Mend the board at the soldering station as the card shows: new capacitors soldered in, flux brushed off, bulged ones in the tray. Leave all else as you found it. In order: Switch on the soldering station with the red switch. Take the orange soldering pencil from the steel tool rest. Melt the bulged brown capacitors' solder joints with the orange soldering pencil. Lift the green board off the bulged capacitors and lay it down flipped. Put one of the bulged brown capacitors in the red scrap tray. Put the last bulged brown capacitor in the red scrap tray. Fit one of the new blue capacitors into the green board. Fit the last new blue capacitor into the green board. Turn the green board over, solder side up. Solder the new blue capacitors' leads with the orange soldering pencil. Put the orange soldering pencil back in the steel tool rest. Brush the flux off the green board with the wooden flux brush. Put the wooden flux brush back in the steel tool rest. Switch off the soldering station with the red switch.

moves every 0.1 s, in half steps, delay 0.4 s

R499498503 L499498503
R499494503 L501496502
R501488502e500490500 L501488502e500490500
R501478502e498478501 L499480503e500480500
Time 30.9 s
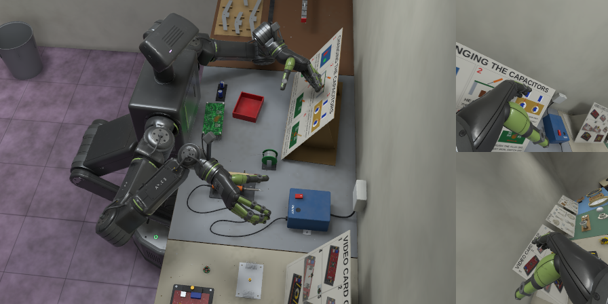C554 R511798431597525493497487401096t515488623i521606624m504606625r487607622l472604602e409830430 L547822549503535406401491494096t515512623i521394624m504394625r487393622l472396602e522866636

R499468503e497468502 L499470503e498472501
R500462504e498462501 L499462503e498464501
R500452504e502456499 L501454502e502456499
R501446502e514464496 L501448502e505450497
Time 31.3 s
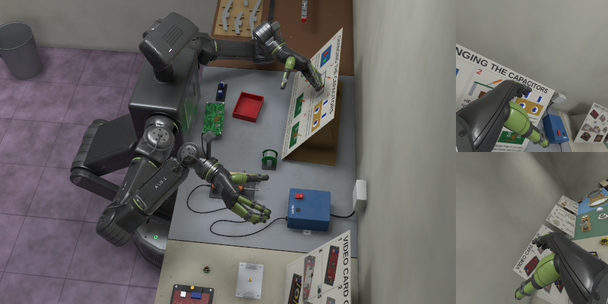C554 R511796431597525494497487401096t515488623i521606624m504606625r487607622l472604602e410829430 L547820549502535406401491494096t515512623i521394624m504394625r487393622l472396602e522865636

R501450502e510466497 L499452503e503454498
R501458502e500462500 L499458503e500460500
R499460503e498460501 L499460503e500462500
R498460504e498462501 L499462503e500464500
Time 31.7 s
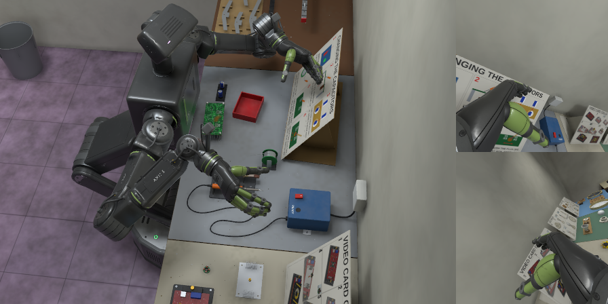C554 R511787431597525493497487401096t515488623i521606624m504606625r487607622l472604602e410821430 L547811549503535406401491494096t515512623i521394624m504394625r487393622l472396602e522857636

R499462503e498462501 L499464503e500466500
R499462503e498464501 L499464503e500466500
R499462503e500466500 L499462503e500464500
R499460503e500464500 L499462503e500462500
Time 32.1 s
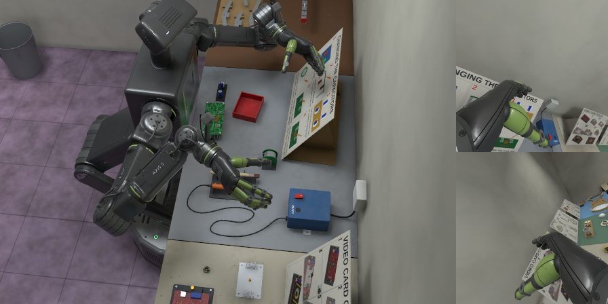C554 R511778431597525494497487401096t515488623i521606624m504606625r487607622l472604602e411813429 L547802549502535406401491494096t515512623i521394624m504394625r487393622l472396602e523848636

R499462503e500462500 L498462501e499464498
R499458503e498460501 L498458501e499460498
R499454503e498454501 L499456503e500458500
R499454503e500458500 L499456503e500458500
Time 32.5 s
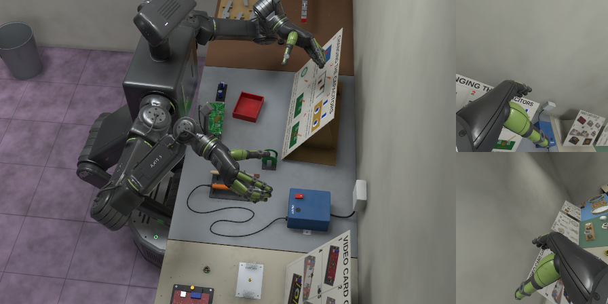C554 R511769431597525494497487401096t515488623i521606624m504606625r487607622l472604602e412805429 L547794549502535406401491494096t515512623i521394624m504394625r487393622l472396602e523840636

R499456503e500458500 L499456503e500458500
R499456503e496454500 L499456503e500458500
R499456503e497456502 L499458503e500458500
R498458504e498460501 L499460503e500460500
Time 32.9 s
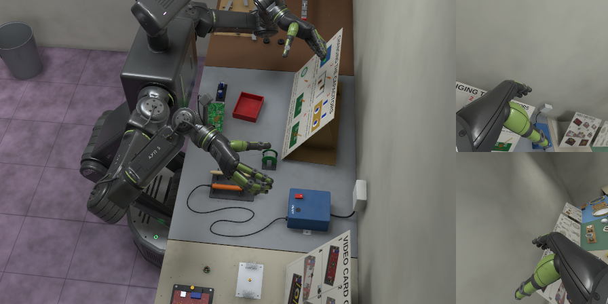C554 R511761431597525493497487401096t515488623i521606624m504606625r487607622l472604602e412796429 L547785549502535406401491494096t515512623i521394624m504394625r487393622l472396602e523831636

R498458504e500462500 L499460503e500462500
R498458504e500460500 L498458504e500460500
R499458503e498460501 L498458504e500460500
R498458504e498460501 L498460504e500462500
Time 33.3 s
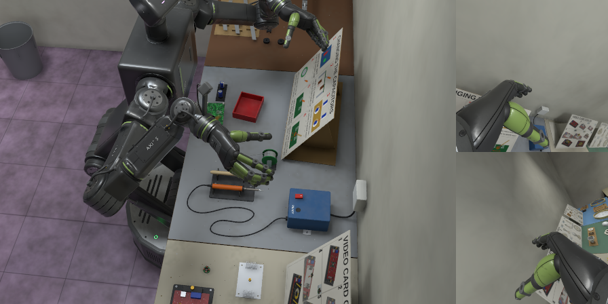C554 R512751431597525494497487401096t515488623i521606624m504606625r487607622l472604602e411787429 L547776549502535406401491494096t515512623i521394624m504394625r487393622l472396602e523821636

R498464504e492460502 L497466502e498468501
R498474504e483458506 L497474502e495474503
R498486504e486472504 L498486504e495486503
hold
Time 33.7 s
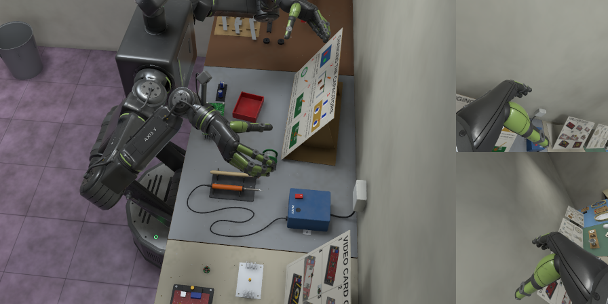C554 R512744431597525494497487401096t515488623i521606624m504606625r487607622l472604602e412778429 L548768549502535406401491494096t515512623i521394624m504394625r487393622l472396602e523813636

L499498503
hold
hold
hold
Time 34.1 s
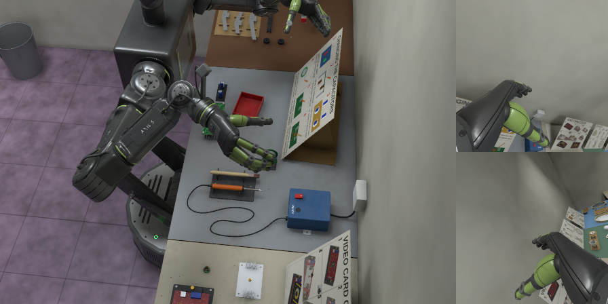C554 R512739431597525494497487401096t515488623i521606624m504606625r487607622l472604602e409770430 L547763549502535406401491494096t515512623i521394624m504394625r487393622l472396602e522807636

B498499500
B492496501
B483490502
R488494500 B473485503
B464480504
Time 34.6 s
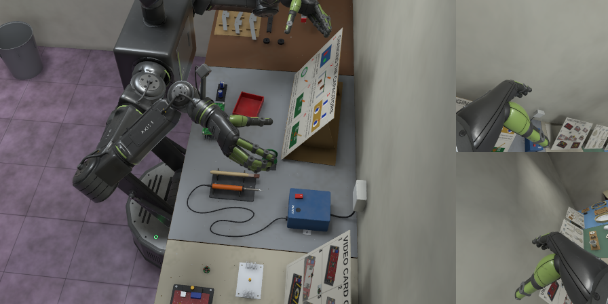C554 R512739431597525494497487401096t515488623i521606624m504606625r487607622l472604602e409770430 L548763549502535406401491494096t515512623i521394624m504394625r487393622l472396602e522807636

B456475505
B451471506
B447469506
B445469506
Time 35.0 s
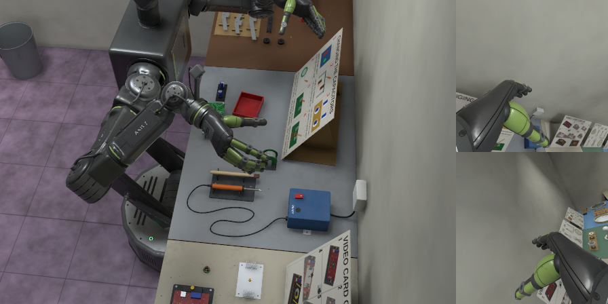C554 R506738430597525494497487401096t515488623i521606624m504606625r487607622l472604602e402770427 L541763548503535406401491494096t515512623i521394624m504394625r487393622l472396602e514807634

B444469506
B445469507
B449471506
B454474505
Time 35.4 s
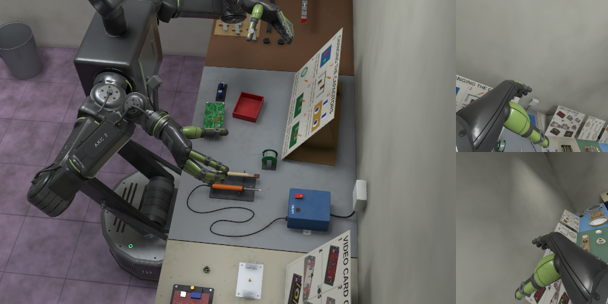C554 R483738422597525496499487401096t515488623i521606624m504606625r487607622l472604602e381770419 L517763541505535406401492492096t515512623i521394624m504394625r487393622l472396602e490807627

B461478504
B469483504
B478488503
B488493502
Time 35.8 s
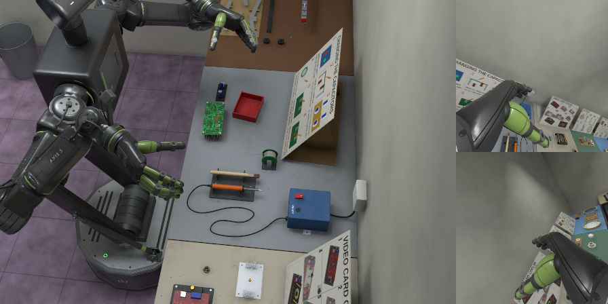C554 R463738415597525497501487401096t515488623i521606624m504606625r487607622l472604602e358770408 L494763534506535407401492490096t515512623i521394624m504394625r487393622l472396602e462807619

hold
hold
hold
hold
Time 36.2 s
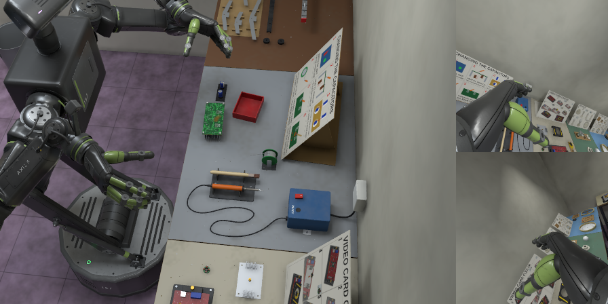C554 R445738409597524499502487401096t515488623i521606624m504606625r487607622l472604602e345770402 L475762528508535407401492489096t515512623i521394624m504394625r487393622l472396602e446807615

hold
hold
hold
hold
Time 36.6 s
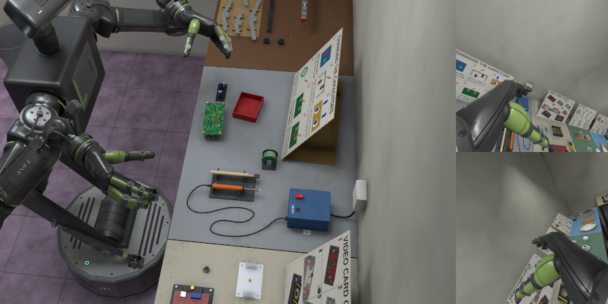C554 R447738409597525499502487401096t515488623i521606624m504606625r487607622l472604602e344770402 L476763529508535407401491489096t515512623i521394624m504394625r487393622l472396602e445807614

hold
E507503
E530512
R495496503 E561524
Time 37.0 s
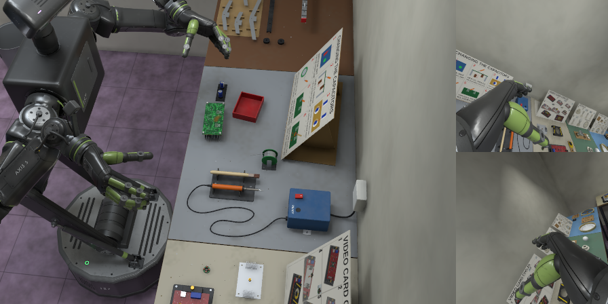C554 R445738409597525499502487401096t515488623i521606624m504606625r487607622l472604602e344770402 L475763528508535407401492489096t515512623i521394624m504394625r487393622l472396602e445807614

E587534
E595537
E582532
L498498502 E552520
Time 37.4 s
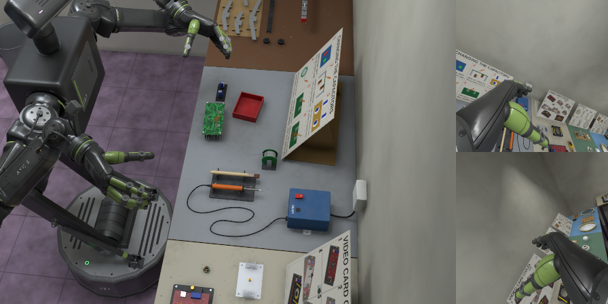C554 R446738409597525499502487401096t515488623i521606624m504606625r487607622l472604602e344770402 L475763528508535407401491489096t515512623i521394624m504394625r487393622l472396602e445807614

hold
hold
hold
hold
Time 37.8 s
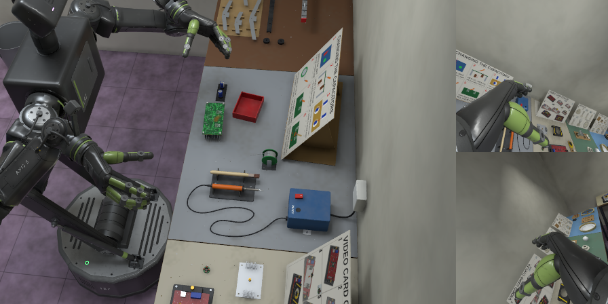C554 R446738409597525499502487401096t515488623i521606624m504606625r487607622l472604602e344770402 L475763528508535407401491489096t515512623i521394624m504394625r487393622l472396602e445807614

hold
hold
Rt501500500i500501500
Rt520512503i501507497m500504500r500501500
Rt550542495i502517492m500514497r499509497l499502499
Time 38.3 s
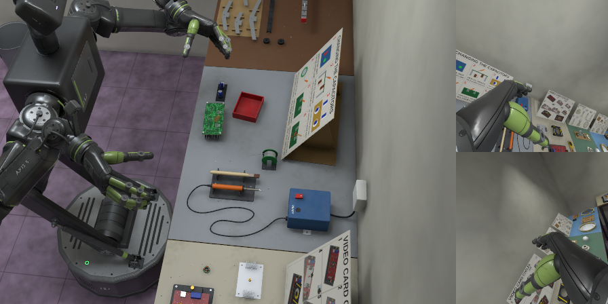C554 R446738409597525499502487401096t515488623i521606624m504606625r487607622l472604602e344770402 L475763528508535407401491489096t515512623i521394624m504394625r487393622l472396602e445807614

Rt558571477i504531479m500534488r498516493l495508495
Rt532587458i504529478m500533485r496529483l491514489
Rt492576457i503519484m501527483l491514487
Ri502509491m501514488r497519485
Rt483517491i501503496m500507493l497504495
Rt495500502i496490509m499495504r499502498
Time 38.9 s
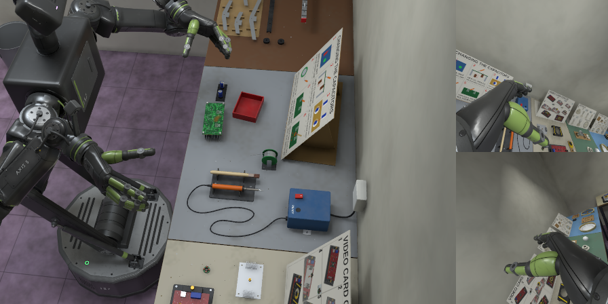C554 R446738409597525499502487401082t566527618i523622616m504624622r486616619l470607601e344770402 L475763528508535407401491489096t515512623i521394624m504394625r487393622l472396602e445807614

Rt496486510i491460524m499453522r501473517l499492506
Rt488472513i491430523m500408505r504422514l506456514
Rt476461506i496428511m502407465r507404476l514427492
Rt469459495i500454500m503445449r506433449l514435463
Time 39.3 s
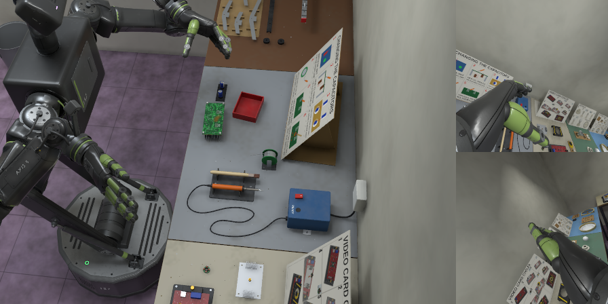C554 R446738409597525499502487401030t560601576i526639602m505652604r482644599l462619590e344770402 L475763528508535407401491489096t515512623i521394624m504394625r487393622l472396602e445807614

Rt478471493r503476460l517472456
Rt487483495i500496499m501499490r501497485
Rt493494498i500497499m500500498r500500494l501500493
Rt497498498i500497499m500500499r500501495l500500498
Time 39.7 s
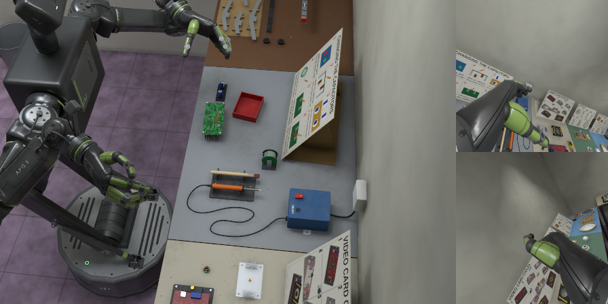C554 R446738409597525499502487401000t545575589i516572629m504559608r487563611l461566604e344770402 L475763528508535407401491489096t515512623i521394624m504394625r487393622l472396602e445807614

Ri500496499 Li499500500m500508500r500503501
Rr500500499l500500499 Li497500500m500530494r500525500l501510505
Li495500500m501552474r501555484l504540505
Li495500500m502550454r502558458l507562483
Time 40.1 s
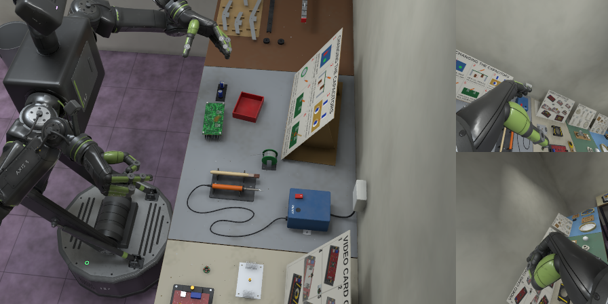C554 R446738409597525499502487401000t524546582i517553626m506544575r490540571l477538561e344770402 L475763528508535407401491489096t515512623i521394624m504394625r487393622l472396602e445807614

Lm502528458r502536448l506550456
Lr501511463l503522457
Ll500501478
Ll500500494
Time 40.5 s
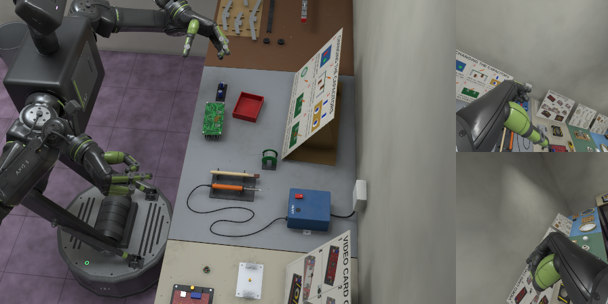C554 R446738409597525499502487401000t522545580i517549625m506544574r490540566l478539560e344770402 L475763528508535407401491489091t515512623i519394624m504417622r487411623l473403606e445807614

Ll501500498
Ll501500498
Ll501500498
Ll500500498
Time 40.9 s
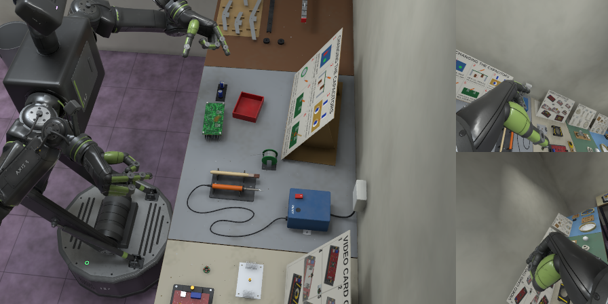C554 R446738409597525499502487401000t522545580i517548625m506544574r490540566l478539560e344770402 L475763528508535407401491489072t515512623i515395624m506456575r490460567l479462564e445807614

hold
hold
Ll500499499
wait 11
R508508510496498502500 L498508514502500500500
R522522520490494504500 L498524530506502498500
R544544537482488508500 L499546554512504498500
R563562551476484512500 L499564574518506498500
R573572559472480516500 L499574586522506498500
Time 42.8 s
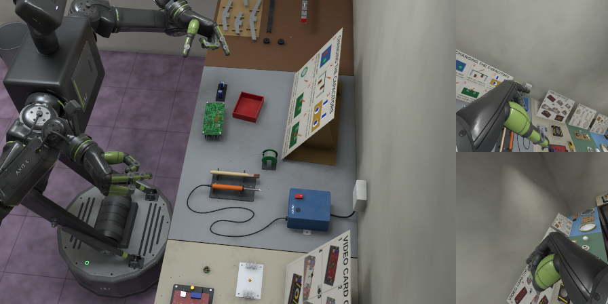C554 R446738409597525499502487401000t522545580i517548625m506544574r490540566l478539560e344770402 L475763528508535407401491489072t515512623i515395624m506456575r490460566l478461560e445807614

R577576559470480516500 L499580590524506498500
R575576559470480516500 L497580590522508498500
R575576559472480516500 L497580590522508498500
R575576559472480514500 L499580590524506498500
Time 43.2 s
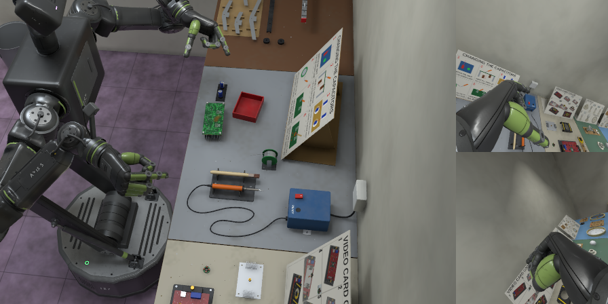C554 R453746414596529502509477403000t522545580i517548625m506544574r490540566l478539560e350772400 L475771536506542409401493490072t515512623i515395624m506456575r490460566l478461560e437812625

R577578559470480514500 L499582588524506498500e413502553
R577578559470480516500 L499582588522506498500e415502543
R579578561470478516500 L499582588522506498500e422498535
R577576561470478516500 L499582588524508496500e428500527
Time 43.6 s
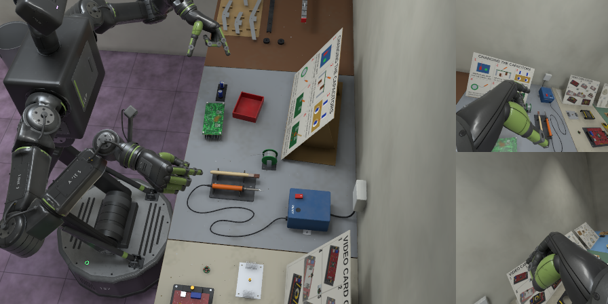C554 R473766429589544509530457415000t522545580i517548625m506544574r490540566l478539560e368783400 L475792559502558419400496495072t515512623i515395624m506456575r490460566l478461560e418816643

R577576559470480516500 L499582588524508496500e436504517
R577576559470480516500 L497584586524506498500e444508509
R577576559472480516500 L497584586524506498500
R577578559472480516500e567520547 L497582584524506498500
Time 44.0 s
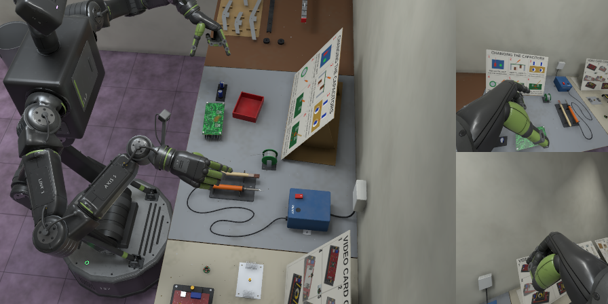C554 R488783441583555511546445431000t522545580i517548625m506544574r490540566l478539560e385795405 L475808577500570429400498498072t515512623i515395624m506456575r490460566l478461560e399816653

R579578559470480514500e567514551 L499582580522506498500
R579578559470480514500e567508555 L499584564518506498500
R577578557472480516500 L497584546514504498500
R571578549476482514500 L498582524508502498500
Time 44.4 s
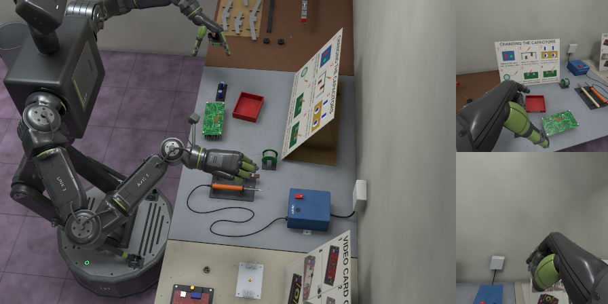C554 R505801454573567509563438454000t522545580i517548625m506544574r490540566l478539560e400803414 L475827597498582442400499503072t515512623i515395624m506456575r490460566l478461560e386817656

R565578539480486510500 L498576506504500498500
R558578527486490508500 L496556498
R550580515492494504500 L496532498
R542578503e525522558 L498512498
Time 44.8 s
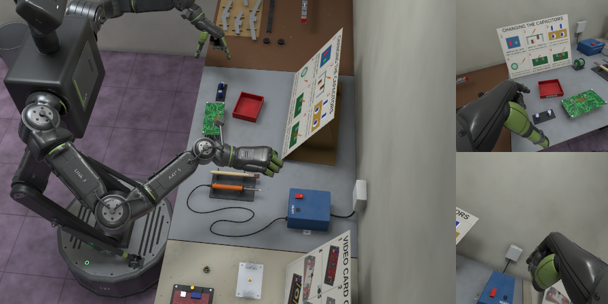C554 R525822469562578502577439483000t522545580i517548625m506544574r490540566l478539560e415805426 L474849614496590456400500508072t515512623i515395624m506456575r490460566l478461560e379820655

R534572494
R524552492502502500500
R512534494
R504512496
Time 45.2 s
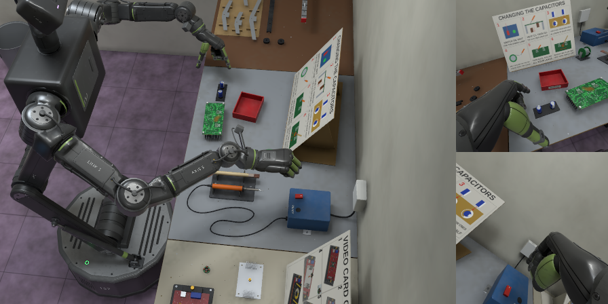C554 R537838476558582498582442496000t522545580i517548625m506544574r490540566l478539560e424809441 L474862616497590457400500508072t515512623i515395624m506456575r490460566l478461560e377825652

hold
hold
hold
R498498496
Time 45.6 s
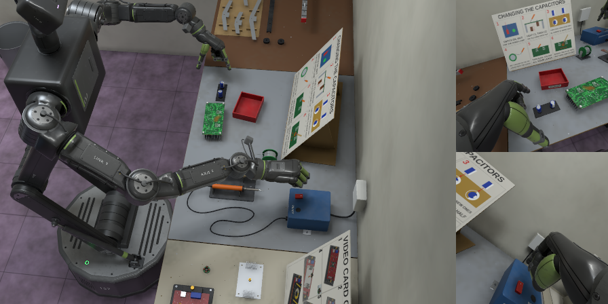C554 R545853476557582498582443497000t522545580i517548625m506544574r490540566l478539560e427813450 L475863616497591458400500508072t515512623i515395624m506456575r490460566l478461560e377825651

hold
hold
hold
hold
hold
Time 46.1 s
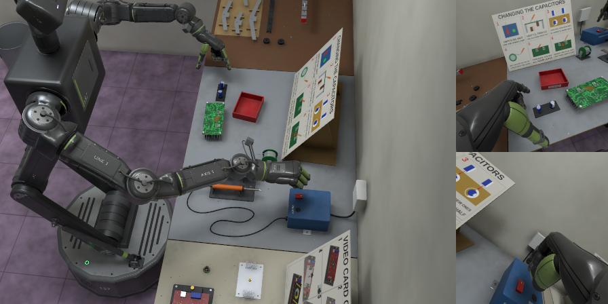C554 R545854475557582498582443497000t522545580i517548625m506544574r490540566l478539560e427813451 L474863616497591458400500508072t515512623i515395624m506456575r490460566l478461560e377825651

R496494498 L496496498
R496494496
L496496498
hold
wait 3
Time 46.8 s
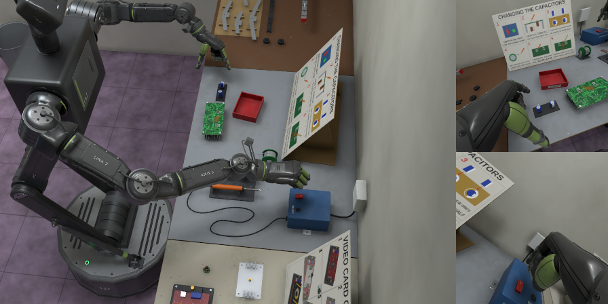C554 R544853475557582498582443497000t522545580i517548625m506544574r490540566l478539560e427813450 L474863615497591458400500508072t515512623i515395624m506456575r490460566l478461560e377825651

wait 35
R496504496
R492514492
R490528488
R488538484
R488540486
R490536488
R494528492
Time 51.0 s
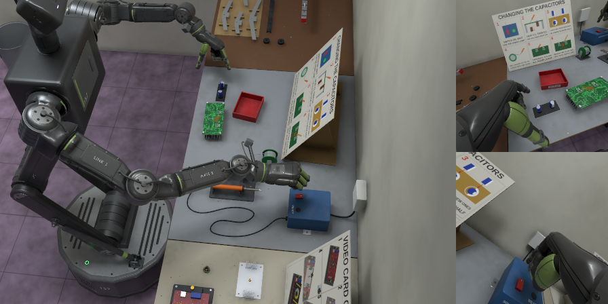C554 R544855475557582498582443497000t522545580i517548625m506544574r490540566l478539560e427814450 L474863615497590458400500508072t515512623i515395624m506456575r490460566l478461560e377825651

R498520496
R498514498
R496514500
hold
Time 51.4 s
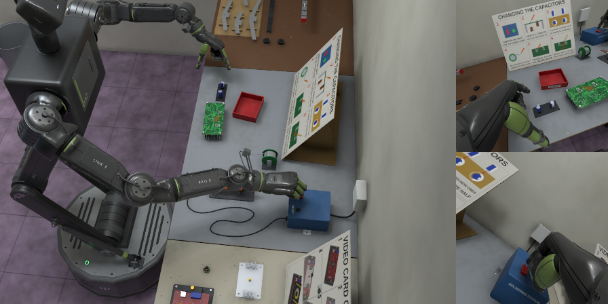C554 R542864472557582498582443497000t522545580i517548625m506544574r490540566l478539560e424819452 L474863615497591458400500508072t515512623i515395624m506456575r490460566l478461560e377825651

R498504498i501496499
R496484498
R492458498i501495499
R478438500e491472444
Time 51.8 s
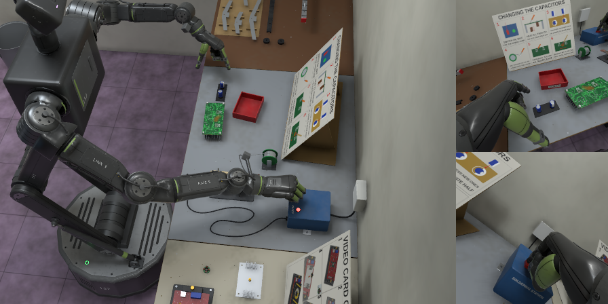C554 R542867472558582498582442497000t522545580i517551625m506544574r490540566l478539560e424821454 L474863615497590458400500508072t515512623i515395624m506456575r490460566l478461560e377825651

R462434501i500501500e483472436
R462446503
R472466504i500501500
R486482502i500499500
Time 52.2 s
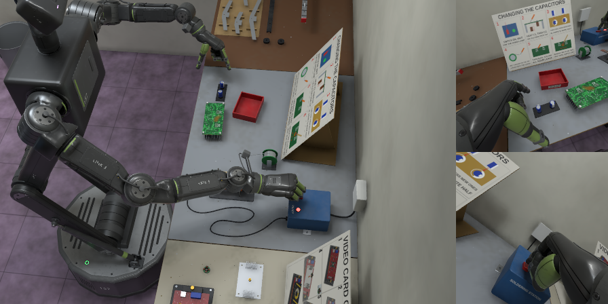C554 R542863472557582498582443497000t522545580i518547624m506544574r490540566l478539560e424819451 L474863615497590458400500508072t515512623i515395624m506456575r490460566l478461560e377825651

Ri500498500
R498498498i500499500
Ri500501500
hold
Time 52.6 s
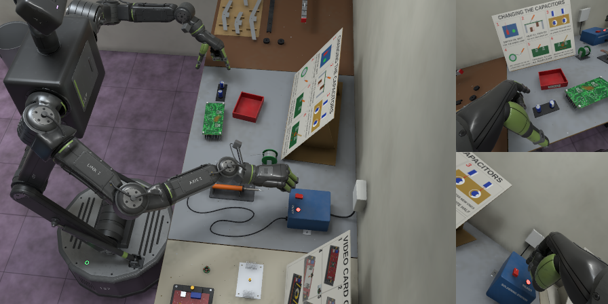C554 R535852473557582498582443497000t522545580i518547624m506544574r490540566l478539560e420815440 L474862615497591458400500508072t515512623i515395624m506456575r490460566l478461560e377825651

hold
hold
hold
hold
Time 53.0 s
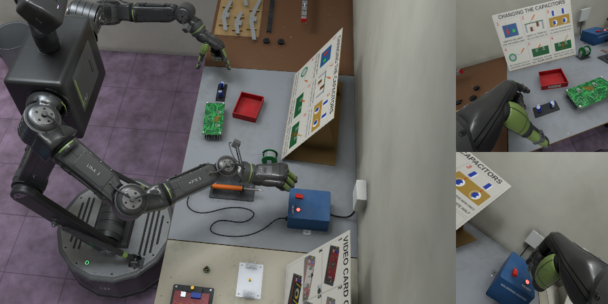C554 R534851472557582498582443497000t522545580i518547624m506544574r490540566l478539560e420815439 L474863615497590458400500508072t515512623i515395624m506456575r490460566l478461560e377825651

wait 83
Rt499500503i499506502m500500501
Rt498498519i498520505m499501514r500499506l500500502
Rt496480539i498540504m498515536r499503528l501498517
Rt495456539i502545500m498547546r498531551l498513540
Rt496448521i502538496m499558533r498559546l494547544
Rt498465505i504522496m500544513r499556524l494565522
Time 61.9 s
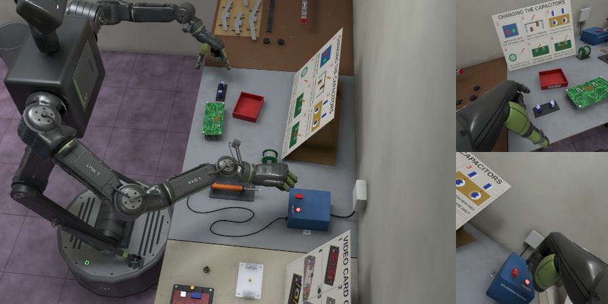C554 R534851472557582498582443497000t521544581i518547624m506544574r490540566l478539560e420815439 L474863615497591458400500508072t515512623i515395624m506456575r490460566l478461560e377825651

Rt499484499i503514497m500521501r499536503l497546502
Rt500494499r500516498l500522493
Rl500508496
Rm500501500
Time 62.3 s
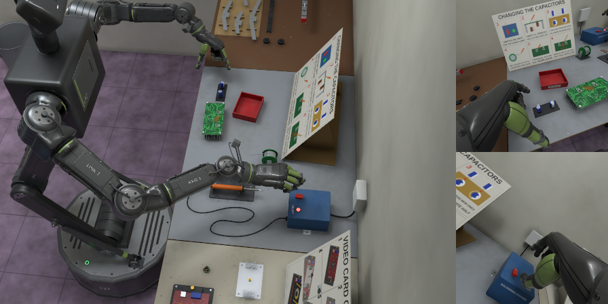C554 R534851472557582498582443497069t516505625i518592628m504585624r488569619l475554603e420815439 L474863615497591458400500508072t515512623i515395624m506456575r490460566l478461560e377825651

Rl500501500
Rt500503501i500499501m500499500r500499500 Lt500499501i500502501
R494498500504504500500t500517502i500483502m500488500r500488500l500491505 L498498494t500488502i500517502
R488498500508510502500i500484501l500491505 L498498488502500500500t500488501
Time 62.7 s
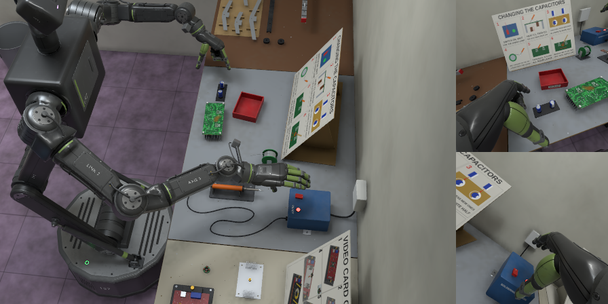C554 R534851472557582498582443497096t515488623i521605624m504606625r488606622l472603603e420815439 L474863615497591458400500508072t515512623i515395624m506456575r490460566l478461560e377825651

R476500504518518504500i500489500m500489500r500489500l500490504 L498500476504500500500t500487501i500512500
R462504505528530504500t499508499i500492499m500488500r500489500l501490503 L500500464506500500500i500509499
R454504507534538506500t499509499i500489500m500488500r500489500l500489502 L501502454508500498500i500511500
R450504509538542509500t500510500i500489500m500488500r500489500l500485501e488526512 L503504450510500498500t500497498i500512500
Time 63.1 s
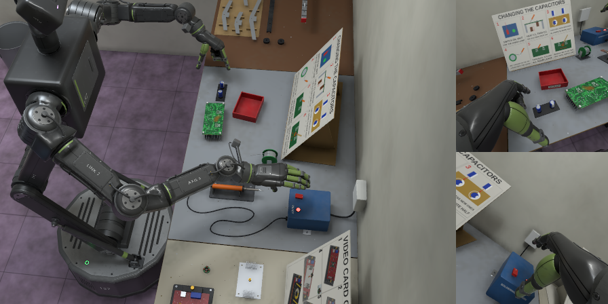C554 R534851472557582498582443496096t515490624i521605624m504605625r488606622l472603603e420815439 L474863615497591458400500508070t515511623i515396624m506456575r490460566l478461560e377825651

R448506509538544509500t500511500i500489500m500488500r500488500l500488500e490524516 L503504448510500500500t500493499i500512500
R448508509538544509500t500509500i500495500m500495500r500489500l500496500e490528520 L503504448508500498500t500490500i500505500
R448506507538544509500t500502500i500496500m500494500r500495500l500498500 L501508450506500498500t500489500i500504500
R448506509540544509500t500503500r500497500 L499512452506500500500t500489500
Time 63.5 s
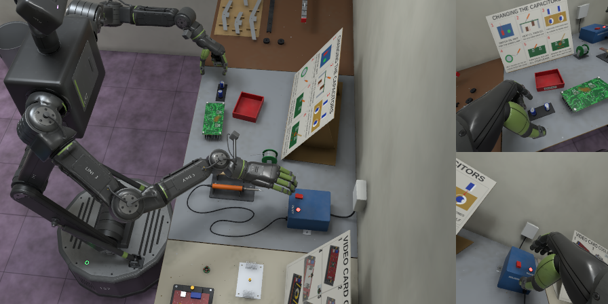C554 R527852474554584502580450468061t515509624i521583625m504585626r488587622l473587609e417820440 L475864608497592462400500508044t515496625i515418625m506456575r490460566l478461560e379827650

R448506509540544509500t500502499i500497499m500498499 L499514458t500494500i500501500
R448508509540544511500t501510498i500493499m500497499 L498520464t500493499i501511498m500500498r500499499l501500499
R448508509538544511500t500501500i501500500m500499500e492522524 L498518472t500496500i500501500m499500500r501500500l501500500
R448506509538544509500 L498510480t500492498i501507498m500500499r500500499l500500499
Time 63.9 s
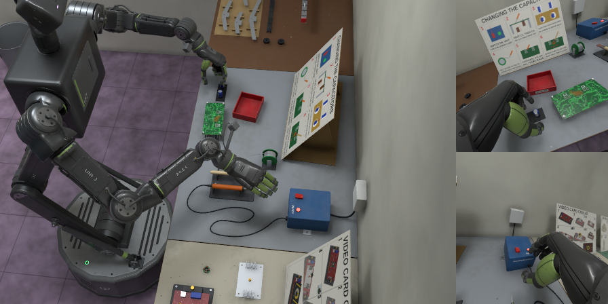C554 R516854477550586510566469431040t515519625i521574625m504575626r488574622l472576609e414826443 L476866597497595467400500508029t515486625i515428625m506456575r490460566l478461560e384831646

R448506509538544509500i500503501 L496504490t499499500i499495501m500500501r500500501l500500501
R446508509540544509500m500501500
R448510509538542509500t500499500 Lt500503501i499495501
R450512509534538508500
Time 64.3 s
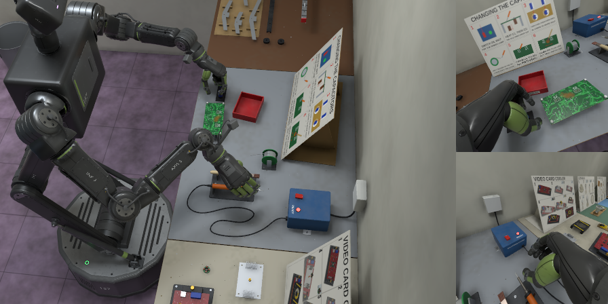C554 R505856480549585519539498408030t515525623i521569625m504571625r488573622l472575609e411833449 L476870590497595469400499508017t515477624i516435625m506456573r490460566l479461559e386836641

R456520507528530506500e478522518 Lr500500499
R462528505520522504500
R468536502510512502500
R476540502504504500500
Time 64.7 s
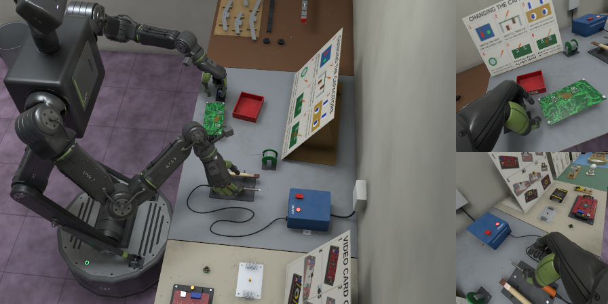C554 R493858482552581527507527404036t515522624i521572626m504572625r488573622l472575609e407839455 L476871588497595469400499508018t515476624i515430626m506456574r490460567l479461560e386836640

R482534502
R488522500
R492512498
hold
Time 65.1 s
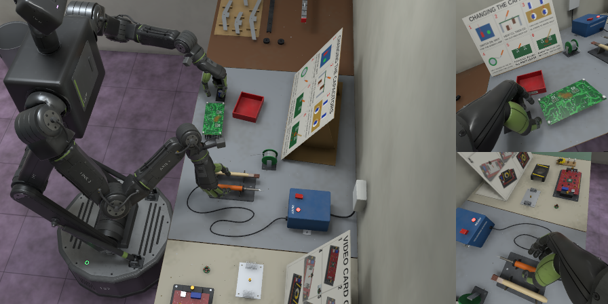C554 R486863484554579530489542410036t515521624i521572626m504573625r488573622l472575609e401844458 L476871588497595469400499508019t515477624i515430625m506456574r490460566l479461560e386836640

hold
R498498500
hold
hold
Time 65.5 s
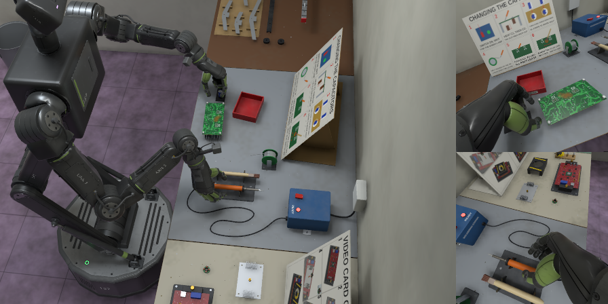C554 R482870484554578530489542410036t515521624i521572626m504573625r488573622l472575609e397846458 L476871588497595469400499508019t515477624i515430625m506456574r490460566l479461560e386836640

L498498498
L498504498
L498512498
L498524498
L498534496500498498500
L498530490
L496518482
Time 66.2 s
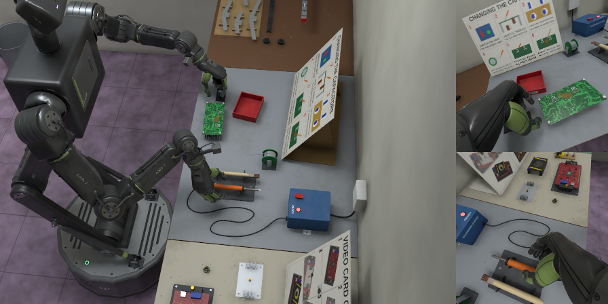C554 R482870485554578530489542410036t515521624i521572626m504573625r488573622l472575609e397846458 L476871588497595469400500508019t515477624i515430625m506456574r490460566l479461560e386837640

L496506476
L496500470
L494498464
L495496462
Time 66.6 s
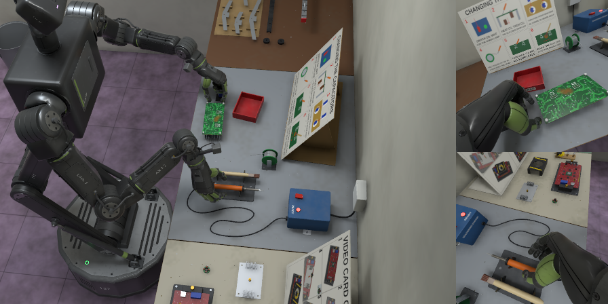C554 R482870485554578530489542410036t515521624i521572626m504573625r488573622l472575609e397846458 L476878587498595469400500507019t515477624i515430625m506456574r490460566l479461560e384839638

L495496462
L497496462
L497496462
L494496466
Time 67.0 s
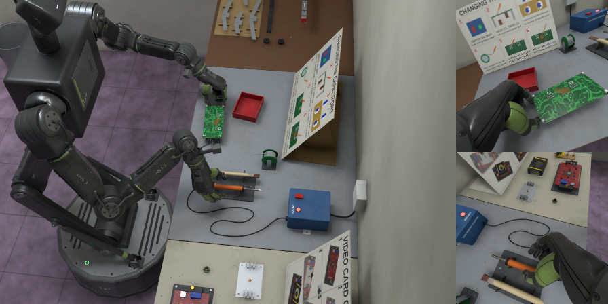C554 R482870485554578530489542410036t515521624i521572626m504573625r488573622l472575609e397846458 L475879581498595469400500507019t515477624i515430625m506456574r490460566l479461560e385842634

L496496484494500500500
L498494500484500502500t500506500i500494500
L498492512476500504500t500517500i500482500
L500492516468500504500t500520500i500480500
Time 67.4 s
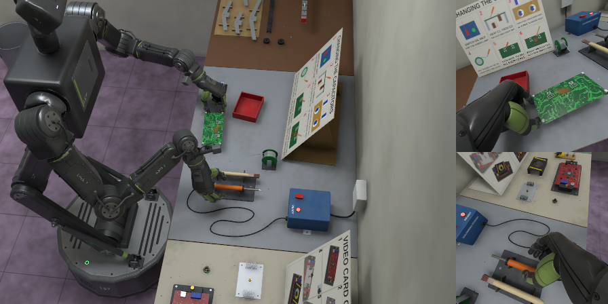C554 R482870485554578530489542410036t515521624i521572626m504573625r488573622l472575609e397846458 L475879573498595469400500507019t515477624i515430625m506456574r490460566l479461560e387845629

L500492512466500502500
L498492508468500502500
L498492504470500502500
L498494502472500502500
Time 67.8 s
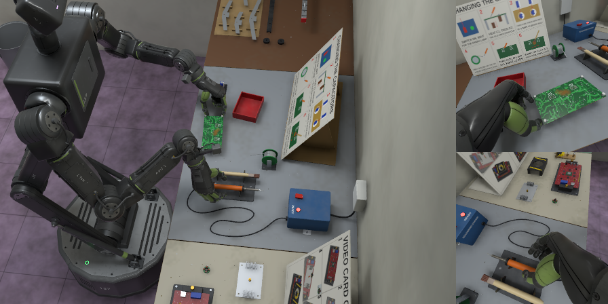C554 R482870484554578530489542410036t515521624i521572626m504573625r488573622l472575609e397846458 L475878572497591459400499507029t515484625i515422626m506456574r490460566l479461560e385845630

L500496502480500502500
L500496500488500502500
L498496498494500500500
hold
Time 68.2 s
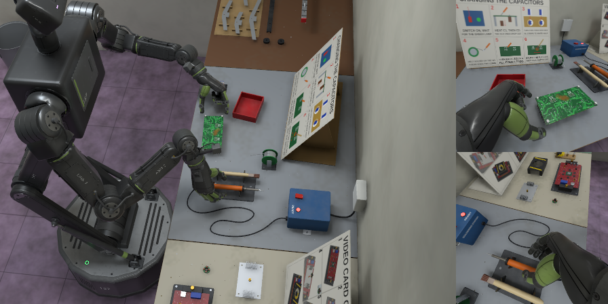C554 R482870485554578530489542410036t515521624i521572626m504573625r488573622l472575609e397846458 L475876573496578438400500507050t515498624i515409626m506456574r490460566l479461560e382842634

hold
hold
hold
hold
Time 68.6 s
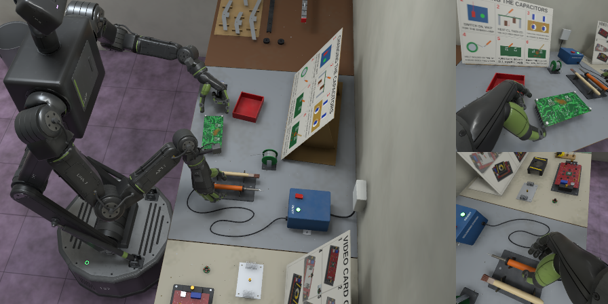C554 R482870485554578530489542410036t515521624i521572626m504573625r488573622l472575609e397846458 L475876573495571429400500507051t515498624i515409625m506456574r490460566l479461560e381842634

hold
R502502500 L498502496
R506506502 L498506492
R512514508500502500500 L496512486500498500500
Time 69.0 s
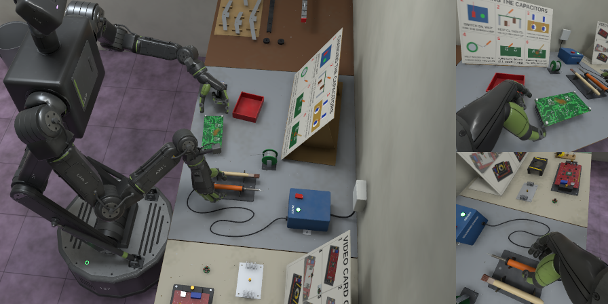C554 R482870485554578530489542410036t515521624i521572626m504573625r488573622l472575609e397846458 L475876573495571429400500507051t515498624i515409625m506456574r490460566l479461560e381842634

R518520510 L494518480
R522522512 L494522478500498500500
R520522512 L496520480
R514516508500502500500 L496514484500498500500
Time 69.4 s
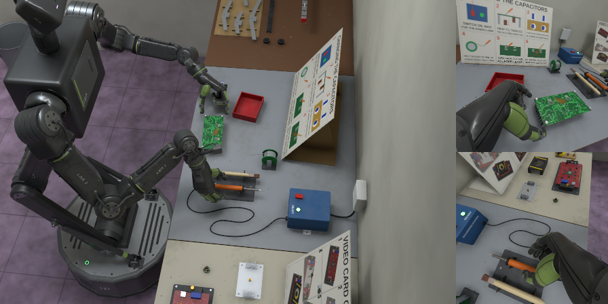C554 R483871485554578530489542410036t515521624i521572626m504573625r488573622l472575609e397846459 L475877572495571429400500507051t515498624i515409625m506456574r490460566l479461560e381842634

R508508504 L496508490
L496502494
R498500500
hold
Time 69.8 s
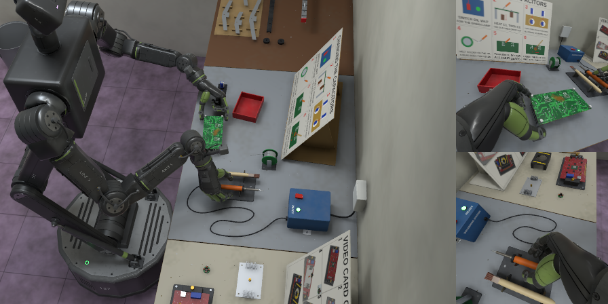C554 R488876488554578530488542410036t515521624i521572626m504573625r488573622l472575609e400846463 L474881568496570429400500505051t515498624i515409625m506456574r490460566l479461560e381845630

Rt500505500i500494500m500495500r500494500l500495500 Lt500495500i500504500
hold
Ri500493500m500495500r500494500l500495500 Lt500495500i500504500
Rt500504500i500493500m500495500r500494500l500495500 Lt500496500i500505500
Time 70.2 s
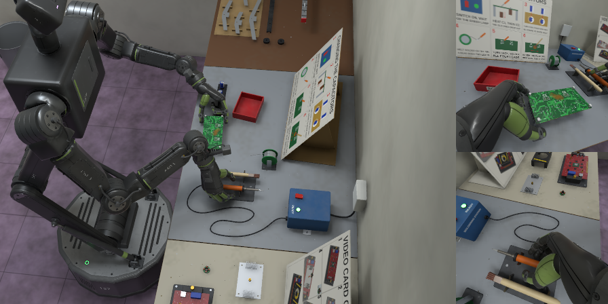C554 R489878488555579529487542410036t515521624i521572626m504573625r488573622l472575609e400846464 L474883567496571429400500505051t515498624i515409625m506456574r490460566l479461560e380846629

Rt500504500i500493499m500495500r500494500l500495500 Lt500496500
Rt500504500i500493499m500495500r500494500l500494500 Lt500496500i500505500
Rt500504500i500499500m500495500r500494500l500494500 Lt500496500i500505500
Rt500504500m500495500r500494500l500494500 Lt500496500i500505500
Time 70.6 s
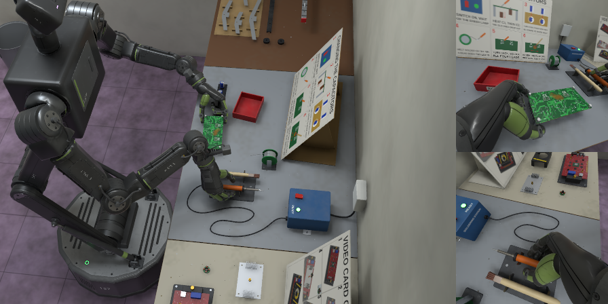C554 R489878488555579529487542410025t515526624i521565626m504567625r488566622l472569609e400846464 L474883567496571429400500505043t515493624i515413625m506456574r490460566l479461560e380846629

Rt500504500i500501500m500495500r500494500l501494500 Lt500499500i500501500
Rt500501500i500498500m500499500l501495500 Lt501494500i501506500m500500499r500500499l500500499
Rt500506498i500495499m500498499r500498499l500499500 Lt501488499i501512499m500500497r500500497l501500497
Rt501513496i500492498m500497498r500500499l499499500 Lt501484498i501515498
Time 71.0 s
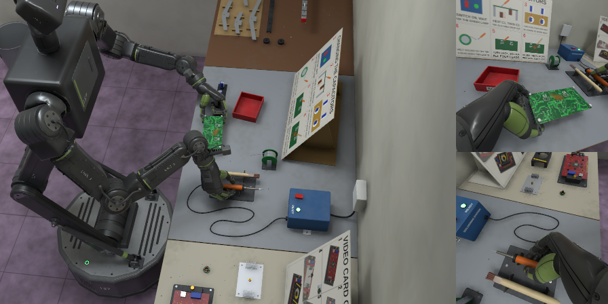C554 R489878488555579529487542410015t515531624i521560626m504561625r488558622l472562609e400846464 L474883567496571429400500505036t515489624i515419625m506456574r490460566l479461560e380846629

Rt501517494i500491496m500496497r500499499 Lm500500497r500500497l501500497
Rt501515495i499491497m500496498r500498499 Lt501482497i502517497m500500497r500500497
Rt501516495i499490497m500494498l499498499 Lm500500497l500500498
Rt501515495 Lm500500497r500500497l500500498
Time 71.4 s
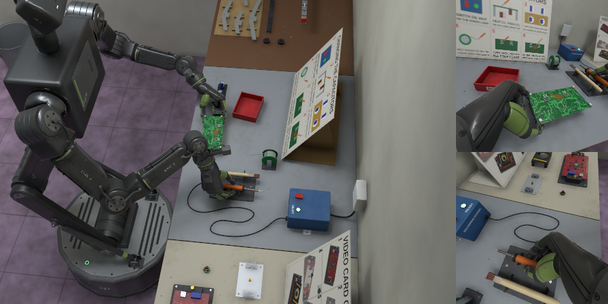C554 R489878488555579529487542410012t515532625i521560626m504559626r488554622l473557610e400846464 L474883567496571429400500505033t515487624i515421625m506456573r490460565l479461559e380846629

Lm500500497l500499498
R498496500 L498498498m500500497r500499497l500499498
R496488500e506496494 L494498496
R494474500 L490498492m500500497r500499498l500499498
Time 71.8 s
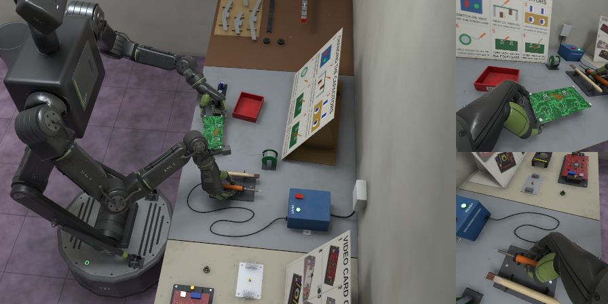C554 R489878488555579529488542410010t516534624i521560626m504559625r487554621l472557609e400846464 L474883567496570429400500505032t515486624i515423625m506456569r490460561l479460555e380846629

R490454502500498500500 L482496484500498500500
R486440506500496502500 L474496478
R476444514500484506500 L472498474m500499499r500499499l500499499
R468454526500470512500e514482474 L474498470
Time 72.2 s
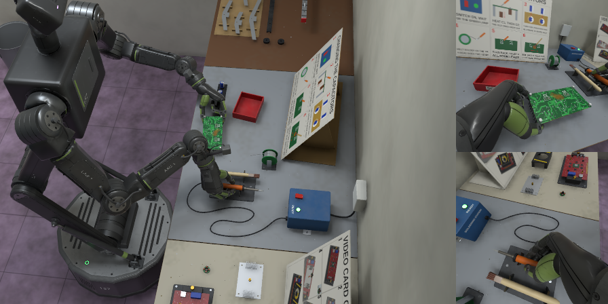C554 R489876488555579529488542410010t516534624i521559626m503558625r487554621l473557609e401845463 L473883566496570429400500505032t515486624i515423625m506456565r490459558l478459553e380846629

R459470537498456518500e519476462 L480496466
R451482545498444522500e514482472 L482498466r499498499
R447488551500440524500e510488488 L484498466
R447488555500440524500e514490498 L486498468
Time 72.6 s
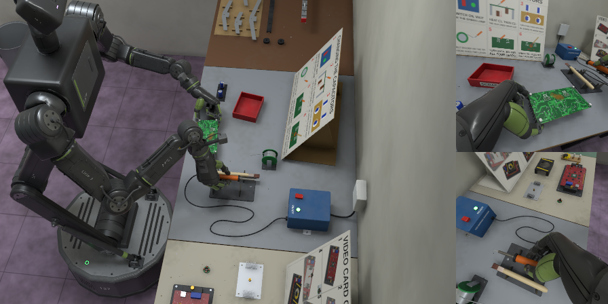C554 R486866491551580532492542410010t516534624i521559626m503558625r487554621l472556609e402844462 L469883562497570429400500504032t515486624i515423625m506456563r490459557l478458551e376847627

R447488557500438524500e520486500 L490498476
R449488559500438522500e532472490 L494498484
R451488557498442522500e544456483
R453492551498446520500e548450483
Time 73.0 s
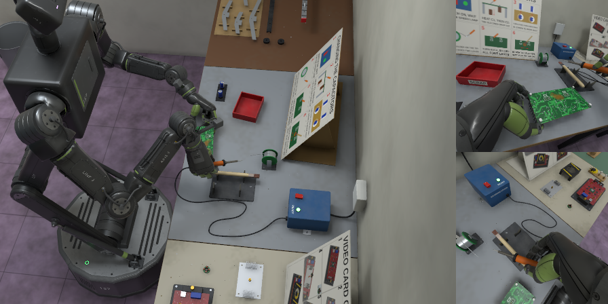C554 R473862502518587547525542413010t516534624i521559626m503558625r487554621l471556609e406840456 L465883554497570429400499504032t515486624i515423625m506455563r490457555l478458551e373849622

R466494536500460516500t500515495i499489496r501500500l501500500e538456487
R478494522500476510500e526468492
R490496510500488504500e514482498
R496498502
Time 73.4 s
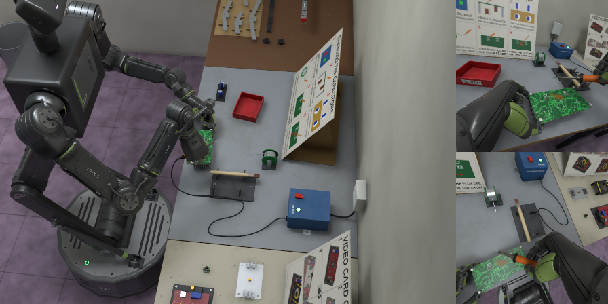C554 R461860515481587545553548430010t516534624i521559626m503558625r487554621l471556609e412834455 L464883551497570429400499504032t515486624i515423625m506455563r490457555l478458551e373851619

hold
hold
hold
hold
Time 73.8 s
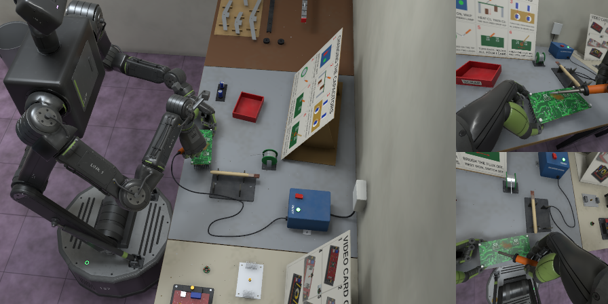C554 R456859519468586540561551439010t515534624i520559626m503558625r488554621l472556609e419827453 L465883551497570429400499504032t515486624i516423625m506455563r490457555l478458551e373851619

hold
hold
R498500500
hold
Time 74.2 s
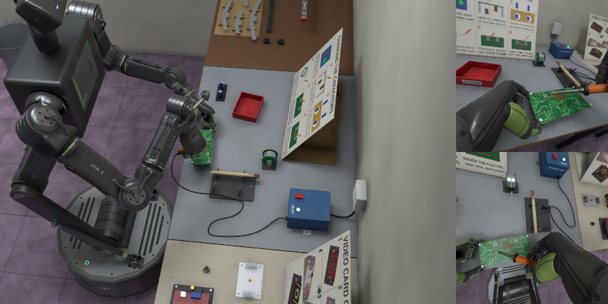C554 R456859519468586541561551439010t515534624i520559626m503558625r488554621l472556609e419827453 L465883551497570429400499504032t515486624i516423625m506455563r490457555l478458551e373851619

R498498500
Rt500515495r499500500
hold
R500504498500500502500e502496496
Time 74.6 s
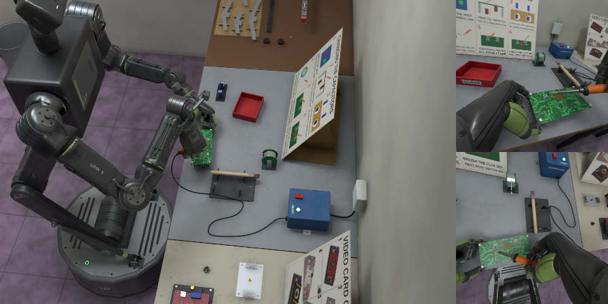C554 R456860520468586541561551439010t515534624i520559626m503558625r488554621l472556609e418827453 L465883551497570429400499504032t515486624i516423625m506455563r490457555l478458551e373851619

R502514496e504490492
R504524494498500502500r500498499e506486490
R504528494496498502500e508484490
R502520496e508486490
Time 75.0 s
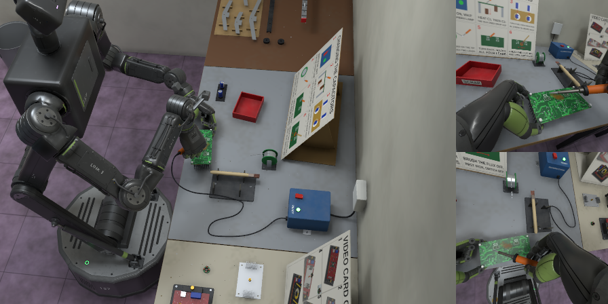C554 R456860520468586541561551439010t515534624i520559626m503558625r487555622l472556609e418827453 L465883551497570429400499504032t515486624i516423625m506455563r490457555l478458551e373851619

R498510498e506490492
R498504500e502494496
hold
hold
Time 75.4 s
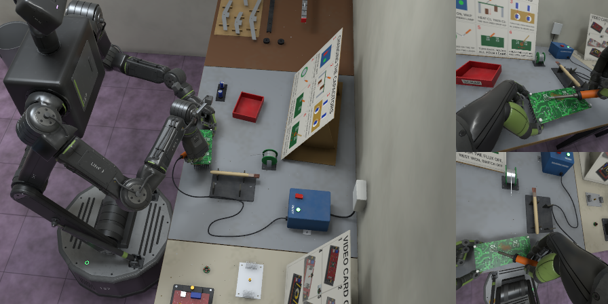C554 R457865519467586539560551439010t515534624i520559626m503558625r487554621l472556609e420825451 L465883551497570429400499504032t515486624i516423625m506455563r490457555l478458551e373851619

hold
hold
hold
hold
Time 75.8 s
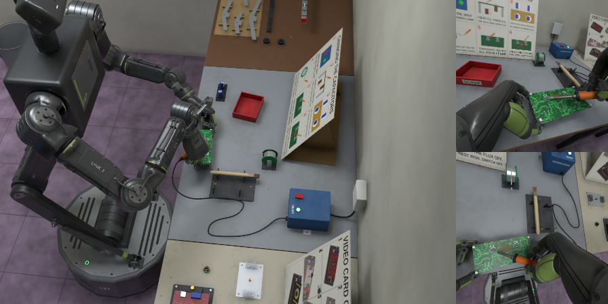C554 R457866519467586539560551439010t514534624i520559626m503558625r487554621l472557609e420823450 L465883551497570429400499504032t515486624i515423625m506455563r490457555l478458551e373851619

hold
hold
hold
hold
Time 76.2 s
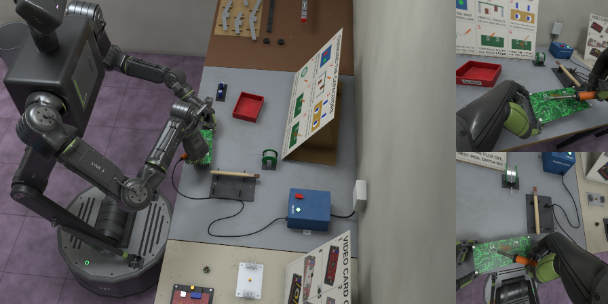C554 R457866519467586539560551439010t514534624i520559626m503558625r487554621l472557609e420823450 L465883551497570429400499504032t515486624i515423625m506455563r490457555l478458551e373851619

hold
hold
hold
hold
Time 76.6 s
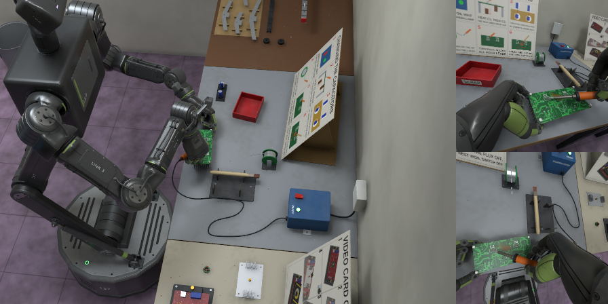C554 R457866519467586539560551439010t514534624i520559626m503558625r487554621l472557609e420823450 L465883551497570429400499504032t515486624i515423625m506455563r490457555l478458551e373851619

R498496496
R496488476
R497480456
R497484442
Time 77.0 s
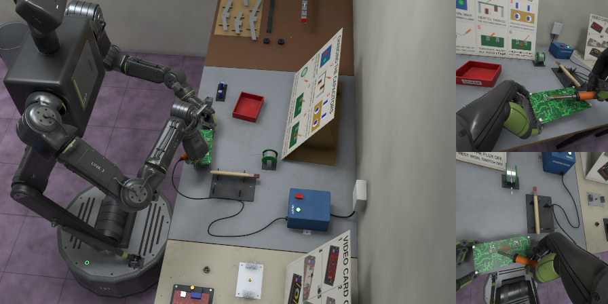C554 R457866519467586539560551439010t514534624i520559626m503558625r487554621l472557609e420823450 L465883551497570429400499504032t515486624i515423625m506455563r490457555l478458551e373851619

R495494438
R495498452
R496498470
R498498486 L498498500
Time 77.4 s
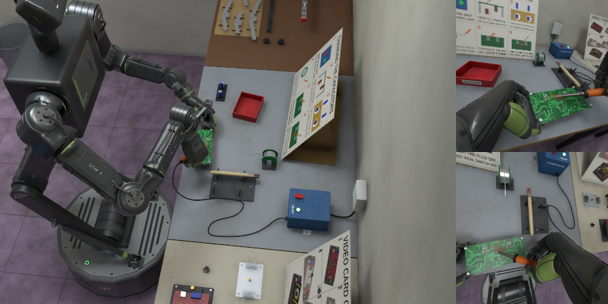C554 R457864512467586539560551439010t515534624i520559626m503558625r487554621l472556609e419822446 L465883551497570429400499504032t515486624i516423625m506455563r490457555l478458551e373851619

hold
hold
hold
hold
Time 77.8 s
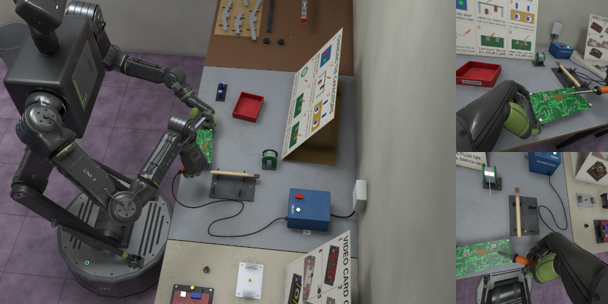C554 R457864503467586539560551439010t515534624i520559626m503558625r487554621l472556609e415821438 L465883551497570429400499504032t515486624i516423625m506455563r490457555l478458551e373851619

hold
R500504500
R502512500
R502510500
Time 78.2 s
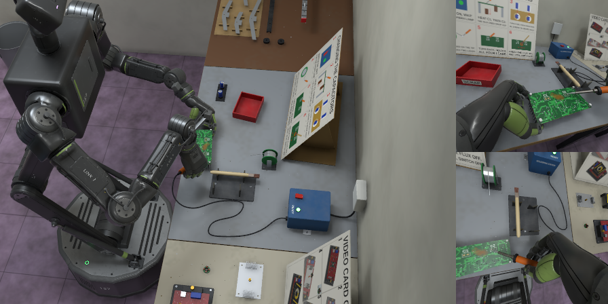C554 R457864503466586539560551439010t515534624i520559626m503558625r487554621l472556609e415821438 L464883551497570429400499504032t515486624i516423625m506455563r490457555l478458551e373851619

R500504500
hold
hold
Rt501515495m501494497r501500500
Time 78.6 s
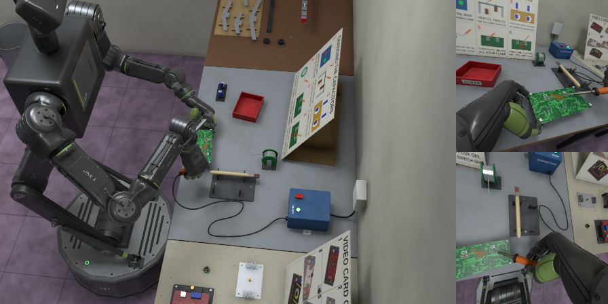C554 R457866503466586539560551439010t515534624i520559626m503558625r487554621l472556609e414821438 L464883551497570429400499504032t515486624i516423625m506455563r490457555l478458551e373851619

hold
hold
hold
hold
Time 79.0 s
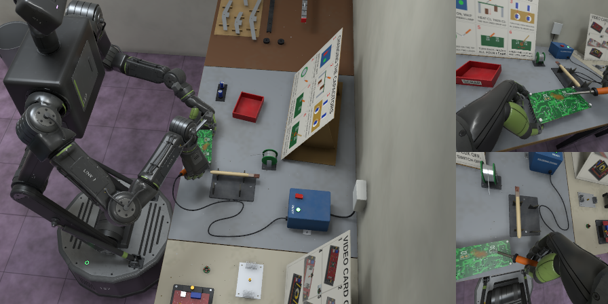C554 R457866503467586539560551439010t515534624i520559626m503558625r487554621l472556609e414822438 L464883551497570429400499504032t515486624i515423625m506455563r490457555l478458551e373851619

hold
hold
hold
hold
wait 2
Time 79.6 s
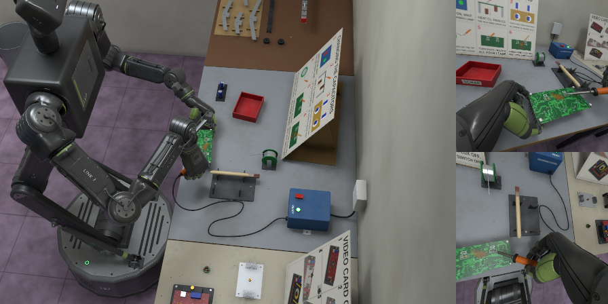C554 R457866503467586539560551439010t515534624i520559626m504558625r488555621l472556609e414822438 L464883551497570429400499504032t515486624i515423625m506455563r490457555l478458551e373851619

hold
hold
R498494496
R498468476
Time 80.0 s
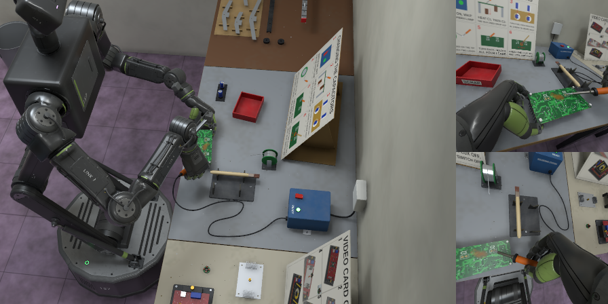C554 R457866503467586539560551439010t515534624i520559626m504558625r488555621l472556609e414822438 L464883551497570429400499504032t515486624i515423625m506455563r490457555l478458551e373851619

R503440454t502515495m501495498r499499500
R523444434e499460462
R545464425e498460466
R563476421500500502500t501515495m500495498r501498499
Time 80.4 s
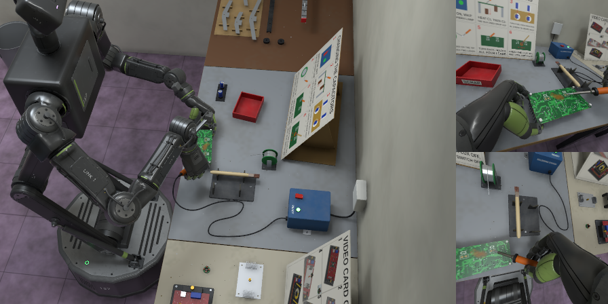C554 R457865502466586539560551439010t515534624i520559626m504558625r488555621l472556609e414822438 L465883551497570429400499504032t515486624i516423625m506455563r490457555l478458551e373851619

R567484425
R553492443
R532494464
R514494484
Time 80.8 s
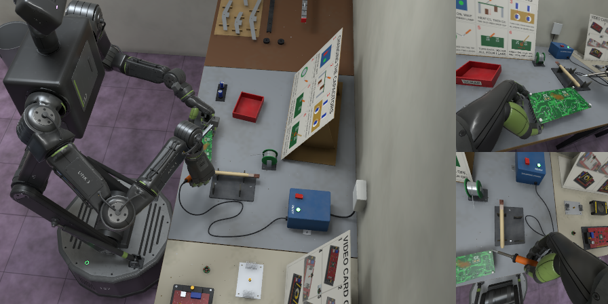C554 R465855487467586539560551439010t515534624i520559626m505558625r487554622l472556609e413814430 L464883551497570429400500504032t515486624i516423625m506455563r490457555l478458551e373851619

R502496496
hold
hold
hold
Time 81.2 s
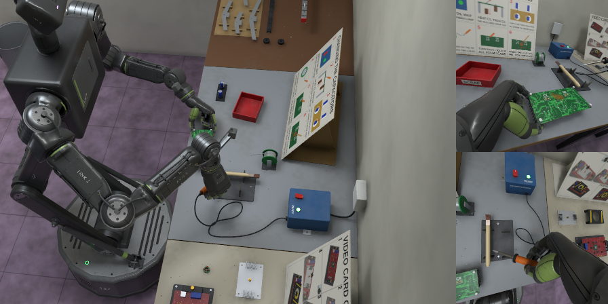C554 R475853477466585539560552439010t515534624i520559626m504558625r488554621l472556609e415810429 L465883551497570429400499504032t515486624i516423625m506455563r490457555l478458551e373851619

hold
hold
R498498502
hold
R498498502r500499500
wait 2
L496490500500498498500
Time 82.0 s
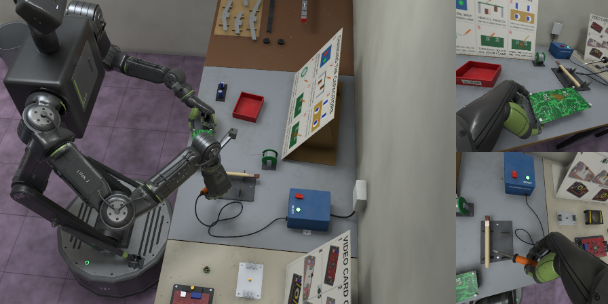C554 R475853476466586539560551439010t515534624i520559626m504558625r488554621l472556609e415810429 L464883551497570429400499504032t515486624i516423625m506455563r490457555l478458551e373851619

L494478500498498498500
L490460498496496500500
L486444494494496500500t502482498
L484426482492498500500
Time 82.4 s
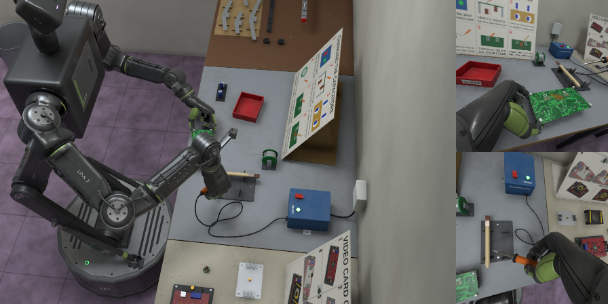C554 R475853476466586539560551438010t515534624i520559626m504558625r488554622l472556609e415810429 L464882551497570429400500504032t515486624i516423625m506455563r490457555l478458551e373851619

L484414470490500500500
L487412454488500500500
L491418438488500500500
L495426428488500502500
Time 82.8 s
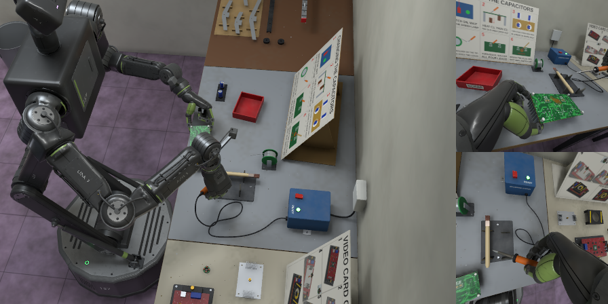C554 R475853476466586539560551438010t515534624i520559626m504558625r488554622l472556609e415810429 L462873550499568427400500501032t515486624i516423625m506455563r490457555l478458551e370851619

L499430428488500500500e543516445
L505436450494500500500e552508469
L510446478502496502500e556500481
L522466520516492504500
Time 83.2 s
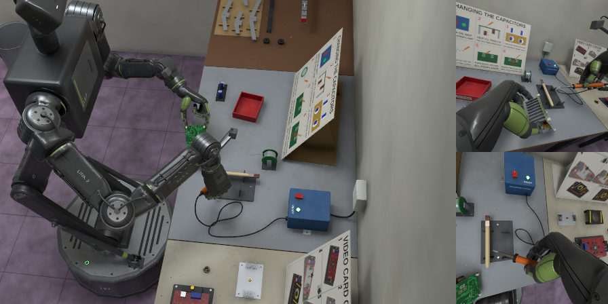C554 R475853476466586539560551438010t515534624i520559626m504558625r488554622l472556609e415810429 L460854538500562421400500501032t516486624i516423625m506455563r490457555l478458551e373853612

L529486554528490504500
L533496568532488504500
L535498570534488504500
L535498570536488504500
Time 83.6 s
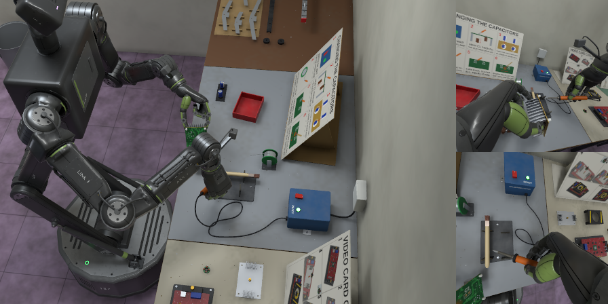C554 R475853476466586539560552439010t515534624i520559626m504558625r488554622l472556609e415810429 L462843529500560420400499499032t516486624i515423625m506455563r490457555l478458551e383856603

L533498568536488504500
L527500566534486506500
L521502564534486506500
L513506560534488504500
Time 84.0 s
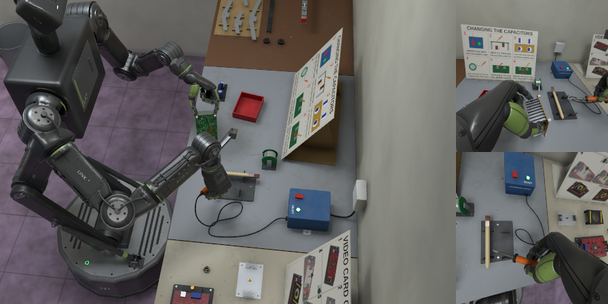C554 R475853476466586539560551438010t515534624i520559626m504558625r488554622l472556609e415810429 L471842545504579438401496489032t516486624i516423625m506455563r490457555l478458551e395852608

L509508558536488504500
L505510554536488504500
L503512546532488504500
L508514520524490504500
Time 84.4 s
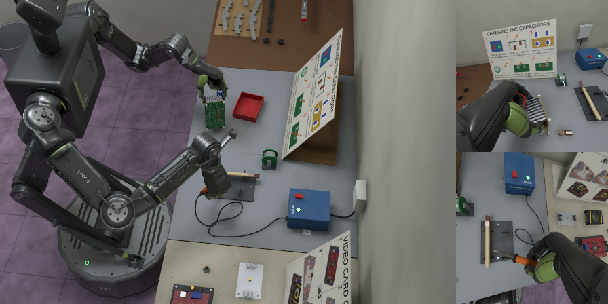C554 R475853476466586539560551438010t515534624i520559626m504558625r488554622l472556609e415810429 L476843560505592461403496478032t516486624i516423625m506455563r490457555l478458551e405847613

L512518488516494502500
L519520456508498500500
L521524434
L523526424496500498500
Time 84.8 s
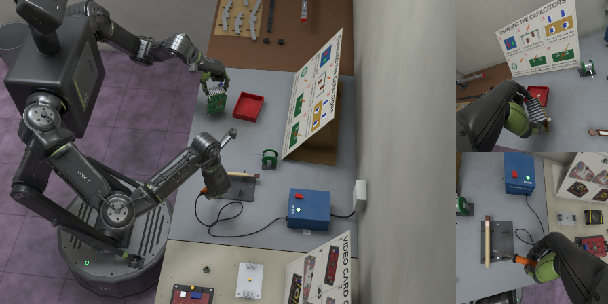C554 R475853476466586539560551438010t515534624i520559626m504558625r488554622l472556609e415810429 L478847572504599486405499468032t516486624i516423625m506455563r490457555l478458551e410844617

L525528422492500498500
L523538428492500498500
Rt502515495i500489496 L521546434492500496500
L517552442492500496500e502502474
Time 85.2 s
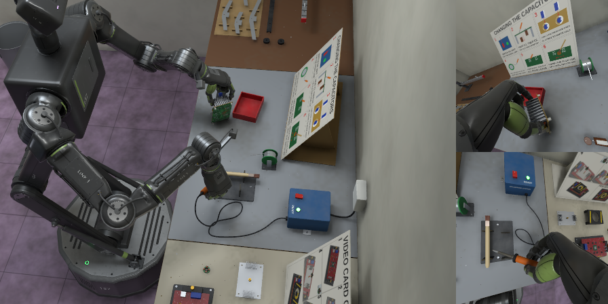C554 R475853476466586539560551438010t515534624i520559626m504558625r488554622l472556609e415810429 L482852564503600491406500466032t516486624i516423625m506455563r490457555l478458551e415844609

L515556450494500498500e510494490
L512554464e508496492
L508550474e500502486
L504540482t500482497
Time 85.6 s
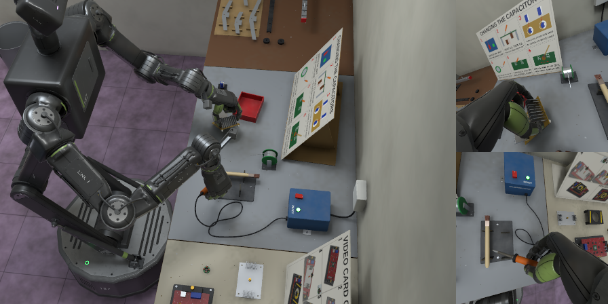C554 R475853476466586539560551438010t515534624i521559626m504558625r488554622l472556609e415810429 L488860547505599486406500466032t517486624i516423625m506455563r490457555l478458551e416846598

L502532488
L500526492
L500520496
L500514498
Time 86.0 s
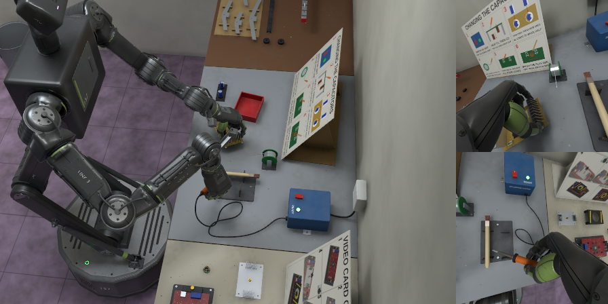C554 R475854476466586539560551438010t516534624i521559626m504558625r488554622l472556609e415810429 L491872538505599484406500466032t517486624i516423625m506455563r490457555l478458551e417845595

L500508500
hold
L498500502
L498498502
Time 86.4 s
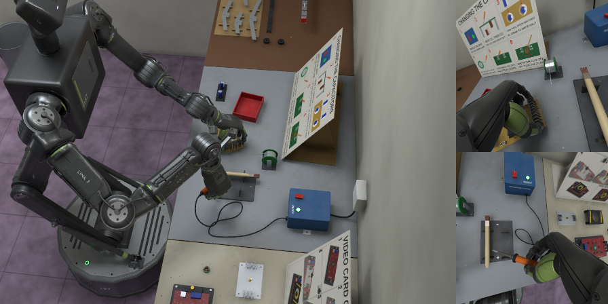C554 R475853476466586539560551439010t516534624i521559626m504558625r488554622l472556609e415810429 L492879535505599484406500466032t516486624i516423625m506455563r490457555l478458551e416846593

hold
hold
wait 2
L500498504
hold
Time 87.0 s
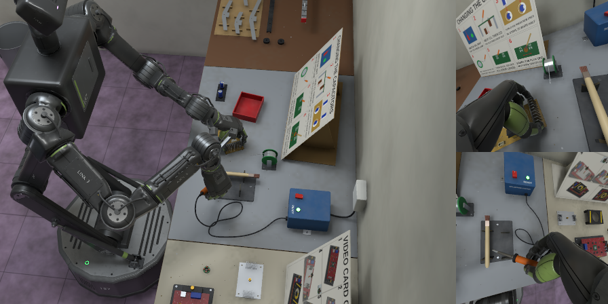C554 R475853476466586539560552439010t516534624i521559626m504558625r488554622l472556609e415810429 L492880535505599484406500466032t516486624i516423625m506455563r490457555l478458551e416846593

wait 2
L498500502t500491499i500508499
Lt500501500i500501500
Lt500502500i500498500
Lt500504500i500496500
Lt500504500i500494500m500501503r500501502l500501501
Lt500503500m500501506r501504504l501502505
Lt500501500i500498500m500500506r500501505l500501503
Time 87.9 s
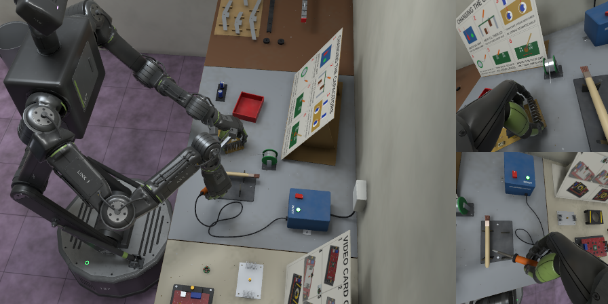C554 R475853476466586539560551439010t516534624i521559626m504558625r488554622l472556609e415810429 L492880536506599484406500466034t516488624i515422625m506455563r490457555l478458551e416846593

Lm500500506r500501503l501501505
L498488502m500500505r500499504l500500503
L498472502m500500504r500500504l500500502
L486460508496506498500l500500502
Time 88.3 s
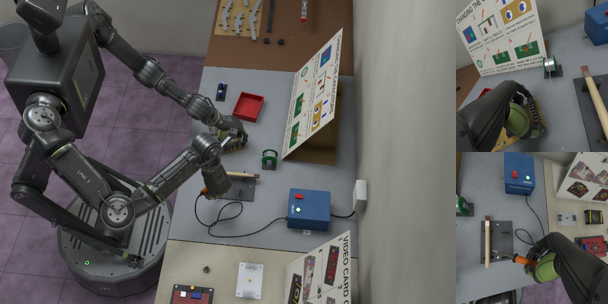C554 R475853476466586539560552439010t516534624i521559626m504558625r488554622l472556609e415810429 L492881536505599484406500466040t515491624i515416625m506456567r490459559l478459554e416846593

L466454516490518496500r500500502
L440468527482534496500m500500501r500500502e463506588
L411492539474552496500l501501501e434500629
L405508541472554496500t500488500i500512500r500501501e424488635
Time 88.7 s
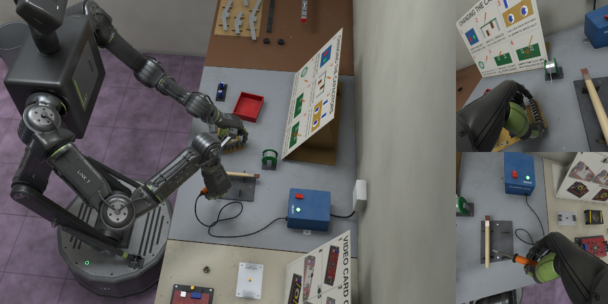C554 R475853476466586539560552439010t516534624i521559626m504558625r488554622l472556609e415810429 L492877536506598483406500467040t516491624i515416625m506456573r490459564l478460557e416846593

L424512533476542498500e439476607
L452510519484526500500t500489500i500511500e463478568
L480504508494512500500t500498500
L496500500498504500500t500498500
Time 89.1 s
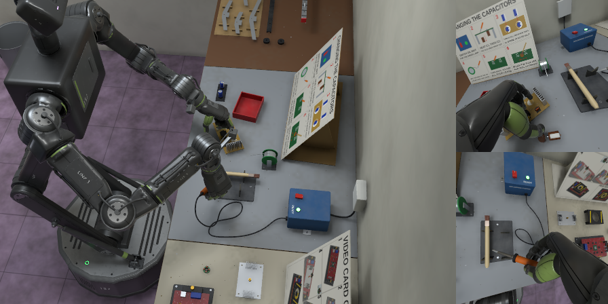C554 R475853476466586539560552439010t516534624i521559626m504558625r488554622l472556609e415810429 L477872541502595468400501496040t516491624i515416625m506456574r490459566l478460559e407847611

Lt500501500
Lt500495499i501506499m500500499r500500499
Lt500497500i500501500m500501500r500500501
Lt500495499i500504499r500500499
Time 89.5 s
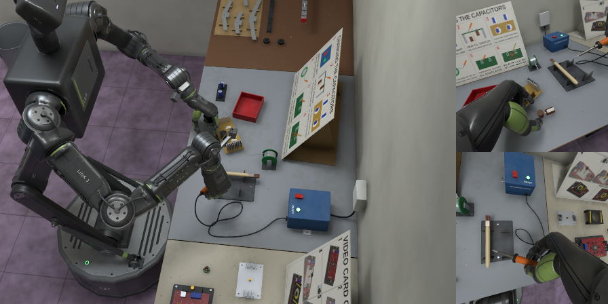C554 R475853476466586539560551438010t516534624i521559626m504558625r488554622l472556609e415810429 L468874545497591459401503512022t515480625i515429625m506456574r490460566l479461559e398843627

Lt499500500i499497500m500500501r500500501
hold
hold
Rt502515496i499490497m500496499r500498499
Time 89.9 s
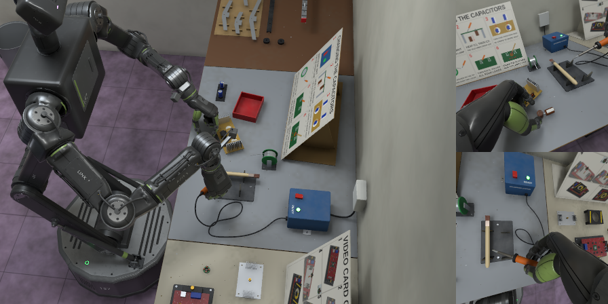C554 R475853476466586539560551438010t516534624i521559626m504558625r488554622l472556609e415810429 L468874544497591459401502513016t516476624i516432625m506457574r490460566l479461559e398843627

L498500500
Lr500500499
hold
hold
L496502498
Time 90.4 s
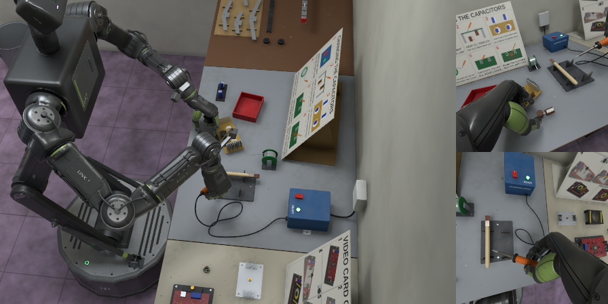C554 R475853476466586539560551438010t516534624i521559626m504558625r488553621l472556609e415810429 L468874544497591459401502513018t515476624i515430625m506457575r490460567l479461559e398843627

L496508496
L496516494
L496522494
L496526494
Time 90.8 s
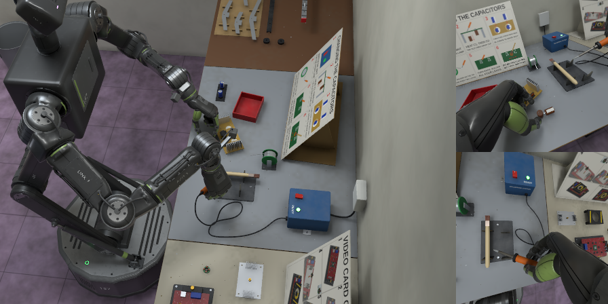C554 R475853476466586539560551438010t516534624i521559626m504559626r488553621l472556609e415810429 L468874544497591459401502513018t515476624i515430625m506457575r490460566l479461559e398843627

L496526492
L498520494
L498510496
L498504500
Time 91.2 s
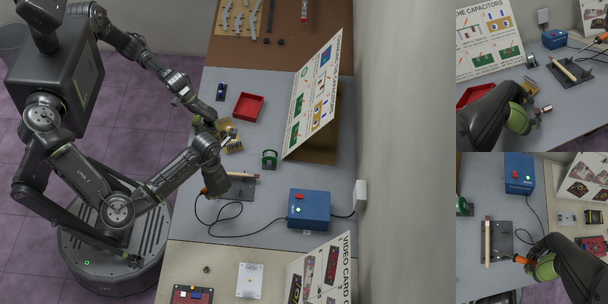C554 R475853476466586539560551438010t516534624i521559626m504559626r488553621l472556609e415810429 L468878543497591459401502513018t515476624i515430625m506457575r490460566l479461559e397844626

L498500500
hold
Rt500514495i500489496m500495498r500499500 Lt500496500i500503500
hold
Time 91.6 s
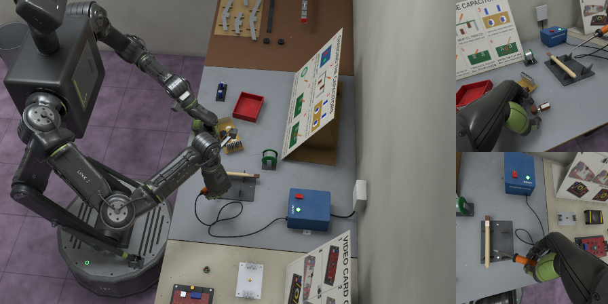C554 R475853476466586539560551438010t516534624i521559626m504559626r488553621l472556609e415810429 L468882542497591459401502513018t515476624i515430625m506457575r490460566l479461559e396846624

Lt500496500i500504500
Lt500496500i500503500
Li500504500
Lt500497500i500504500
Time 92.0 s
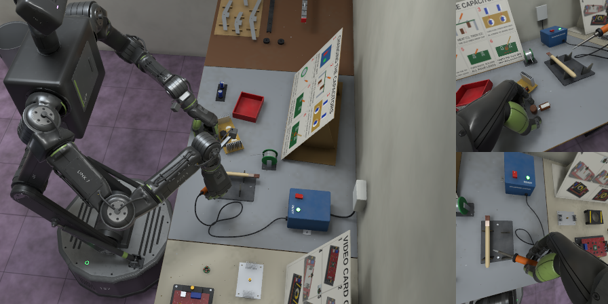C554 R475853476466586539560551438010t516534624i522559626m504558626r487553622l472556609e415810429 L467883542497591459401502513016t515475624i515431625m506457575r490460566l479461559e396846624

Lt500497500i500504500
Lt500497500i500504500
Lt500497500i500504500
Lt500496500i501504500
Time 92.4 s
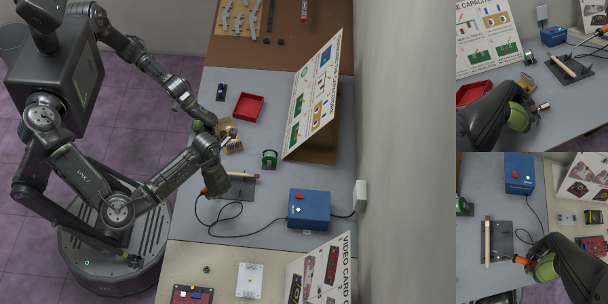C554 R475853476466586539560551438010t516533624i522558626m504558626r487553622l472556609e415810429 L468883542497591459401502513009t515470624i515435625m506457575r490460566l479461559e396846624

Lt500499500i500501500
Lt501495498i501505498m500500498r500500499l500500499
Lt501491497i502510497m500500497r500500497l500500497
Lt501490497i502510497m500500497l501500497
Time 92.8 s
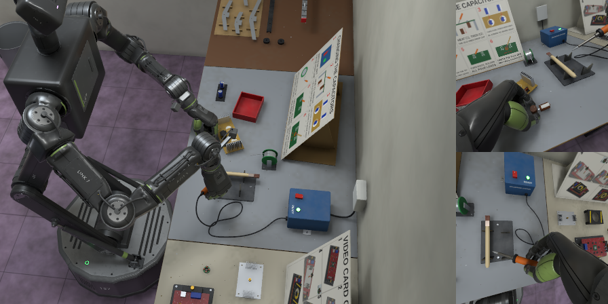C554 R475853476466586539560551438010t515534624i522558626m504558626r487553622l472556609e415810429 L468883542497591459401502513005t515467624i515439625m506457575r490460566l479461559e396846624

Lt500489497i501510497m500500497r500500497
Lt501489497m500500497r500500497l501499498
Lm500500497l500500498
Lm500500497r500500497l500500498
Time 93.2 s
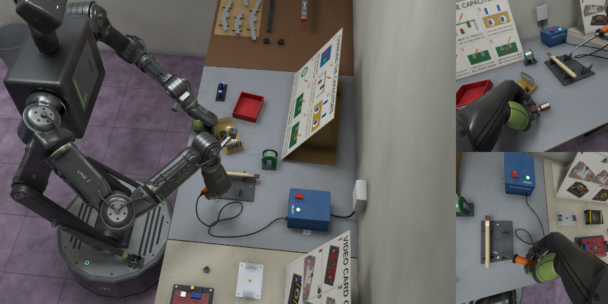C554 R475853476466586539560551438010t515534624i522558626m504558626r487553622l472556609e415810429 L468883542497591459401502513003t515466624i516440625m506456572r490460564l479461557e396846624

Lm500500497l500500498
L498496502m500500497r500499497l500499498
L498486502
L500472502m500500497l500499498
L506454506500498500500r499499499
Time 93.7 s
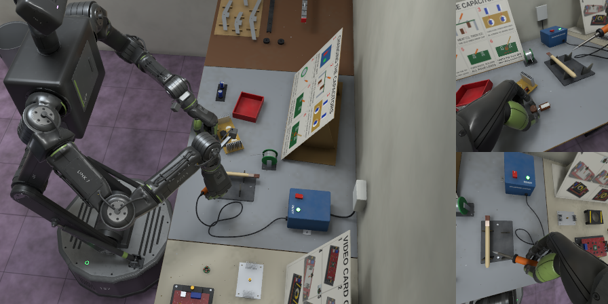C554 R475853476466586539560551438010t515534624i522558626m504558626r487553622l472556609e415810429 L468883542497591459401502513003t515466624i516440625m507456568r490460560l479460554e396846624

L514442514500494500500
L534450534500486500500m500499499r500499499l500499499
L553468555500478500500
L571484569500472500500
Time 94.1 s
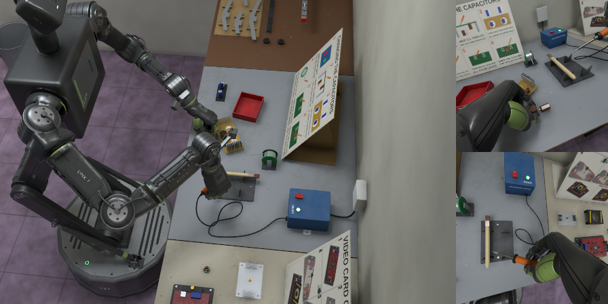C554 R475853476466586539560551438010t515534624i522558626m504558626r487553622l472556609e415810429 L468880542497591459401502512003t515466624i516440625m507456565r490459558l479459552e396845624

L581496579500468500500r500498499
L585502583500466500500e522488504
L583502581502468498500
L577502575502470498500
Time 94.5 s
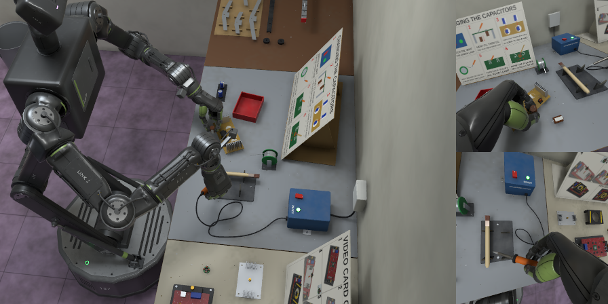C554 R475853476466586539560551438010t515534624i522558626m504558626r487553622l472556609e415810429 L475870549501591459400502502003t515466624i516440625m507455563r490458556l478458551e400843626

L569502567500472500500
L551502549500478500500
L530500530500486498500
L512498514502492498500
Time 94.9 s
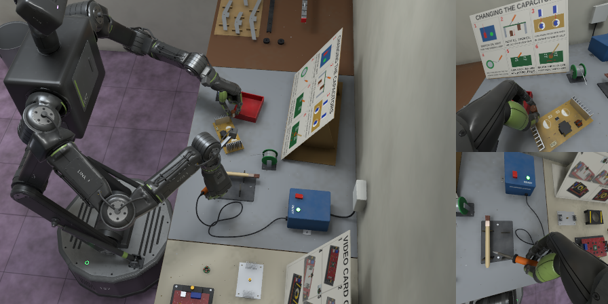C554 R475853476466586539560551438010t515534624i522558626m504558626r487553622l472556609e415810429 L494870567511591461403502478003t515466624i516440625m507455563r490457556l478458550e404840627

L502498504
hold
hold
hold
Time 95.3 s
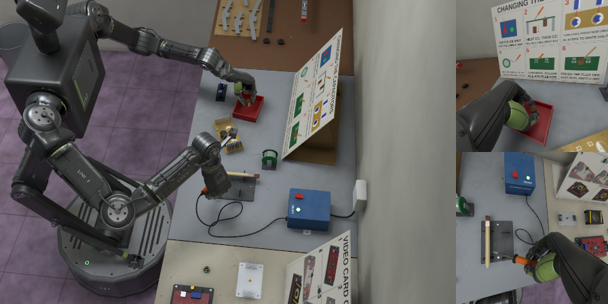C554 R475853476466586539560551438010t515534624i522558626m504558626r487553622l472556609e415810429 L506871579517591462407502462003t515466624i516440625m507455563r490457556l478458550e408840625

hold
hold
L496496498
hold
Rt502514495m501495497r500498499
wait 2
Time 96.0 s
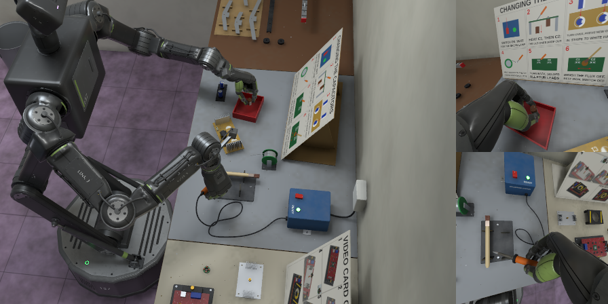C554 R475853476466586539560551438010t515534624i522558626m504558626r487553622l472556609e415810429 L507871579518591464408503461003t515466624i516440625m507455563r490457556l478458550e409840625

hold
hold
hold
L498502500
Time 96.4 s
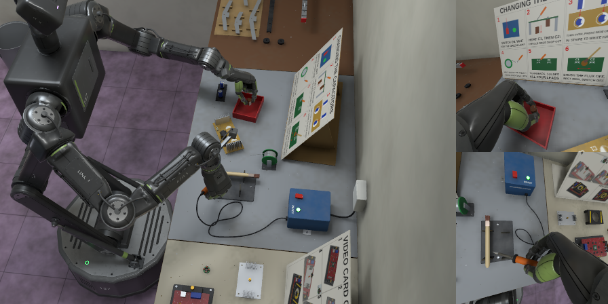C554 R475853476466586539560551438010t516534624i522558626m505558625r487552621l472556609e415810429 L506871579518591464408503461003t515466624i516440625m507455563r490457556l478458550e409840625

L496508500
L496520500
L496528498
L494530498
L494528498
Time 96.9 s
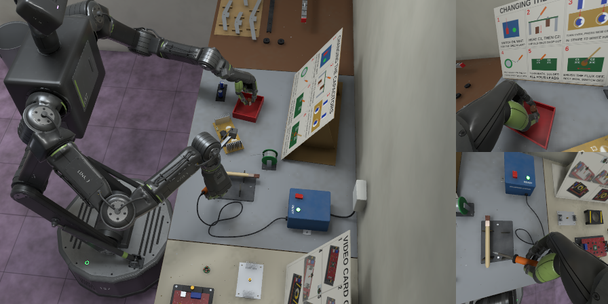C554 R475853476466586539560551438010t516534624i522558626m505558625r487552621l472556609e415810429 L506871579518591464408503461003t515466624i516440625m507455563r490457556l478458550e408840625

L496522500
L496512500
L496504500
L498500500t502492498i501508498
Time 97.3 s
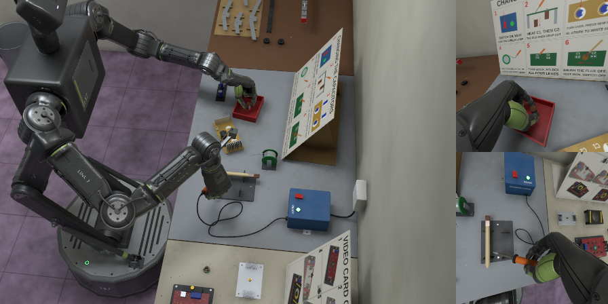C554 R475853476466586539560551438010t516534624i522558626m505558625r487552621l472556609e415810429 L506876579518591464408502461003t515466624i516440625m507455563r490457556l478458550e407841624

Lt500497499i500503499
Lt500501500i500499500
Lt500503500i500497500
Lt500505500i500495500
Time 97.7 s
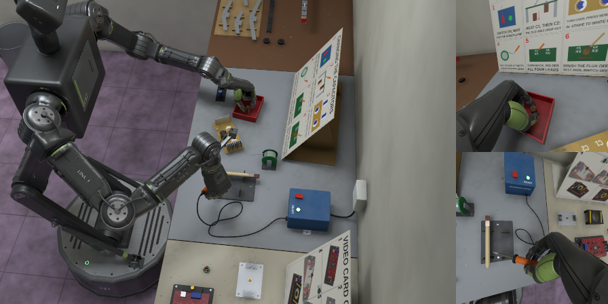C554 R475853476466586539560551438010t516534624i522558626m505558625r487552621l472556609e415810429 L505881579518591464408503461003t515466624i516440625m507455563r490457556l478458550e406842623

hold
Lm500502503r500502504l500501503
Lm500502505
L498496500t500505500i500495500m500501507r500502507l501502506
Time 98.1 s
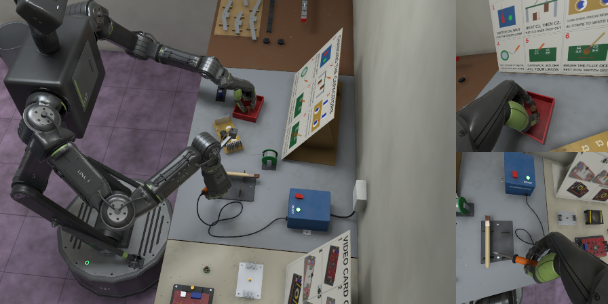C554 R475853476466586539560551438010t516534624i522558626m505558625r487552621l472556609e415810429 L505881579518591464408503461006t515468624i515438626m507455563r490457556l478458550e406842623

L496484498m500500504r500500504l500501503
L496470496500502500500r500500504l501502503
L490452492500504500500m499499504l501501503e510486516
L478442482500508500500r500500502
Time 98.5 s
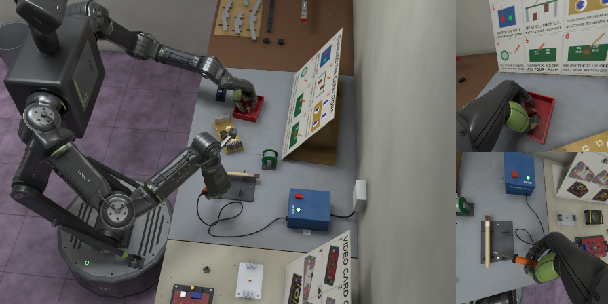C554 R475853476466586539560551438010t516534624i522558626m505558625r487552621l472556609e415810429 L505881579518591464408503461011t515472624i515434625m507456565r490458558l478459552e406842623

L455454457500518500500m500500502r500500502
L433476433500526500500m500500502r500501501l500500501
L419492419500532500500m500500501
L413496411498534500500
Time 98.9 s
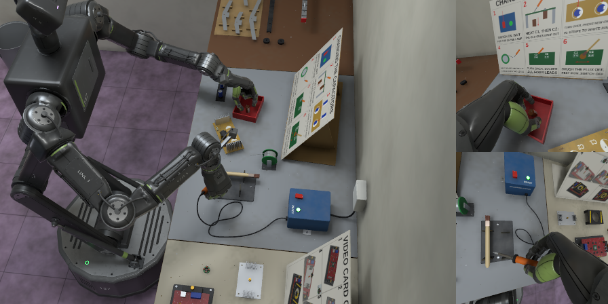C554 R475853476466586539560551438010t516534624i522558626m505558625r487552621l472556609e415810429 L504875578518591463407503462018t515476624i515430625m507457571r490459564l479461557e407841625

L411498411498534502500
L413500413500534502500
L423506421500532500500
L433512431500528500500e494510488
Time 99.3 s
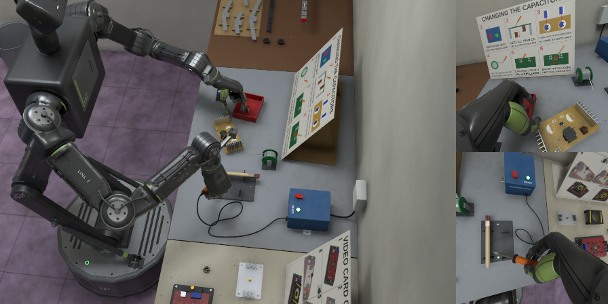C554 R475853476466586539560551438010t516534624i522558626m505558625r487552621l472556609e415810429 L491869564511591461402503479018t515476624i516429626m506457574r490460566l479461559e404841627

L457522457498518500500e494506494
L482528484
L496520498
L500504502500500500500
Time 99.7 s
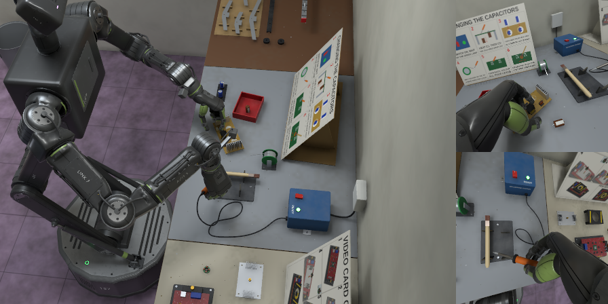C554 R475853476466586539560551438010t516534624i522558626m505558625r487552621l472556609e415810429 L473869545501591460400503505018t515476624i516429626m506457574r490460566l479461559e400844624

hold
Rt501514496i498489496m500495498
hold
hold
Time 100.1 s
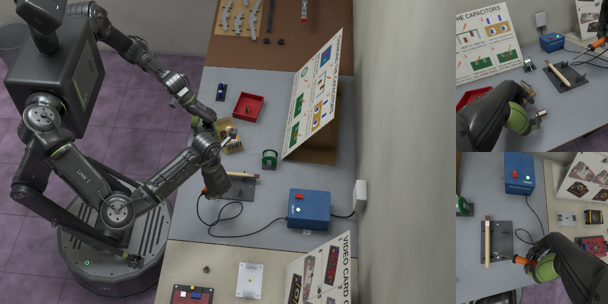C554 R475853476466586539560551438010t516534624i522558626m505558625r487552621l472556609e415810429 L467874539497591459401503513018t515476624i516429626m506457574r490460566l479461559e399846623

hold
hold
L500498502
hold
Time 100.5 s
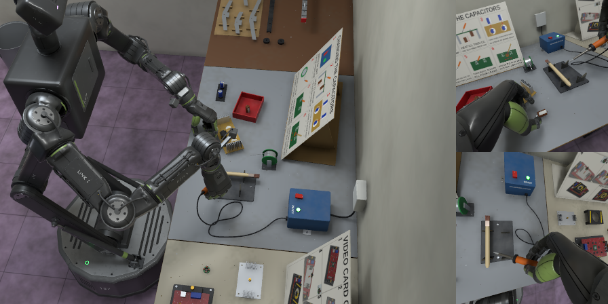C554 R475853476466586539560551438010t516533624i521558626m505558625r487552621l472556609e415810429 L467874539497591459401502513018t515476624i516429626m506457574r490460566l479461559e399845623

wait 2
L498504500498500500500
L498510498496500500500
L498518494492500502500
L496526490488500502500
L496530488486500502500
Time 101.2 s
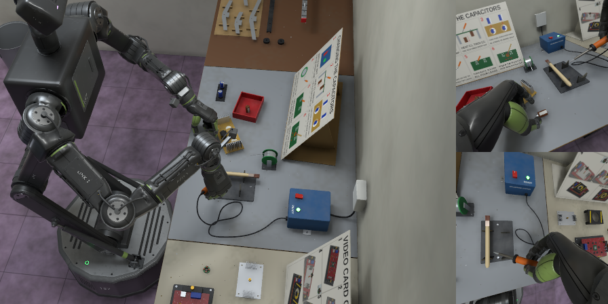C554 R475853476466586539560551438010t516533624i521558626m505558625r487552621l472556609e415810429 L468874539497591459401502513018t515476624i516429626m506457574r490460566l479461559e399845623

L498528490486500502500
Rt501515495r500501500 L498520494490500500500
L498512496494500500500
hold
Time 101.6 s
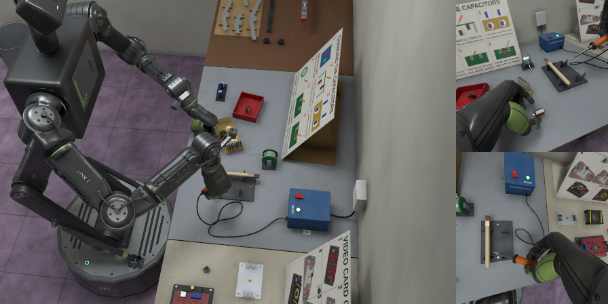C554 R475853476466586539560551438010t516533624i521558626m505558625r487552621l472556609e415810429 L467880537496588453401502512018t515476624i516429626m506457574r490460566l479461559e397846622

L498500500
Lt500496500i499505500
hold
Lt500496500i500506500
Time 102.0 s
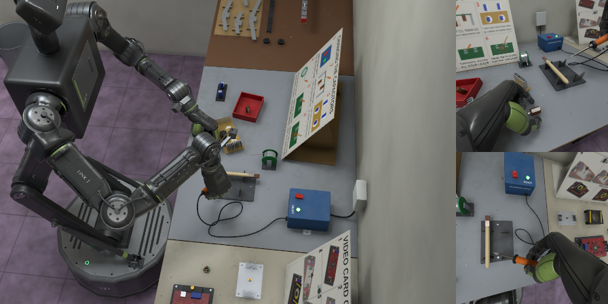C554 R475853476466586539560551438010t515533624i521558626m505558625r487553621l472556609e415810429 L467884536495585447401502512018t515476624i516429626m506457574r490460566l479461559e394847622

Lt500497500i501506500
Lt500497500i501506500
Lt500497500i500506500
Lt500497500i500506500
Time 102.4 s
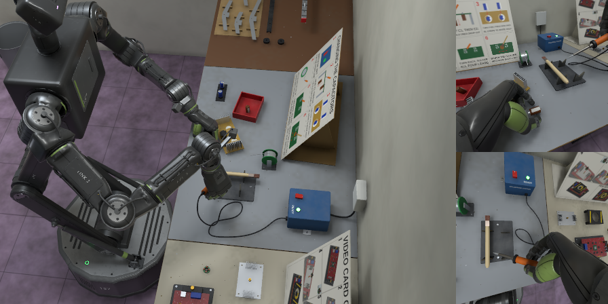C554 R475853476466586539560551438010t515534624i521558626m505558625r487553621l472556609e415810429 L467884536495585447401502512013t515473624i515433626m506457574r490460566l479461559e394847622

Lt500496500i501506500
Lt500499500i500502499
Lt500497499i501505498
Lt500492498i501509497m500500497r500500498l500499498
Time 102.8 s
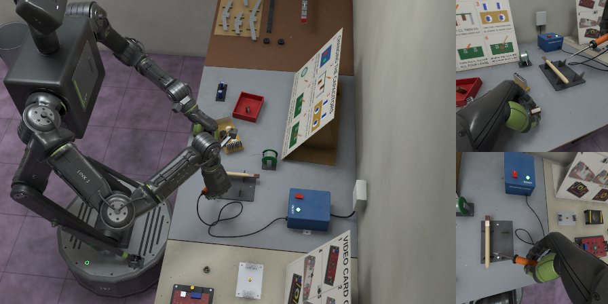C554 R475853476466586539560551438010t515534624i521558626m505558625r487553621l472556609e415810429 L467884536495585447401502512007t515470624i516440626m506457574r490460566l479461559e394847622

Lt501488496i502512496r500500497l501500497
Li502511496m500500497l501500497
Lt501488497i502511496m500500497r500500497l501500497
Lm500500497r500500497
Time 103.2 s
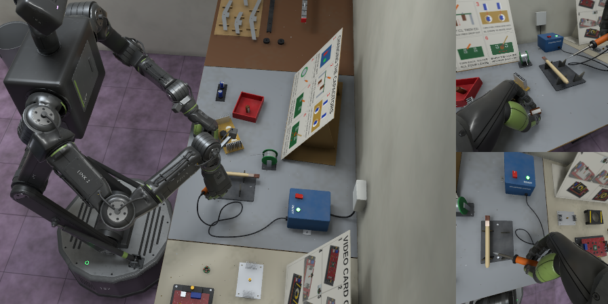C554 R475853476466586539560551438010t515534624i521558626m505558625r487553621l472556609e415810429 L467884536495585447401502512004t515469624i516443625m506456574r490460565l479461559e394847622

Lm500500497l500500498
Lm500500497r499500497l500500498
hold
L500488502m500500497r500499497l500499498
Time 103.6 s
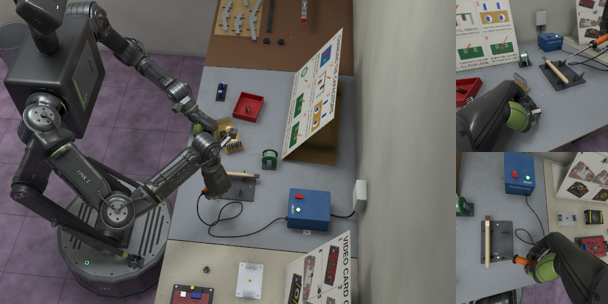C554 R475853476466586539560551438010t515534624i521558626m505558625r487553621l472556609e415810429 L467884536495585447401502512003t515468624i516444625m506456570r491460562l479461555e394847622

L500474502
L502452506500498500500m500500497l500499499
L506436512502498500500t502488496m500499498r499499499l500499499
L520440528508496498500
L535454546512492498500
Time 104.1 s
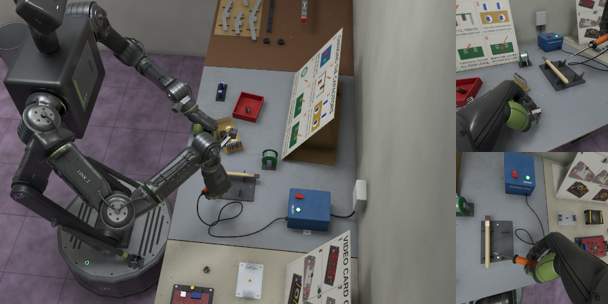C554 R475853476466586539560551438010t515534624i521558626m505558625r487553621l472556609e415810429 L467883536495585447401502512003t515468624i516444625m506456566r490460558l479460553e394847622

L551474571516490498500r500498499l500499500
L565490587520488500500e536466532
L571498595522486500500
L573500595524486498500
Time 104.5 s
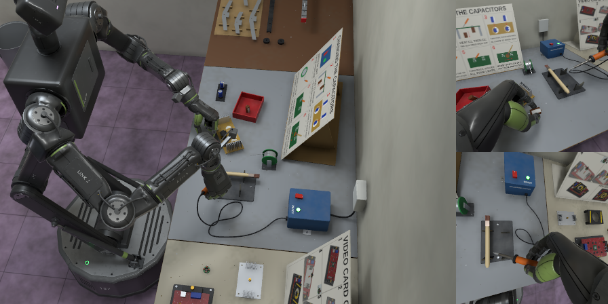C554 R475853476466586539560551438010t515534624i521558626m505558625r487553621l472556609e415810429 L470872539497586449401503510003t515468624i516444625m506455563r490459557l478459551e398845624

L571502593524486498500
L567504591522486500500
L565506587522486500500
L559506579520488500500
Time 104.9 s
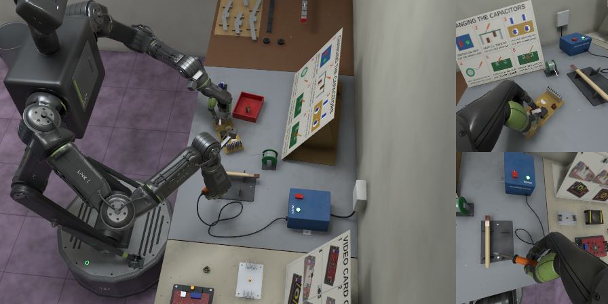C554 R475853476466586539560551438010t515534624i521558626m505558625r487553621l472556609e415810429 L483869557501592462400502502003t515468624i516444625m506455563r490457556l478458551e405838630

L543504559514490500500
L526502536510494500500
L512500516
hold
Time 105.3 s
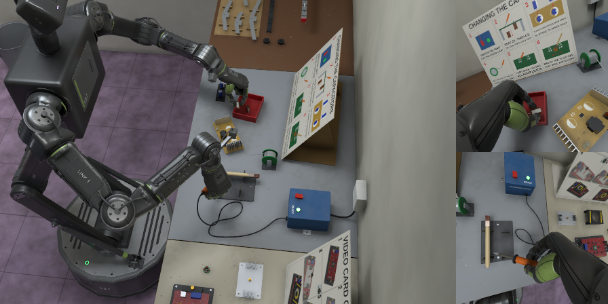C554 R475853476466586539560551438010t515534624i521558626m505558625r487553621l472556609e415810429 L499870578504598479400502491003t515468624i516444625m506455563r490457556l478458551e411833633

hold
hold
hold
hold
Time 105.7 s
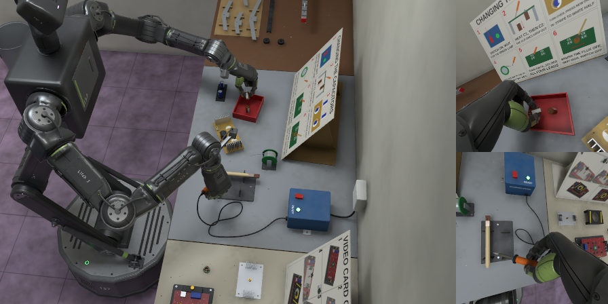C554 R475853476466586539560551438010t515534624i521558626m505558625r487553621l472556609e415810429 L506871588504599486401502487003t515468624i516444625m506455563r490457556l478458551e415831632

hold
hold
L496498498
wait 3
L498502500
L500508500
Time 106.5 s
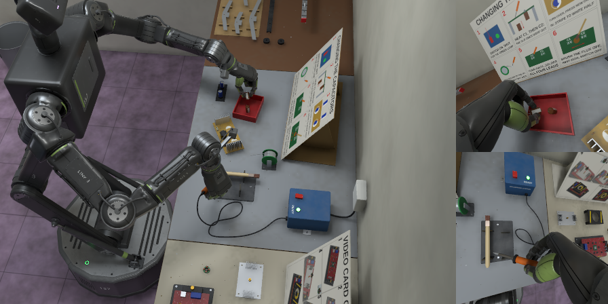C554 R475853476466586539560551438010t515534624i521558626m505558625r487553621l472556609e415810429 L506872588504599486401502487003t515468624i516444625m506455563r490457556l478458551e414831632

L498518498
L498528498
L498532498
L500530498
L498522500
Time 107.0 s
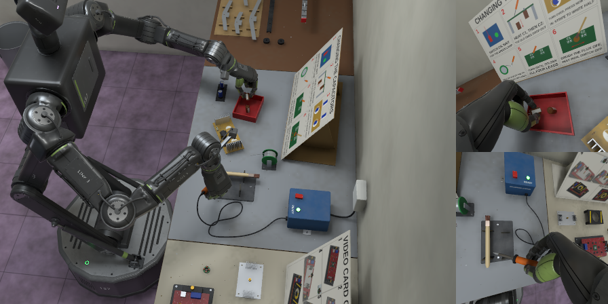C554 R475853476466586539560551438010t515534624i521558626m505558625r487553621l472556609e415810429 L506873588504599486401502487003t515468624i516444625m506455563r490457556l478458551e414831632

L498512500
L498504498
L498500498t502491498i501508498
Lt500497499i500503499
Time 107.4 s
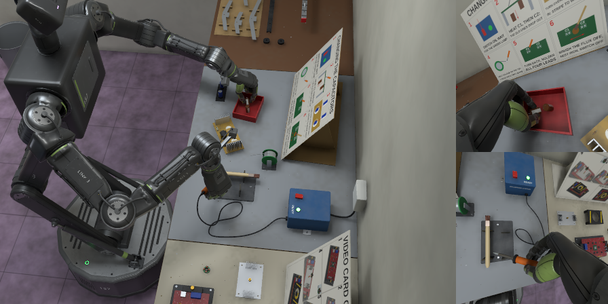C554 R475853476466586539560551438010t515534624i521558626m505558625r487553621l472556609e415810429 L506880587504599486401502487003t515468624i516444625m506455563r490457556l478458551e413834630

Lt500501500i500499500
Lt500504500i500497499
Lt500505500i500495500
Lt500506500i499491500m500502503r500502504l501502502
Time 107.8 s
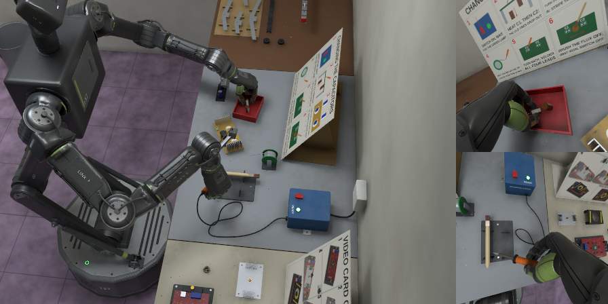C554 R475853476466586539560551438010t515534624i521558626m505558625r487553621l472556609e415810429 L506881587504599487401502487004t516468624i516443626m506455563r490457556l478458551e413834630

Lt500502500i499493500m500501503r500501503l500501503
Lt500499500m500501507r500502506l501502506
L498496500t500500501i500498500m500500506r500500504
L498486500500498500500m500500504r500500504l500500503
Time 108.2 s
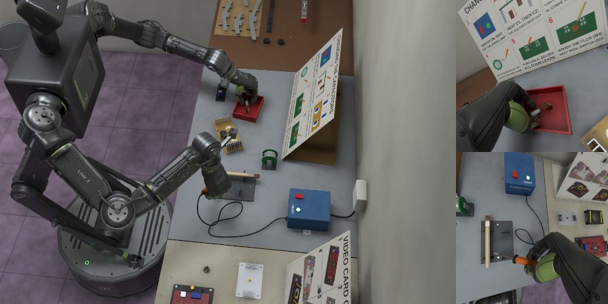C554 R475853476466586539560551438010t515534624i521558626m505558625r487553621l472556609e415810429 L506882587504599486401502487010t515473624i516439625m506455563r490457556l478458551e413834630

L496474502t500501500m500500502r500500502l500500502e506490508
L496456502500496498500m500500502r500500502l500500502e506484512
L492442502498490498500m500500502
L484444506496478498500m500500502r500500501
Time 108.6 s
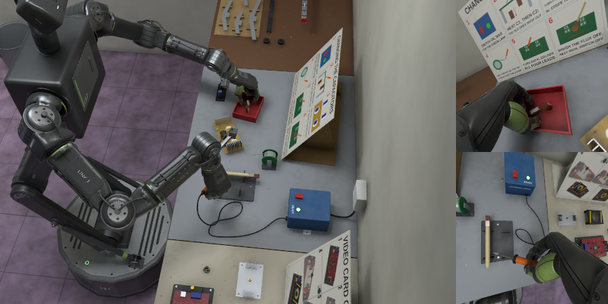C554 R475853476466586539560551438010t515534624i521558626m505558625r487553621l472556609e415810429 L506882587504599486401502487014t515474624i515433625m506457570r490459562l479461557e413834630

L472462510496464498500r500501501
L462480513494450498500
L454492515492440496500r500501501
L450498515492434496500
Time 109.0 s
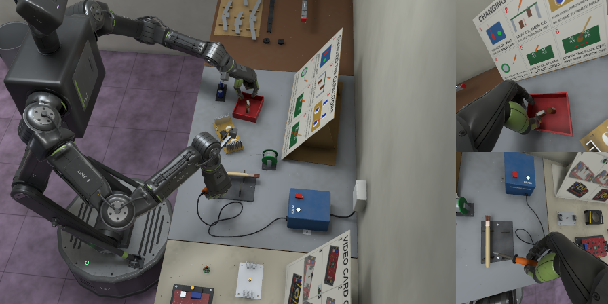C554 R475853476466586539560551438010t515534624i521558626m505558625r487553621l472556609e415810429 L505872588506599486402503480015t515474624i516432625m506457573r490459565l478461559e414832632

L450498515494434496500
L452500515494434494500e484532464
L452500515494432494500e489530460
L450500513496434494500e491530454
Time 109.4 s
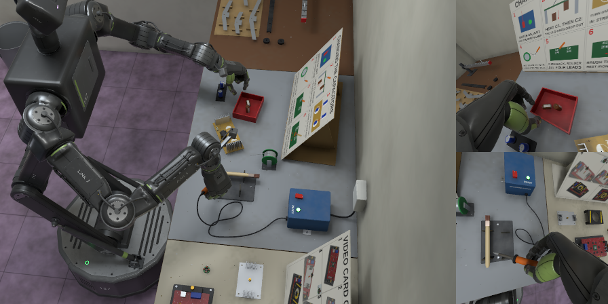C554 R475853476466586539560551438010t515534624i521558626m505558625r487553621l472556609e415810429 L497868591515598485417504444015t515475624i516432625m507457574r490460566l478461559e409836630

L450500513498434492500e491526452
L454502513498438492500e491524450
L460504509498444492500e477536422
L472516508498458496500e467538412
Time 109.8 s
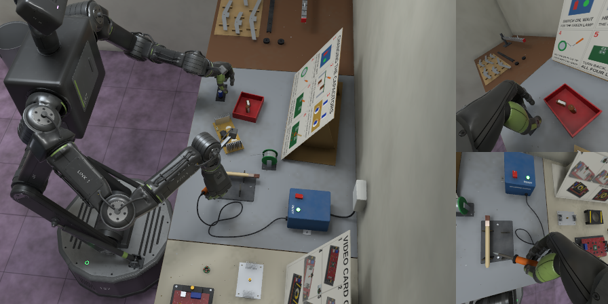C554 R475853476466586539560551438010t515534624i521558626m505558625r487553621l472556609e415810429 L487868595526596490455503410015t515475624i516432625m507457574r490460566l478461559e404843623

L482528504500476498500e471526432
L490522502502490500500e482514464
hold
R498496502
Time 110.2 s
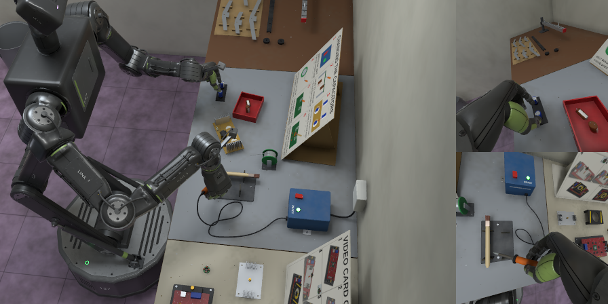C554 R475853476466586539560551438010t515534624i521558626m505558625r487553621l472556609e415810429 L478869597534594501498502400015t515475624i516432625m507457574r490460566l478461559e400850610

hold
hold
L500502500
L502506500
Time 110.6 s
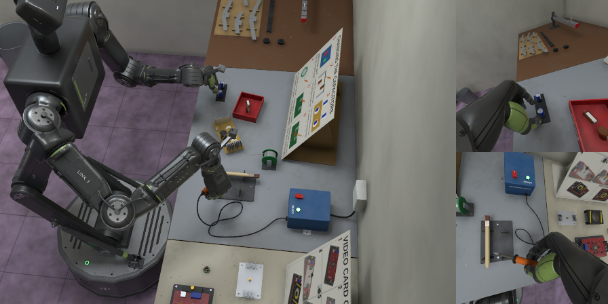C554 R475853476466586539560552439010t515534624i521558626m505558625r487553621l472556609e415810429 L476872598534594504506503400015t515475624i516432625m507457574r490460566l478461559e396854601

L506514502
L508518502
L508520502
L508520502
L506516502
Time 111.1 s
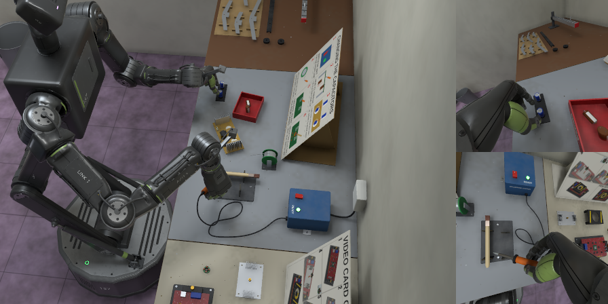C554 R475853476466586539560551438010t515534624i521558626m505558625r487553621l472556609e415810429 L476873598534594504505503400015t515475624i516432625m507457574r490460566l478461559e396854601

L502508502
hold
hold
Lt500495500i500505500
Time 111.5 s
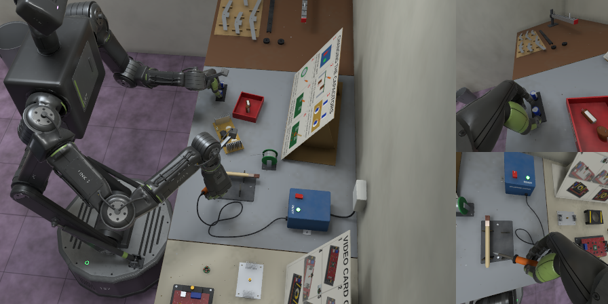C554 R475853476466586539560551438010t515534624i521558626m505558625r487553621l472556609e415810429 L478878598534594504505503400015t515475624i516432625m507457574r490460566l478461559e396854600

hold
Lt500495500i500505500
Lt500496500i500505500
Lt500496500i500505500
Lt500496500i501506500
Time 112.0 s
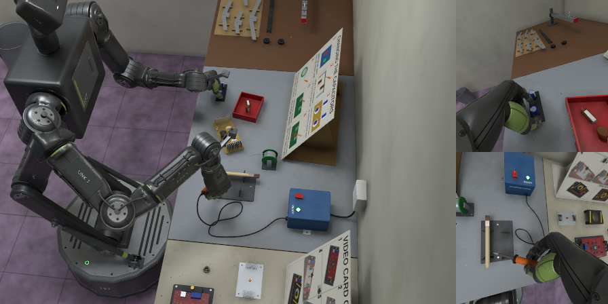C554 R475853476466586539560551438010t515534624i521558626m505558625r487553621l472556609e415810429 L479879599534594504505503400013t515473624i516433626m507457574r490460566l478461559e396854600

Lt500498499i501503499
Lt500494498i501507497m500500499r500500499l501500499
Lt500489497i501510496m500500497r500500497l501500497
Lt501488496i501511496
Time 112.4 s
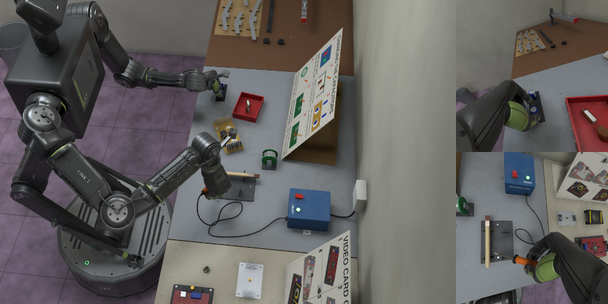C554 R475853476466586539560551438010t515534624i521558626m505558625r487553621l472556609e415810429 L479879599534594504505503400005t515468624i516439626m507457574r490460566l478461559e396854600

Lm500500497r500500497l501500497
Lm500500497r500500497
Lt501489497m500500497r500500497l500500498
Lm500500497r500500497l500500498
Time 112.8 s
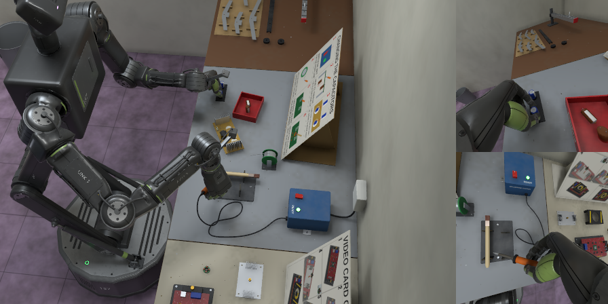C554 R475853476466586539560551438010t515534624i521558626m505558625r487553621l472556609e415810429 L479879599534594504505503400004t515468624i516441625m507457573r490460565l479461559e396854600

hold
Lm500500497r500499497l500499498
L500496500
L500492500m500500497l500499498
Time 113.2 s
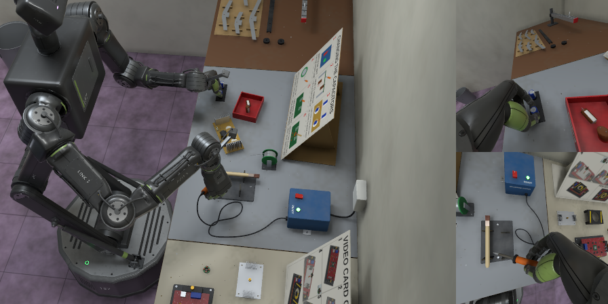C554 R475853476466586539560551438010t515534624i521558626m505558625r487553621l472556609e415810429 L479879599534594504505503400003t515467624i516441625m507457569r490460561l479460555e396854600

L498484502m500499498r499499499
L498478502
L498472500
L500466496500502500500m500499499r500498499l500499499
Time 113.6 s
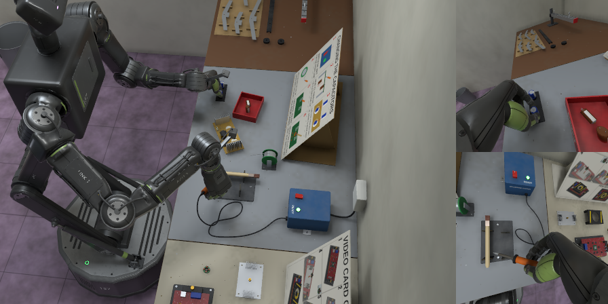C554 R475853476466586539560551438010t515534624i521558626m505558625r487553621l472556609e415810429 L479879598534594504505503400003t515467624i516441625m507456565r490459558l479459552e396854600

L502456484500510500500e518492506
L504450470500520500500
L513464442500538498500
L517484416498554498500
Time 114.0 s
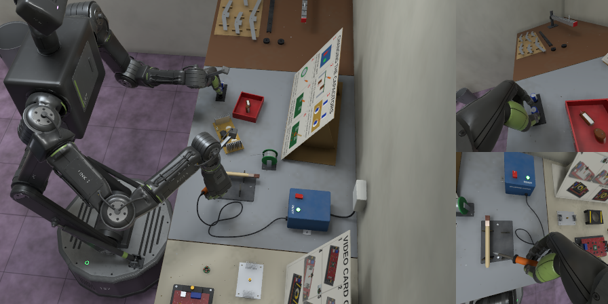C554 R475853476466586539560551438010t515534624i521558626m505558625r487553621l472556609e415810429 L479874598534594504505503400004t515467624i516441625m507455563r490459557l478459551e397854600

L521492400498562500500
L523496396500566500500e518494502
L525498396500566498500e522492506
L523500398498566498500e524490502
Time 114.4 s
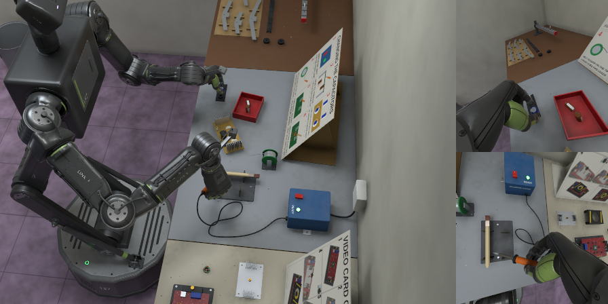C554 R475853476466586539560551438010t515534624i521558626m505558625r487553621l472556609e415810429 L482866588534594497483503401004t515467624i516441625m507455563r490457556l478458550e400852601

L523502404498562500500e524490500
L521506412498556500500e526490498
L515516434498544498500
L511526456498530498500
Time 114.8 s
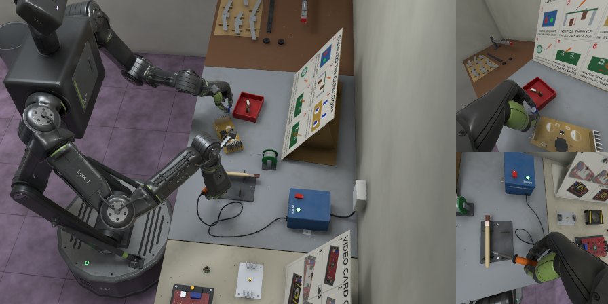C554 R475853476466586539560551438010t515534624i521558626m505558625r487553621l472556609e415810429 L488866565529594481438503421004t515467624i516441625m507455563r490457556l478458550e404851601

L504536476498516500500
L500538490498506500500
L498530498498502500500
L500516500
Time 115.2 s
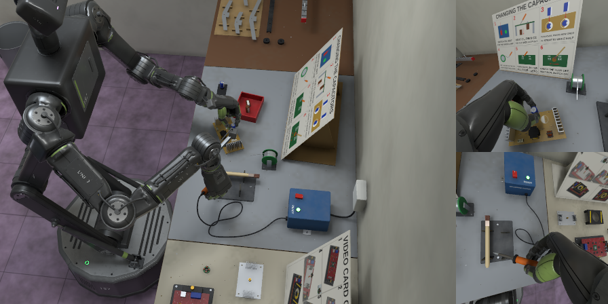C554 R475853476466586539560552439010t515534624i521558626m505558625r487553621l472556609e415810429 L492869547520594471414503450004t515467624i516441625m507455563r490457556l478458550e409849600

L500506502
hold
Lt502488497
hold
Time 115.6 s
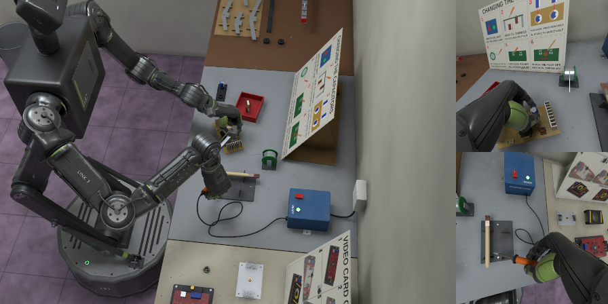C554 R475853476466586539560551439010t515534624i521558626m505558625r487553621l472556609e415810429 L492876544518593469411502454004t515467624i516441625m507455563r490457556l478458550e407850600

hold
hold
hold
L500498502
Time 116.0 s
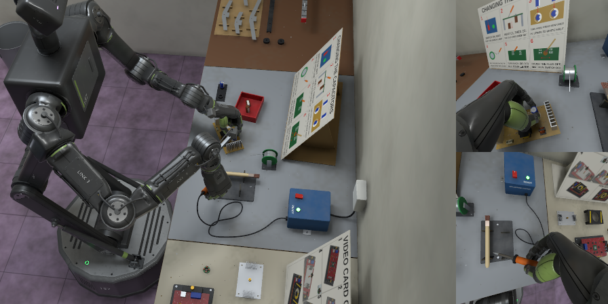C554 R475853476466586539560551438010t515534624i521558626m505558625r487553621l472556609e415810429 L492877544518593469411502454004t515467624i516441625m507455563r490457556l478458550e407850600

hold
hold
L498498502
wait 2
L496500502
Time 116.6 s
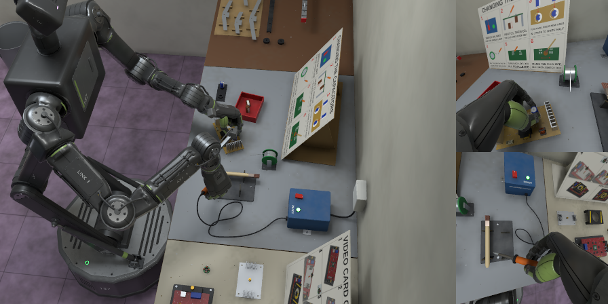C554 R475853476466586539560551438010t515534624i521558626m505558625r487553621l472556609e415810429 L492877545518593469411502454004t516467624i516441625m507455563r490457556l478458550e407850600

L496504500502500500500
L494506500
L494506500
L496506500
L498504502
L500502502
hold
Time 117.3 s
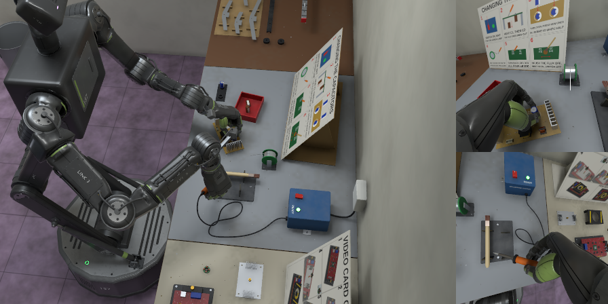C554 R475853476466586539560551439010t515534624i521558626m505558625r487553621l472556609e415810429 L492877545518594470411502454004t516467624i516441625m507455563r490457556l478458550e407850600

L502500504
hold
hold
L496498500500500498500
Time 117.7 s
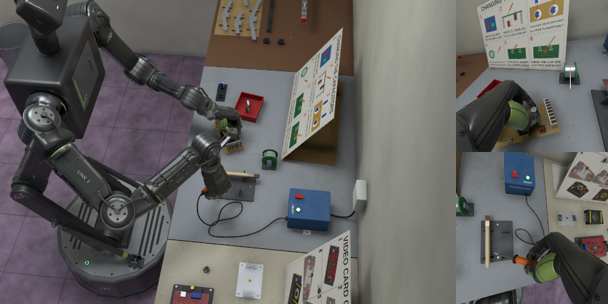C554 R475853476466586539560551439010t515534624i521558626m505558625r487553621l472556609e415810429 L492879545518594470411502454004t516467624i516441625m507455563r490457556l478458550e406850600

L494498500
L494498500
Lt499488496
L500500500
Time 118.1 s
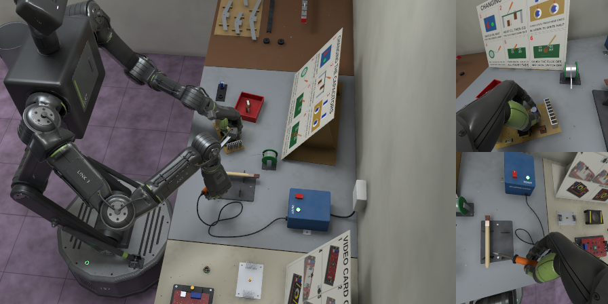C554 R475853476466586539560552438010t515534624i521558626m505558625r487553621l472556609e415810429 L492879545518594470411502454004t517467624i516441625m507455563r490457556l478458550e406850600

hold
hold
L500498502
hold
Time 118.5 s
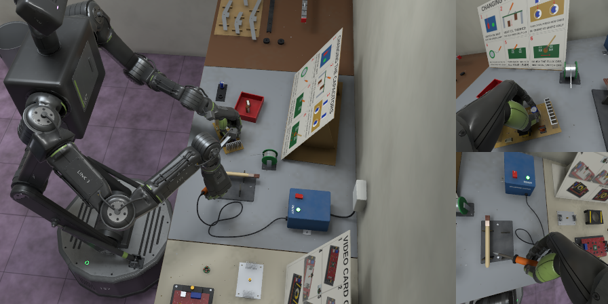C554 R475853476466586539560551439010t515534624i521558626m505558625r487553621l472556609e415810429 L492879545519594470411503454004t516467624i516441625m507455563r490457556l478458550e406850601

hold
hold
L498500502t501480493i503519493m500501501r500500501l500500501
L498502502t503469486i506529486
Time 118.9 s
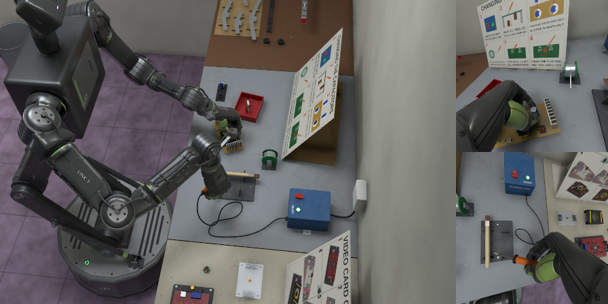C554 R475853476466586539560551438010t515534624i521558626m505558625r487553621l472556609e415810429 L492880545518594470411503454004t516467624i516441625m507455563r490457556l478458550e406850600

Rt503514495i500490496m500496498r501499500 L498506502t504466483i507533483
L498510502t504465483i507533482r500500499
L498516502t503466483m500499499
L498520502
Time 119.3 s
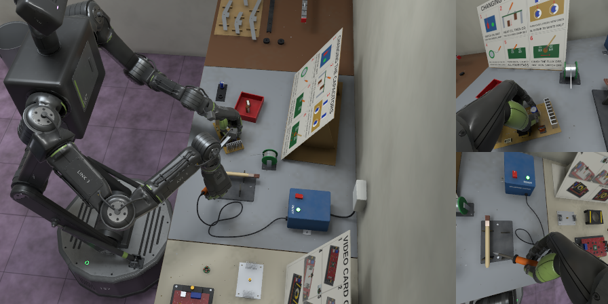C554 R475853476466586539560551438010t515534624i521558626m505558625r487553621l472556609e415810429 L492880545519594470411503454003t516466624i516441625m507455563r490457556l478458551e406850600

L498520502502500502500
L498520502
hold
L498518502
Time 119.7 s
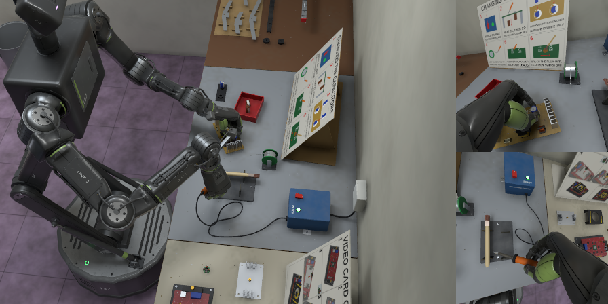C554 R475853476466586539560551438010t516534624i522558625m504558625r488553621l472556609e415810429 L492880545519593470411503454001t516465624i516441625m507456563r490457556l478458551e406851600

L498508502
L498498502
L498496502
Le506496506
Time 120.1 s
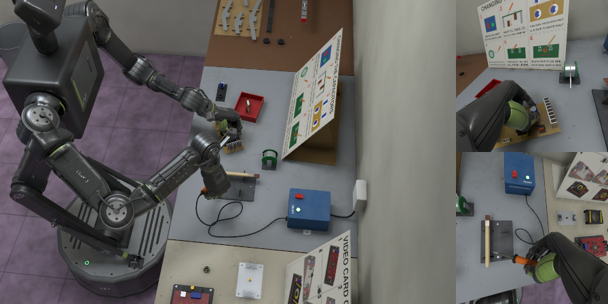C554 R475853476466586539560551438010t516534624i522558625m504558625r488553621l472556609e415810429 L492880545520593470411504454002t516465624i516442625m507455563r490457556l478458551e406851600

hold
hold
hold
Rt501514496r500498499 L498496502t504470486i507532484l501500499
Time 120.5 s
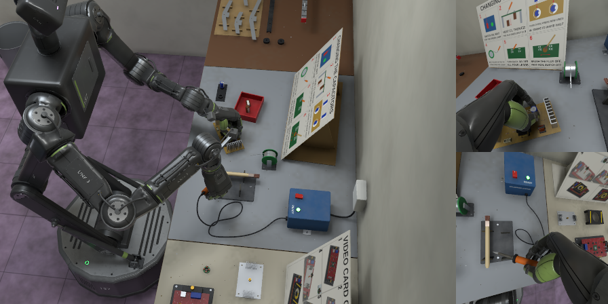C554 R476854476466586539560552439010t516534624i522558625m504558625r488553621l472556609e415810429 L492880545518594470411503454002t516465624i516441625m507455563r490457556l478458551e406851600

L498494502t503475490i505527488
L498492500t502478491i504523490
L498492500t502481493i504521492
Lt501483494i502519493
Lt502485495i500518493
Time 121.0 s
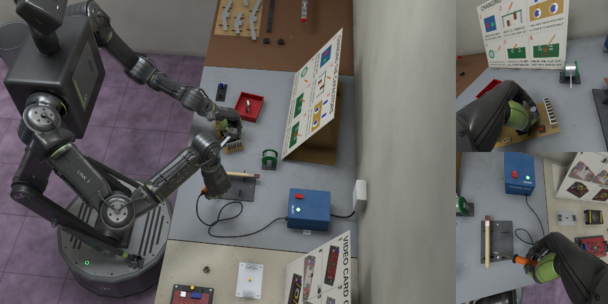C554 R475853476466586539560551439010t516534624i522558625m504558625r488552621l472556609e415810429 L492880545518594471411503454002t516465624i516441625m507455563r490457556l478458551e406850601

L500496502t504486495i499516493
Lt505491497i500511496
Lt505494499i500506498l500500501
Lm500501501r500500501
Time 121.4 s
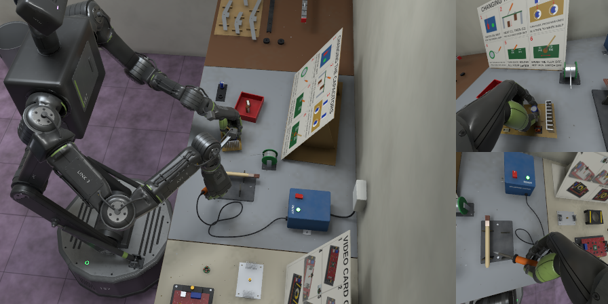C554 R475853476466586539560551438010t516534624i522558625m504558625r488552621l472556609e415810429 L492879545518594471411503454002t514465624i519441626m507455562r490457556l478458550e407850601

Lm500501502
Lt500492498r500500502l501501501
hold
L498498500
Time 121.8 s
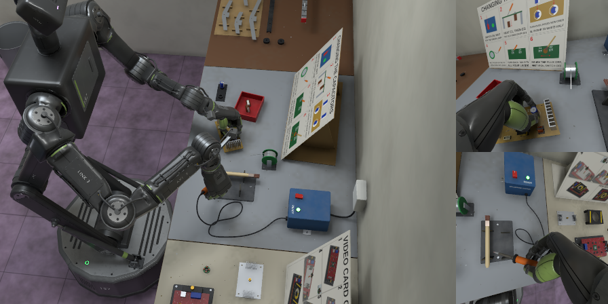C554 R475853476466586539560551438010t516534624i522558625m504558625r488552621l472556609e415810429 L492879545518594470411503454004t516467624i516441625m507455562r490457556l478458551e407850601

L498502500
L498504500
L498502502t501493498m499500501r500501500l500500501
L498500502t500495499i500504499m500500501
Lt500498500i500501500r499500500l501500500
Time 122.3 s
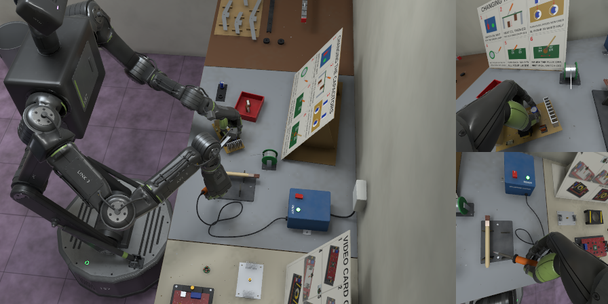C554 R475853476466586539560551438010t516534624i522558625m504558625r488552621l472556609e415810429 L492879545518594471411503454004t517467625i516441626m507456564r490457558l479459552e407850601

Lt500501500i500499500m500500499r500499500l500500499
Lt500503500i500497500m500500499
Lt500505500i500495500
Lt499506500i499493500m500501504r500502503l501501503
Lt499503500i499495500m500500504r500502504l500501503
Lm500500504r499500504
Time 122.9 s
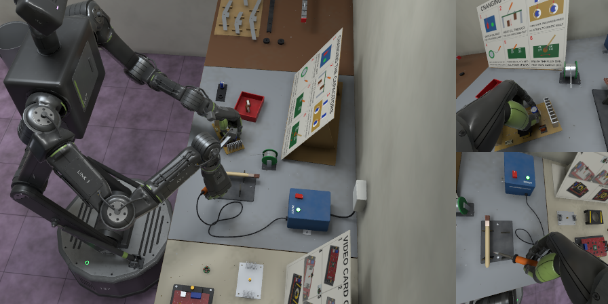C554 R475853476466586539560551439010t516534624i522558625m504558625r488552621l472556609e415810429 L492880545518594470411503454005t517468625i516440626m507456565r490458558l479459552e406850601

Lr500499503l500500502
Lm499500502r500500502
L498496502i500501499m499500502r500500502l500500502
L498484502500502500500m500500502l500500502
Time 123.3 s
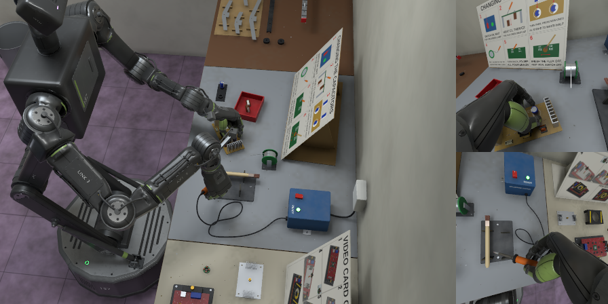C554 R475853476466586539560552438010t516534624i522558625m504558625r488552621l472556609e415810429 L492880545518594471411503454013t516473625i515434626m507456566r490459560l479460554e406850601

L498468506500506500500m500500502r500501501
L498452514502514500500m500500502r500501501l501500502
L496446526504524500500m500500502
L493462544506540500500m500500502
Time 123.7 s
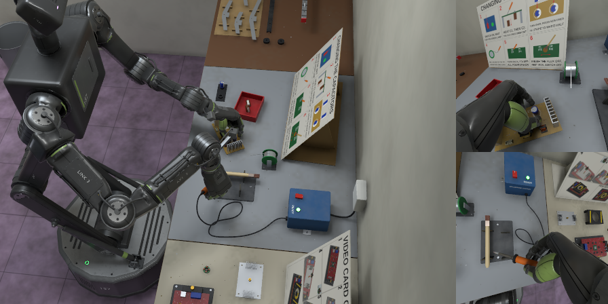C554 R475853476466586539560551439010t516534624i522558625m504558625r488552621l472556609e415810429 L492880545518594471411503455014t516474625i515433625m506456570r490459564l478460557e406850601

L491484560510558500500t499501499i500499500m500500502r500500501l500501501
L491496568510566500500
L491498570510570498500
L491498570510570498500
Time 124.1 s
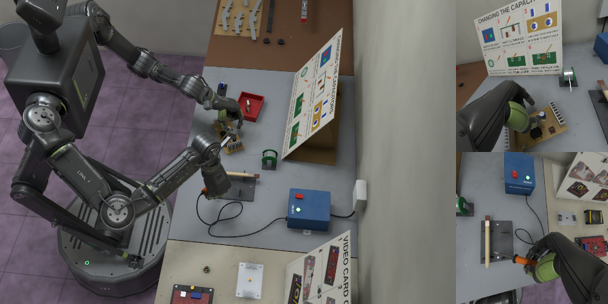C554 R475853476466586539560552439010t516534624i522558625m504558625r488552621l472556609e415810429 L491870549514594470405504468014t516474625i515433625m506457572r490459565l479460559e409848606

L491498570510570500500
L491498568510570498500
L491500568508570496500
L489500570506570494500
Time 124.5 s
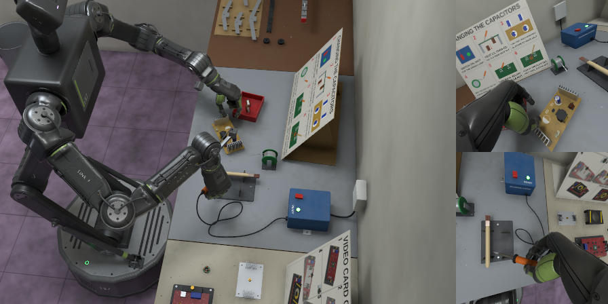C554 R475853476466586539560551438010t516534624i522558625m504558625r488552621l472556609e415810429 L489869563501597475402505518015t515475624i515432625m506457574r490460566l478461560e409837629

L489502568504570492500
L487502566504572490500
Rt500514496m500496499 L487502566502572488500
L487502566502572488500
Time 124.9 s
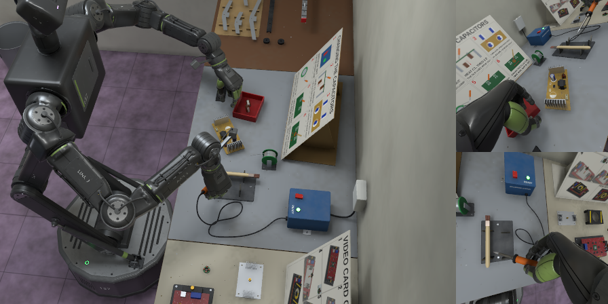C554 R475853476466586539560551438010t516534624i522558625m504558625r488552621l472556609e415810429 L487869579492599485425504565015t515475624i515432625m506457574r490460566l478461560e411822644

L487504564504570490500
L487504562504566490500
L489504558502562490500
L491502544502548492500
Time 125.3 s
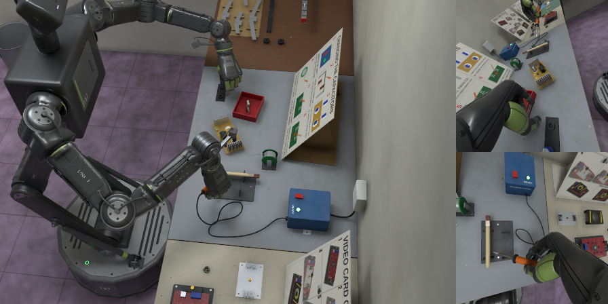C554 R475853477466586539560551438010t516534624i522558625m504558625r488552621l472556609e415810429 L485870593493599491463505593015t515475624i515432625m506457574r490460566l478461560e412818646

L494500528502530496500
L496498512502514498500
hold
L496498498
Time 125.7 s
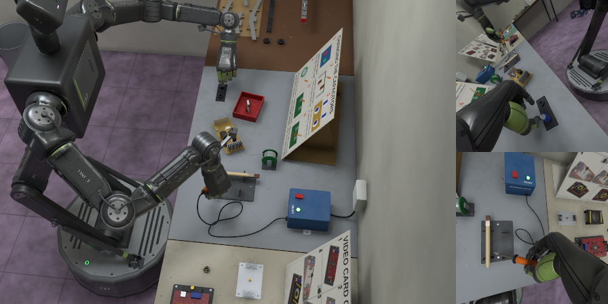C554 R475853477466586539560551438010t515534624i522558625m504558626r488552621l472556609e415810429 L483872607498600496512505599015t515475624i515432625m506457574r490460566l478461560e418816643

hold
hold
hold
hold
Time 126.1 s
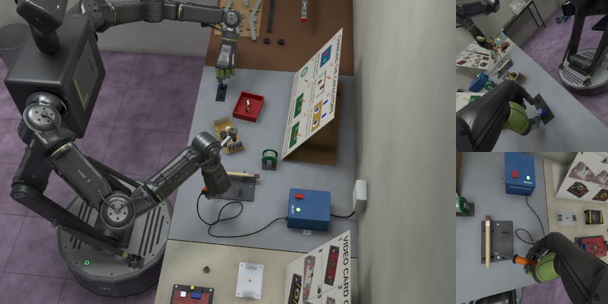C554 R475853477466586539560551438010t515534624i522558625m504558626r488552621l472556609e415810429 L482872611499600497526503596015t515475624i515432625m506457574r490460566l478461560e420815642

hold
hold
L498496496
hold
L498498498
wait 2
L496500498
L496506498
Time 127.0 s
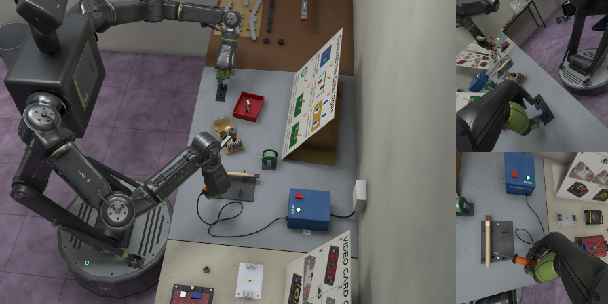C554 R475853477466586539560551438010t515534624i522558625m504558626r488552621l472556609e415810429 L482872610499600497526503596015t515475624i515432625m506457574r490460566l478461560e420815642

L496512500
L496518500
L496522498
L496522498
L496514498
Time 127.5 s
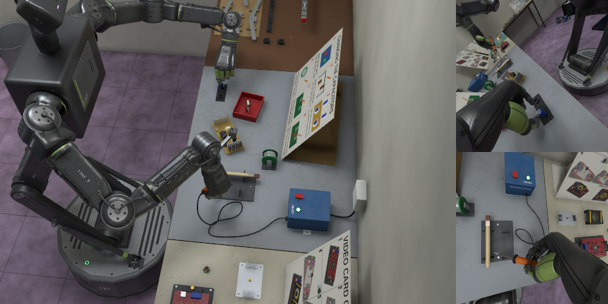C554 R475853477466586539560551438010t515534624i522558625m504558626r488552621l472556609e415810429 L482873610499600497526503596015t515475624i515432625m506457574r490460566l478461560e419816642

L496508500
hold
hold
Lt500496500i500504500
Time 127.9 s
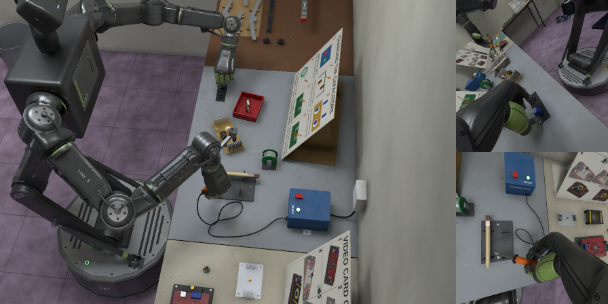C554 R475853477466586539560551438010t515534624i522558625m504558626r488552621l472556609e415810429 L481878610499600497526503596015t515475624i515432625m506457574r490460566l478461560e419817641

Rt501515495i499491497m500495497
Li500504500
Lt500497500i500504500
Lt500497500i500504500
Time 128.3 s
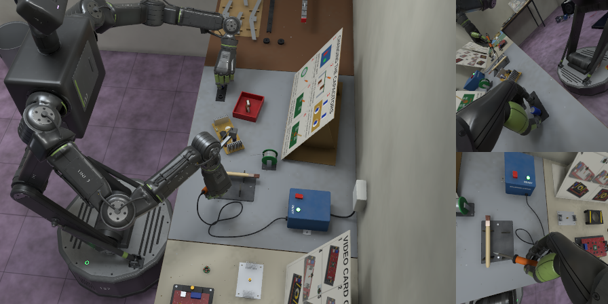C554 R475853477466586539560551438010t515534624i522558625m504558626r488552621l472556609e415810429 L481879610499600497526503596015t515475624i515432625m506457574r490460566l478461560e419818641

Li500504500
Lt500497500i500504500
Lt500497500i501504500
Lt500499500i500502500
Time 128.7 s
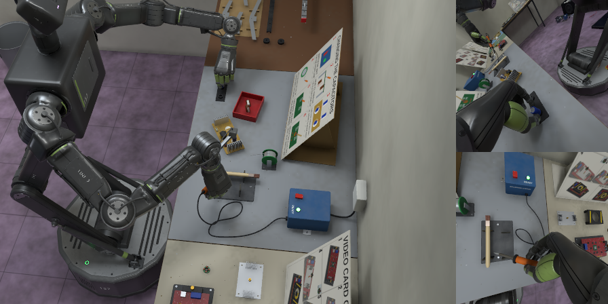C554 R475853477466586539560551438009t516534624i522558625m504558625r488552621l472556609e415810429 L481879610499600497526503596008t515470624i515437625m506457574r490460566l478461560e419818641

Lt501495499i501505498m500500499r500500498l500499498
Lt501491497i501509496m500500497r500500497l501500497
Lr500500497l501499497
Lt501489497i502509497m500500497r500500497l501499497
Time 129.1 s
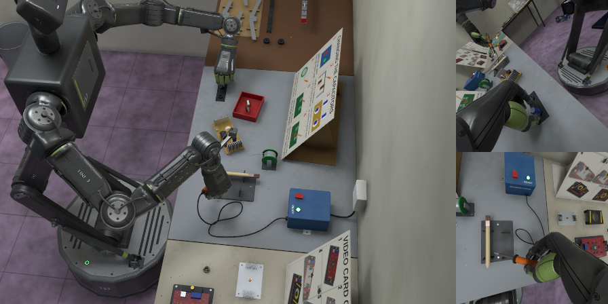C554 R475853477466586539560551438009t516534624i522558625m504558625r488552621l472556609e415810429 L481879610499600497526503596005t515468624i516440626m506457574r490460566l478461560e419818641

Lm500500497r500500497
Li502510497m500500497r500500497l500500498
Li501510497m500500497r500500497l500500498
hold
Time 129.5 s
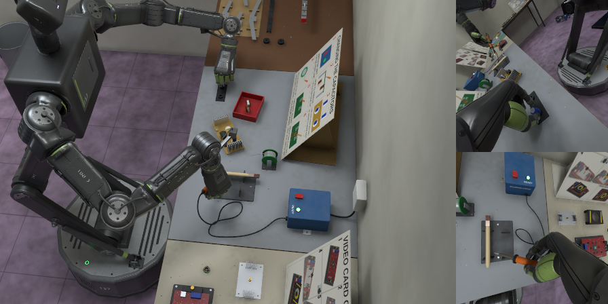C554 R475853477466586539560551438009t516534624i522558625m504558625r488552621l472556609e415810429 L481879610499600497526503596003t515467624i516442625m506456571r490460563l479460557e419818641

Lm500500497r500499497l500499498
L498494498
L498490498m500500497l500499498
L498484500r500499499
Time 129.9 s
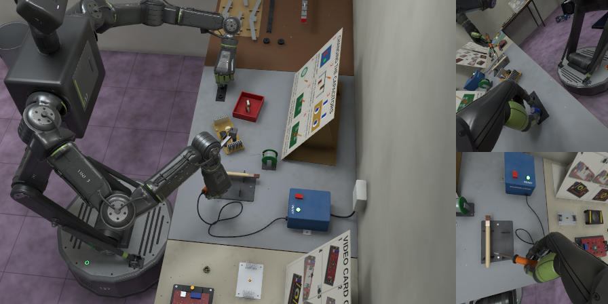C554 R475853477466586539560551438009t516534624i522558625m504558625r488552621l472556609e415810429 L481879610499600497526503596003t515467624i516441625m507456568r490460560l479460554e419818641

L498476500
L498468498502498500500m500499498r499499499
L498462494502494500500
L498454486500484500500
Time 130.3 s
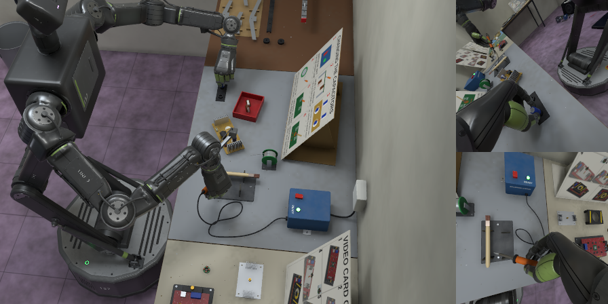C554 R475853477466586539560551438009t516534624i522558625m504558625r488552621l472556609e415810429 L481879610499600497526503596003t515467624i516441625m507456565r490459557l478459552e419818641

L498450478500472500500
L498466464500454500500e472488528
L501486452500440500500
L501496448500432500500r500499499
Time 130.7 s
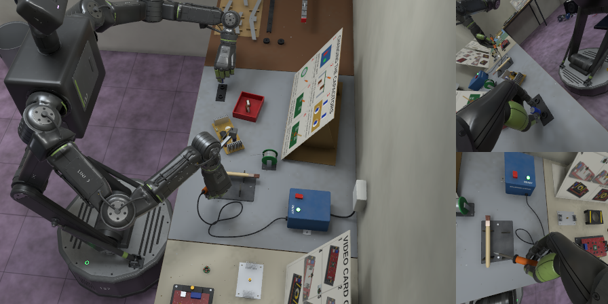C554 R475853477466586539560551438009t516534624i522558625m504558625r488552621l472556609e415810429 L481871610499600498522502597004t515467624i516441625m507455562r490458556l478459551e418816643

L503498446500428500500
L503498446500428500500
L501498446500428498500
L501498446500430498500
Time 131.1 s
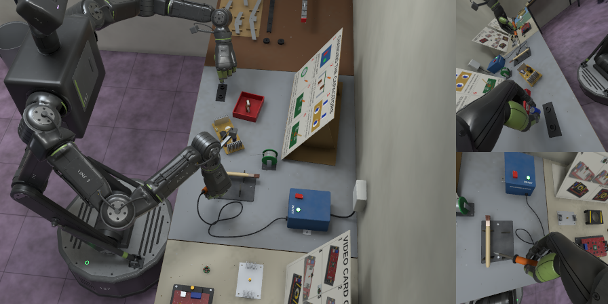C554 R475853477466586539560551438009t516534624i522558625m504558625r488552621l472556609e415810429 L482866601500600498485502599004t515467624i516441625m507455562r490458556l478459551e412813649

L501498446498432500500
L503498446498430500500
L505498446500428500500
L507496448502428498500
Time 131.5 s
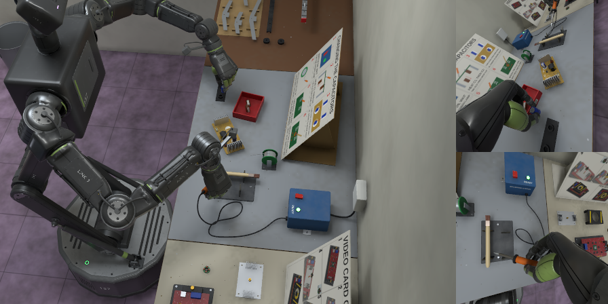C554 R475853477466586539560551438009t516534624i522558625m504558625r488552621l472556609e415810429 L483866590501600499436502577004t515467624i516441625m507455562r490457556l478458551e406813652

L505496448502428498500
L505496448502428500500
L505496448502428500500
L505498450502430500500
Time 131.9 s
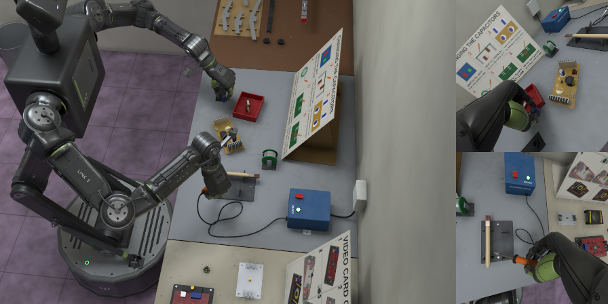C554 R475853477466586539560551438009t516534624i522558625m504558625r488552621l472556609e415810429 L484866579501600498409502541004t515467624i516441625m507455562r490457556l478458551e408823645

L503504454502436500500
L501514462502448500500
L500526472502462500500
L500536484500478500500
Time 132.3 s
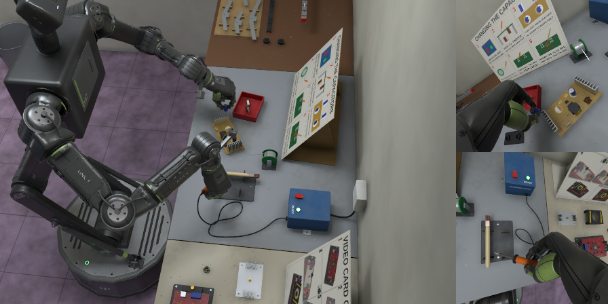C554 R475853476466586539560551438009t516534624i522558625m504558625r488552621l472556609e415810429 L486865567502600500402502481004t515467624i516441625m507455562r490457556l478459551e414837625

L498542494500490500500
L498534498500494500500
L498520500t502489497
L498510502
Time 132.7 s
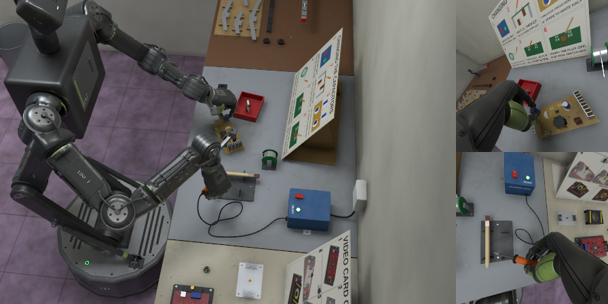C554 R475853476466586539560551439009t516534624i522558625m504558625r488552621l472556609e415810429 L486870559502600501415502448004t515467624i516441625m507455562r490457556l478459551e419843605

hold
hold
hold
hold
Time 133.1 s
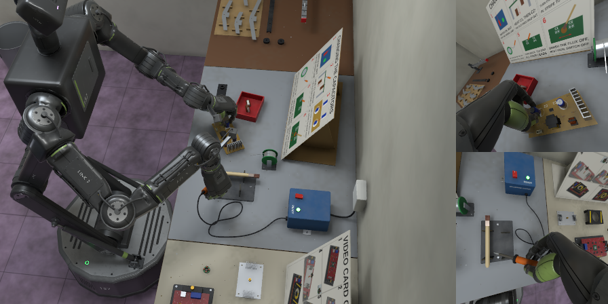C554 R475853476466586539560551438009t516534624i522558625m504558625r488552621l472556609e415810429 L486877558502600501417502444003t515467624i516441625m507455562r490457556l478459551e417845602

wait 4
L500500502
L500502500
L500504498500498498500
L498504498
L498504500
L498504500
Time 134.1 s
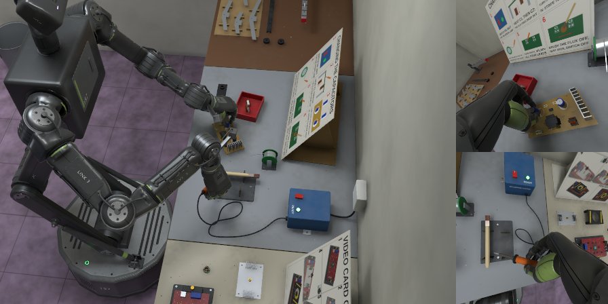C554 R475853476466586539560551438009t516534624i522558625m504558625r488552621l472556609e415810429 L486877558502600501417502445003t516467624i516441625m507455562r490457556l478459551e416845603

L500502502
L502498504
L502498504
L502500504
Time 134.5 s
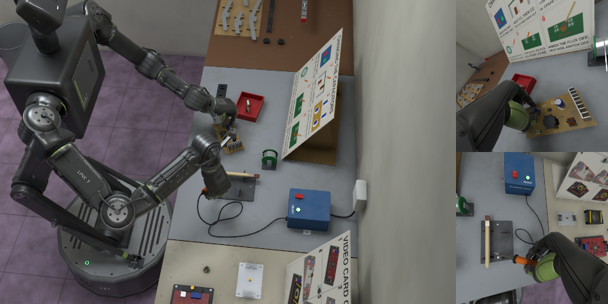C554 R475853476466586539560551439009t516534624i522558625m504558625r488552621l472556609e415810429 L487879558503600501417503444003t516467624i516441625m507455562r490457556l478459551e416845602

L500500502
L496500502
L492498500
L494498498
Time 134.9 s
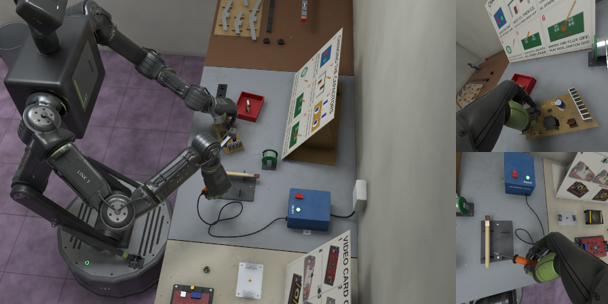C554 R475853476466586539560551439009t516534624i522558625m504558625r488552621l472556609e415810429 L487879558503600501417503444003t516467624i516441625m507455562r490457556l478459551e416845602

hold
L500500500
L502500502
hold
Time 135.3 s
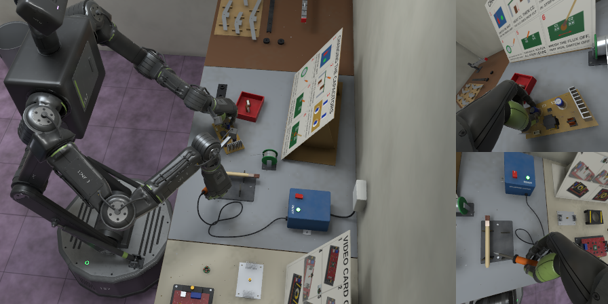C554 R475853476466586539560552438009t516534624i522558625m504558625r488552621l472556609e415810429 L487879558503600501417503444003t516466624i516441625m507455562r490457556l478459551e416845602

hold
hold
hold
Lt503481493i503519493m500500502r500500501l500500501
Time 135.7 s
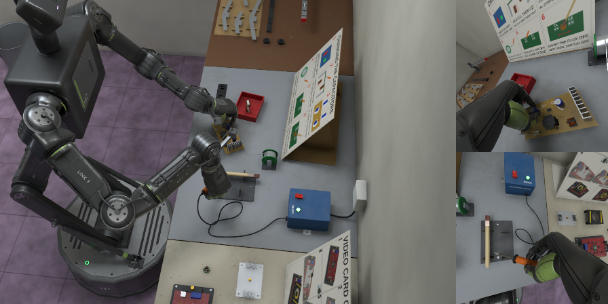C554 R475853476466586539560551439009t516534624i522558625m504558625r488552621l472556609e415810429 L487880558503600501417503444003t516467624i516441625m507455562r490457556l478459551e416845602

L498502502t504470486i505529485
L498506502t505466484i507532483m500500501
L498510500i506533483l501500500
L498514502m500500499r500500499
L498516502t505467484i507532483l500500499
L498518502t505466483
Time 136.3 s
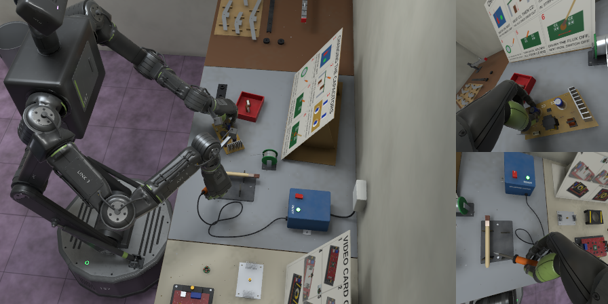C554 R475853476466586539560551438009t516534624i522558625m504558625r488552621l472556609e415810429 L487880558503600501417503444002t516465624i517442625m507455564r490457557l478458552e416845602

L498520502
Lt504467484i507533482
L496516502e500498506
L496506502
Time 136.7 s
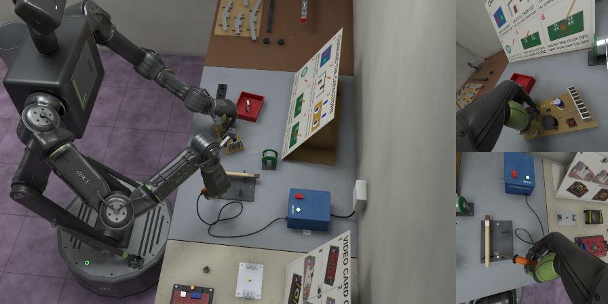C554 R475853476466586539560551439009t516534624i522558625m504558625r488552621l472556609e415810429 L487880558504600501417504444001t515465624i516443625m507455563r490457556l478458551e416845602

L496496504
L496496502
L496496502
hold
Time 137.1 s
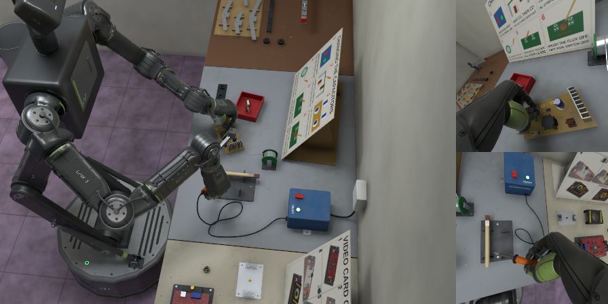C554 R475853476466586539560551439009t516534624i522558625m504558625r488552621l472556609e415810429 L487880558504600501417504444001t515465624i516442625m507455563r490457556l478458551e416845602

hold
hold
hold
L500496502t504470486i506530484
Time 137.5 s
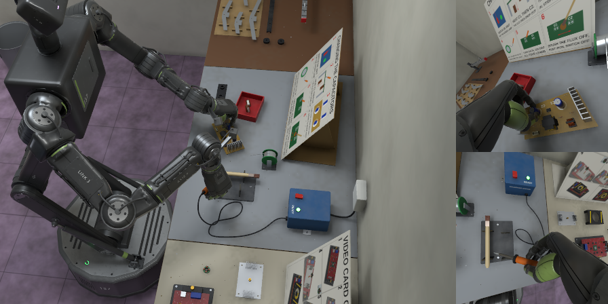C554 R476853476466586539560552439009t516534624i522558625m504558625r488552621l472556609e415810429 L487880558503600501417503444002t515466624i516442625m507455563r490457556l478458551e416845602

L500494502t503475490i505525488
L498492500t502479492i504522491
L498492500t502481493i503519492
Lt502483494i503517493
Lt502485495i503516494
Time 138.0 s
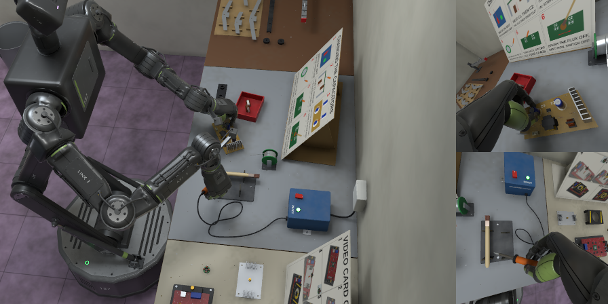C554 R475853476466586539560551438009t516534624i522558625m504558625r488552621l472556609e415810429 L487880558503600501417503444002t515466624i516442625m507455563r490457556l478458551e416845603

Lt502486495i503515494
Li502514495
Lt501487496i502513495
hold
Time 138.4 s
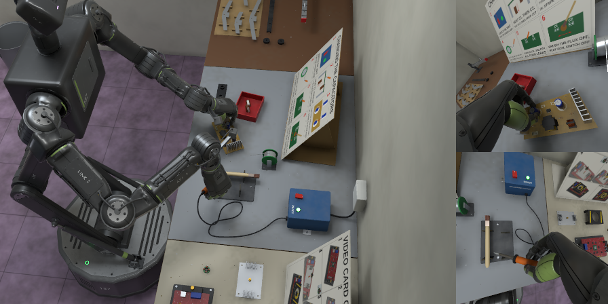C554 R475853476466586539560551438009t516534624i522558625m504558625r488552621l472556609e415810429 L487879558503600501417503444003t515466624i516442625m507455563r490457556l478458551e416845602

Li502512496
hold
hold
L498502502
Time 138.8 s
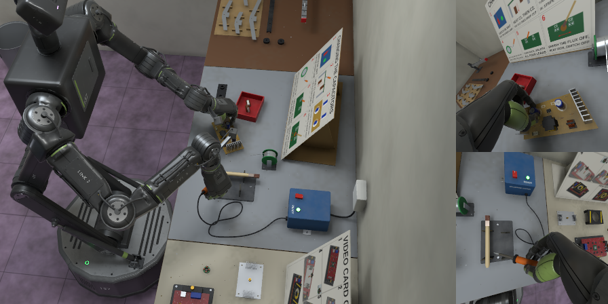C554 R475853476466586539560551438009t516534624i522558625m504558625r488552621l472556609e415810429 L487879558503600501417503444003t515467624i516442625m507455563r490457556l478458551e416845602

L498506502
hold
Lt501490497i501509497
Lt500497499i500503499
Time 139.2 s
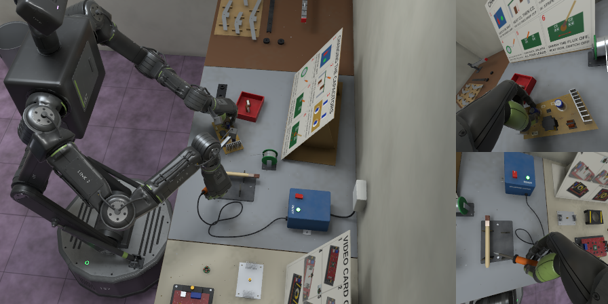C554 R475853476466586539560551439009t516534624i522558625m504558625r488552621l472556609e415810429 L487879558503600501417503444003t515467624i516442625m507455563r490457556l478458551e416845602

Lt500501500i500499500
Lt500503500i500497500
Lt500505500i499495500
Lt500506500i499492500m500501505r500500503l501501504
Rt502516495i498491497 Lt500503500i499494500m500501504r500501504l500501503
Li500497500m500501507r500502507l501502505
R500498502 L498496500l500500503
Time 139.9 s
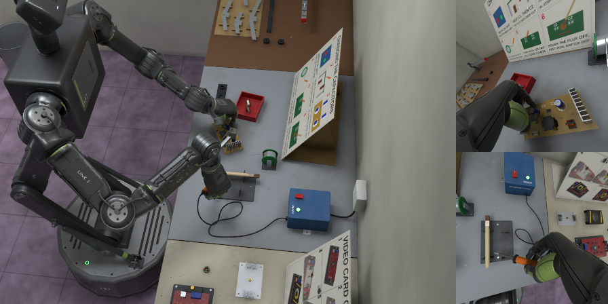C554 R475853476466586539560551438009t516534624i522558625m504558625r488552621l472556609e415810429 L487880558503600501417503444006t515469624i516440626m507455563r490457556l478458551e416845602

R506498508 L498484500m499500505r500499503l500499503
R514498516 L500468500500502500500r500500502l500500502
R530502530 L500450494498504500500m500500502r500500502
R545504545 L502442480494506498500m500500502
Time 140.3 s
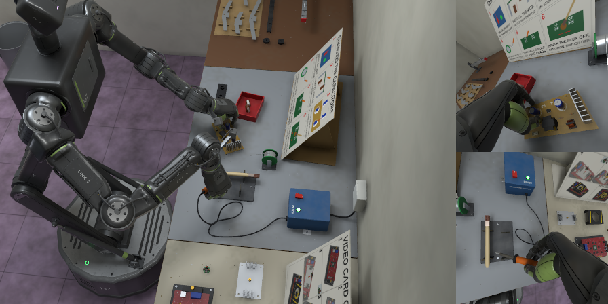C554 R475853476466586539560551438009t516534624i521558626m504558625r488552621l472556609e415810429 L487880558503600501417503444014t514474624i515433626m507456567r490458559l478460554e416845602

R555504555 L509460442486518496500r500501501l501500501
R557508559 L515486410480530494500t501506500i500494500r500501501e514496472
R551516561t500514495m501495498 L513500412482528494500t501518500i500482500l501500501e510498476
R543524561 L511504434484522496500t501523500i500477500l500501501
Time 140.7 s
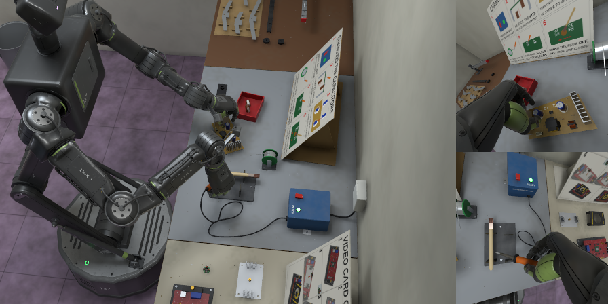C554 R479854480466586539560552439009t516534624i520559626m504559625r488551621l472556609e418810433 L487874557503600501416503445014t514473624i515433626m506457573r490459565l478460558e418844602

R529522548 L504504464490512498500t500518500
R518516532
R508508518
Rr500501500
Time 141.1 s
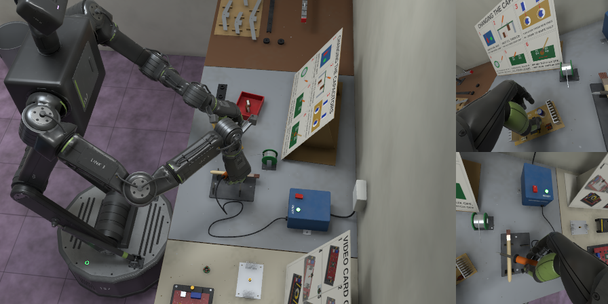C554 R492857492466586539560552439009t516534624i520559626m504559625r488551621l472556609e428809448 L490869541506599488408501460024t515480624i515425626m506457574r490460566l479460559e421843597

hold
hold
L498498500
hold
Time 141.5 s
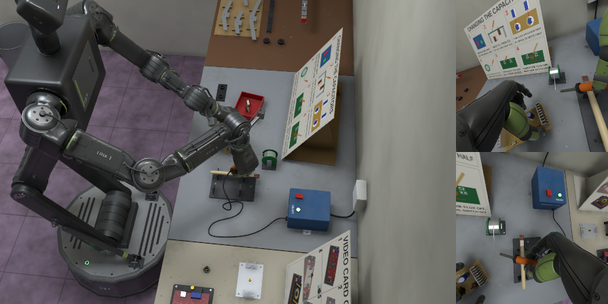C554 R497861500466586539560551438009t516534624i520559626m504559625r488551621l472556609e432809457 L491870536506598484406500465050t515498624i515409626m506457574r490460566l478461560e421843596

hold
R498502498504502496500 L498502500
R500506496510506492500 L498510498
R502512494514508488500 L498520496
R502514494514508486500 L500528494
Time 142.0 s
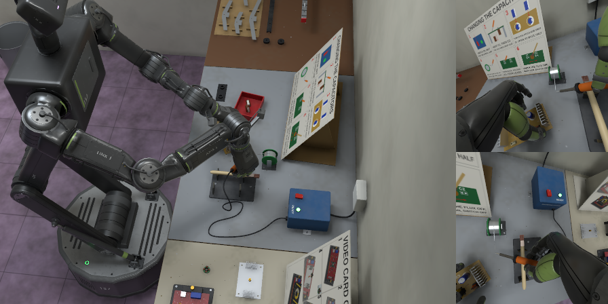C554 R497861500467586539560551438009t516534624i520559626m504559625r488552621l472556609e432809457 L491870536506598484406500465051t515498624i515409626m506457574r490460566l478461560e421843596

R500512498508506492500 L500532494
R498508500 L498530494
R498504502 L498522498
L500514500t500494500i500504500
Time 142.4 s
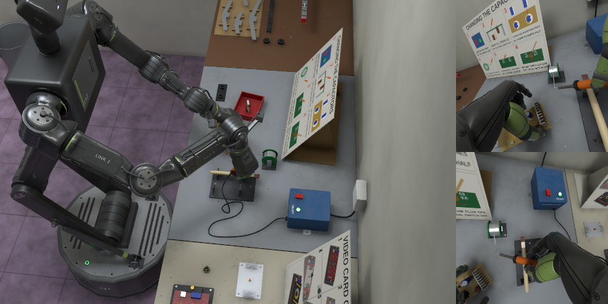C554 R498862500471585544560552439009t516534624i520559626m504559625r488552621l472556609e429812454 L491872536506598484406500465051t515498624i515408626m506457574r490460566l478461560e420843595

hold
L498500500t500495500i500504500
L498498500500502500500t500495500i500504500
L498498500t500495500i500504500
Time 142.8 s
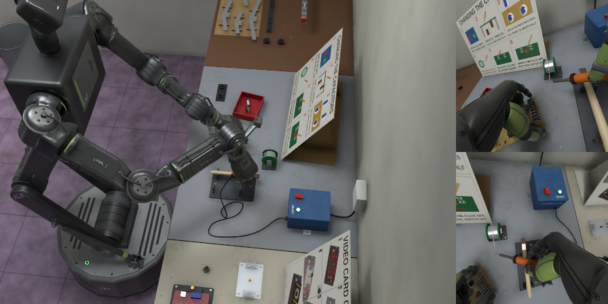C554 R498865499477584549561552440009t515534624i520559626m504559625r488553621l472556609e427814452 L491879535506599484406500465051t515498624i515408626m506457574r490460566l478461560e418845594

Li500504500
Lt500496500i500504500
Lt500497500i500504500
Lt500497500i500504500
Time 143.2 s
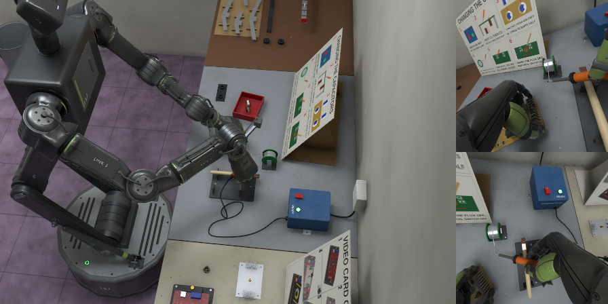C554 R498866499477584549561552440009t515534624i520559626m504559626r488553621l472556609e427814452 L492880534506598484406500465042t515492624i515414626m506457574r490460566l478461560e418845594

Lt500497500i500505500
Lt500498500i500503500
Lt501492499i501508499m500500498r500500498l501500498
Lt501485498i501514498m500500497r500500497
Lt501483498i501516498m500500497r500500497l501499497
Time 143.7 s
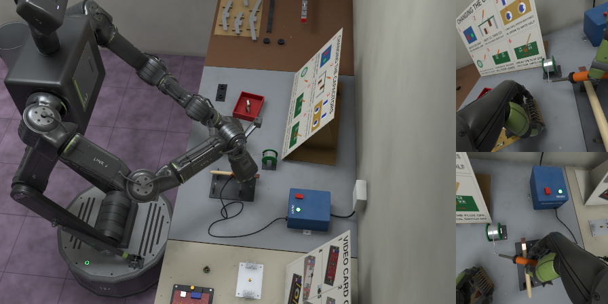C554 R498866499477584549561552440009t515534624i520559626m504559625r488553621l472556609e427814452 L492880534506598484406500466033t515487624i515420626m506457574r490460566l478461560e418845594

Lt501482497i501517497m500500497r500500497
Lm500500497r500500497l501500498
Li502518497m500500497r500500497l500500498
Lm500500497r500500497l500500498
hold
Lm500500497r500499497l500499498
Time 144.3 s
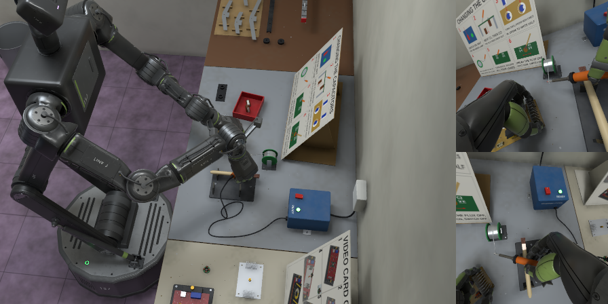C554 R498866499477584549561552440009t515534624i520559626m504559626r488553621l472556609e427814452 L492880534506599484406500466031t515485624i515421625m506457571r490460563l479460557e418845594

R498494498
R490472484e498484478
R478450468 Lm500499498r500499499l500499498
R461448447
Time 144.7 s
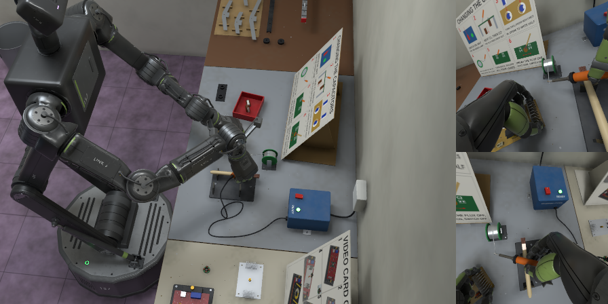C554 R498866499477584549561552440009t515534624i520559626m504559625r488553621l472556609e427814452 L492880534506599484406500466031t515485624i515421625m506457567r490460559l479460554e418845594

R441458433t499514495
R423472425 Lm500499499r499499499
R415484429
R431492447
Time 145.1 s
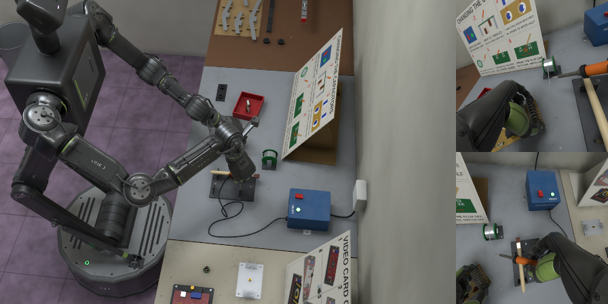C554 R495859494477584549561552440009t515534624i520559626m504559625r488553621l472556609e426812447 L492880534506598484406500466031t515485624i515421625m506456564r490459557l478459552e418845594

R454494469
R480496488500500500500
hold
hold
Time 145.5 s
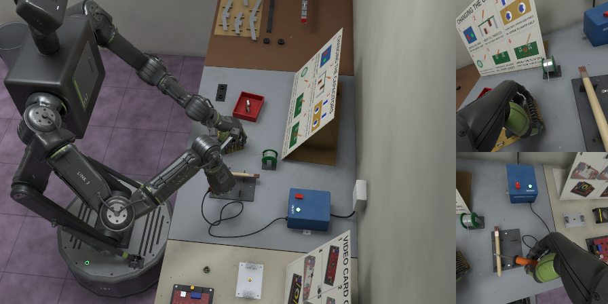C554 R479854479477584549561552440009t515534624i520558626m504559626r488553621l472556609e414812429 L491880534506599484406500466032t515485624i515421625m506455563r490458556l478458551e418845594

hold
hold
L496488502
L496476506
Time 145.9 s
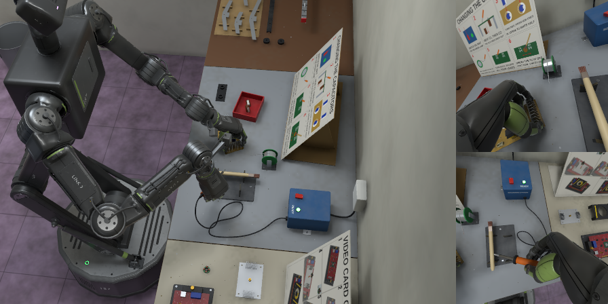C554 R475853476477584549561552440009t514534624i520558626m504559626r488553621l472556609e408812424 L492880534506599484406500466032t515485624i515421625m506455563r490458556l478458551e418845594

Rt501514496 L496456512502500500500
L494438520e518486512
L488424532504500502500e522482520
L483416546506500502500e520482526
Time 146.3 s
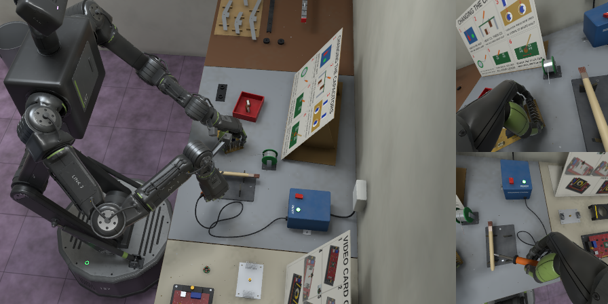C554 R475853476477584549561552440009t514534624i520558626m504559626r488553621l472556609e409812424 L491879534506599484406500466032t515485624i515421625m506455563r490458556l478458551e418845594

L477418560506500502500e514484536
L473424572504500502500e509484544
L473430576504500502500e505482548
L473432572504500502500
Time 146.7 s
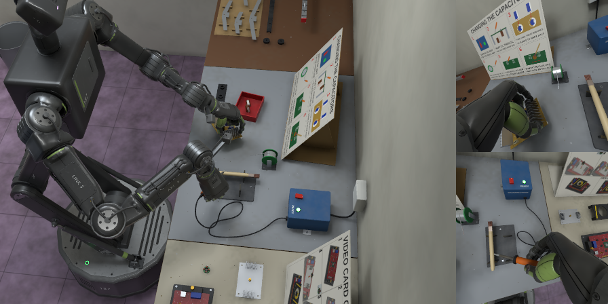C554 R475853476477584549561552440010t515534624i520558626m504559626r488553621l472556609e409812424 L490865540505599486406500466032t515485624i515421625m506455562r490458556l478458551e421842597

L475442548498502502500
L476458522490506500500
L478478494478510498500
L478494474470512496500
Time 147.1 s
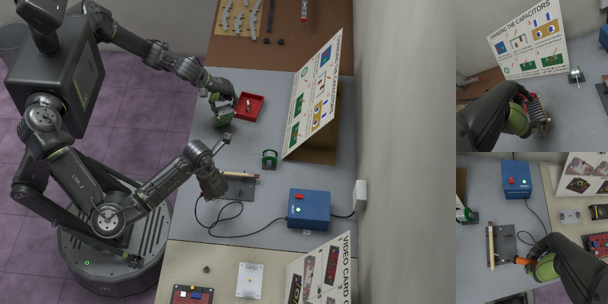C554 R475853476477584549561552440010t515534624i520558626m504559626r488553621l472556609e409812424 L484849555504599489406500465032t515485624i515421625m506455562r490458556l478458551e423839607

L478502468466514496500
L478502468466514496500
L478502468466514496500
L478504466464514496500
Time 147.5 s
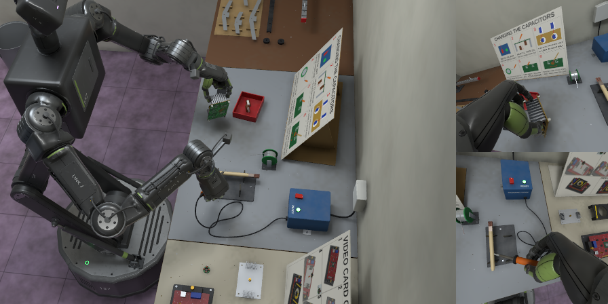C554 R475853476477584549561552440010t515534624i520558626m504559626r488553621l472556609e409812424 L479842557505597477404498471032t515485624i515421625m506455562r490458556l478458551e421839612

L480506466464512496500
L482510466464512496500
Rt502514495 L486512466466514494500
L488514466466514494500
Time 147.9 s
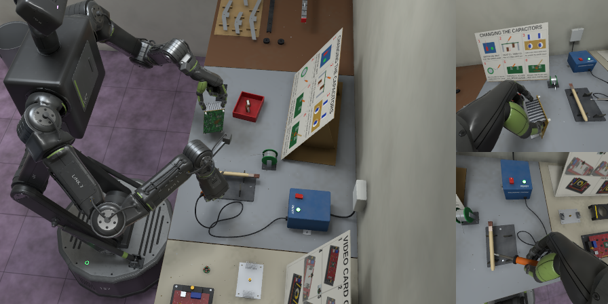C554 R475853476477584549561552440010t515534624i520558626m504559626r488553621l472556609e409812424 L475842548504588453402495482032t515485624i515421625m506455562r490458556l478458551e410844614

L488514466464514496500
L490516470466512496500
L494520490474510496500
L496522516482508496500e475490538
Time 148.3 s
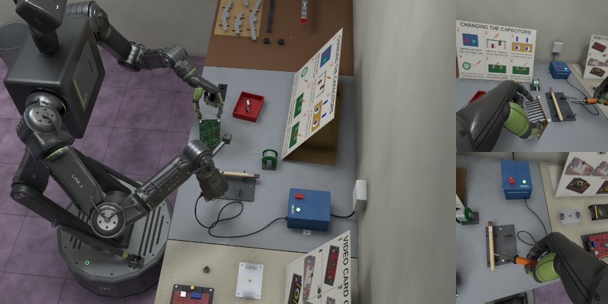C554 R475853476477584549561552440010t515534624i520558626m504559626r488553621l472556609e409812424 L472844541502575433400496492032t515485624i515421625m506455562r490458556l478458551e399849615

L499522548e479480556
L501524570500500500500e481472564
L501524580508500500500e485466564
L501526582514500498500
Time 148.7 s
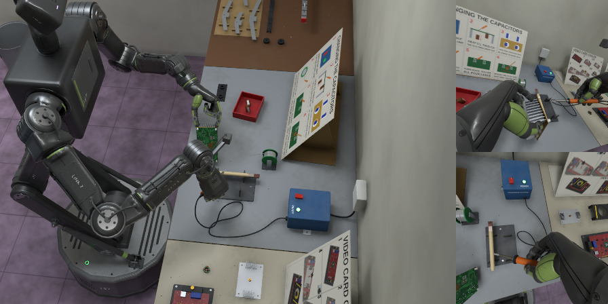C554 R475853476477584549561552440009t515534624i520558626m504559625r488553621l472556609e409812425 L470848534497557418400499502032t514485624i515421625m506455562r490458556l478458551e390850617

L501540576518500500500
R498498500 L501550570520500500500
L501554562520500500500
L501558554516500500500
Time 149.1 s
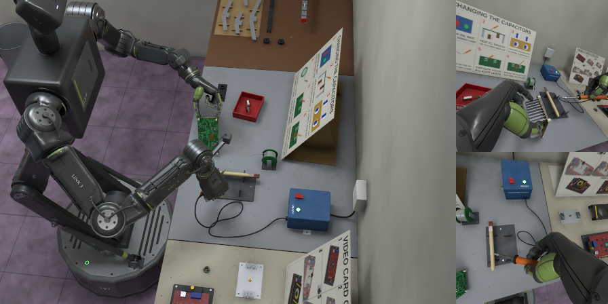C554 R475853476477584549561552440009t515534624i520558626m504559625r488553621l472556609e409812425 L471854550497557418400501504032t515485624i516421625m506455562r490458556l478458551e386844630

L499556540510500500500
L500554532506500500500
L500546524
L498540516502500500500
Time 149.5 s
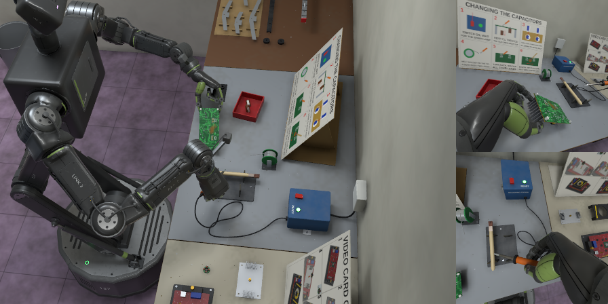C554 R475853476477584549561552440009t515534624i520558626m504559625r488553621l472556609e409812425 L471864564497567426400500504032t515485624i516421625m506455562r490458556l478458551e382838639

L498530510
L498522506
L498516504
L498508502
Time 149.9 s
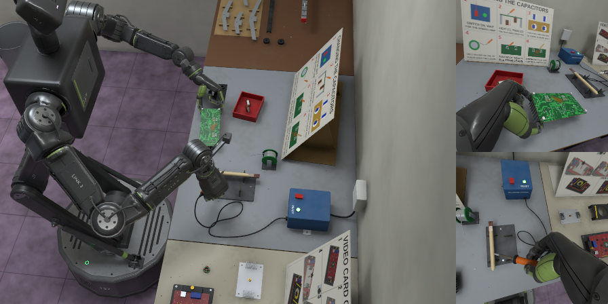C554 R475853476477584549561552440009t515534624i520558626m504559625r488553621l472556609e409812425 L472876572497570429400500504032t515485624i516421625m506455562r490458556l478458551e381836641

hold
hold
L500498500
hold
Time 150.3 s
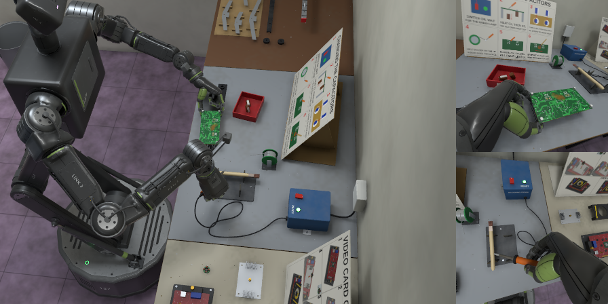C554 R475853476477584549561552440009t515534624i520558626m504559625r488553621l472556609e409812425 L472882574497571429400500504032t515485624i516421625m506455562r490458556l478458551e381836641

L498498500
hold
hold
R494498514
R490498534
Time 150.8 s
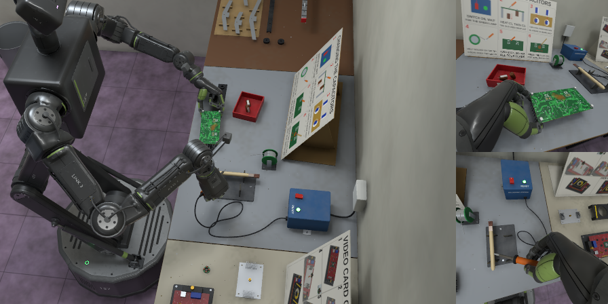C554 R475853476477584549561552440009t515534624i520558626m504559625r488553621l472556609e409812425 L472882574497571429400500504032t515485624i516421625m506455562r490458556l478458551e381837641

R483500566
R477502592e529514538
R475502610
R472500616
R470502618
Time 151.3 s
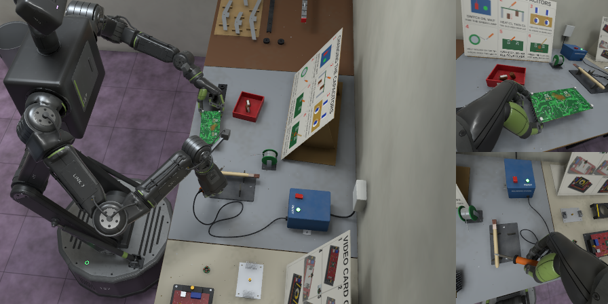C554 R474853482477584549560552440009t515534624i520558626m504559625r488553621l472556609e410813426 L472882574497571429400500504032t515485624i516421625m506455562r490458556l478458551e381837641

R472504616 Lt503483497i501517497r500499500
R479508608502500500500
R483512598e527512572
R491516584e525500560
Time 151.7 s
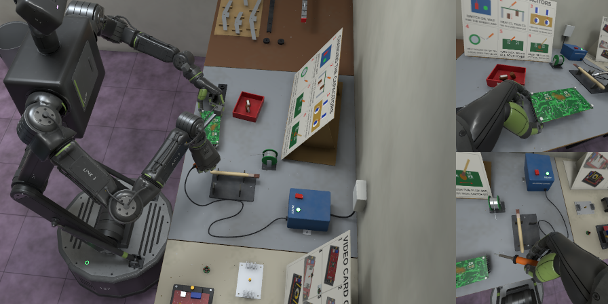C554 R468855506477584549561552440009t515534624i520558626m504559625r488553621l472556609e417817437 L472882574497571429400500504032t515485624i516421625m506455562r490458556l478458551e381837641

R497520568e525488548
R499516546e518488532
R498508526 Lt501482497
R498502510
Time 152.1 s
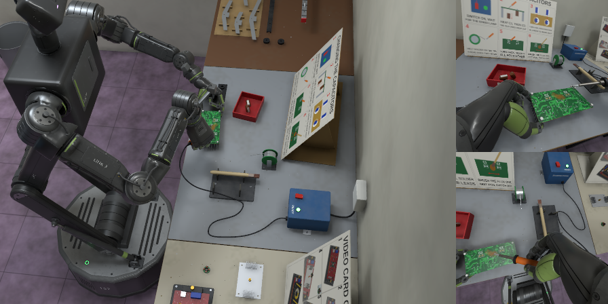C554 R464857530476584549560552440009t515534624i520558626m504559625r488553621l472556609e424821454 L472882574497571429400500504032t516485624i515422625m506455562r490457556l478458551e381837641

hold
hold
hold
hold
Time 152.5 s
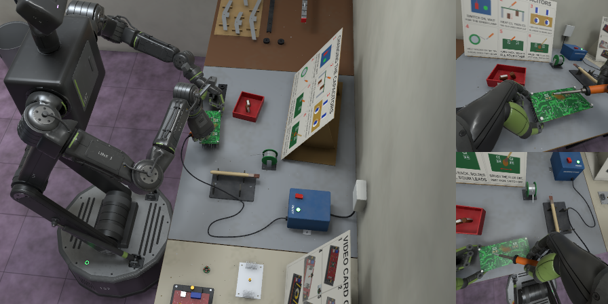C554 R464861539477584549560552440009t515534624i520558626m504559625r488553621l472556609e428820462 L472882574497571429400500504032t516485624i515422625m506455562r490457556l478458551e381837641

hold
hold
R498496496
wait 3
R502508498496500500500
R504516498494502500500
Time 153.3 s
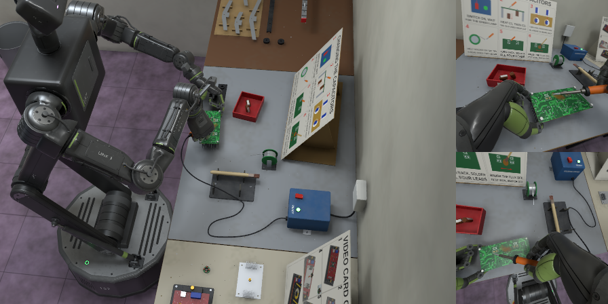C554 R464861539477584550560552440009t515534624i520558626m504559625r488553621l472556609e427820463 L472882574497571429400500504032t516485624i515422625m506455562r490457556l478458551e381837641

R502518498494502502500
R500516498496502502500 Lt500483497
R498510498t500513496i500491497r500499499
hold
R498498498
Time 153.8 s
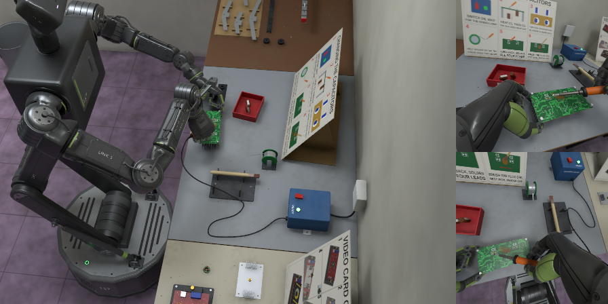C554 R465863539477585548560551438009t515534624i520558626m504559625r488553621l472556609e428820464 L472882574497571429400500504032t516485624i515422625m506455562r490457556l478458551e381837641

hold
hold
hold
hold
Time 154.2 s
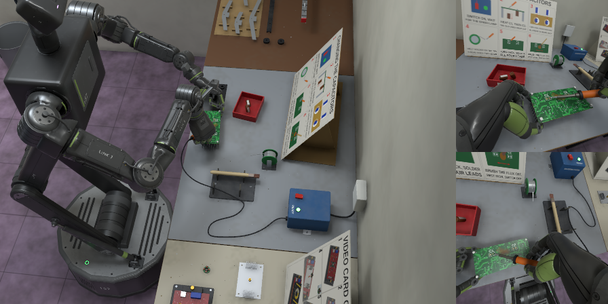C554 R465866539476585546559550437010t515534624i521558626m504559625r488553620l472556609e427821465 L472882574497571429400500504032t515485624i515422625m506455562r490457556l478458551e381837641

hold
hold
hold
hold
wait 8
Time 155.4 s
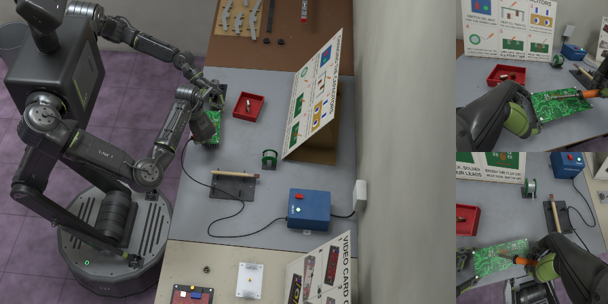C554 R465866539476585546559550437010t515534624i521558626m504559625r488553620l472556609e427821465 L472882574497571429400500504032t515485624i515422625m506455562r490457556l478458551e381837641

R498498500t502514496
R498496506
R498494512
hold
R498500502
Rt501514495r500500501
hold
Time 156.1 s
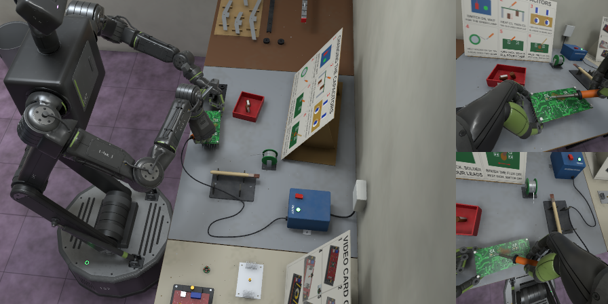C554 R465865540476585546559550437010t516534624i521558626m504559625r488553620l472556609e428821465 L472882574497571429400500504032t515485624i515422625m506455562r490457556l478458551e381837641

hold
hold
hold
hold
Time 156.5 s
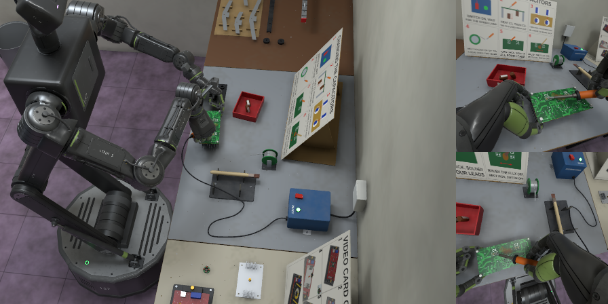C554 R465866541476585546559550437009t516534624i521558626m504559626r488553621l472556609e428821466 L472882574497571429400500504032t515485624i515422625m506455562r490457556l478458551e381837641

hold
hold
hold
hold
hold
Lt502482497
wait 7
R498486498
R502474492
R524474464
R547482433
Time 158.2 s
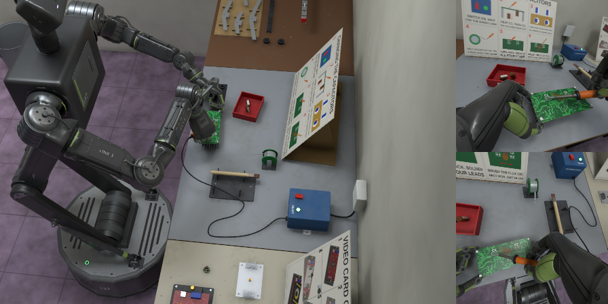C554 R465866540476585546559550437009t516534624i521558626m504559626r488553621l472556609e428821466 L472882574497571429400500504032t515485624i515422625m506455562r490457556l478458551e381837641

R559490415
R563494407
R563494407t500513496r500499499e499474456
R563494409e500474464
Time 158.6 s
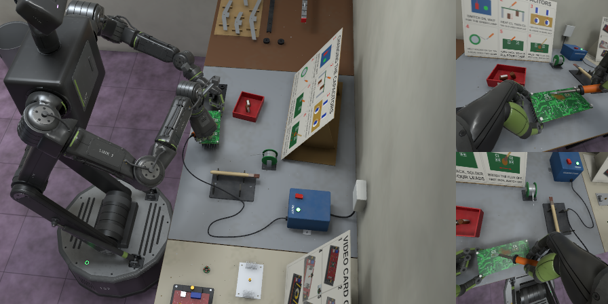C554 R468862537477586546559550437009t516534624i521558626m504559626r488553621l472556609e429819464 L472882574497571429400500504032t515485624i515422625m506455562r490457556l478458551e381837641

R565496407e502474472
R563498413
R551506439
R534518468
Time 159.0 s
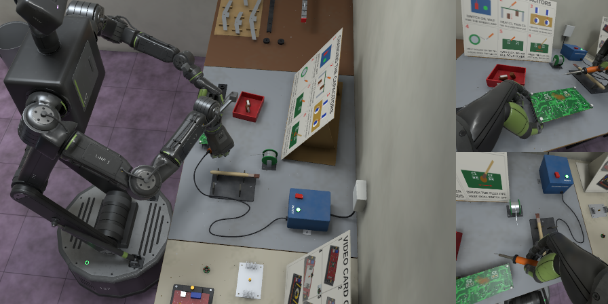C554 R480861520476585547559551437009t516534624i521558626m504559626r488553621l472556609e428814454 L472882574497571429400500504032t515485624i515422625m506455562r490457556l478458551e381837641

R518522490
R506518502
R500510502
R498502500
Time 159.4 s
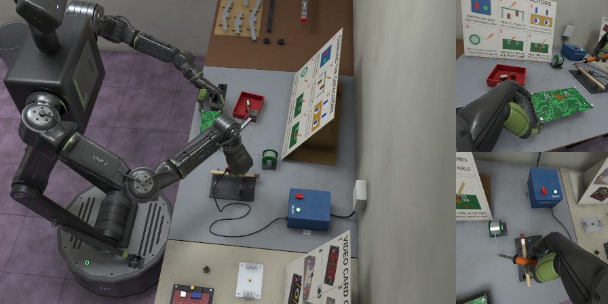C554 R496861500477585547559551437010t515534624i521558626m504559626r488552621l472556609e429810450 L472882574497571429400500504032t515485624i515422625m506455562r490457556l478458551e381836641

hold
hold
hold
hold
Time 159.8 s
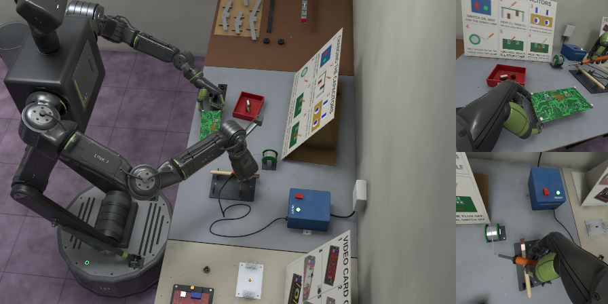C554 R499865499477585546559550437010t515534624i521558626m504559626r488553621l472556609e429811452 L472882574497571429400500504032t515485624i515422625m506455562r490457556l478458551e381836641

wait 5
R490494504
R456480525
R419468551
R403472563
R401482565e490516496
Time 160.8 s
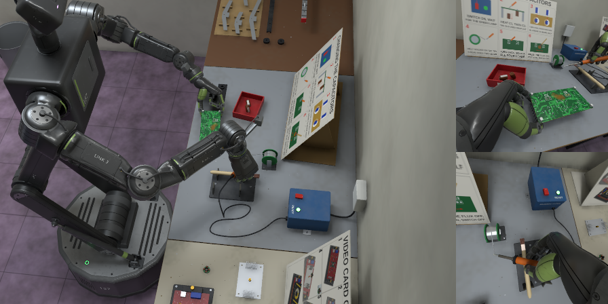C554 R498865499477586546559550437010t515534624i521558626m504559626r488553621l472556609e429811452 L472882574497571429400500504032t515485624i515422625m506455562r490457556l478458551e381836641

R403490565t502513496m500494497r500500501e494516504
R409494561
R435506545
R464518524r500498499
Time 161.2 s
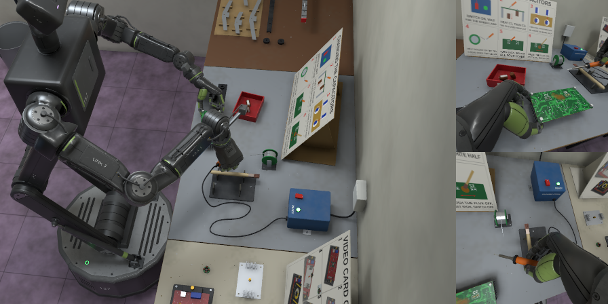C554 R484861509477586546559550437010t515534624i521558626m504559626r488553621l472556609e426814449 L472882574497571429400500504032t515485624i515422625m506455562r490457556l478458551e381836641

R484516508
R494504502
hold
hold
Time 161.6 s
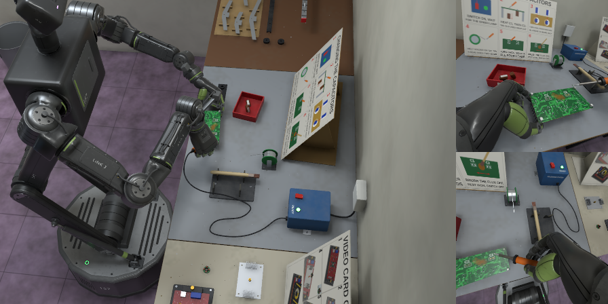C554 R466860522477586546559550437010t515534624i521558626m504559625r488553622l472556609e424818450 L472882574497571429400500504032t515485624i515422625m506455562r490457556l478458551e381837641

R498498498
hold
hold
R498508498
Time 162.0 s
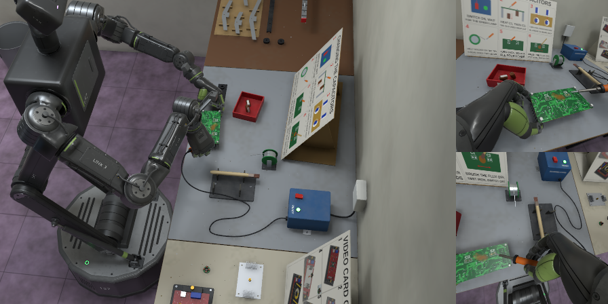C554 R464863523476585546559550437009t516534624i521558626m504559625r487551621l472556609e424820451 L472882574497571429400500504032t515485624i515422625m506455562r490457556l478458551e381837641

R498516500502500498500
R498514500
R498506498
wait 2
R498498500
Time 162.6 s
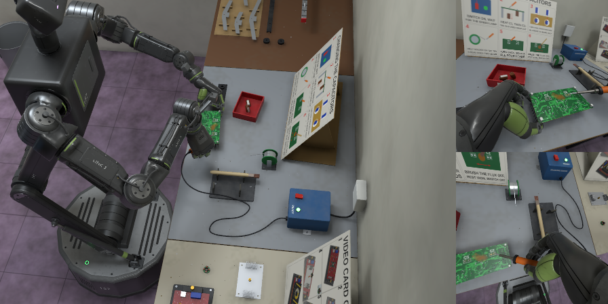C554 R464865523477585547559551437009t516534624i521558626m504559625r487551621l472556609e423821451 L472882574497571429400500504032t515485624i515422625m506455562r490457556l478458551e381837641

hold
hold
hold
hold
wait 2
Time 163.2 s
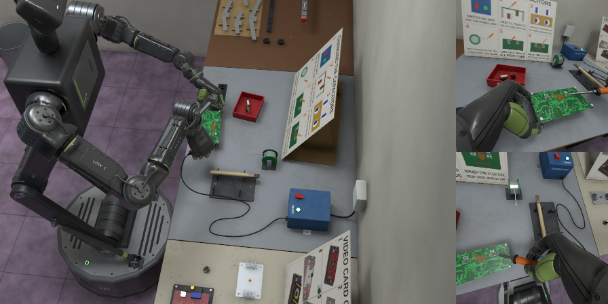C554 R464866523477585547559551437010t516534624i521558626m504559625r487552621l472556609e423821451 L472882574497571429400500504032t515485624i515422625m506455562r490457556l478458551e381837641

hold
hold
hold
Lt501482497
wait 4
Rt500514496
hold
hold
R498498506
R498496512
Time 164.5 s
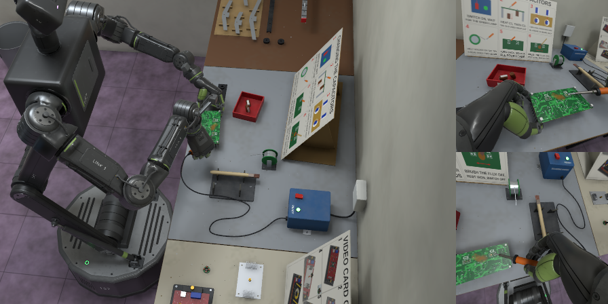C554 R464866523477585547559551437010t516534624i521558626m504559625r487552621l472556609e423821451 L472882574497571429400500504032t515485624i515422625m506455562r490457556l478458551e381837641

R498498508
hold
hold
hold
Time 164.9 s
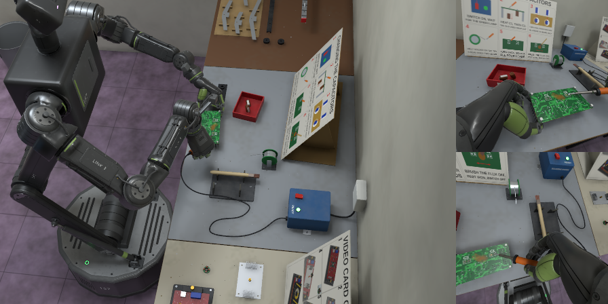C554 R464866524477585547559551437010t515534624i521558626m504559625r487552621l472556609e423821451 L472882574497571429400500504032t515485624i515422625m506455562r490457556l478458551e381837641

hold
hold
hold
hold
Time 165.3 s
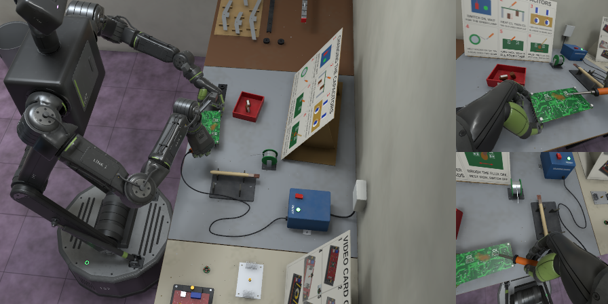C554 R464866525477585547559551437010t515534625i521558626m504559625r487552621l472556609e423821452 L472882574497571429400500504032t515485624i515422625m506455562r490457556l478458551e381837641

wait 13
R498484498
R500472494500504498500
R510472474502522490500
R523478452504542480500t502514495m500495498r501498499
R529484438504556474500e476506464
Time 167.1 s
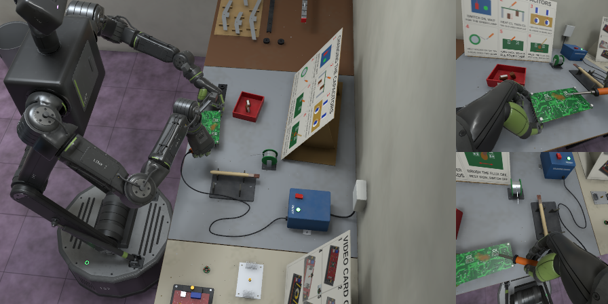C554 R464866525477585547559551437010t515534625i521558626m504559625r487552621l472556609e423821452 L472882574497571429400500504032t515485624i515422625m506455562r490457556l478458551e381837641

R531488436504560472500e476508470
R533496436504560470500e474514478
R535502434502562470500r499500500e474520486
R537512432504562472500e476522492
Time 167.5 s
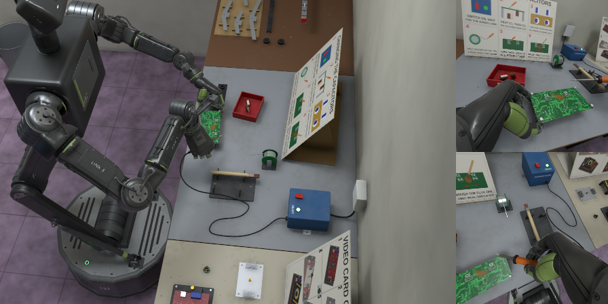C554 R468861520492586551552547429009t515534624i521558626m504559625r488551621l472556609e421821449 L472882574497571429400500504032t515485624i515422625m506455562r490457556l478458551e381837641

R539520431504562472500
R541528431504560472500e468544518
R539534439504554474500r501499500e462558535
R523540458502536484500e464552536
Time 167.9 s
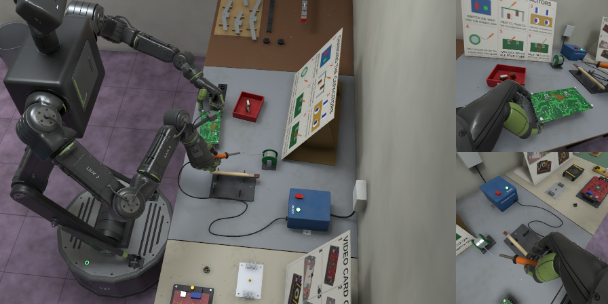C554 R478860504539580545520540411009t516534624i521558626m504559625r488551621l472556609e416824443 L472882574497571429400500504032t515485624i515422625m506455562r490457556l478458551e381837641

R506540482500516492500e472538530
R500526496e484522518
hold
R498498500500500500500
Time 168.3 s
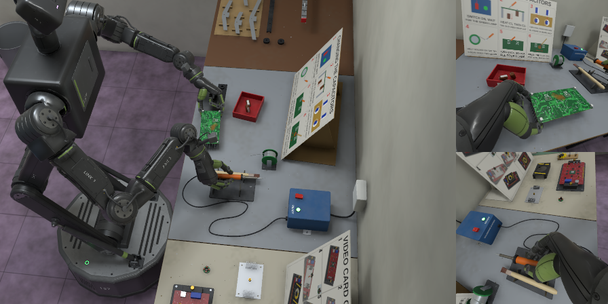C554 R488867489568569525491542410009t516534624i521558626m504559625r488551621l472556609e409833446 L472882574497571429400500504032t515485624i515422625m506455562r490457556l478458551e381837641

hold
hold
R498508498500500498500
R496520498e484514506
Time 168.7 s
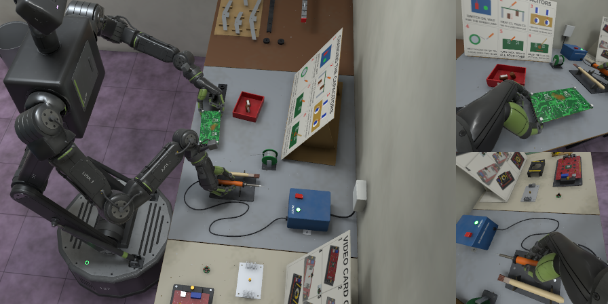C554 R489872488571567522488542410009t516534624i521558626m504559625r488551621l472556609e405838450 L472882574497571429400500504032t515485624i515422625m506455562r490457556l478458551e381837641

R494524498500498498500e480518510
R492526498500498498500e480516510
R494522500t500514495l495502501e484514510
R496512502e488512512
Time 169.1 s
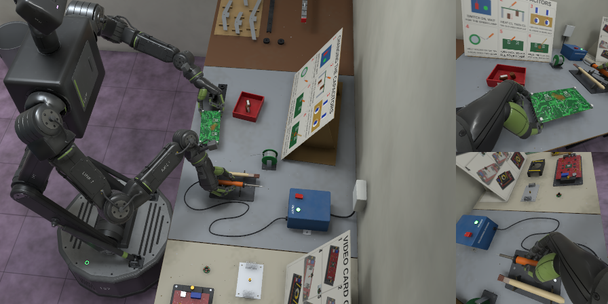C554 R489873488571567522488542410009t516534624i521558626m504559625r488551621l473556609e405838450 L472882574497571429400500504032t515485624i515422625m506455562r490457556l478458551e381837641

Re494508508
Rt501510497i499493498m500496499l498499500
Rt500503499i500498499m500499499l500499500
Rt500499500i500501500m500501500r500501500l500501500
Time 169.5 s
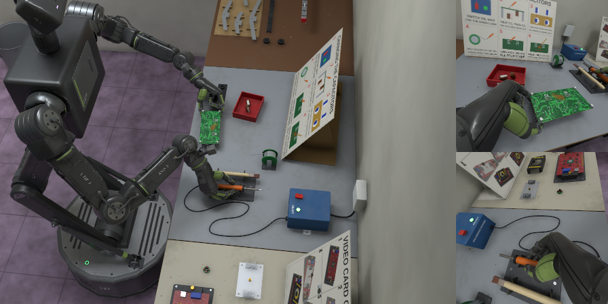C554 R489877487572566522490542410009t516534624i521558626m504559625r488551621l474557609e401842452 L472882574497571429400500504032t515485624i515422625m506455562r490457556l478458551e381837641

Rt500497500i500503500m500503500r500504500l500502500
Rt500495500i500505500m500505500r500504500l500502500
Rt500492500i500510500m500509500r500513500l498513500
Rt500494500i500507500m500507500l497514499
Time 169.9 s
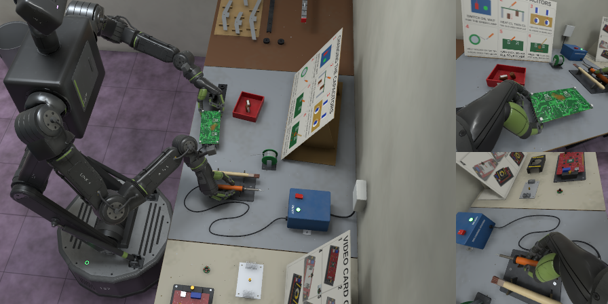C554 R489878487572566523490542410011t515533624i521559626m504559625r488551621l474558609e400843452 L472882574497571429400500504032t515485624i515422625m506455562r490457556l478458551e381837641

Rt500497500r500510500l498511499
Rr500506501l499503500
hold
hold
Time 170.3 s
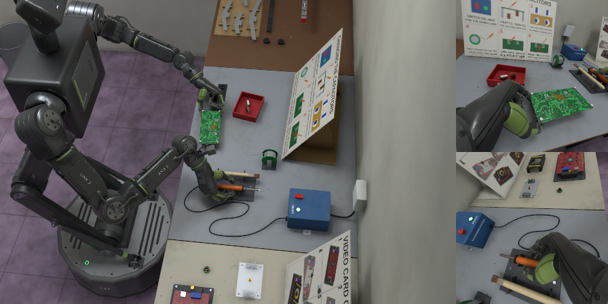C554 R488878488572566523490542410025t515526624i521567626m504567625r488560621l473566610e400843453 L472882574497571429400500504032t515485624i515422625m506455562r490457556l478458551e381837641

R494490496
R488480494e488508502
R482466496498500502500e486512510
R478458504492500506500l500499500e494510522
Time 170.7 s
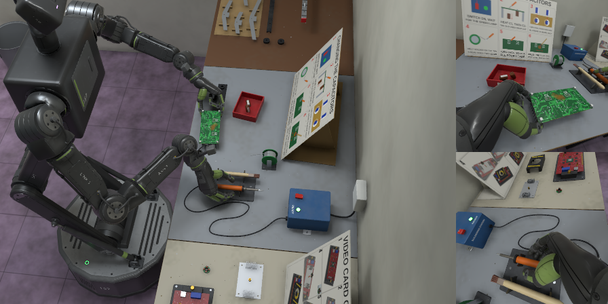C554 R488878488572566523490542410029t515525624i521568626m504569626r488568622l473571609e400843453 L472882574497571429400500504032t515485624i515422625m506455562r490457556l478458551e381837641

R490460520482498512500e521504544
R501470538472498520500
R511484554466498526500
R515496560464498526500
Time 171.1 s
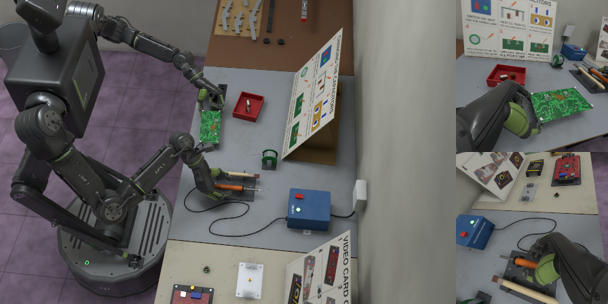C554 R486873487571567522489540409029t515525624i521568626m504569626r488569622l472572609e398844453 L472882574497571429400500504032t515485624i515422625m506455562r490457556l478458551e381837641

R511504550470498520500
R506506536480498514500
R502504518
R500500504498500502500
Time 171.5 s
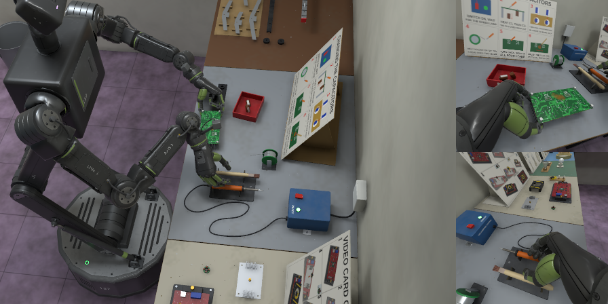C554 R486868496559581506486517402029t515525624i521568626m504569626r488569622l472571609e407842466 L472882574497571429400500504032t515485624i515422625m506455562r490457556l478458551e381837641

hold
hold
hold
R500502498
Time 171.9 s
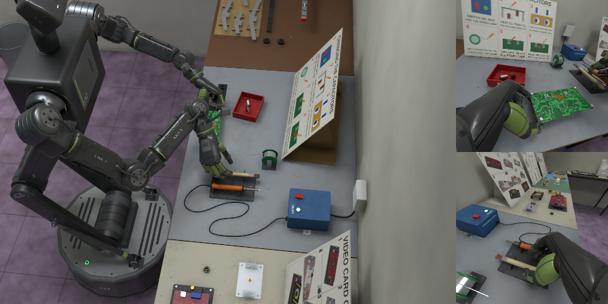C554 R488870503551586495486503401029t515525624i521568626m504569626r488569622l472571609e414838478 L472882574497571429400500504032t515485624i515422625m506455562r490457556l478458551e381837641

R504508498
R508516498
R514522498
R516526498e512488500
R514524498500498500500e516484494
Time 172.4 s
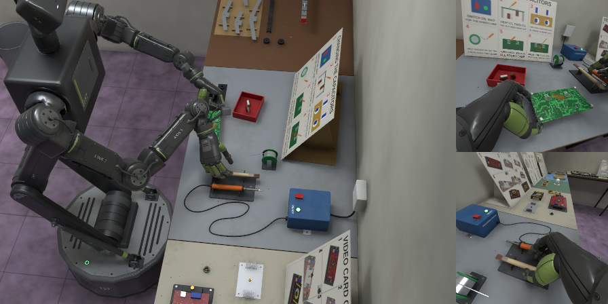C554 R488870503551586495486503401029t515525624i521568626m504569626r488569622l472571609e414838478 L472882574497571429400500504032t515485624i515422625m506455562r490457556l478458551e381837641

R510518496e512486496
R506510498e510490498
hold
hold
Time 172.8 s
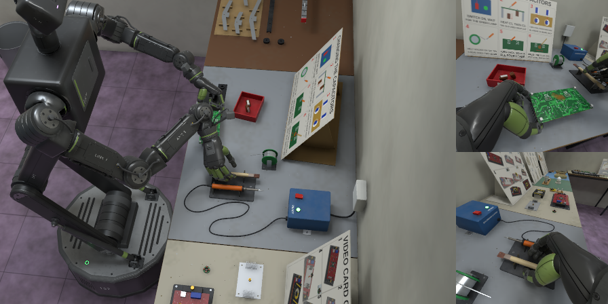C554 R491875502551586495486503401029t515525624i521568626m504569626r488569622l472571609e415837479 L472882574497571429400500504032t515485624i515422625m506455562r490457556l478458551e381837641

hold
R498498498t500505500i500493500m500494500r500494500l500495500
hold
Ri500493499m500494499r500494500l500495500
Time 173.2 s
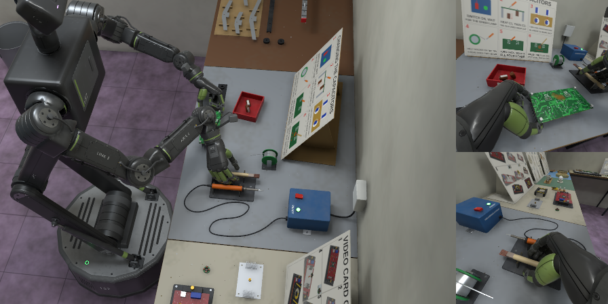C554 R493879502551586495486503401029t515525624i521568626m504569626r488569622l472571609e417835478 L472882574497571429400500504032t515485624i515422625m506455562r490457556l478458551e381837641

Rt500504500i500493499m500494499r500494500l500495500
Rt500504500i500494500m500495500r500494500l500495500
Rt500504500i500501500m500496500r500494500l500495500
Rt500504500i500502500m500495500r500494500l500495500
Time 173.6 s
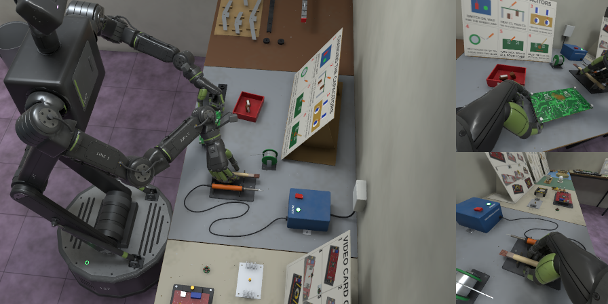C554 R493878502551586496486503401021t515528624i521563626m504564626r488564622l472567609e417835478 L472882574497571429400500504032t515485624i515422625m506455562r490457556l478458551e381837641

Rt500504500m501500500r500494500l500495500
Rt500502499i500497499m501499499r500498499l500495500
Rt500508497i500493498m501497498l500499500
Rt501514495i499491497m500495498l500498499
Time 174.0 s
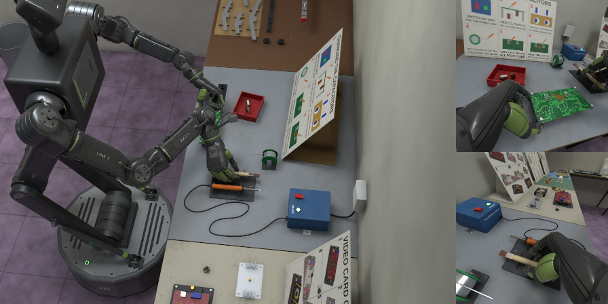C554 R493878502551586495486503401011t515533624i521559626m503558625r488556622l472560609e417835478 L472882574497571429400500504032t515485624i515422625m506455562r490457556l478458551e381837641

Rt501516494i499492497m500495498
Rt501515495m500495498
Ri500491497l499500500
hold
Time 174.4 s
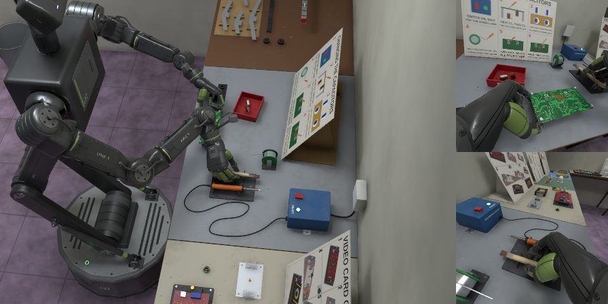C554 R493878502551586496487503401008t516535624i521558625m504558625r488553621l473558610e417835478 L472882574497571429400500504032t515485624i515422625m506455562r490457556l478458551e381837641

hold
R496488500
R496476500
R494458500500500500500
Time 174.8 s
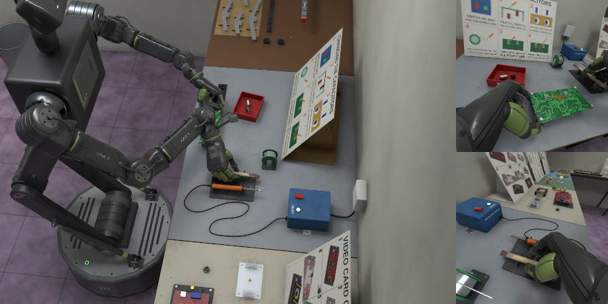C554 R493878502551586496487503401007t516536624i521558625m504558625r488553621l473557609e417835478 L472882574497571429400500504032t515485624i515422625m506455562r490457556l478458551e381837641

R490444504500496502500
R486448516496482506500
R482462530492468512500
R477474546490454518500e512486490
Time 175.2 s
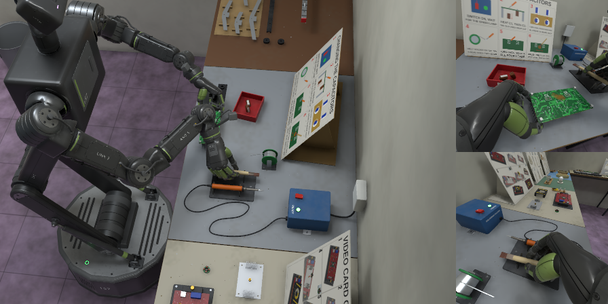C554 R493876502551586496487503401006t515537623i522558625m504558625r488553621l472557609e418835478 L472882574497571429400500504032t515485624i515422625m506455562r490457556l478458551e381837641

R475480556488446522500e514482492
R473484558488444522500e514484498 Lt503482497
R473484560488442522500e514484502
R473486560488442524500e516482506
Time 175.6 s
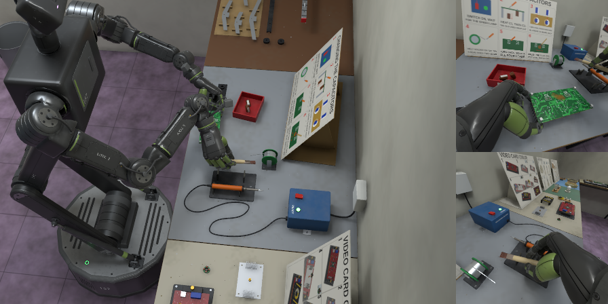C554 R489866508545589501505499400006t515537623i522558625m504558625r488553621l472557609e419833476 L472882574497571429400500504032t515485624i515422625m506455562r490457556l478458551e381837641

R475484562488442524500e518480510
R473486562488442522500e518480514
R473486562488442522500e522474516
R475486560488446522500e532456512
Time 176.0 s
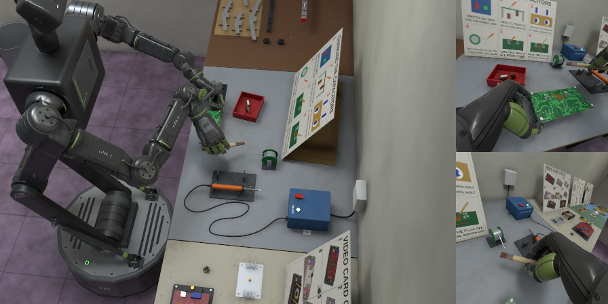C554 R483863522527596507547494412006t515537623i522558625m504558625r488553621l472557609e422830474 L472882574497571429400500504032t515485624i515422625m506455562r490457556l478458551e381837641

R477486554490450520500e538440511
R481490540492462514500e532444508
R488494524496478510500e522460506
R494496510498490506500e510480502
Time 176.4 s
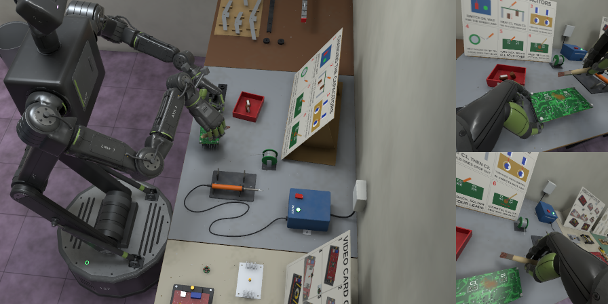C554 R477860536506600505581498441006t515537623i522558625m504558625r488553621l472557609e426825477 L472882574497571429400500504032t516485624i515422625m506455562r490457556l478458551e381837641

Rt502513495m500494497e504492502 Lt501482497
hold
hold
hold
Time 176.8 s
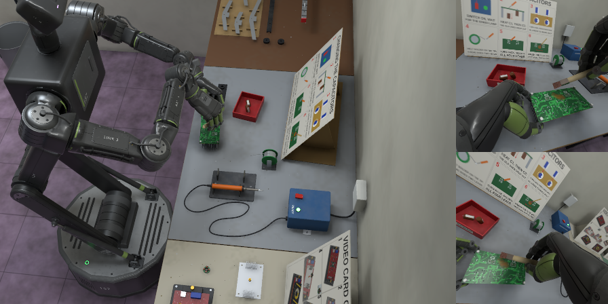C554 R474859543496600500592504462006t515537623i522558625m504558625r488553621l472557609e433814479 L472882574497571429400500504032t516485624i515422625m506455562r490457556l478458551e381837641

R498502500
R498506502e502494502
R498514504e504490504
R498520506e502494506
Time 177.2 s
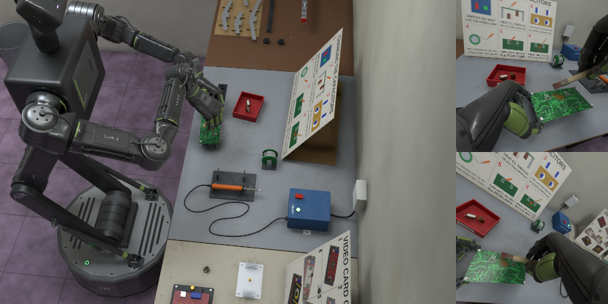C554 R473859544495600499593504462006t516537623i522558625m504557625r488553621l472557609e433813479 L472882574497571429400500504032t515485624i515422625m506455562r490457556l478458551e381837641

R498524508e498502510
R498522502
R496512478
R495502454
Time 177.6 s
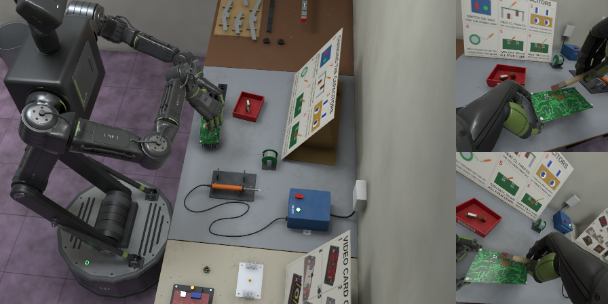C554 R474861544495600499593504462006t516537623i522558625m504557625r488553621l472557609e434812480 L472882574497571429400500504032t515485624i515422625m506455562r490457556l478458551e381837641

R495498446
R495498454
R494498492
R496498532e506496532
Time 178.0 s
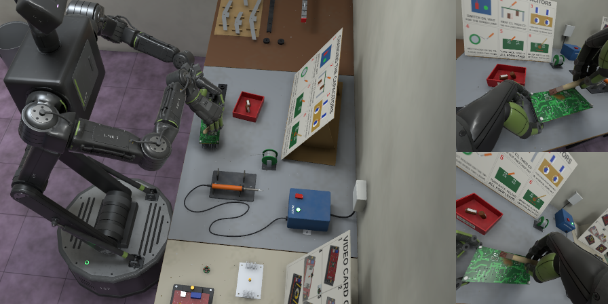C554 R473866542495600499593504462006t516537623i522558625m504557625r488553621l472557609e433813479 L472882574497571429400500504032t515485624i515422625m506455562r490457556l478458551e381837641

R497498550e505496548
R497498548e501498544
R496498528e502498530
R496498504
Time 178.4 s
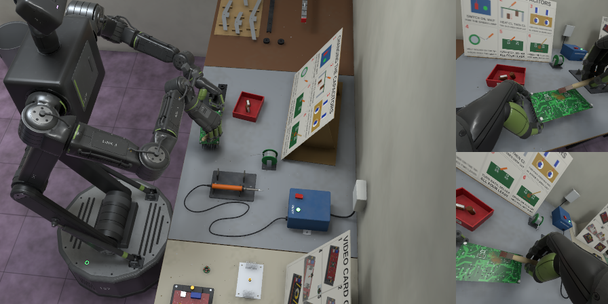C554 R472866537495600500593504462006t516537623i522558625m504557625r488553621l472557609e432813472 L472882574497571429400500504032t515485624i515422625m506455562r490457556l478458551e381837641

R495498462
R491498428
R491500436
R492498470
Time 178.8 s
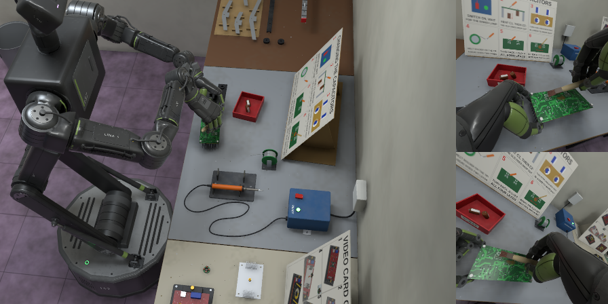C554 R472866546495600499593504462006t516537623i522558625m504557625r488553621l472557609e433813481 L472882574497571429400500504032t515485624i515422625m506455562r490457556l478458551e381837641

R496498520
R495498558500500500500e505496556
R495498560t502512496
R497498538
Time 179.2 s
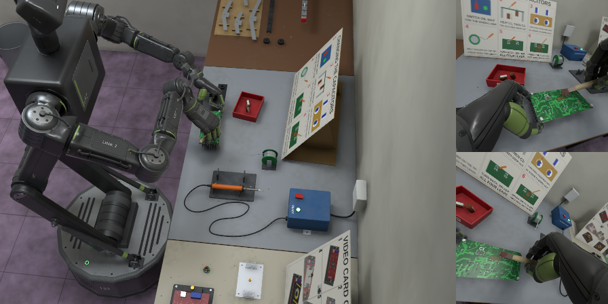C554 R471866535495600500593504462006t516537623i522558625m504557625r488553621l472557609e432814470 L472882574497571429400500504032t515485624i515422625m506455562r490457556l478458551e381837641

R494498492
R491498454 Lt501482497
R491498442
R493498450
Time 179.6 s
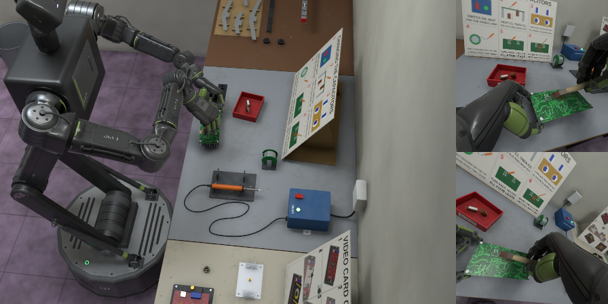C554 R471866544495600500593504462006t516536623i522558625m504557625r488553621l472557609e433813478 L472882574497571429400500504032t515485624i515422625m506455562r490457556l478458551e381836641

R494498470
R496500494
R497498538e507494538
R497498570e511492570
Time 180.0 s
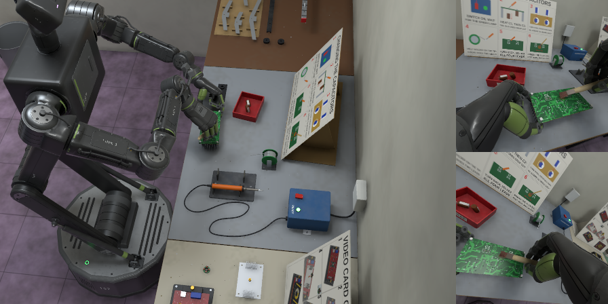C554 R469866537496600500593504462006t516536623i522558625m504557625r488553621l472557609e432814472 L472882574497571429400500504032t515485624i515422625m506455562r490457556l478458551e381837641

R497496560e505498560
R496498522
R492498470
R489498432
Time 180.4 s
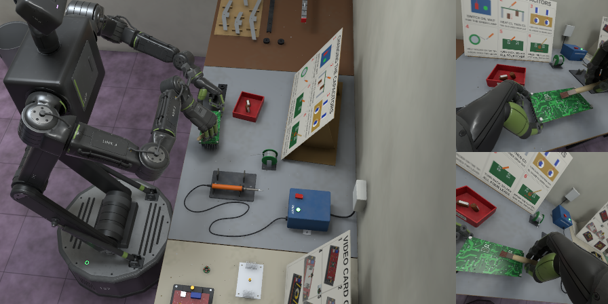C554 R469866539495600500593504462006t516536623i522558625m504557625r488553621l472557609e432814472 L472882574497571429400500504032t514485624i515422625m506455562r490457556l478458551e381836641

R491500438
R494500470
R498498520
R499496556e509492554
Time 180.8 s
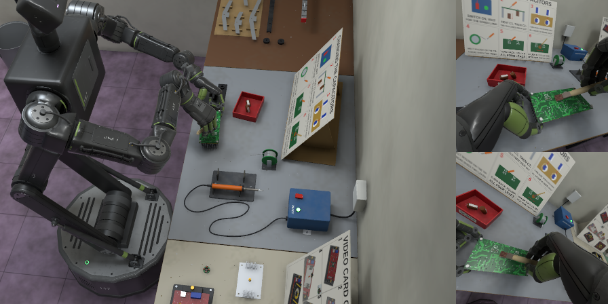C554 R468866540495600500593504462006t516536623i522558625m504557625r488553621l472557609e433814477 L472882574497570429400500504032t514485624i515422625m506455562r490457556l478458551e381837641

R499496552
R502494524500504498500
R508480486506522490500
R521464456512542482500
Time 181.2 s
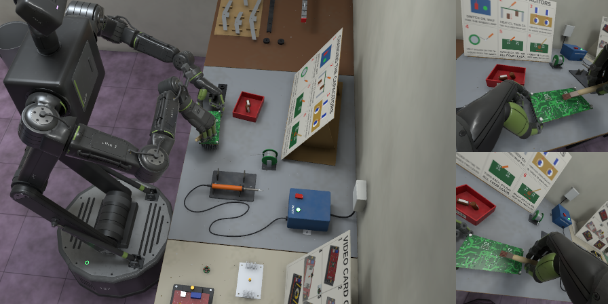C554 R467866536495600500593504462006t516536623i522558625m504557625r488553621l472557609e432815471 L472882574497571429400500504032t514485624i515422625m506455562r490457556l478458551e381837641

R527470440514554478500
R529484438516558476500t500512496i499490496r500499500
R531494440516560474500e488518482
R531498438516560474500e488516486
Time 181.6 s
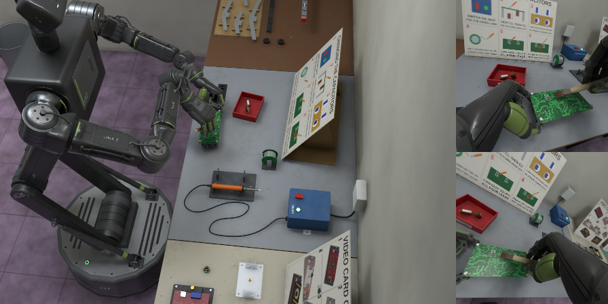C554 R469863541500600503588501452006t516536623i522558625m504557625r488553621l472557609e433814478 L472882574497571429400500504032t514485624i515422625m506455562r490457556l478458551e381837641

R531502436514560476500e486520488
R533510434514560476500e486522492
R535516432516560476500
R537520430516560476500
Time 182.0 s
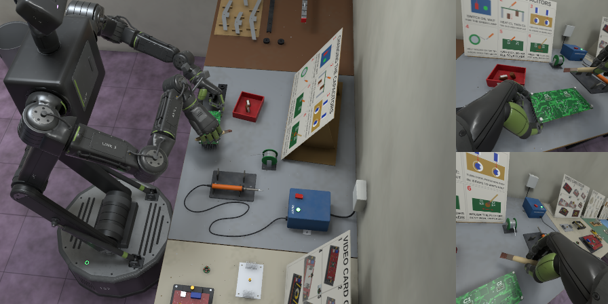C554 R477860528522597510558495419006t515536624i522558625m504557625r488552621l472557609e431817472 L472882574497571429400500504032t514485624i515422625m506455562r490457556l478458551e381837641

R537526432514558476500
R533530440514552478500
R521536462508532486500
R506538484504514494500t502513496i499491497
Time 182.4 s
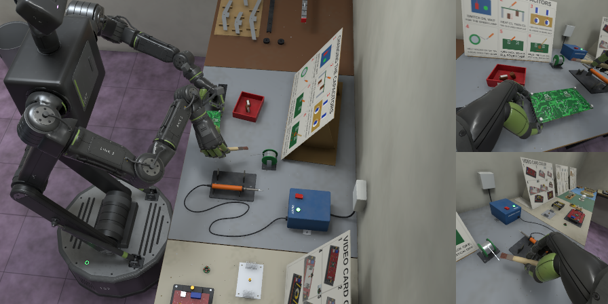C554 R486862513543590506515500401006t515536624i521557625m504557625r488552621l472557609e427822470 L472882574497571429400500504032t514485624i515422625m506455562r490457556l478458551e381837641

R500522496
R498506498500500498500
hold
R498498498500500500500
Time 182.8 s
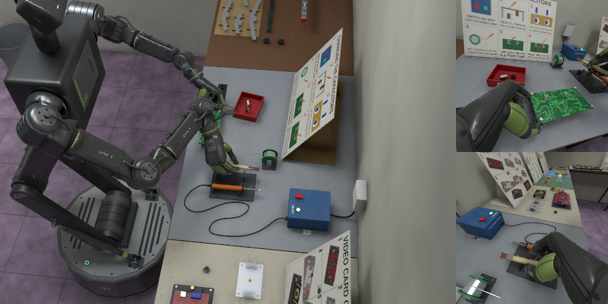C554 R493870502555583498484508402006t515536624i521557625m504557625r488552621l472557609e424827471 L472882574497571429400500504032t514485624i515422625m506455562r490457556l478458551e381837641

hold
hold
R496508498500500496500
R494518498498502494500 Lt503482498
R496524498498502494500
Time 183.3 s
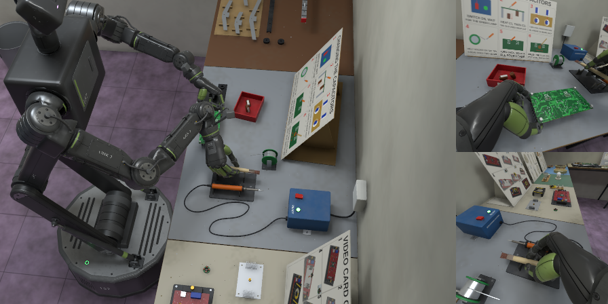C554 R493872502556583497483508402006t515536624i521558625m504557625r488552621l472557609e423828472 L472882574497571429400500504032t514485624i515422625m506455562r490457556l478458551e381837641

R498522498
R496518498500500498500
R496514498
Rt503513496l495501501
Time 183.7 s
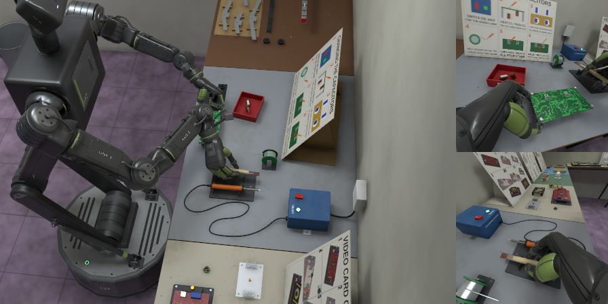C554 R493874502558582496483508402006t515536624i521558625m504557625r488552621l472557609e422829472 L472882574497571429400500504032t515485624i515422625m506455562r490457556l478458551e381837641

Rt502510497i499493498m501496499l497500500 Lt501486498i501513498
Rt500503499i500498499m500499499l500499500 Lt500495500i500504500
Rt500499500i500501500m500501500r500501500l502500499 Lt500501500i500499500
Rt500497500i500503500m500503500r500504500l501502500 Lt500503500i500497500
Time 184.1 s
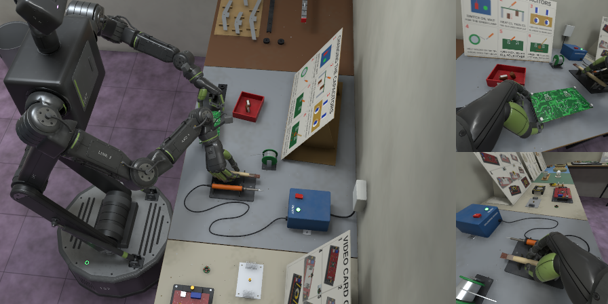C554 R493878501559581496483508402006t515536624i521558625m504557625r488552621l475557609e421830473 L472882574497571429400500504032t515485624i515422625m506455562r490457556l478458551e381837641

Rt500495500i500505500m500505500r500506500l501502500 Lt500505500i500495500
R496498500t500491500i500509500m500510500r500513500l500509500 Lt500513500i500487500m500501505r500501502l500501504
Rt500493500i500507500r500512500l498509500 L498498498t500510500i500490500m500502507r500502506l500501503
R498498498r500509500l497509500 Li500495500m500502507r500501504l501502506
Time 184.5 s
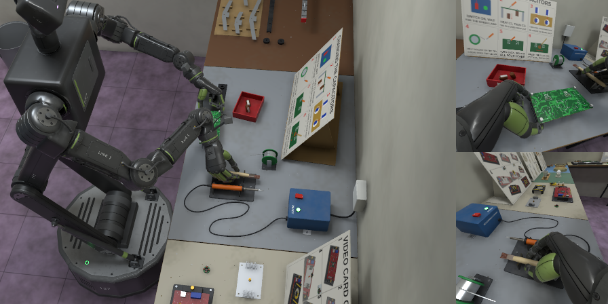C554 R493878502559580496483508402009t515535624i521559625m504557625r488552621l475558609e421831472 L472882574497571429400500504034t515486625i515420625m506455562r490457556l478458551e381837641

Rl497505500 Lt500501500m500500506l500501503
Rl498502500 Lm500500505r500500502l500500503
R498496498 Ll500500502
R494490498 L498492504r500500502
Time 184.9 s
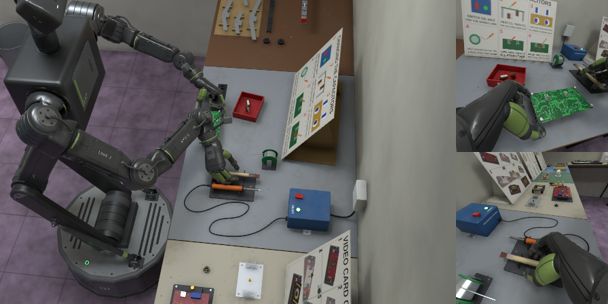C554 R493878502559580496483508402027t515526624i521567625m504568625r488566621l475568609e421831473 L472882574497571429400500504050t515498625i515408626m506457568r490459560l478460554e381837641

R490478498 L498486510r500500502l501500501
R486462498 L498476520r500500502l501500501
R486450496496496500500 L498468528t500507500i500492500r500500502
R500446490488482500500e514476472 L496458534t500514498i500486498
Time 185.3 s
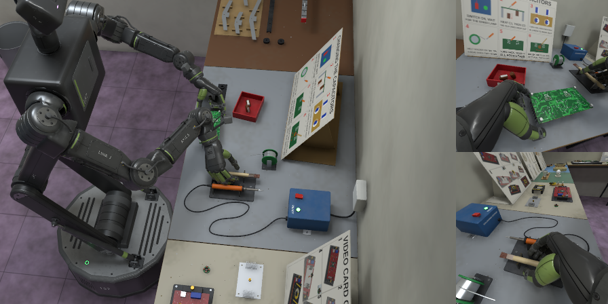C554 R493878502559580496483508402028t515525624i521568625m504568625r488568621l472571609e421831473 L472882574497571429400500504050t515498625i515409626m506457574r490459563l478460558e381837641

R516444482478470502500e521464462 L491452540r500501501
R532446474470460502500e523458456 L483444542
R544448469466450502500 L477440542
R550450467464448502500 L475440540
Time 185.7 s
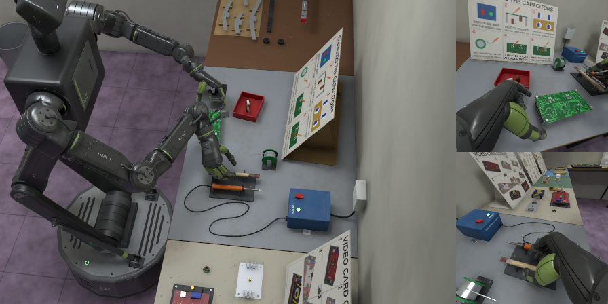C554 R490870502559580496486506401028t515525624i521568625m504568625r488568621l472571609e421830470 L472877579497571429400500504058t515503625i515403626m506457574r490459565l479461559e380833645

R552454465462448501500 L478442536
R554466465462446503500 L484456526
R561476461462446503500e503448446 L488474516
R567486457464448502500e501450452 L494486506
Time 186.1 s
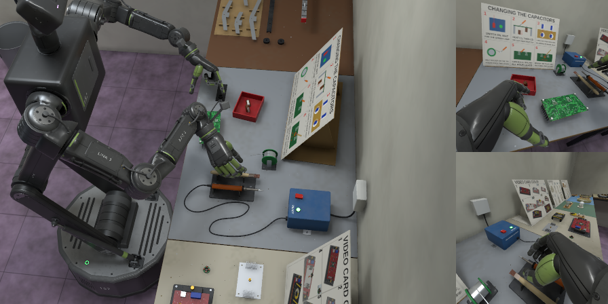C554 R499858496559581497519483403028t515525624i521568625m504568625r488569621l472571609e426821460 L468865589497571429400500504071t515512623i515395624m506457574r490460566l479461559e377823653

R573496455464448502500e499456460
R575502453462446501500
R573504453464446502500
R571506455466448502500
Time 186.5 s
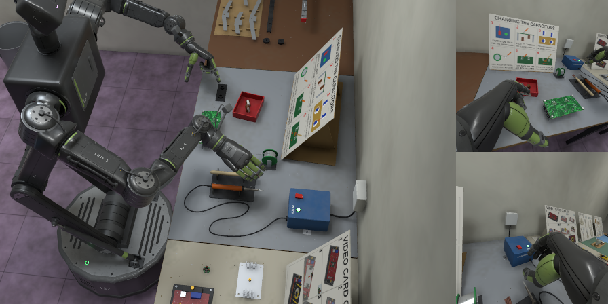C554 R510852489558581497551461424028t515525624i521568625m504568625r488569621l472571609e428810448 L465857594497571429400500504071t515512623i515395624m506457574r490460566l479461559e373814658

R565506459468454502500
R548504469476466502500e510482508
R530500480486478500500e510488510
R512498492494490500500
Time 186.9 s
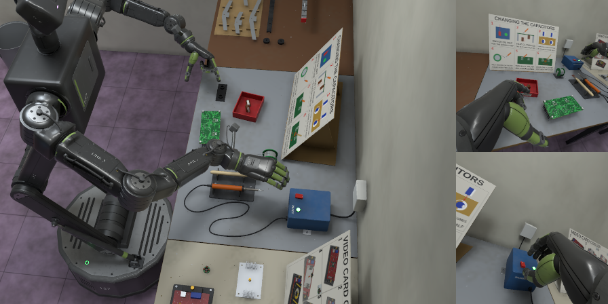C554 R527852479558582497576446463028t515525624i521568625m504568625r488569621l472571609e427802440 L465857594497571429400500504071t515512623i515395624m506457574r490460566l479461559e373814658

hold
hold
hold
hold
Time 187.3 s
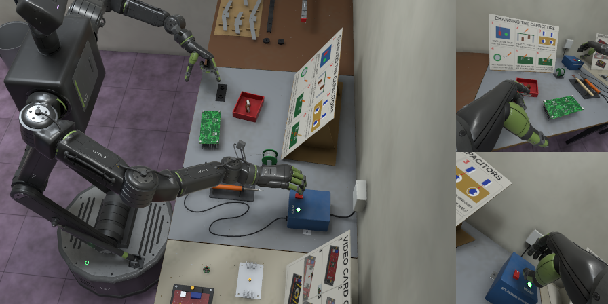C554 R538853472557582497582443497028t515525624i521568625m504568625r488569621l472571609e429798441 L465857594497571429400500504071t515512623i515395624m506457574r490460566l479461559e372814658

hold
hold
L496498498
hold
R498498498
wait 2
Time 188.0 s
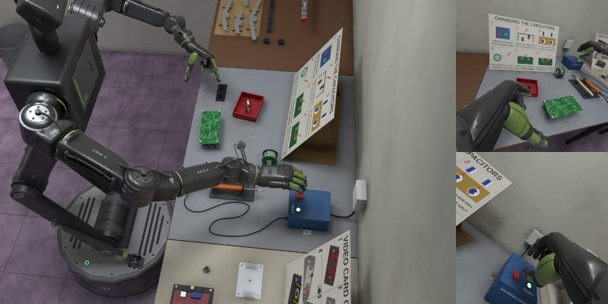C554 R538853472557582497582443497028t515525624i521568625m504568625r488569621l472571609e429798441 L465857594497571429400500504071t515512623i515395624m506457574r490460566l479461559e372814658

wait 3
Ri500501500
Rt517503501i501515501m500506502r500502501
Rt540526492i502540496m500529505r499512502l498505500
Rt549546476i504556485m500560495r497543499l495516499
Rt532559461i504550478m501571477r496557488l491534490
Rt503555457i503534477m501547477r496551480l491539482
Rt487535472i501516487r498533478l494532479
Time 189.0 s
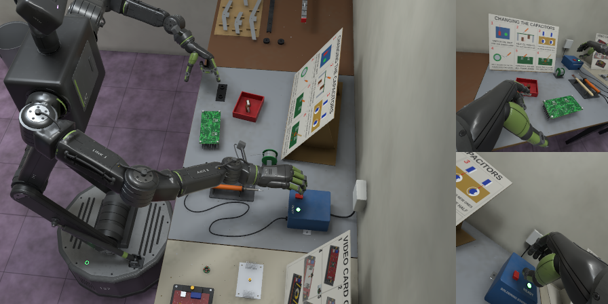C554 R538853472557582498582443497031t520526625i521572626m504570626r488569621l472571609e429798441 L465857594497571429400500504071t515512623i515395624m506457574r490460566l479461559e372814658

Rt493512490i500506495r499516487l497516487
Rt498497504i496488511m500491507r500504497l499507493
Rt497483512i491458526m499450519r500478514l500492507
Rt485471513i492427525m500409498r504426515l506454517
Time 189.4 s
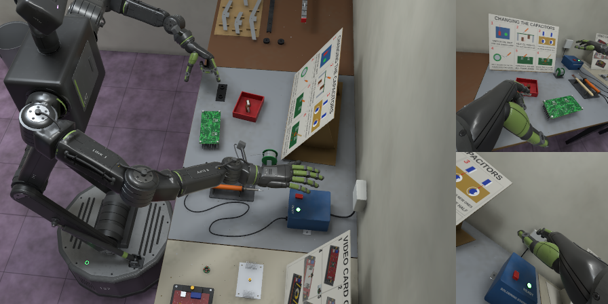C554 R538853472557582498582443496042t572578594i526631609m504639615r484620617l465598604e429798441 L465857594497571429400500504071t515512623i515395624m506457574r490460566l479461559e372814658

Rt473461505i495428512m502414465r507405478l514424496
Rt468460495i500448499m503452451r506430452l515434466
Rt477472492i501477496l518471458
Rl506494479
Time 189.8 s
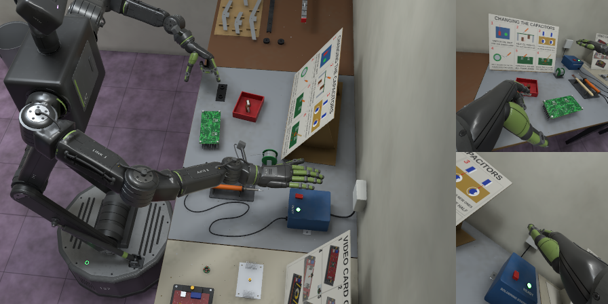C554 R538853472557582498582443497017t560595582i521625614m504630619r483636606l461620589e429798441 L465857594497571429400500504071t515512623i515395624m506457574r490460566l479461559e372814658

Rt495497496i500497499m500499496r500499493l501499493
Rt498498498r500501495l500500497
Rm500500499
hold
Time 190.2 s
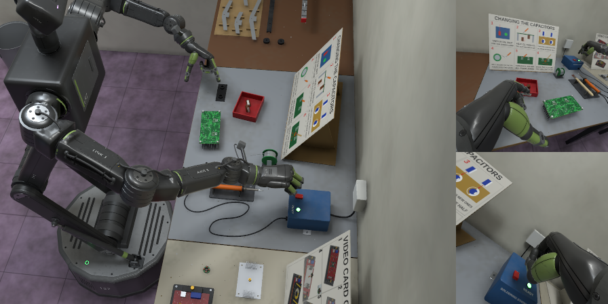C554 R538853472557582498582443496000t527549585i517551625m506544578r490540574l478540568e429798441 L465857594497571429400500504071t515512623i515395624m506457574r490460566l479461559e372814658

hold
hold
hold
hold
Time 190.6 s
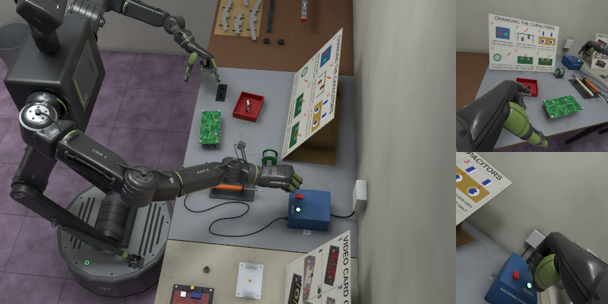C554 R538853472557582498582443496000t522544580i517548625m506543574r490540566l478539560e429798441 L465857594497571429400500504071t515512623i515395624m506457574r490460566l479461559e372814658

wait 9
R498508498
R498520498
R498534498
R498544498
R496542500
R496532498500500498500
R498524498 L498496498
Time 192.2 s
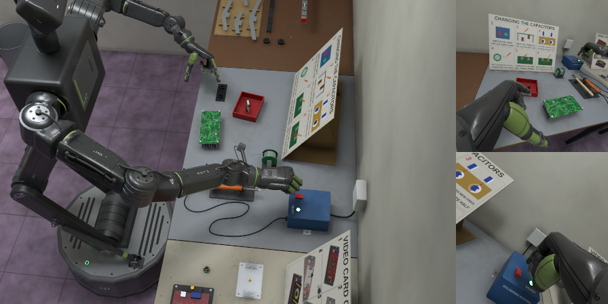C554 R539857472557582497582443496000t521544580i517548625m506544574r490541566l478539560e429800442 L465857594497571429400500504071t515512623i515395624m506457574r490460566l479461559e372814658

R498520500
R496514498 L498498498
R498512498
hold
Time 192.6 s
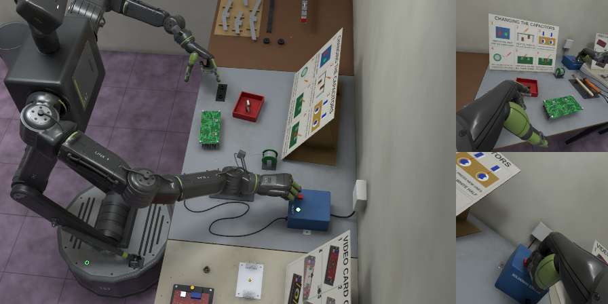C554 R538866472557582497582443497000t521544580i517548625m506544574r490541566l478539560e428807446 L465857594497571429400500504071t515512623i515395624m506457574r490460566l479461559e372814658

R498504498
R486472500e498470472
R472436502e491446446
R448422501e483444434
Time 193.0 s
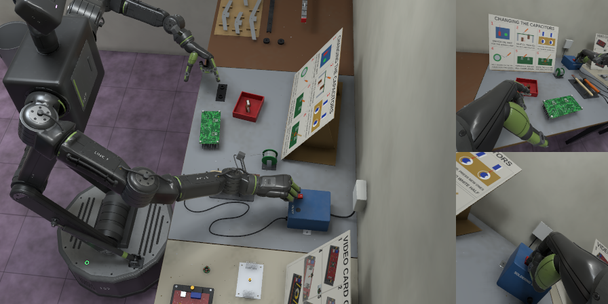C554 R538866472558581497581442497000t521544580i517548625m506544574r490541566l478539560e428809447 L465857594497571429400500504071t515512623i515395624m506457574r490460566l479461559e373814658

R430432505e475450436
R426440505
R432448505
R452462503
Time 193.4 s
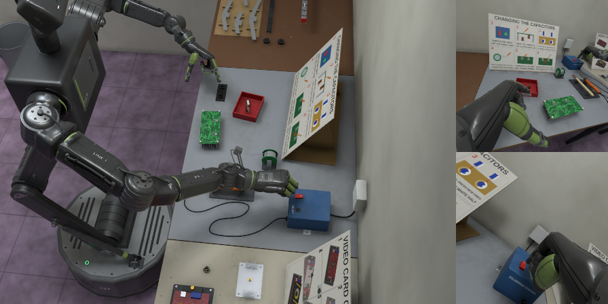C554 R535858472558582497582442497000t521544580i517548625m506544574r490541566l478539560e427803441 L465857594497571429400500504071t515512623i515395624m506457574r490460566l479461559e373814658

R472476502
R486488502
hold
hold
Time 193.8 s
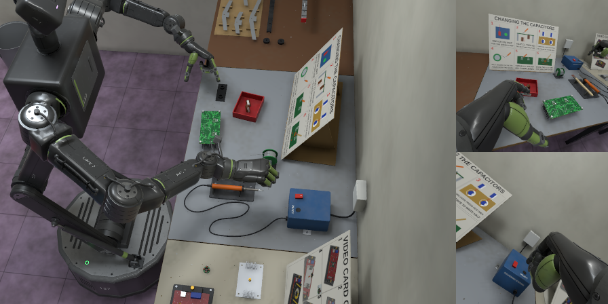C554 R519846474558582497582442497000t521544580i517548625m506544574r490541566l478539560e421794428 L465857594497571429400500504071t515512623i515395624m506457574r490460566l479461559e372814658

hold
hold
hold
hold
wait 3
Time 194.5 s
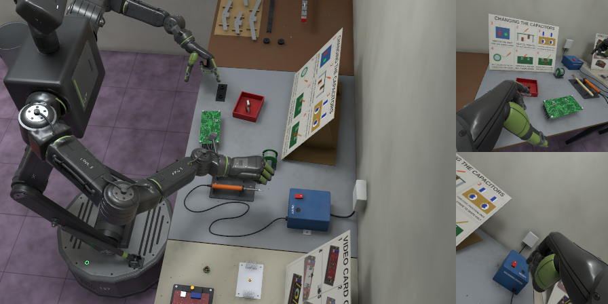C554 R517844474557582498582443497000t521544580i517548625m506544574r490541566l478539560e419793426 L465857594497571429400500504071t515512623i515395624m506457574r490460566l479461559e372814658

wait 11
Rt499501504i499505502m500500502
Rt498496522i499521504m499501515r500498508l500499502
Rt496476540i500540503m498519538r499504532l501499519
Rt495452537i501549498m498543545r498536552l498516542
Rt496450519i503533497m499552532r499565543l494551542
Rt499471504i504519496m500538512r498559520l494561521
Rt499487498i503510498m500521501r498526503l498542501
Rt500495498m500512499r499510498l500519495
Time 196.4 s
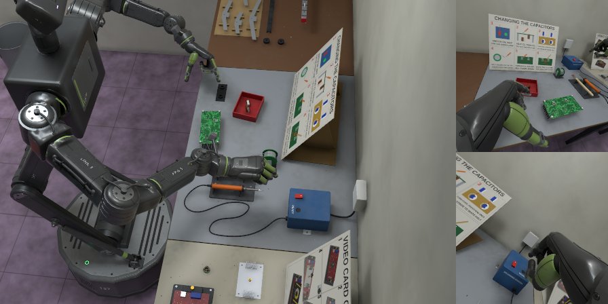C554 R517844474557582498582443497018t518531614i516577629m505552605r488540590l479536573e419793426 L465857594497571429400500504071t515512623i515395624m506457574r490460566l479461559e372814658

Rr500505499
Rl500505497
Rt500499500
hold
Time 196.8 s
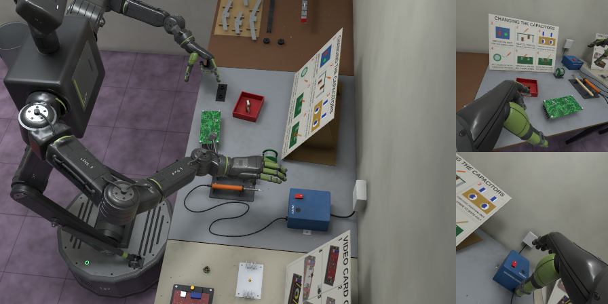C554 R517844474557582498582443497096t515490624i520604625m504601626r488602623l472598606e419793426 L465857594497571429400500504071t515512623i515395624m506457574r490460566l479461559e372814658

hold
hold
hold
hold
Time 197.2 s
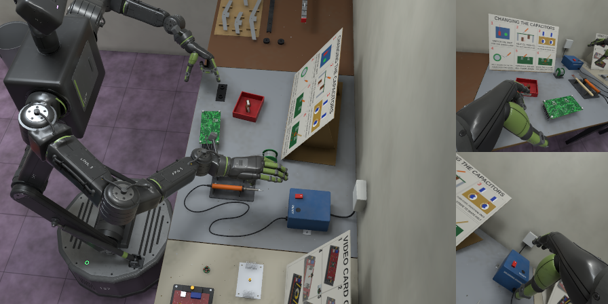C554 R517844474557582498582443497096t515487623i521605625m504606625r487607622l473601604e419793426 L465857594497571429400500504071t515512623i515395624m506457574r490460566l479461559e372814658

hold
hold
hold
hold
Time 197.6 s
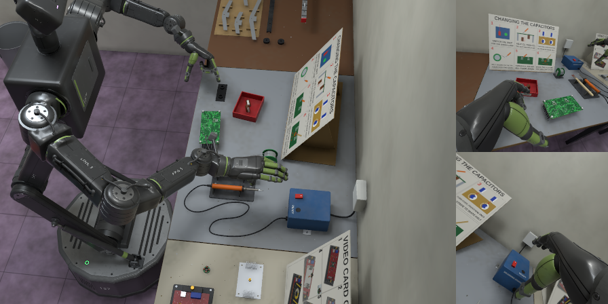C554 R517844474557582498582443497096t515488623i521605625m504606625r488607622l473601604e419793426 L465857594497571429400500504071t515512623i515395624m506457574r490460566l479461559e372814658

hold
hold
hold
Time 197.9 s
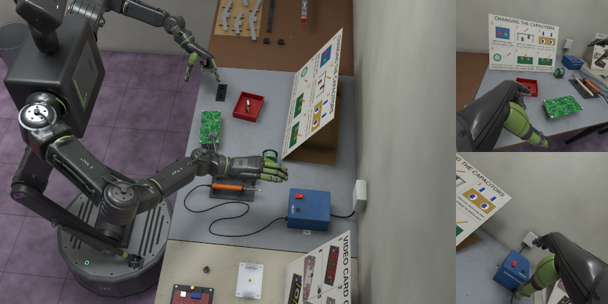C554 R517844474557582498582443497096t515488623i521605625m504606625r488607622l473601604e419793426 L465857594497571429400500504071t515512623i515395624m506457574r490460566l479461559e372814658

hold
hold
hold
hold
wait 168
done
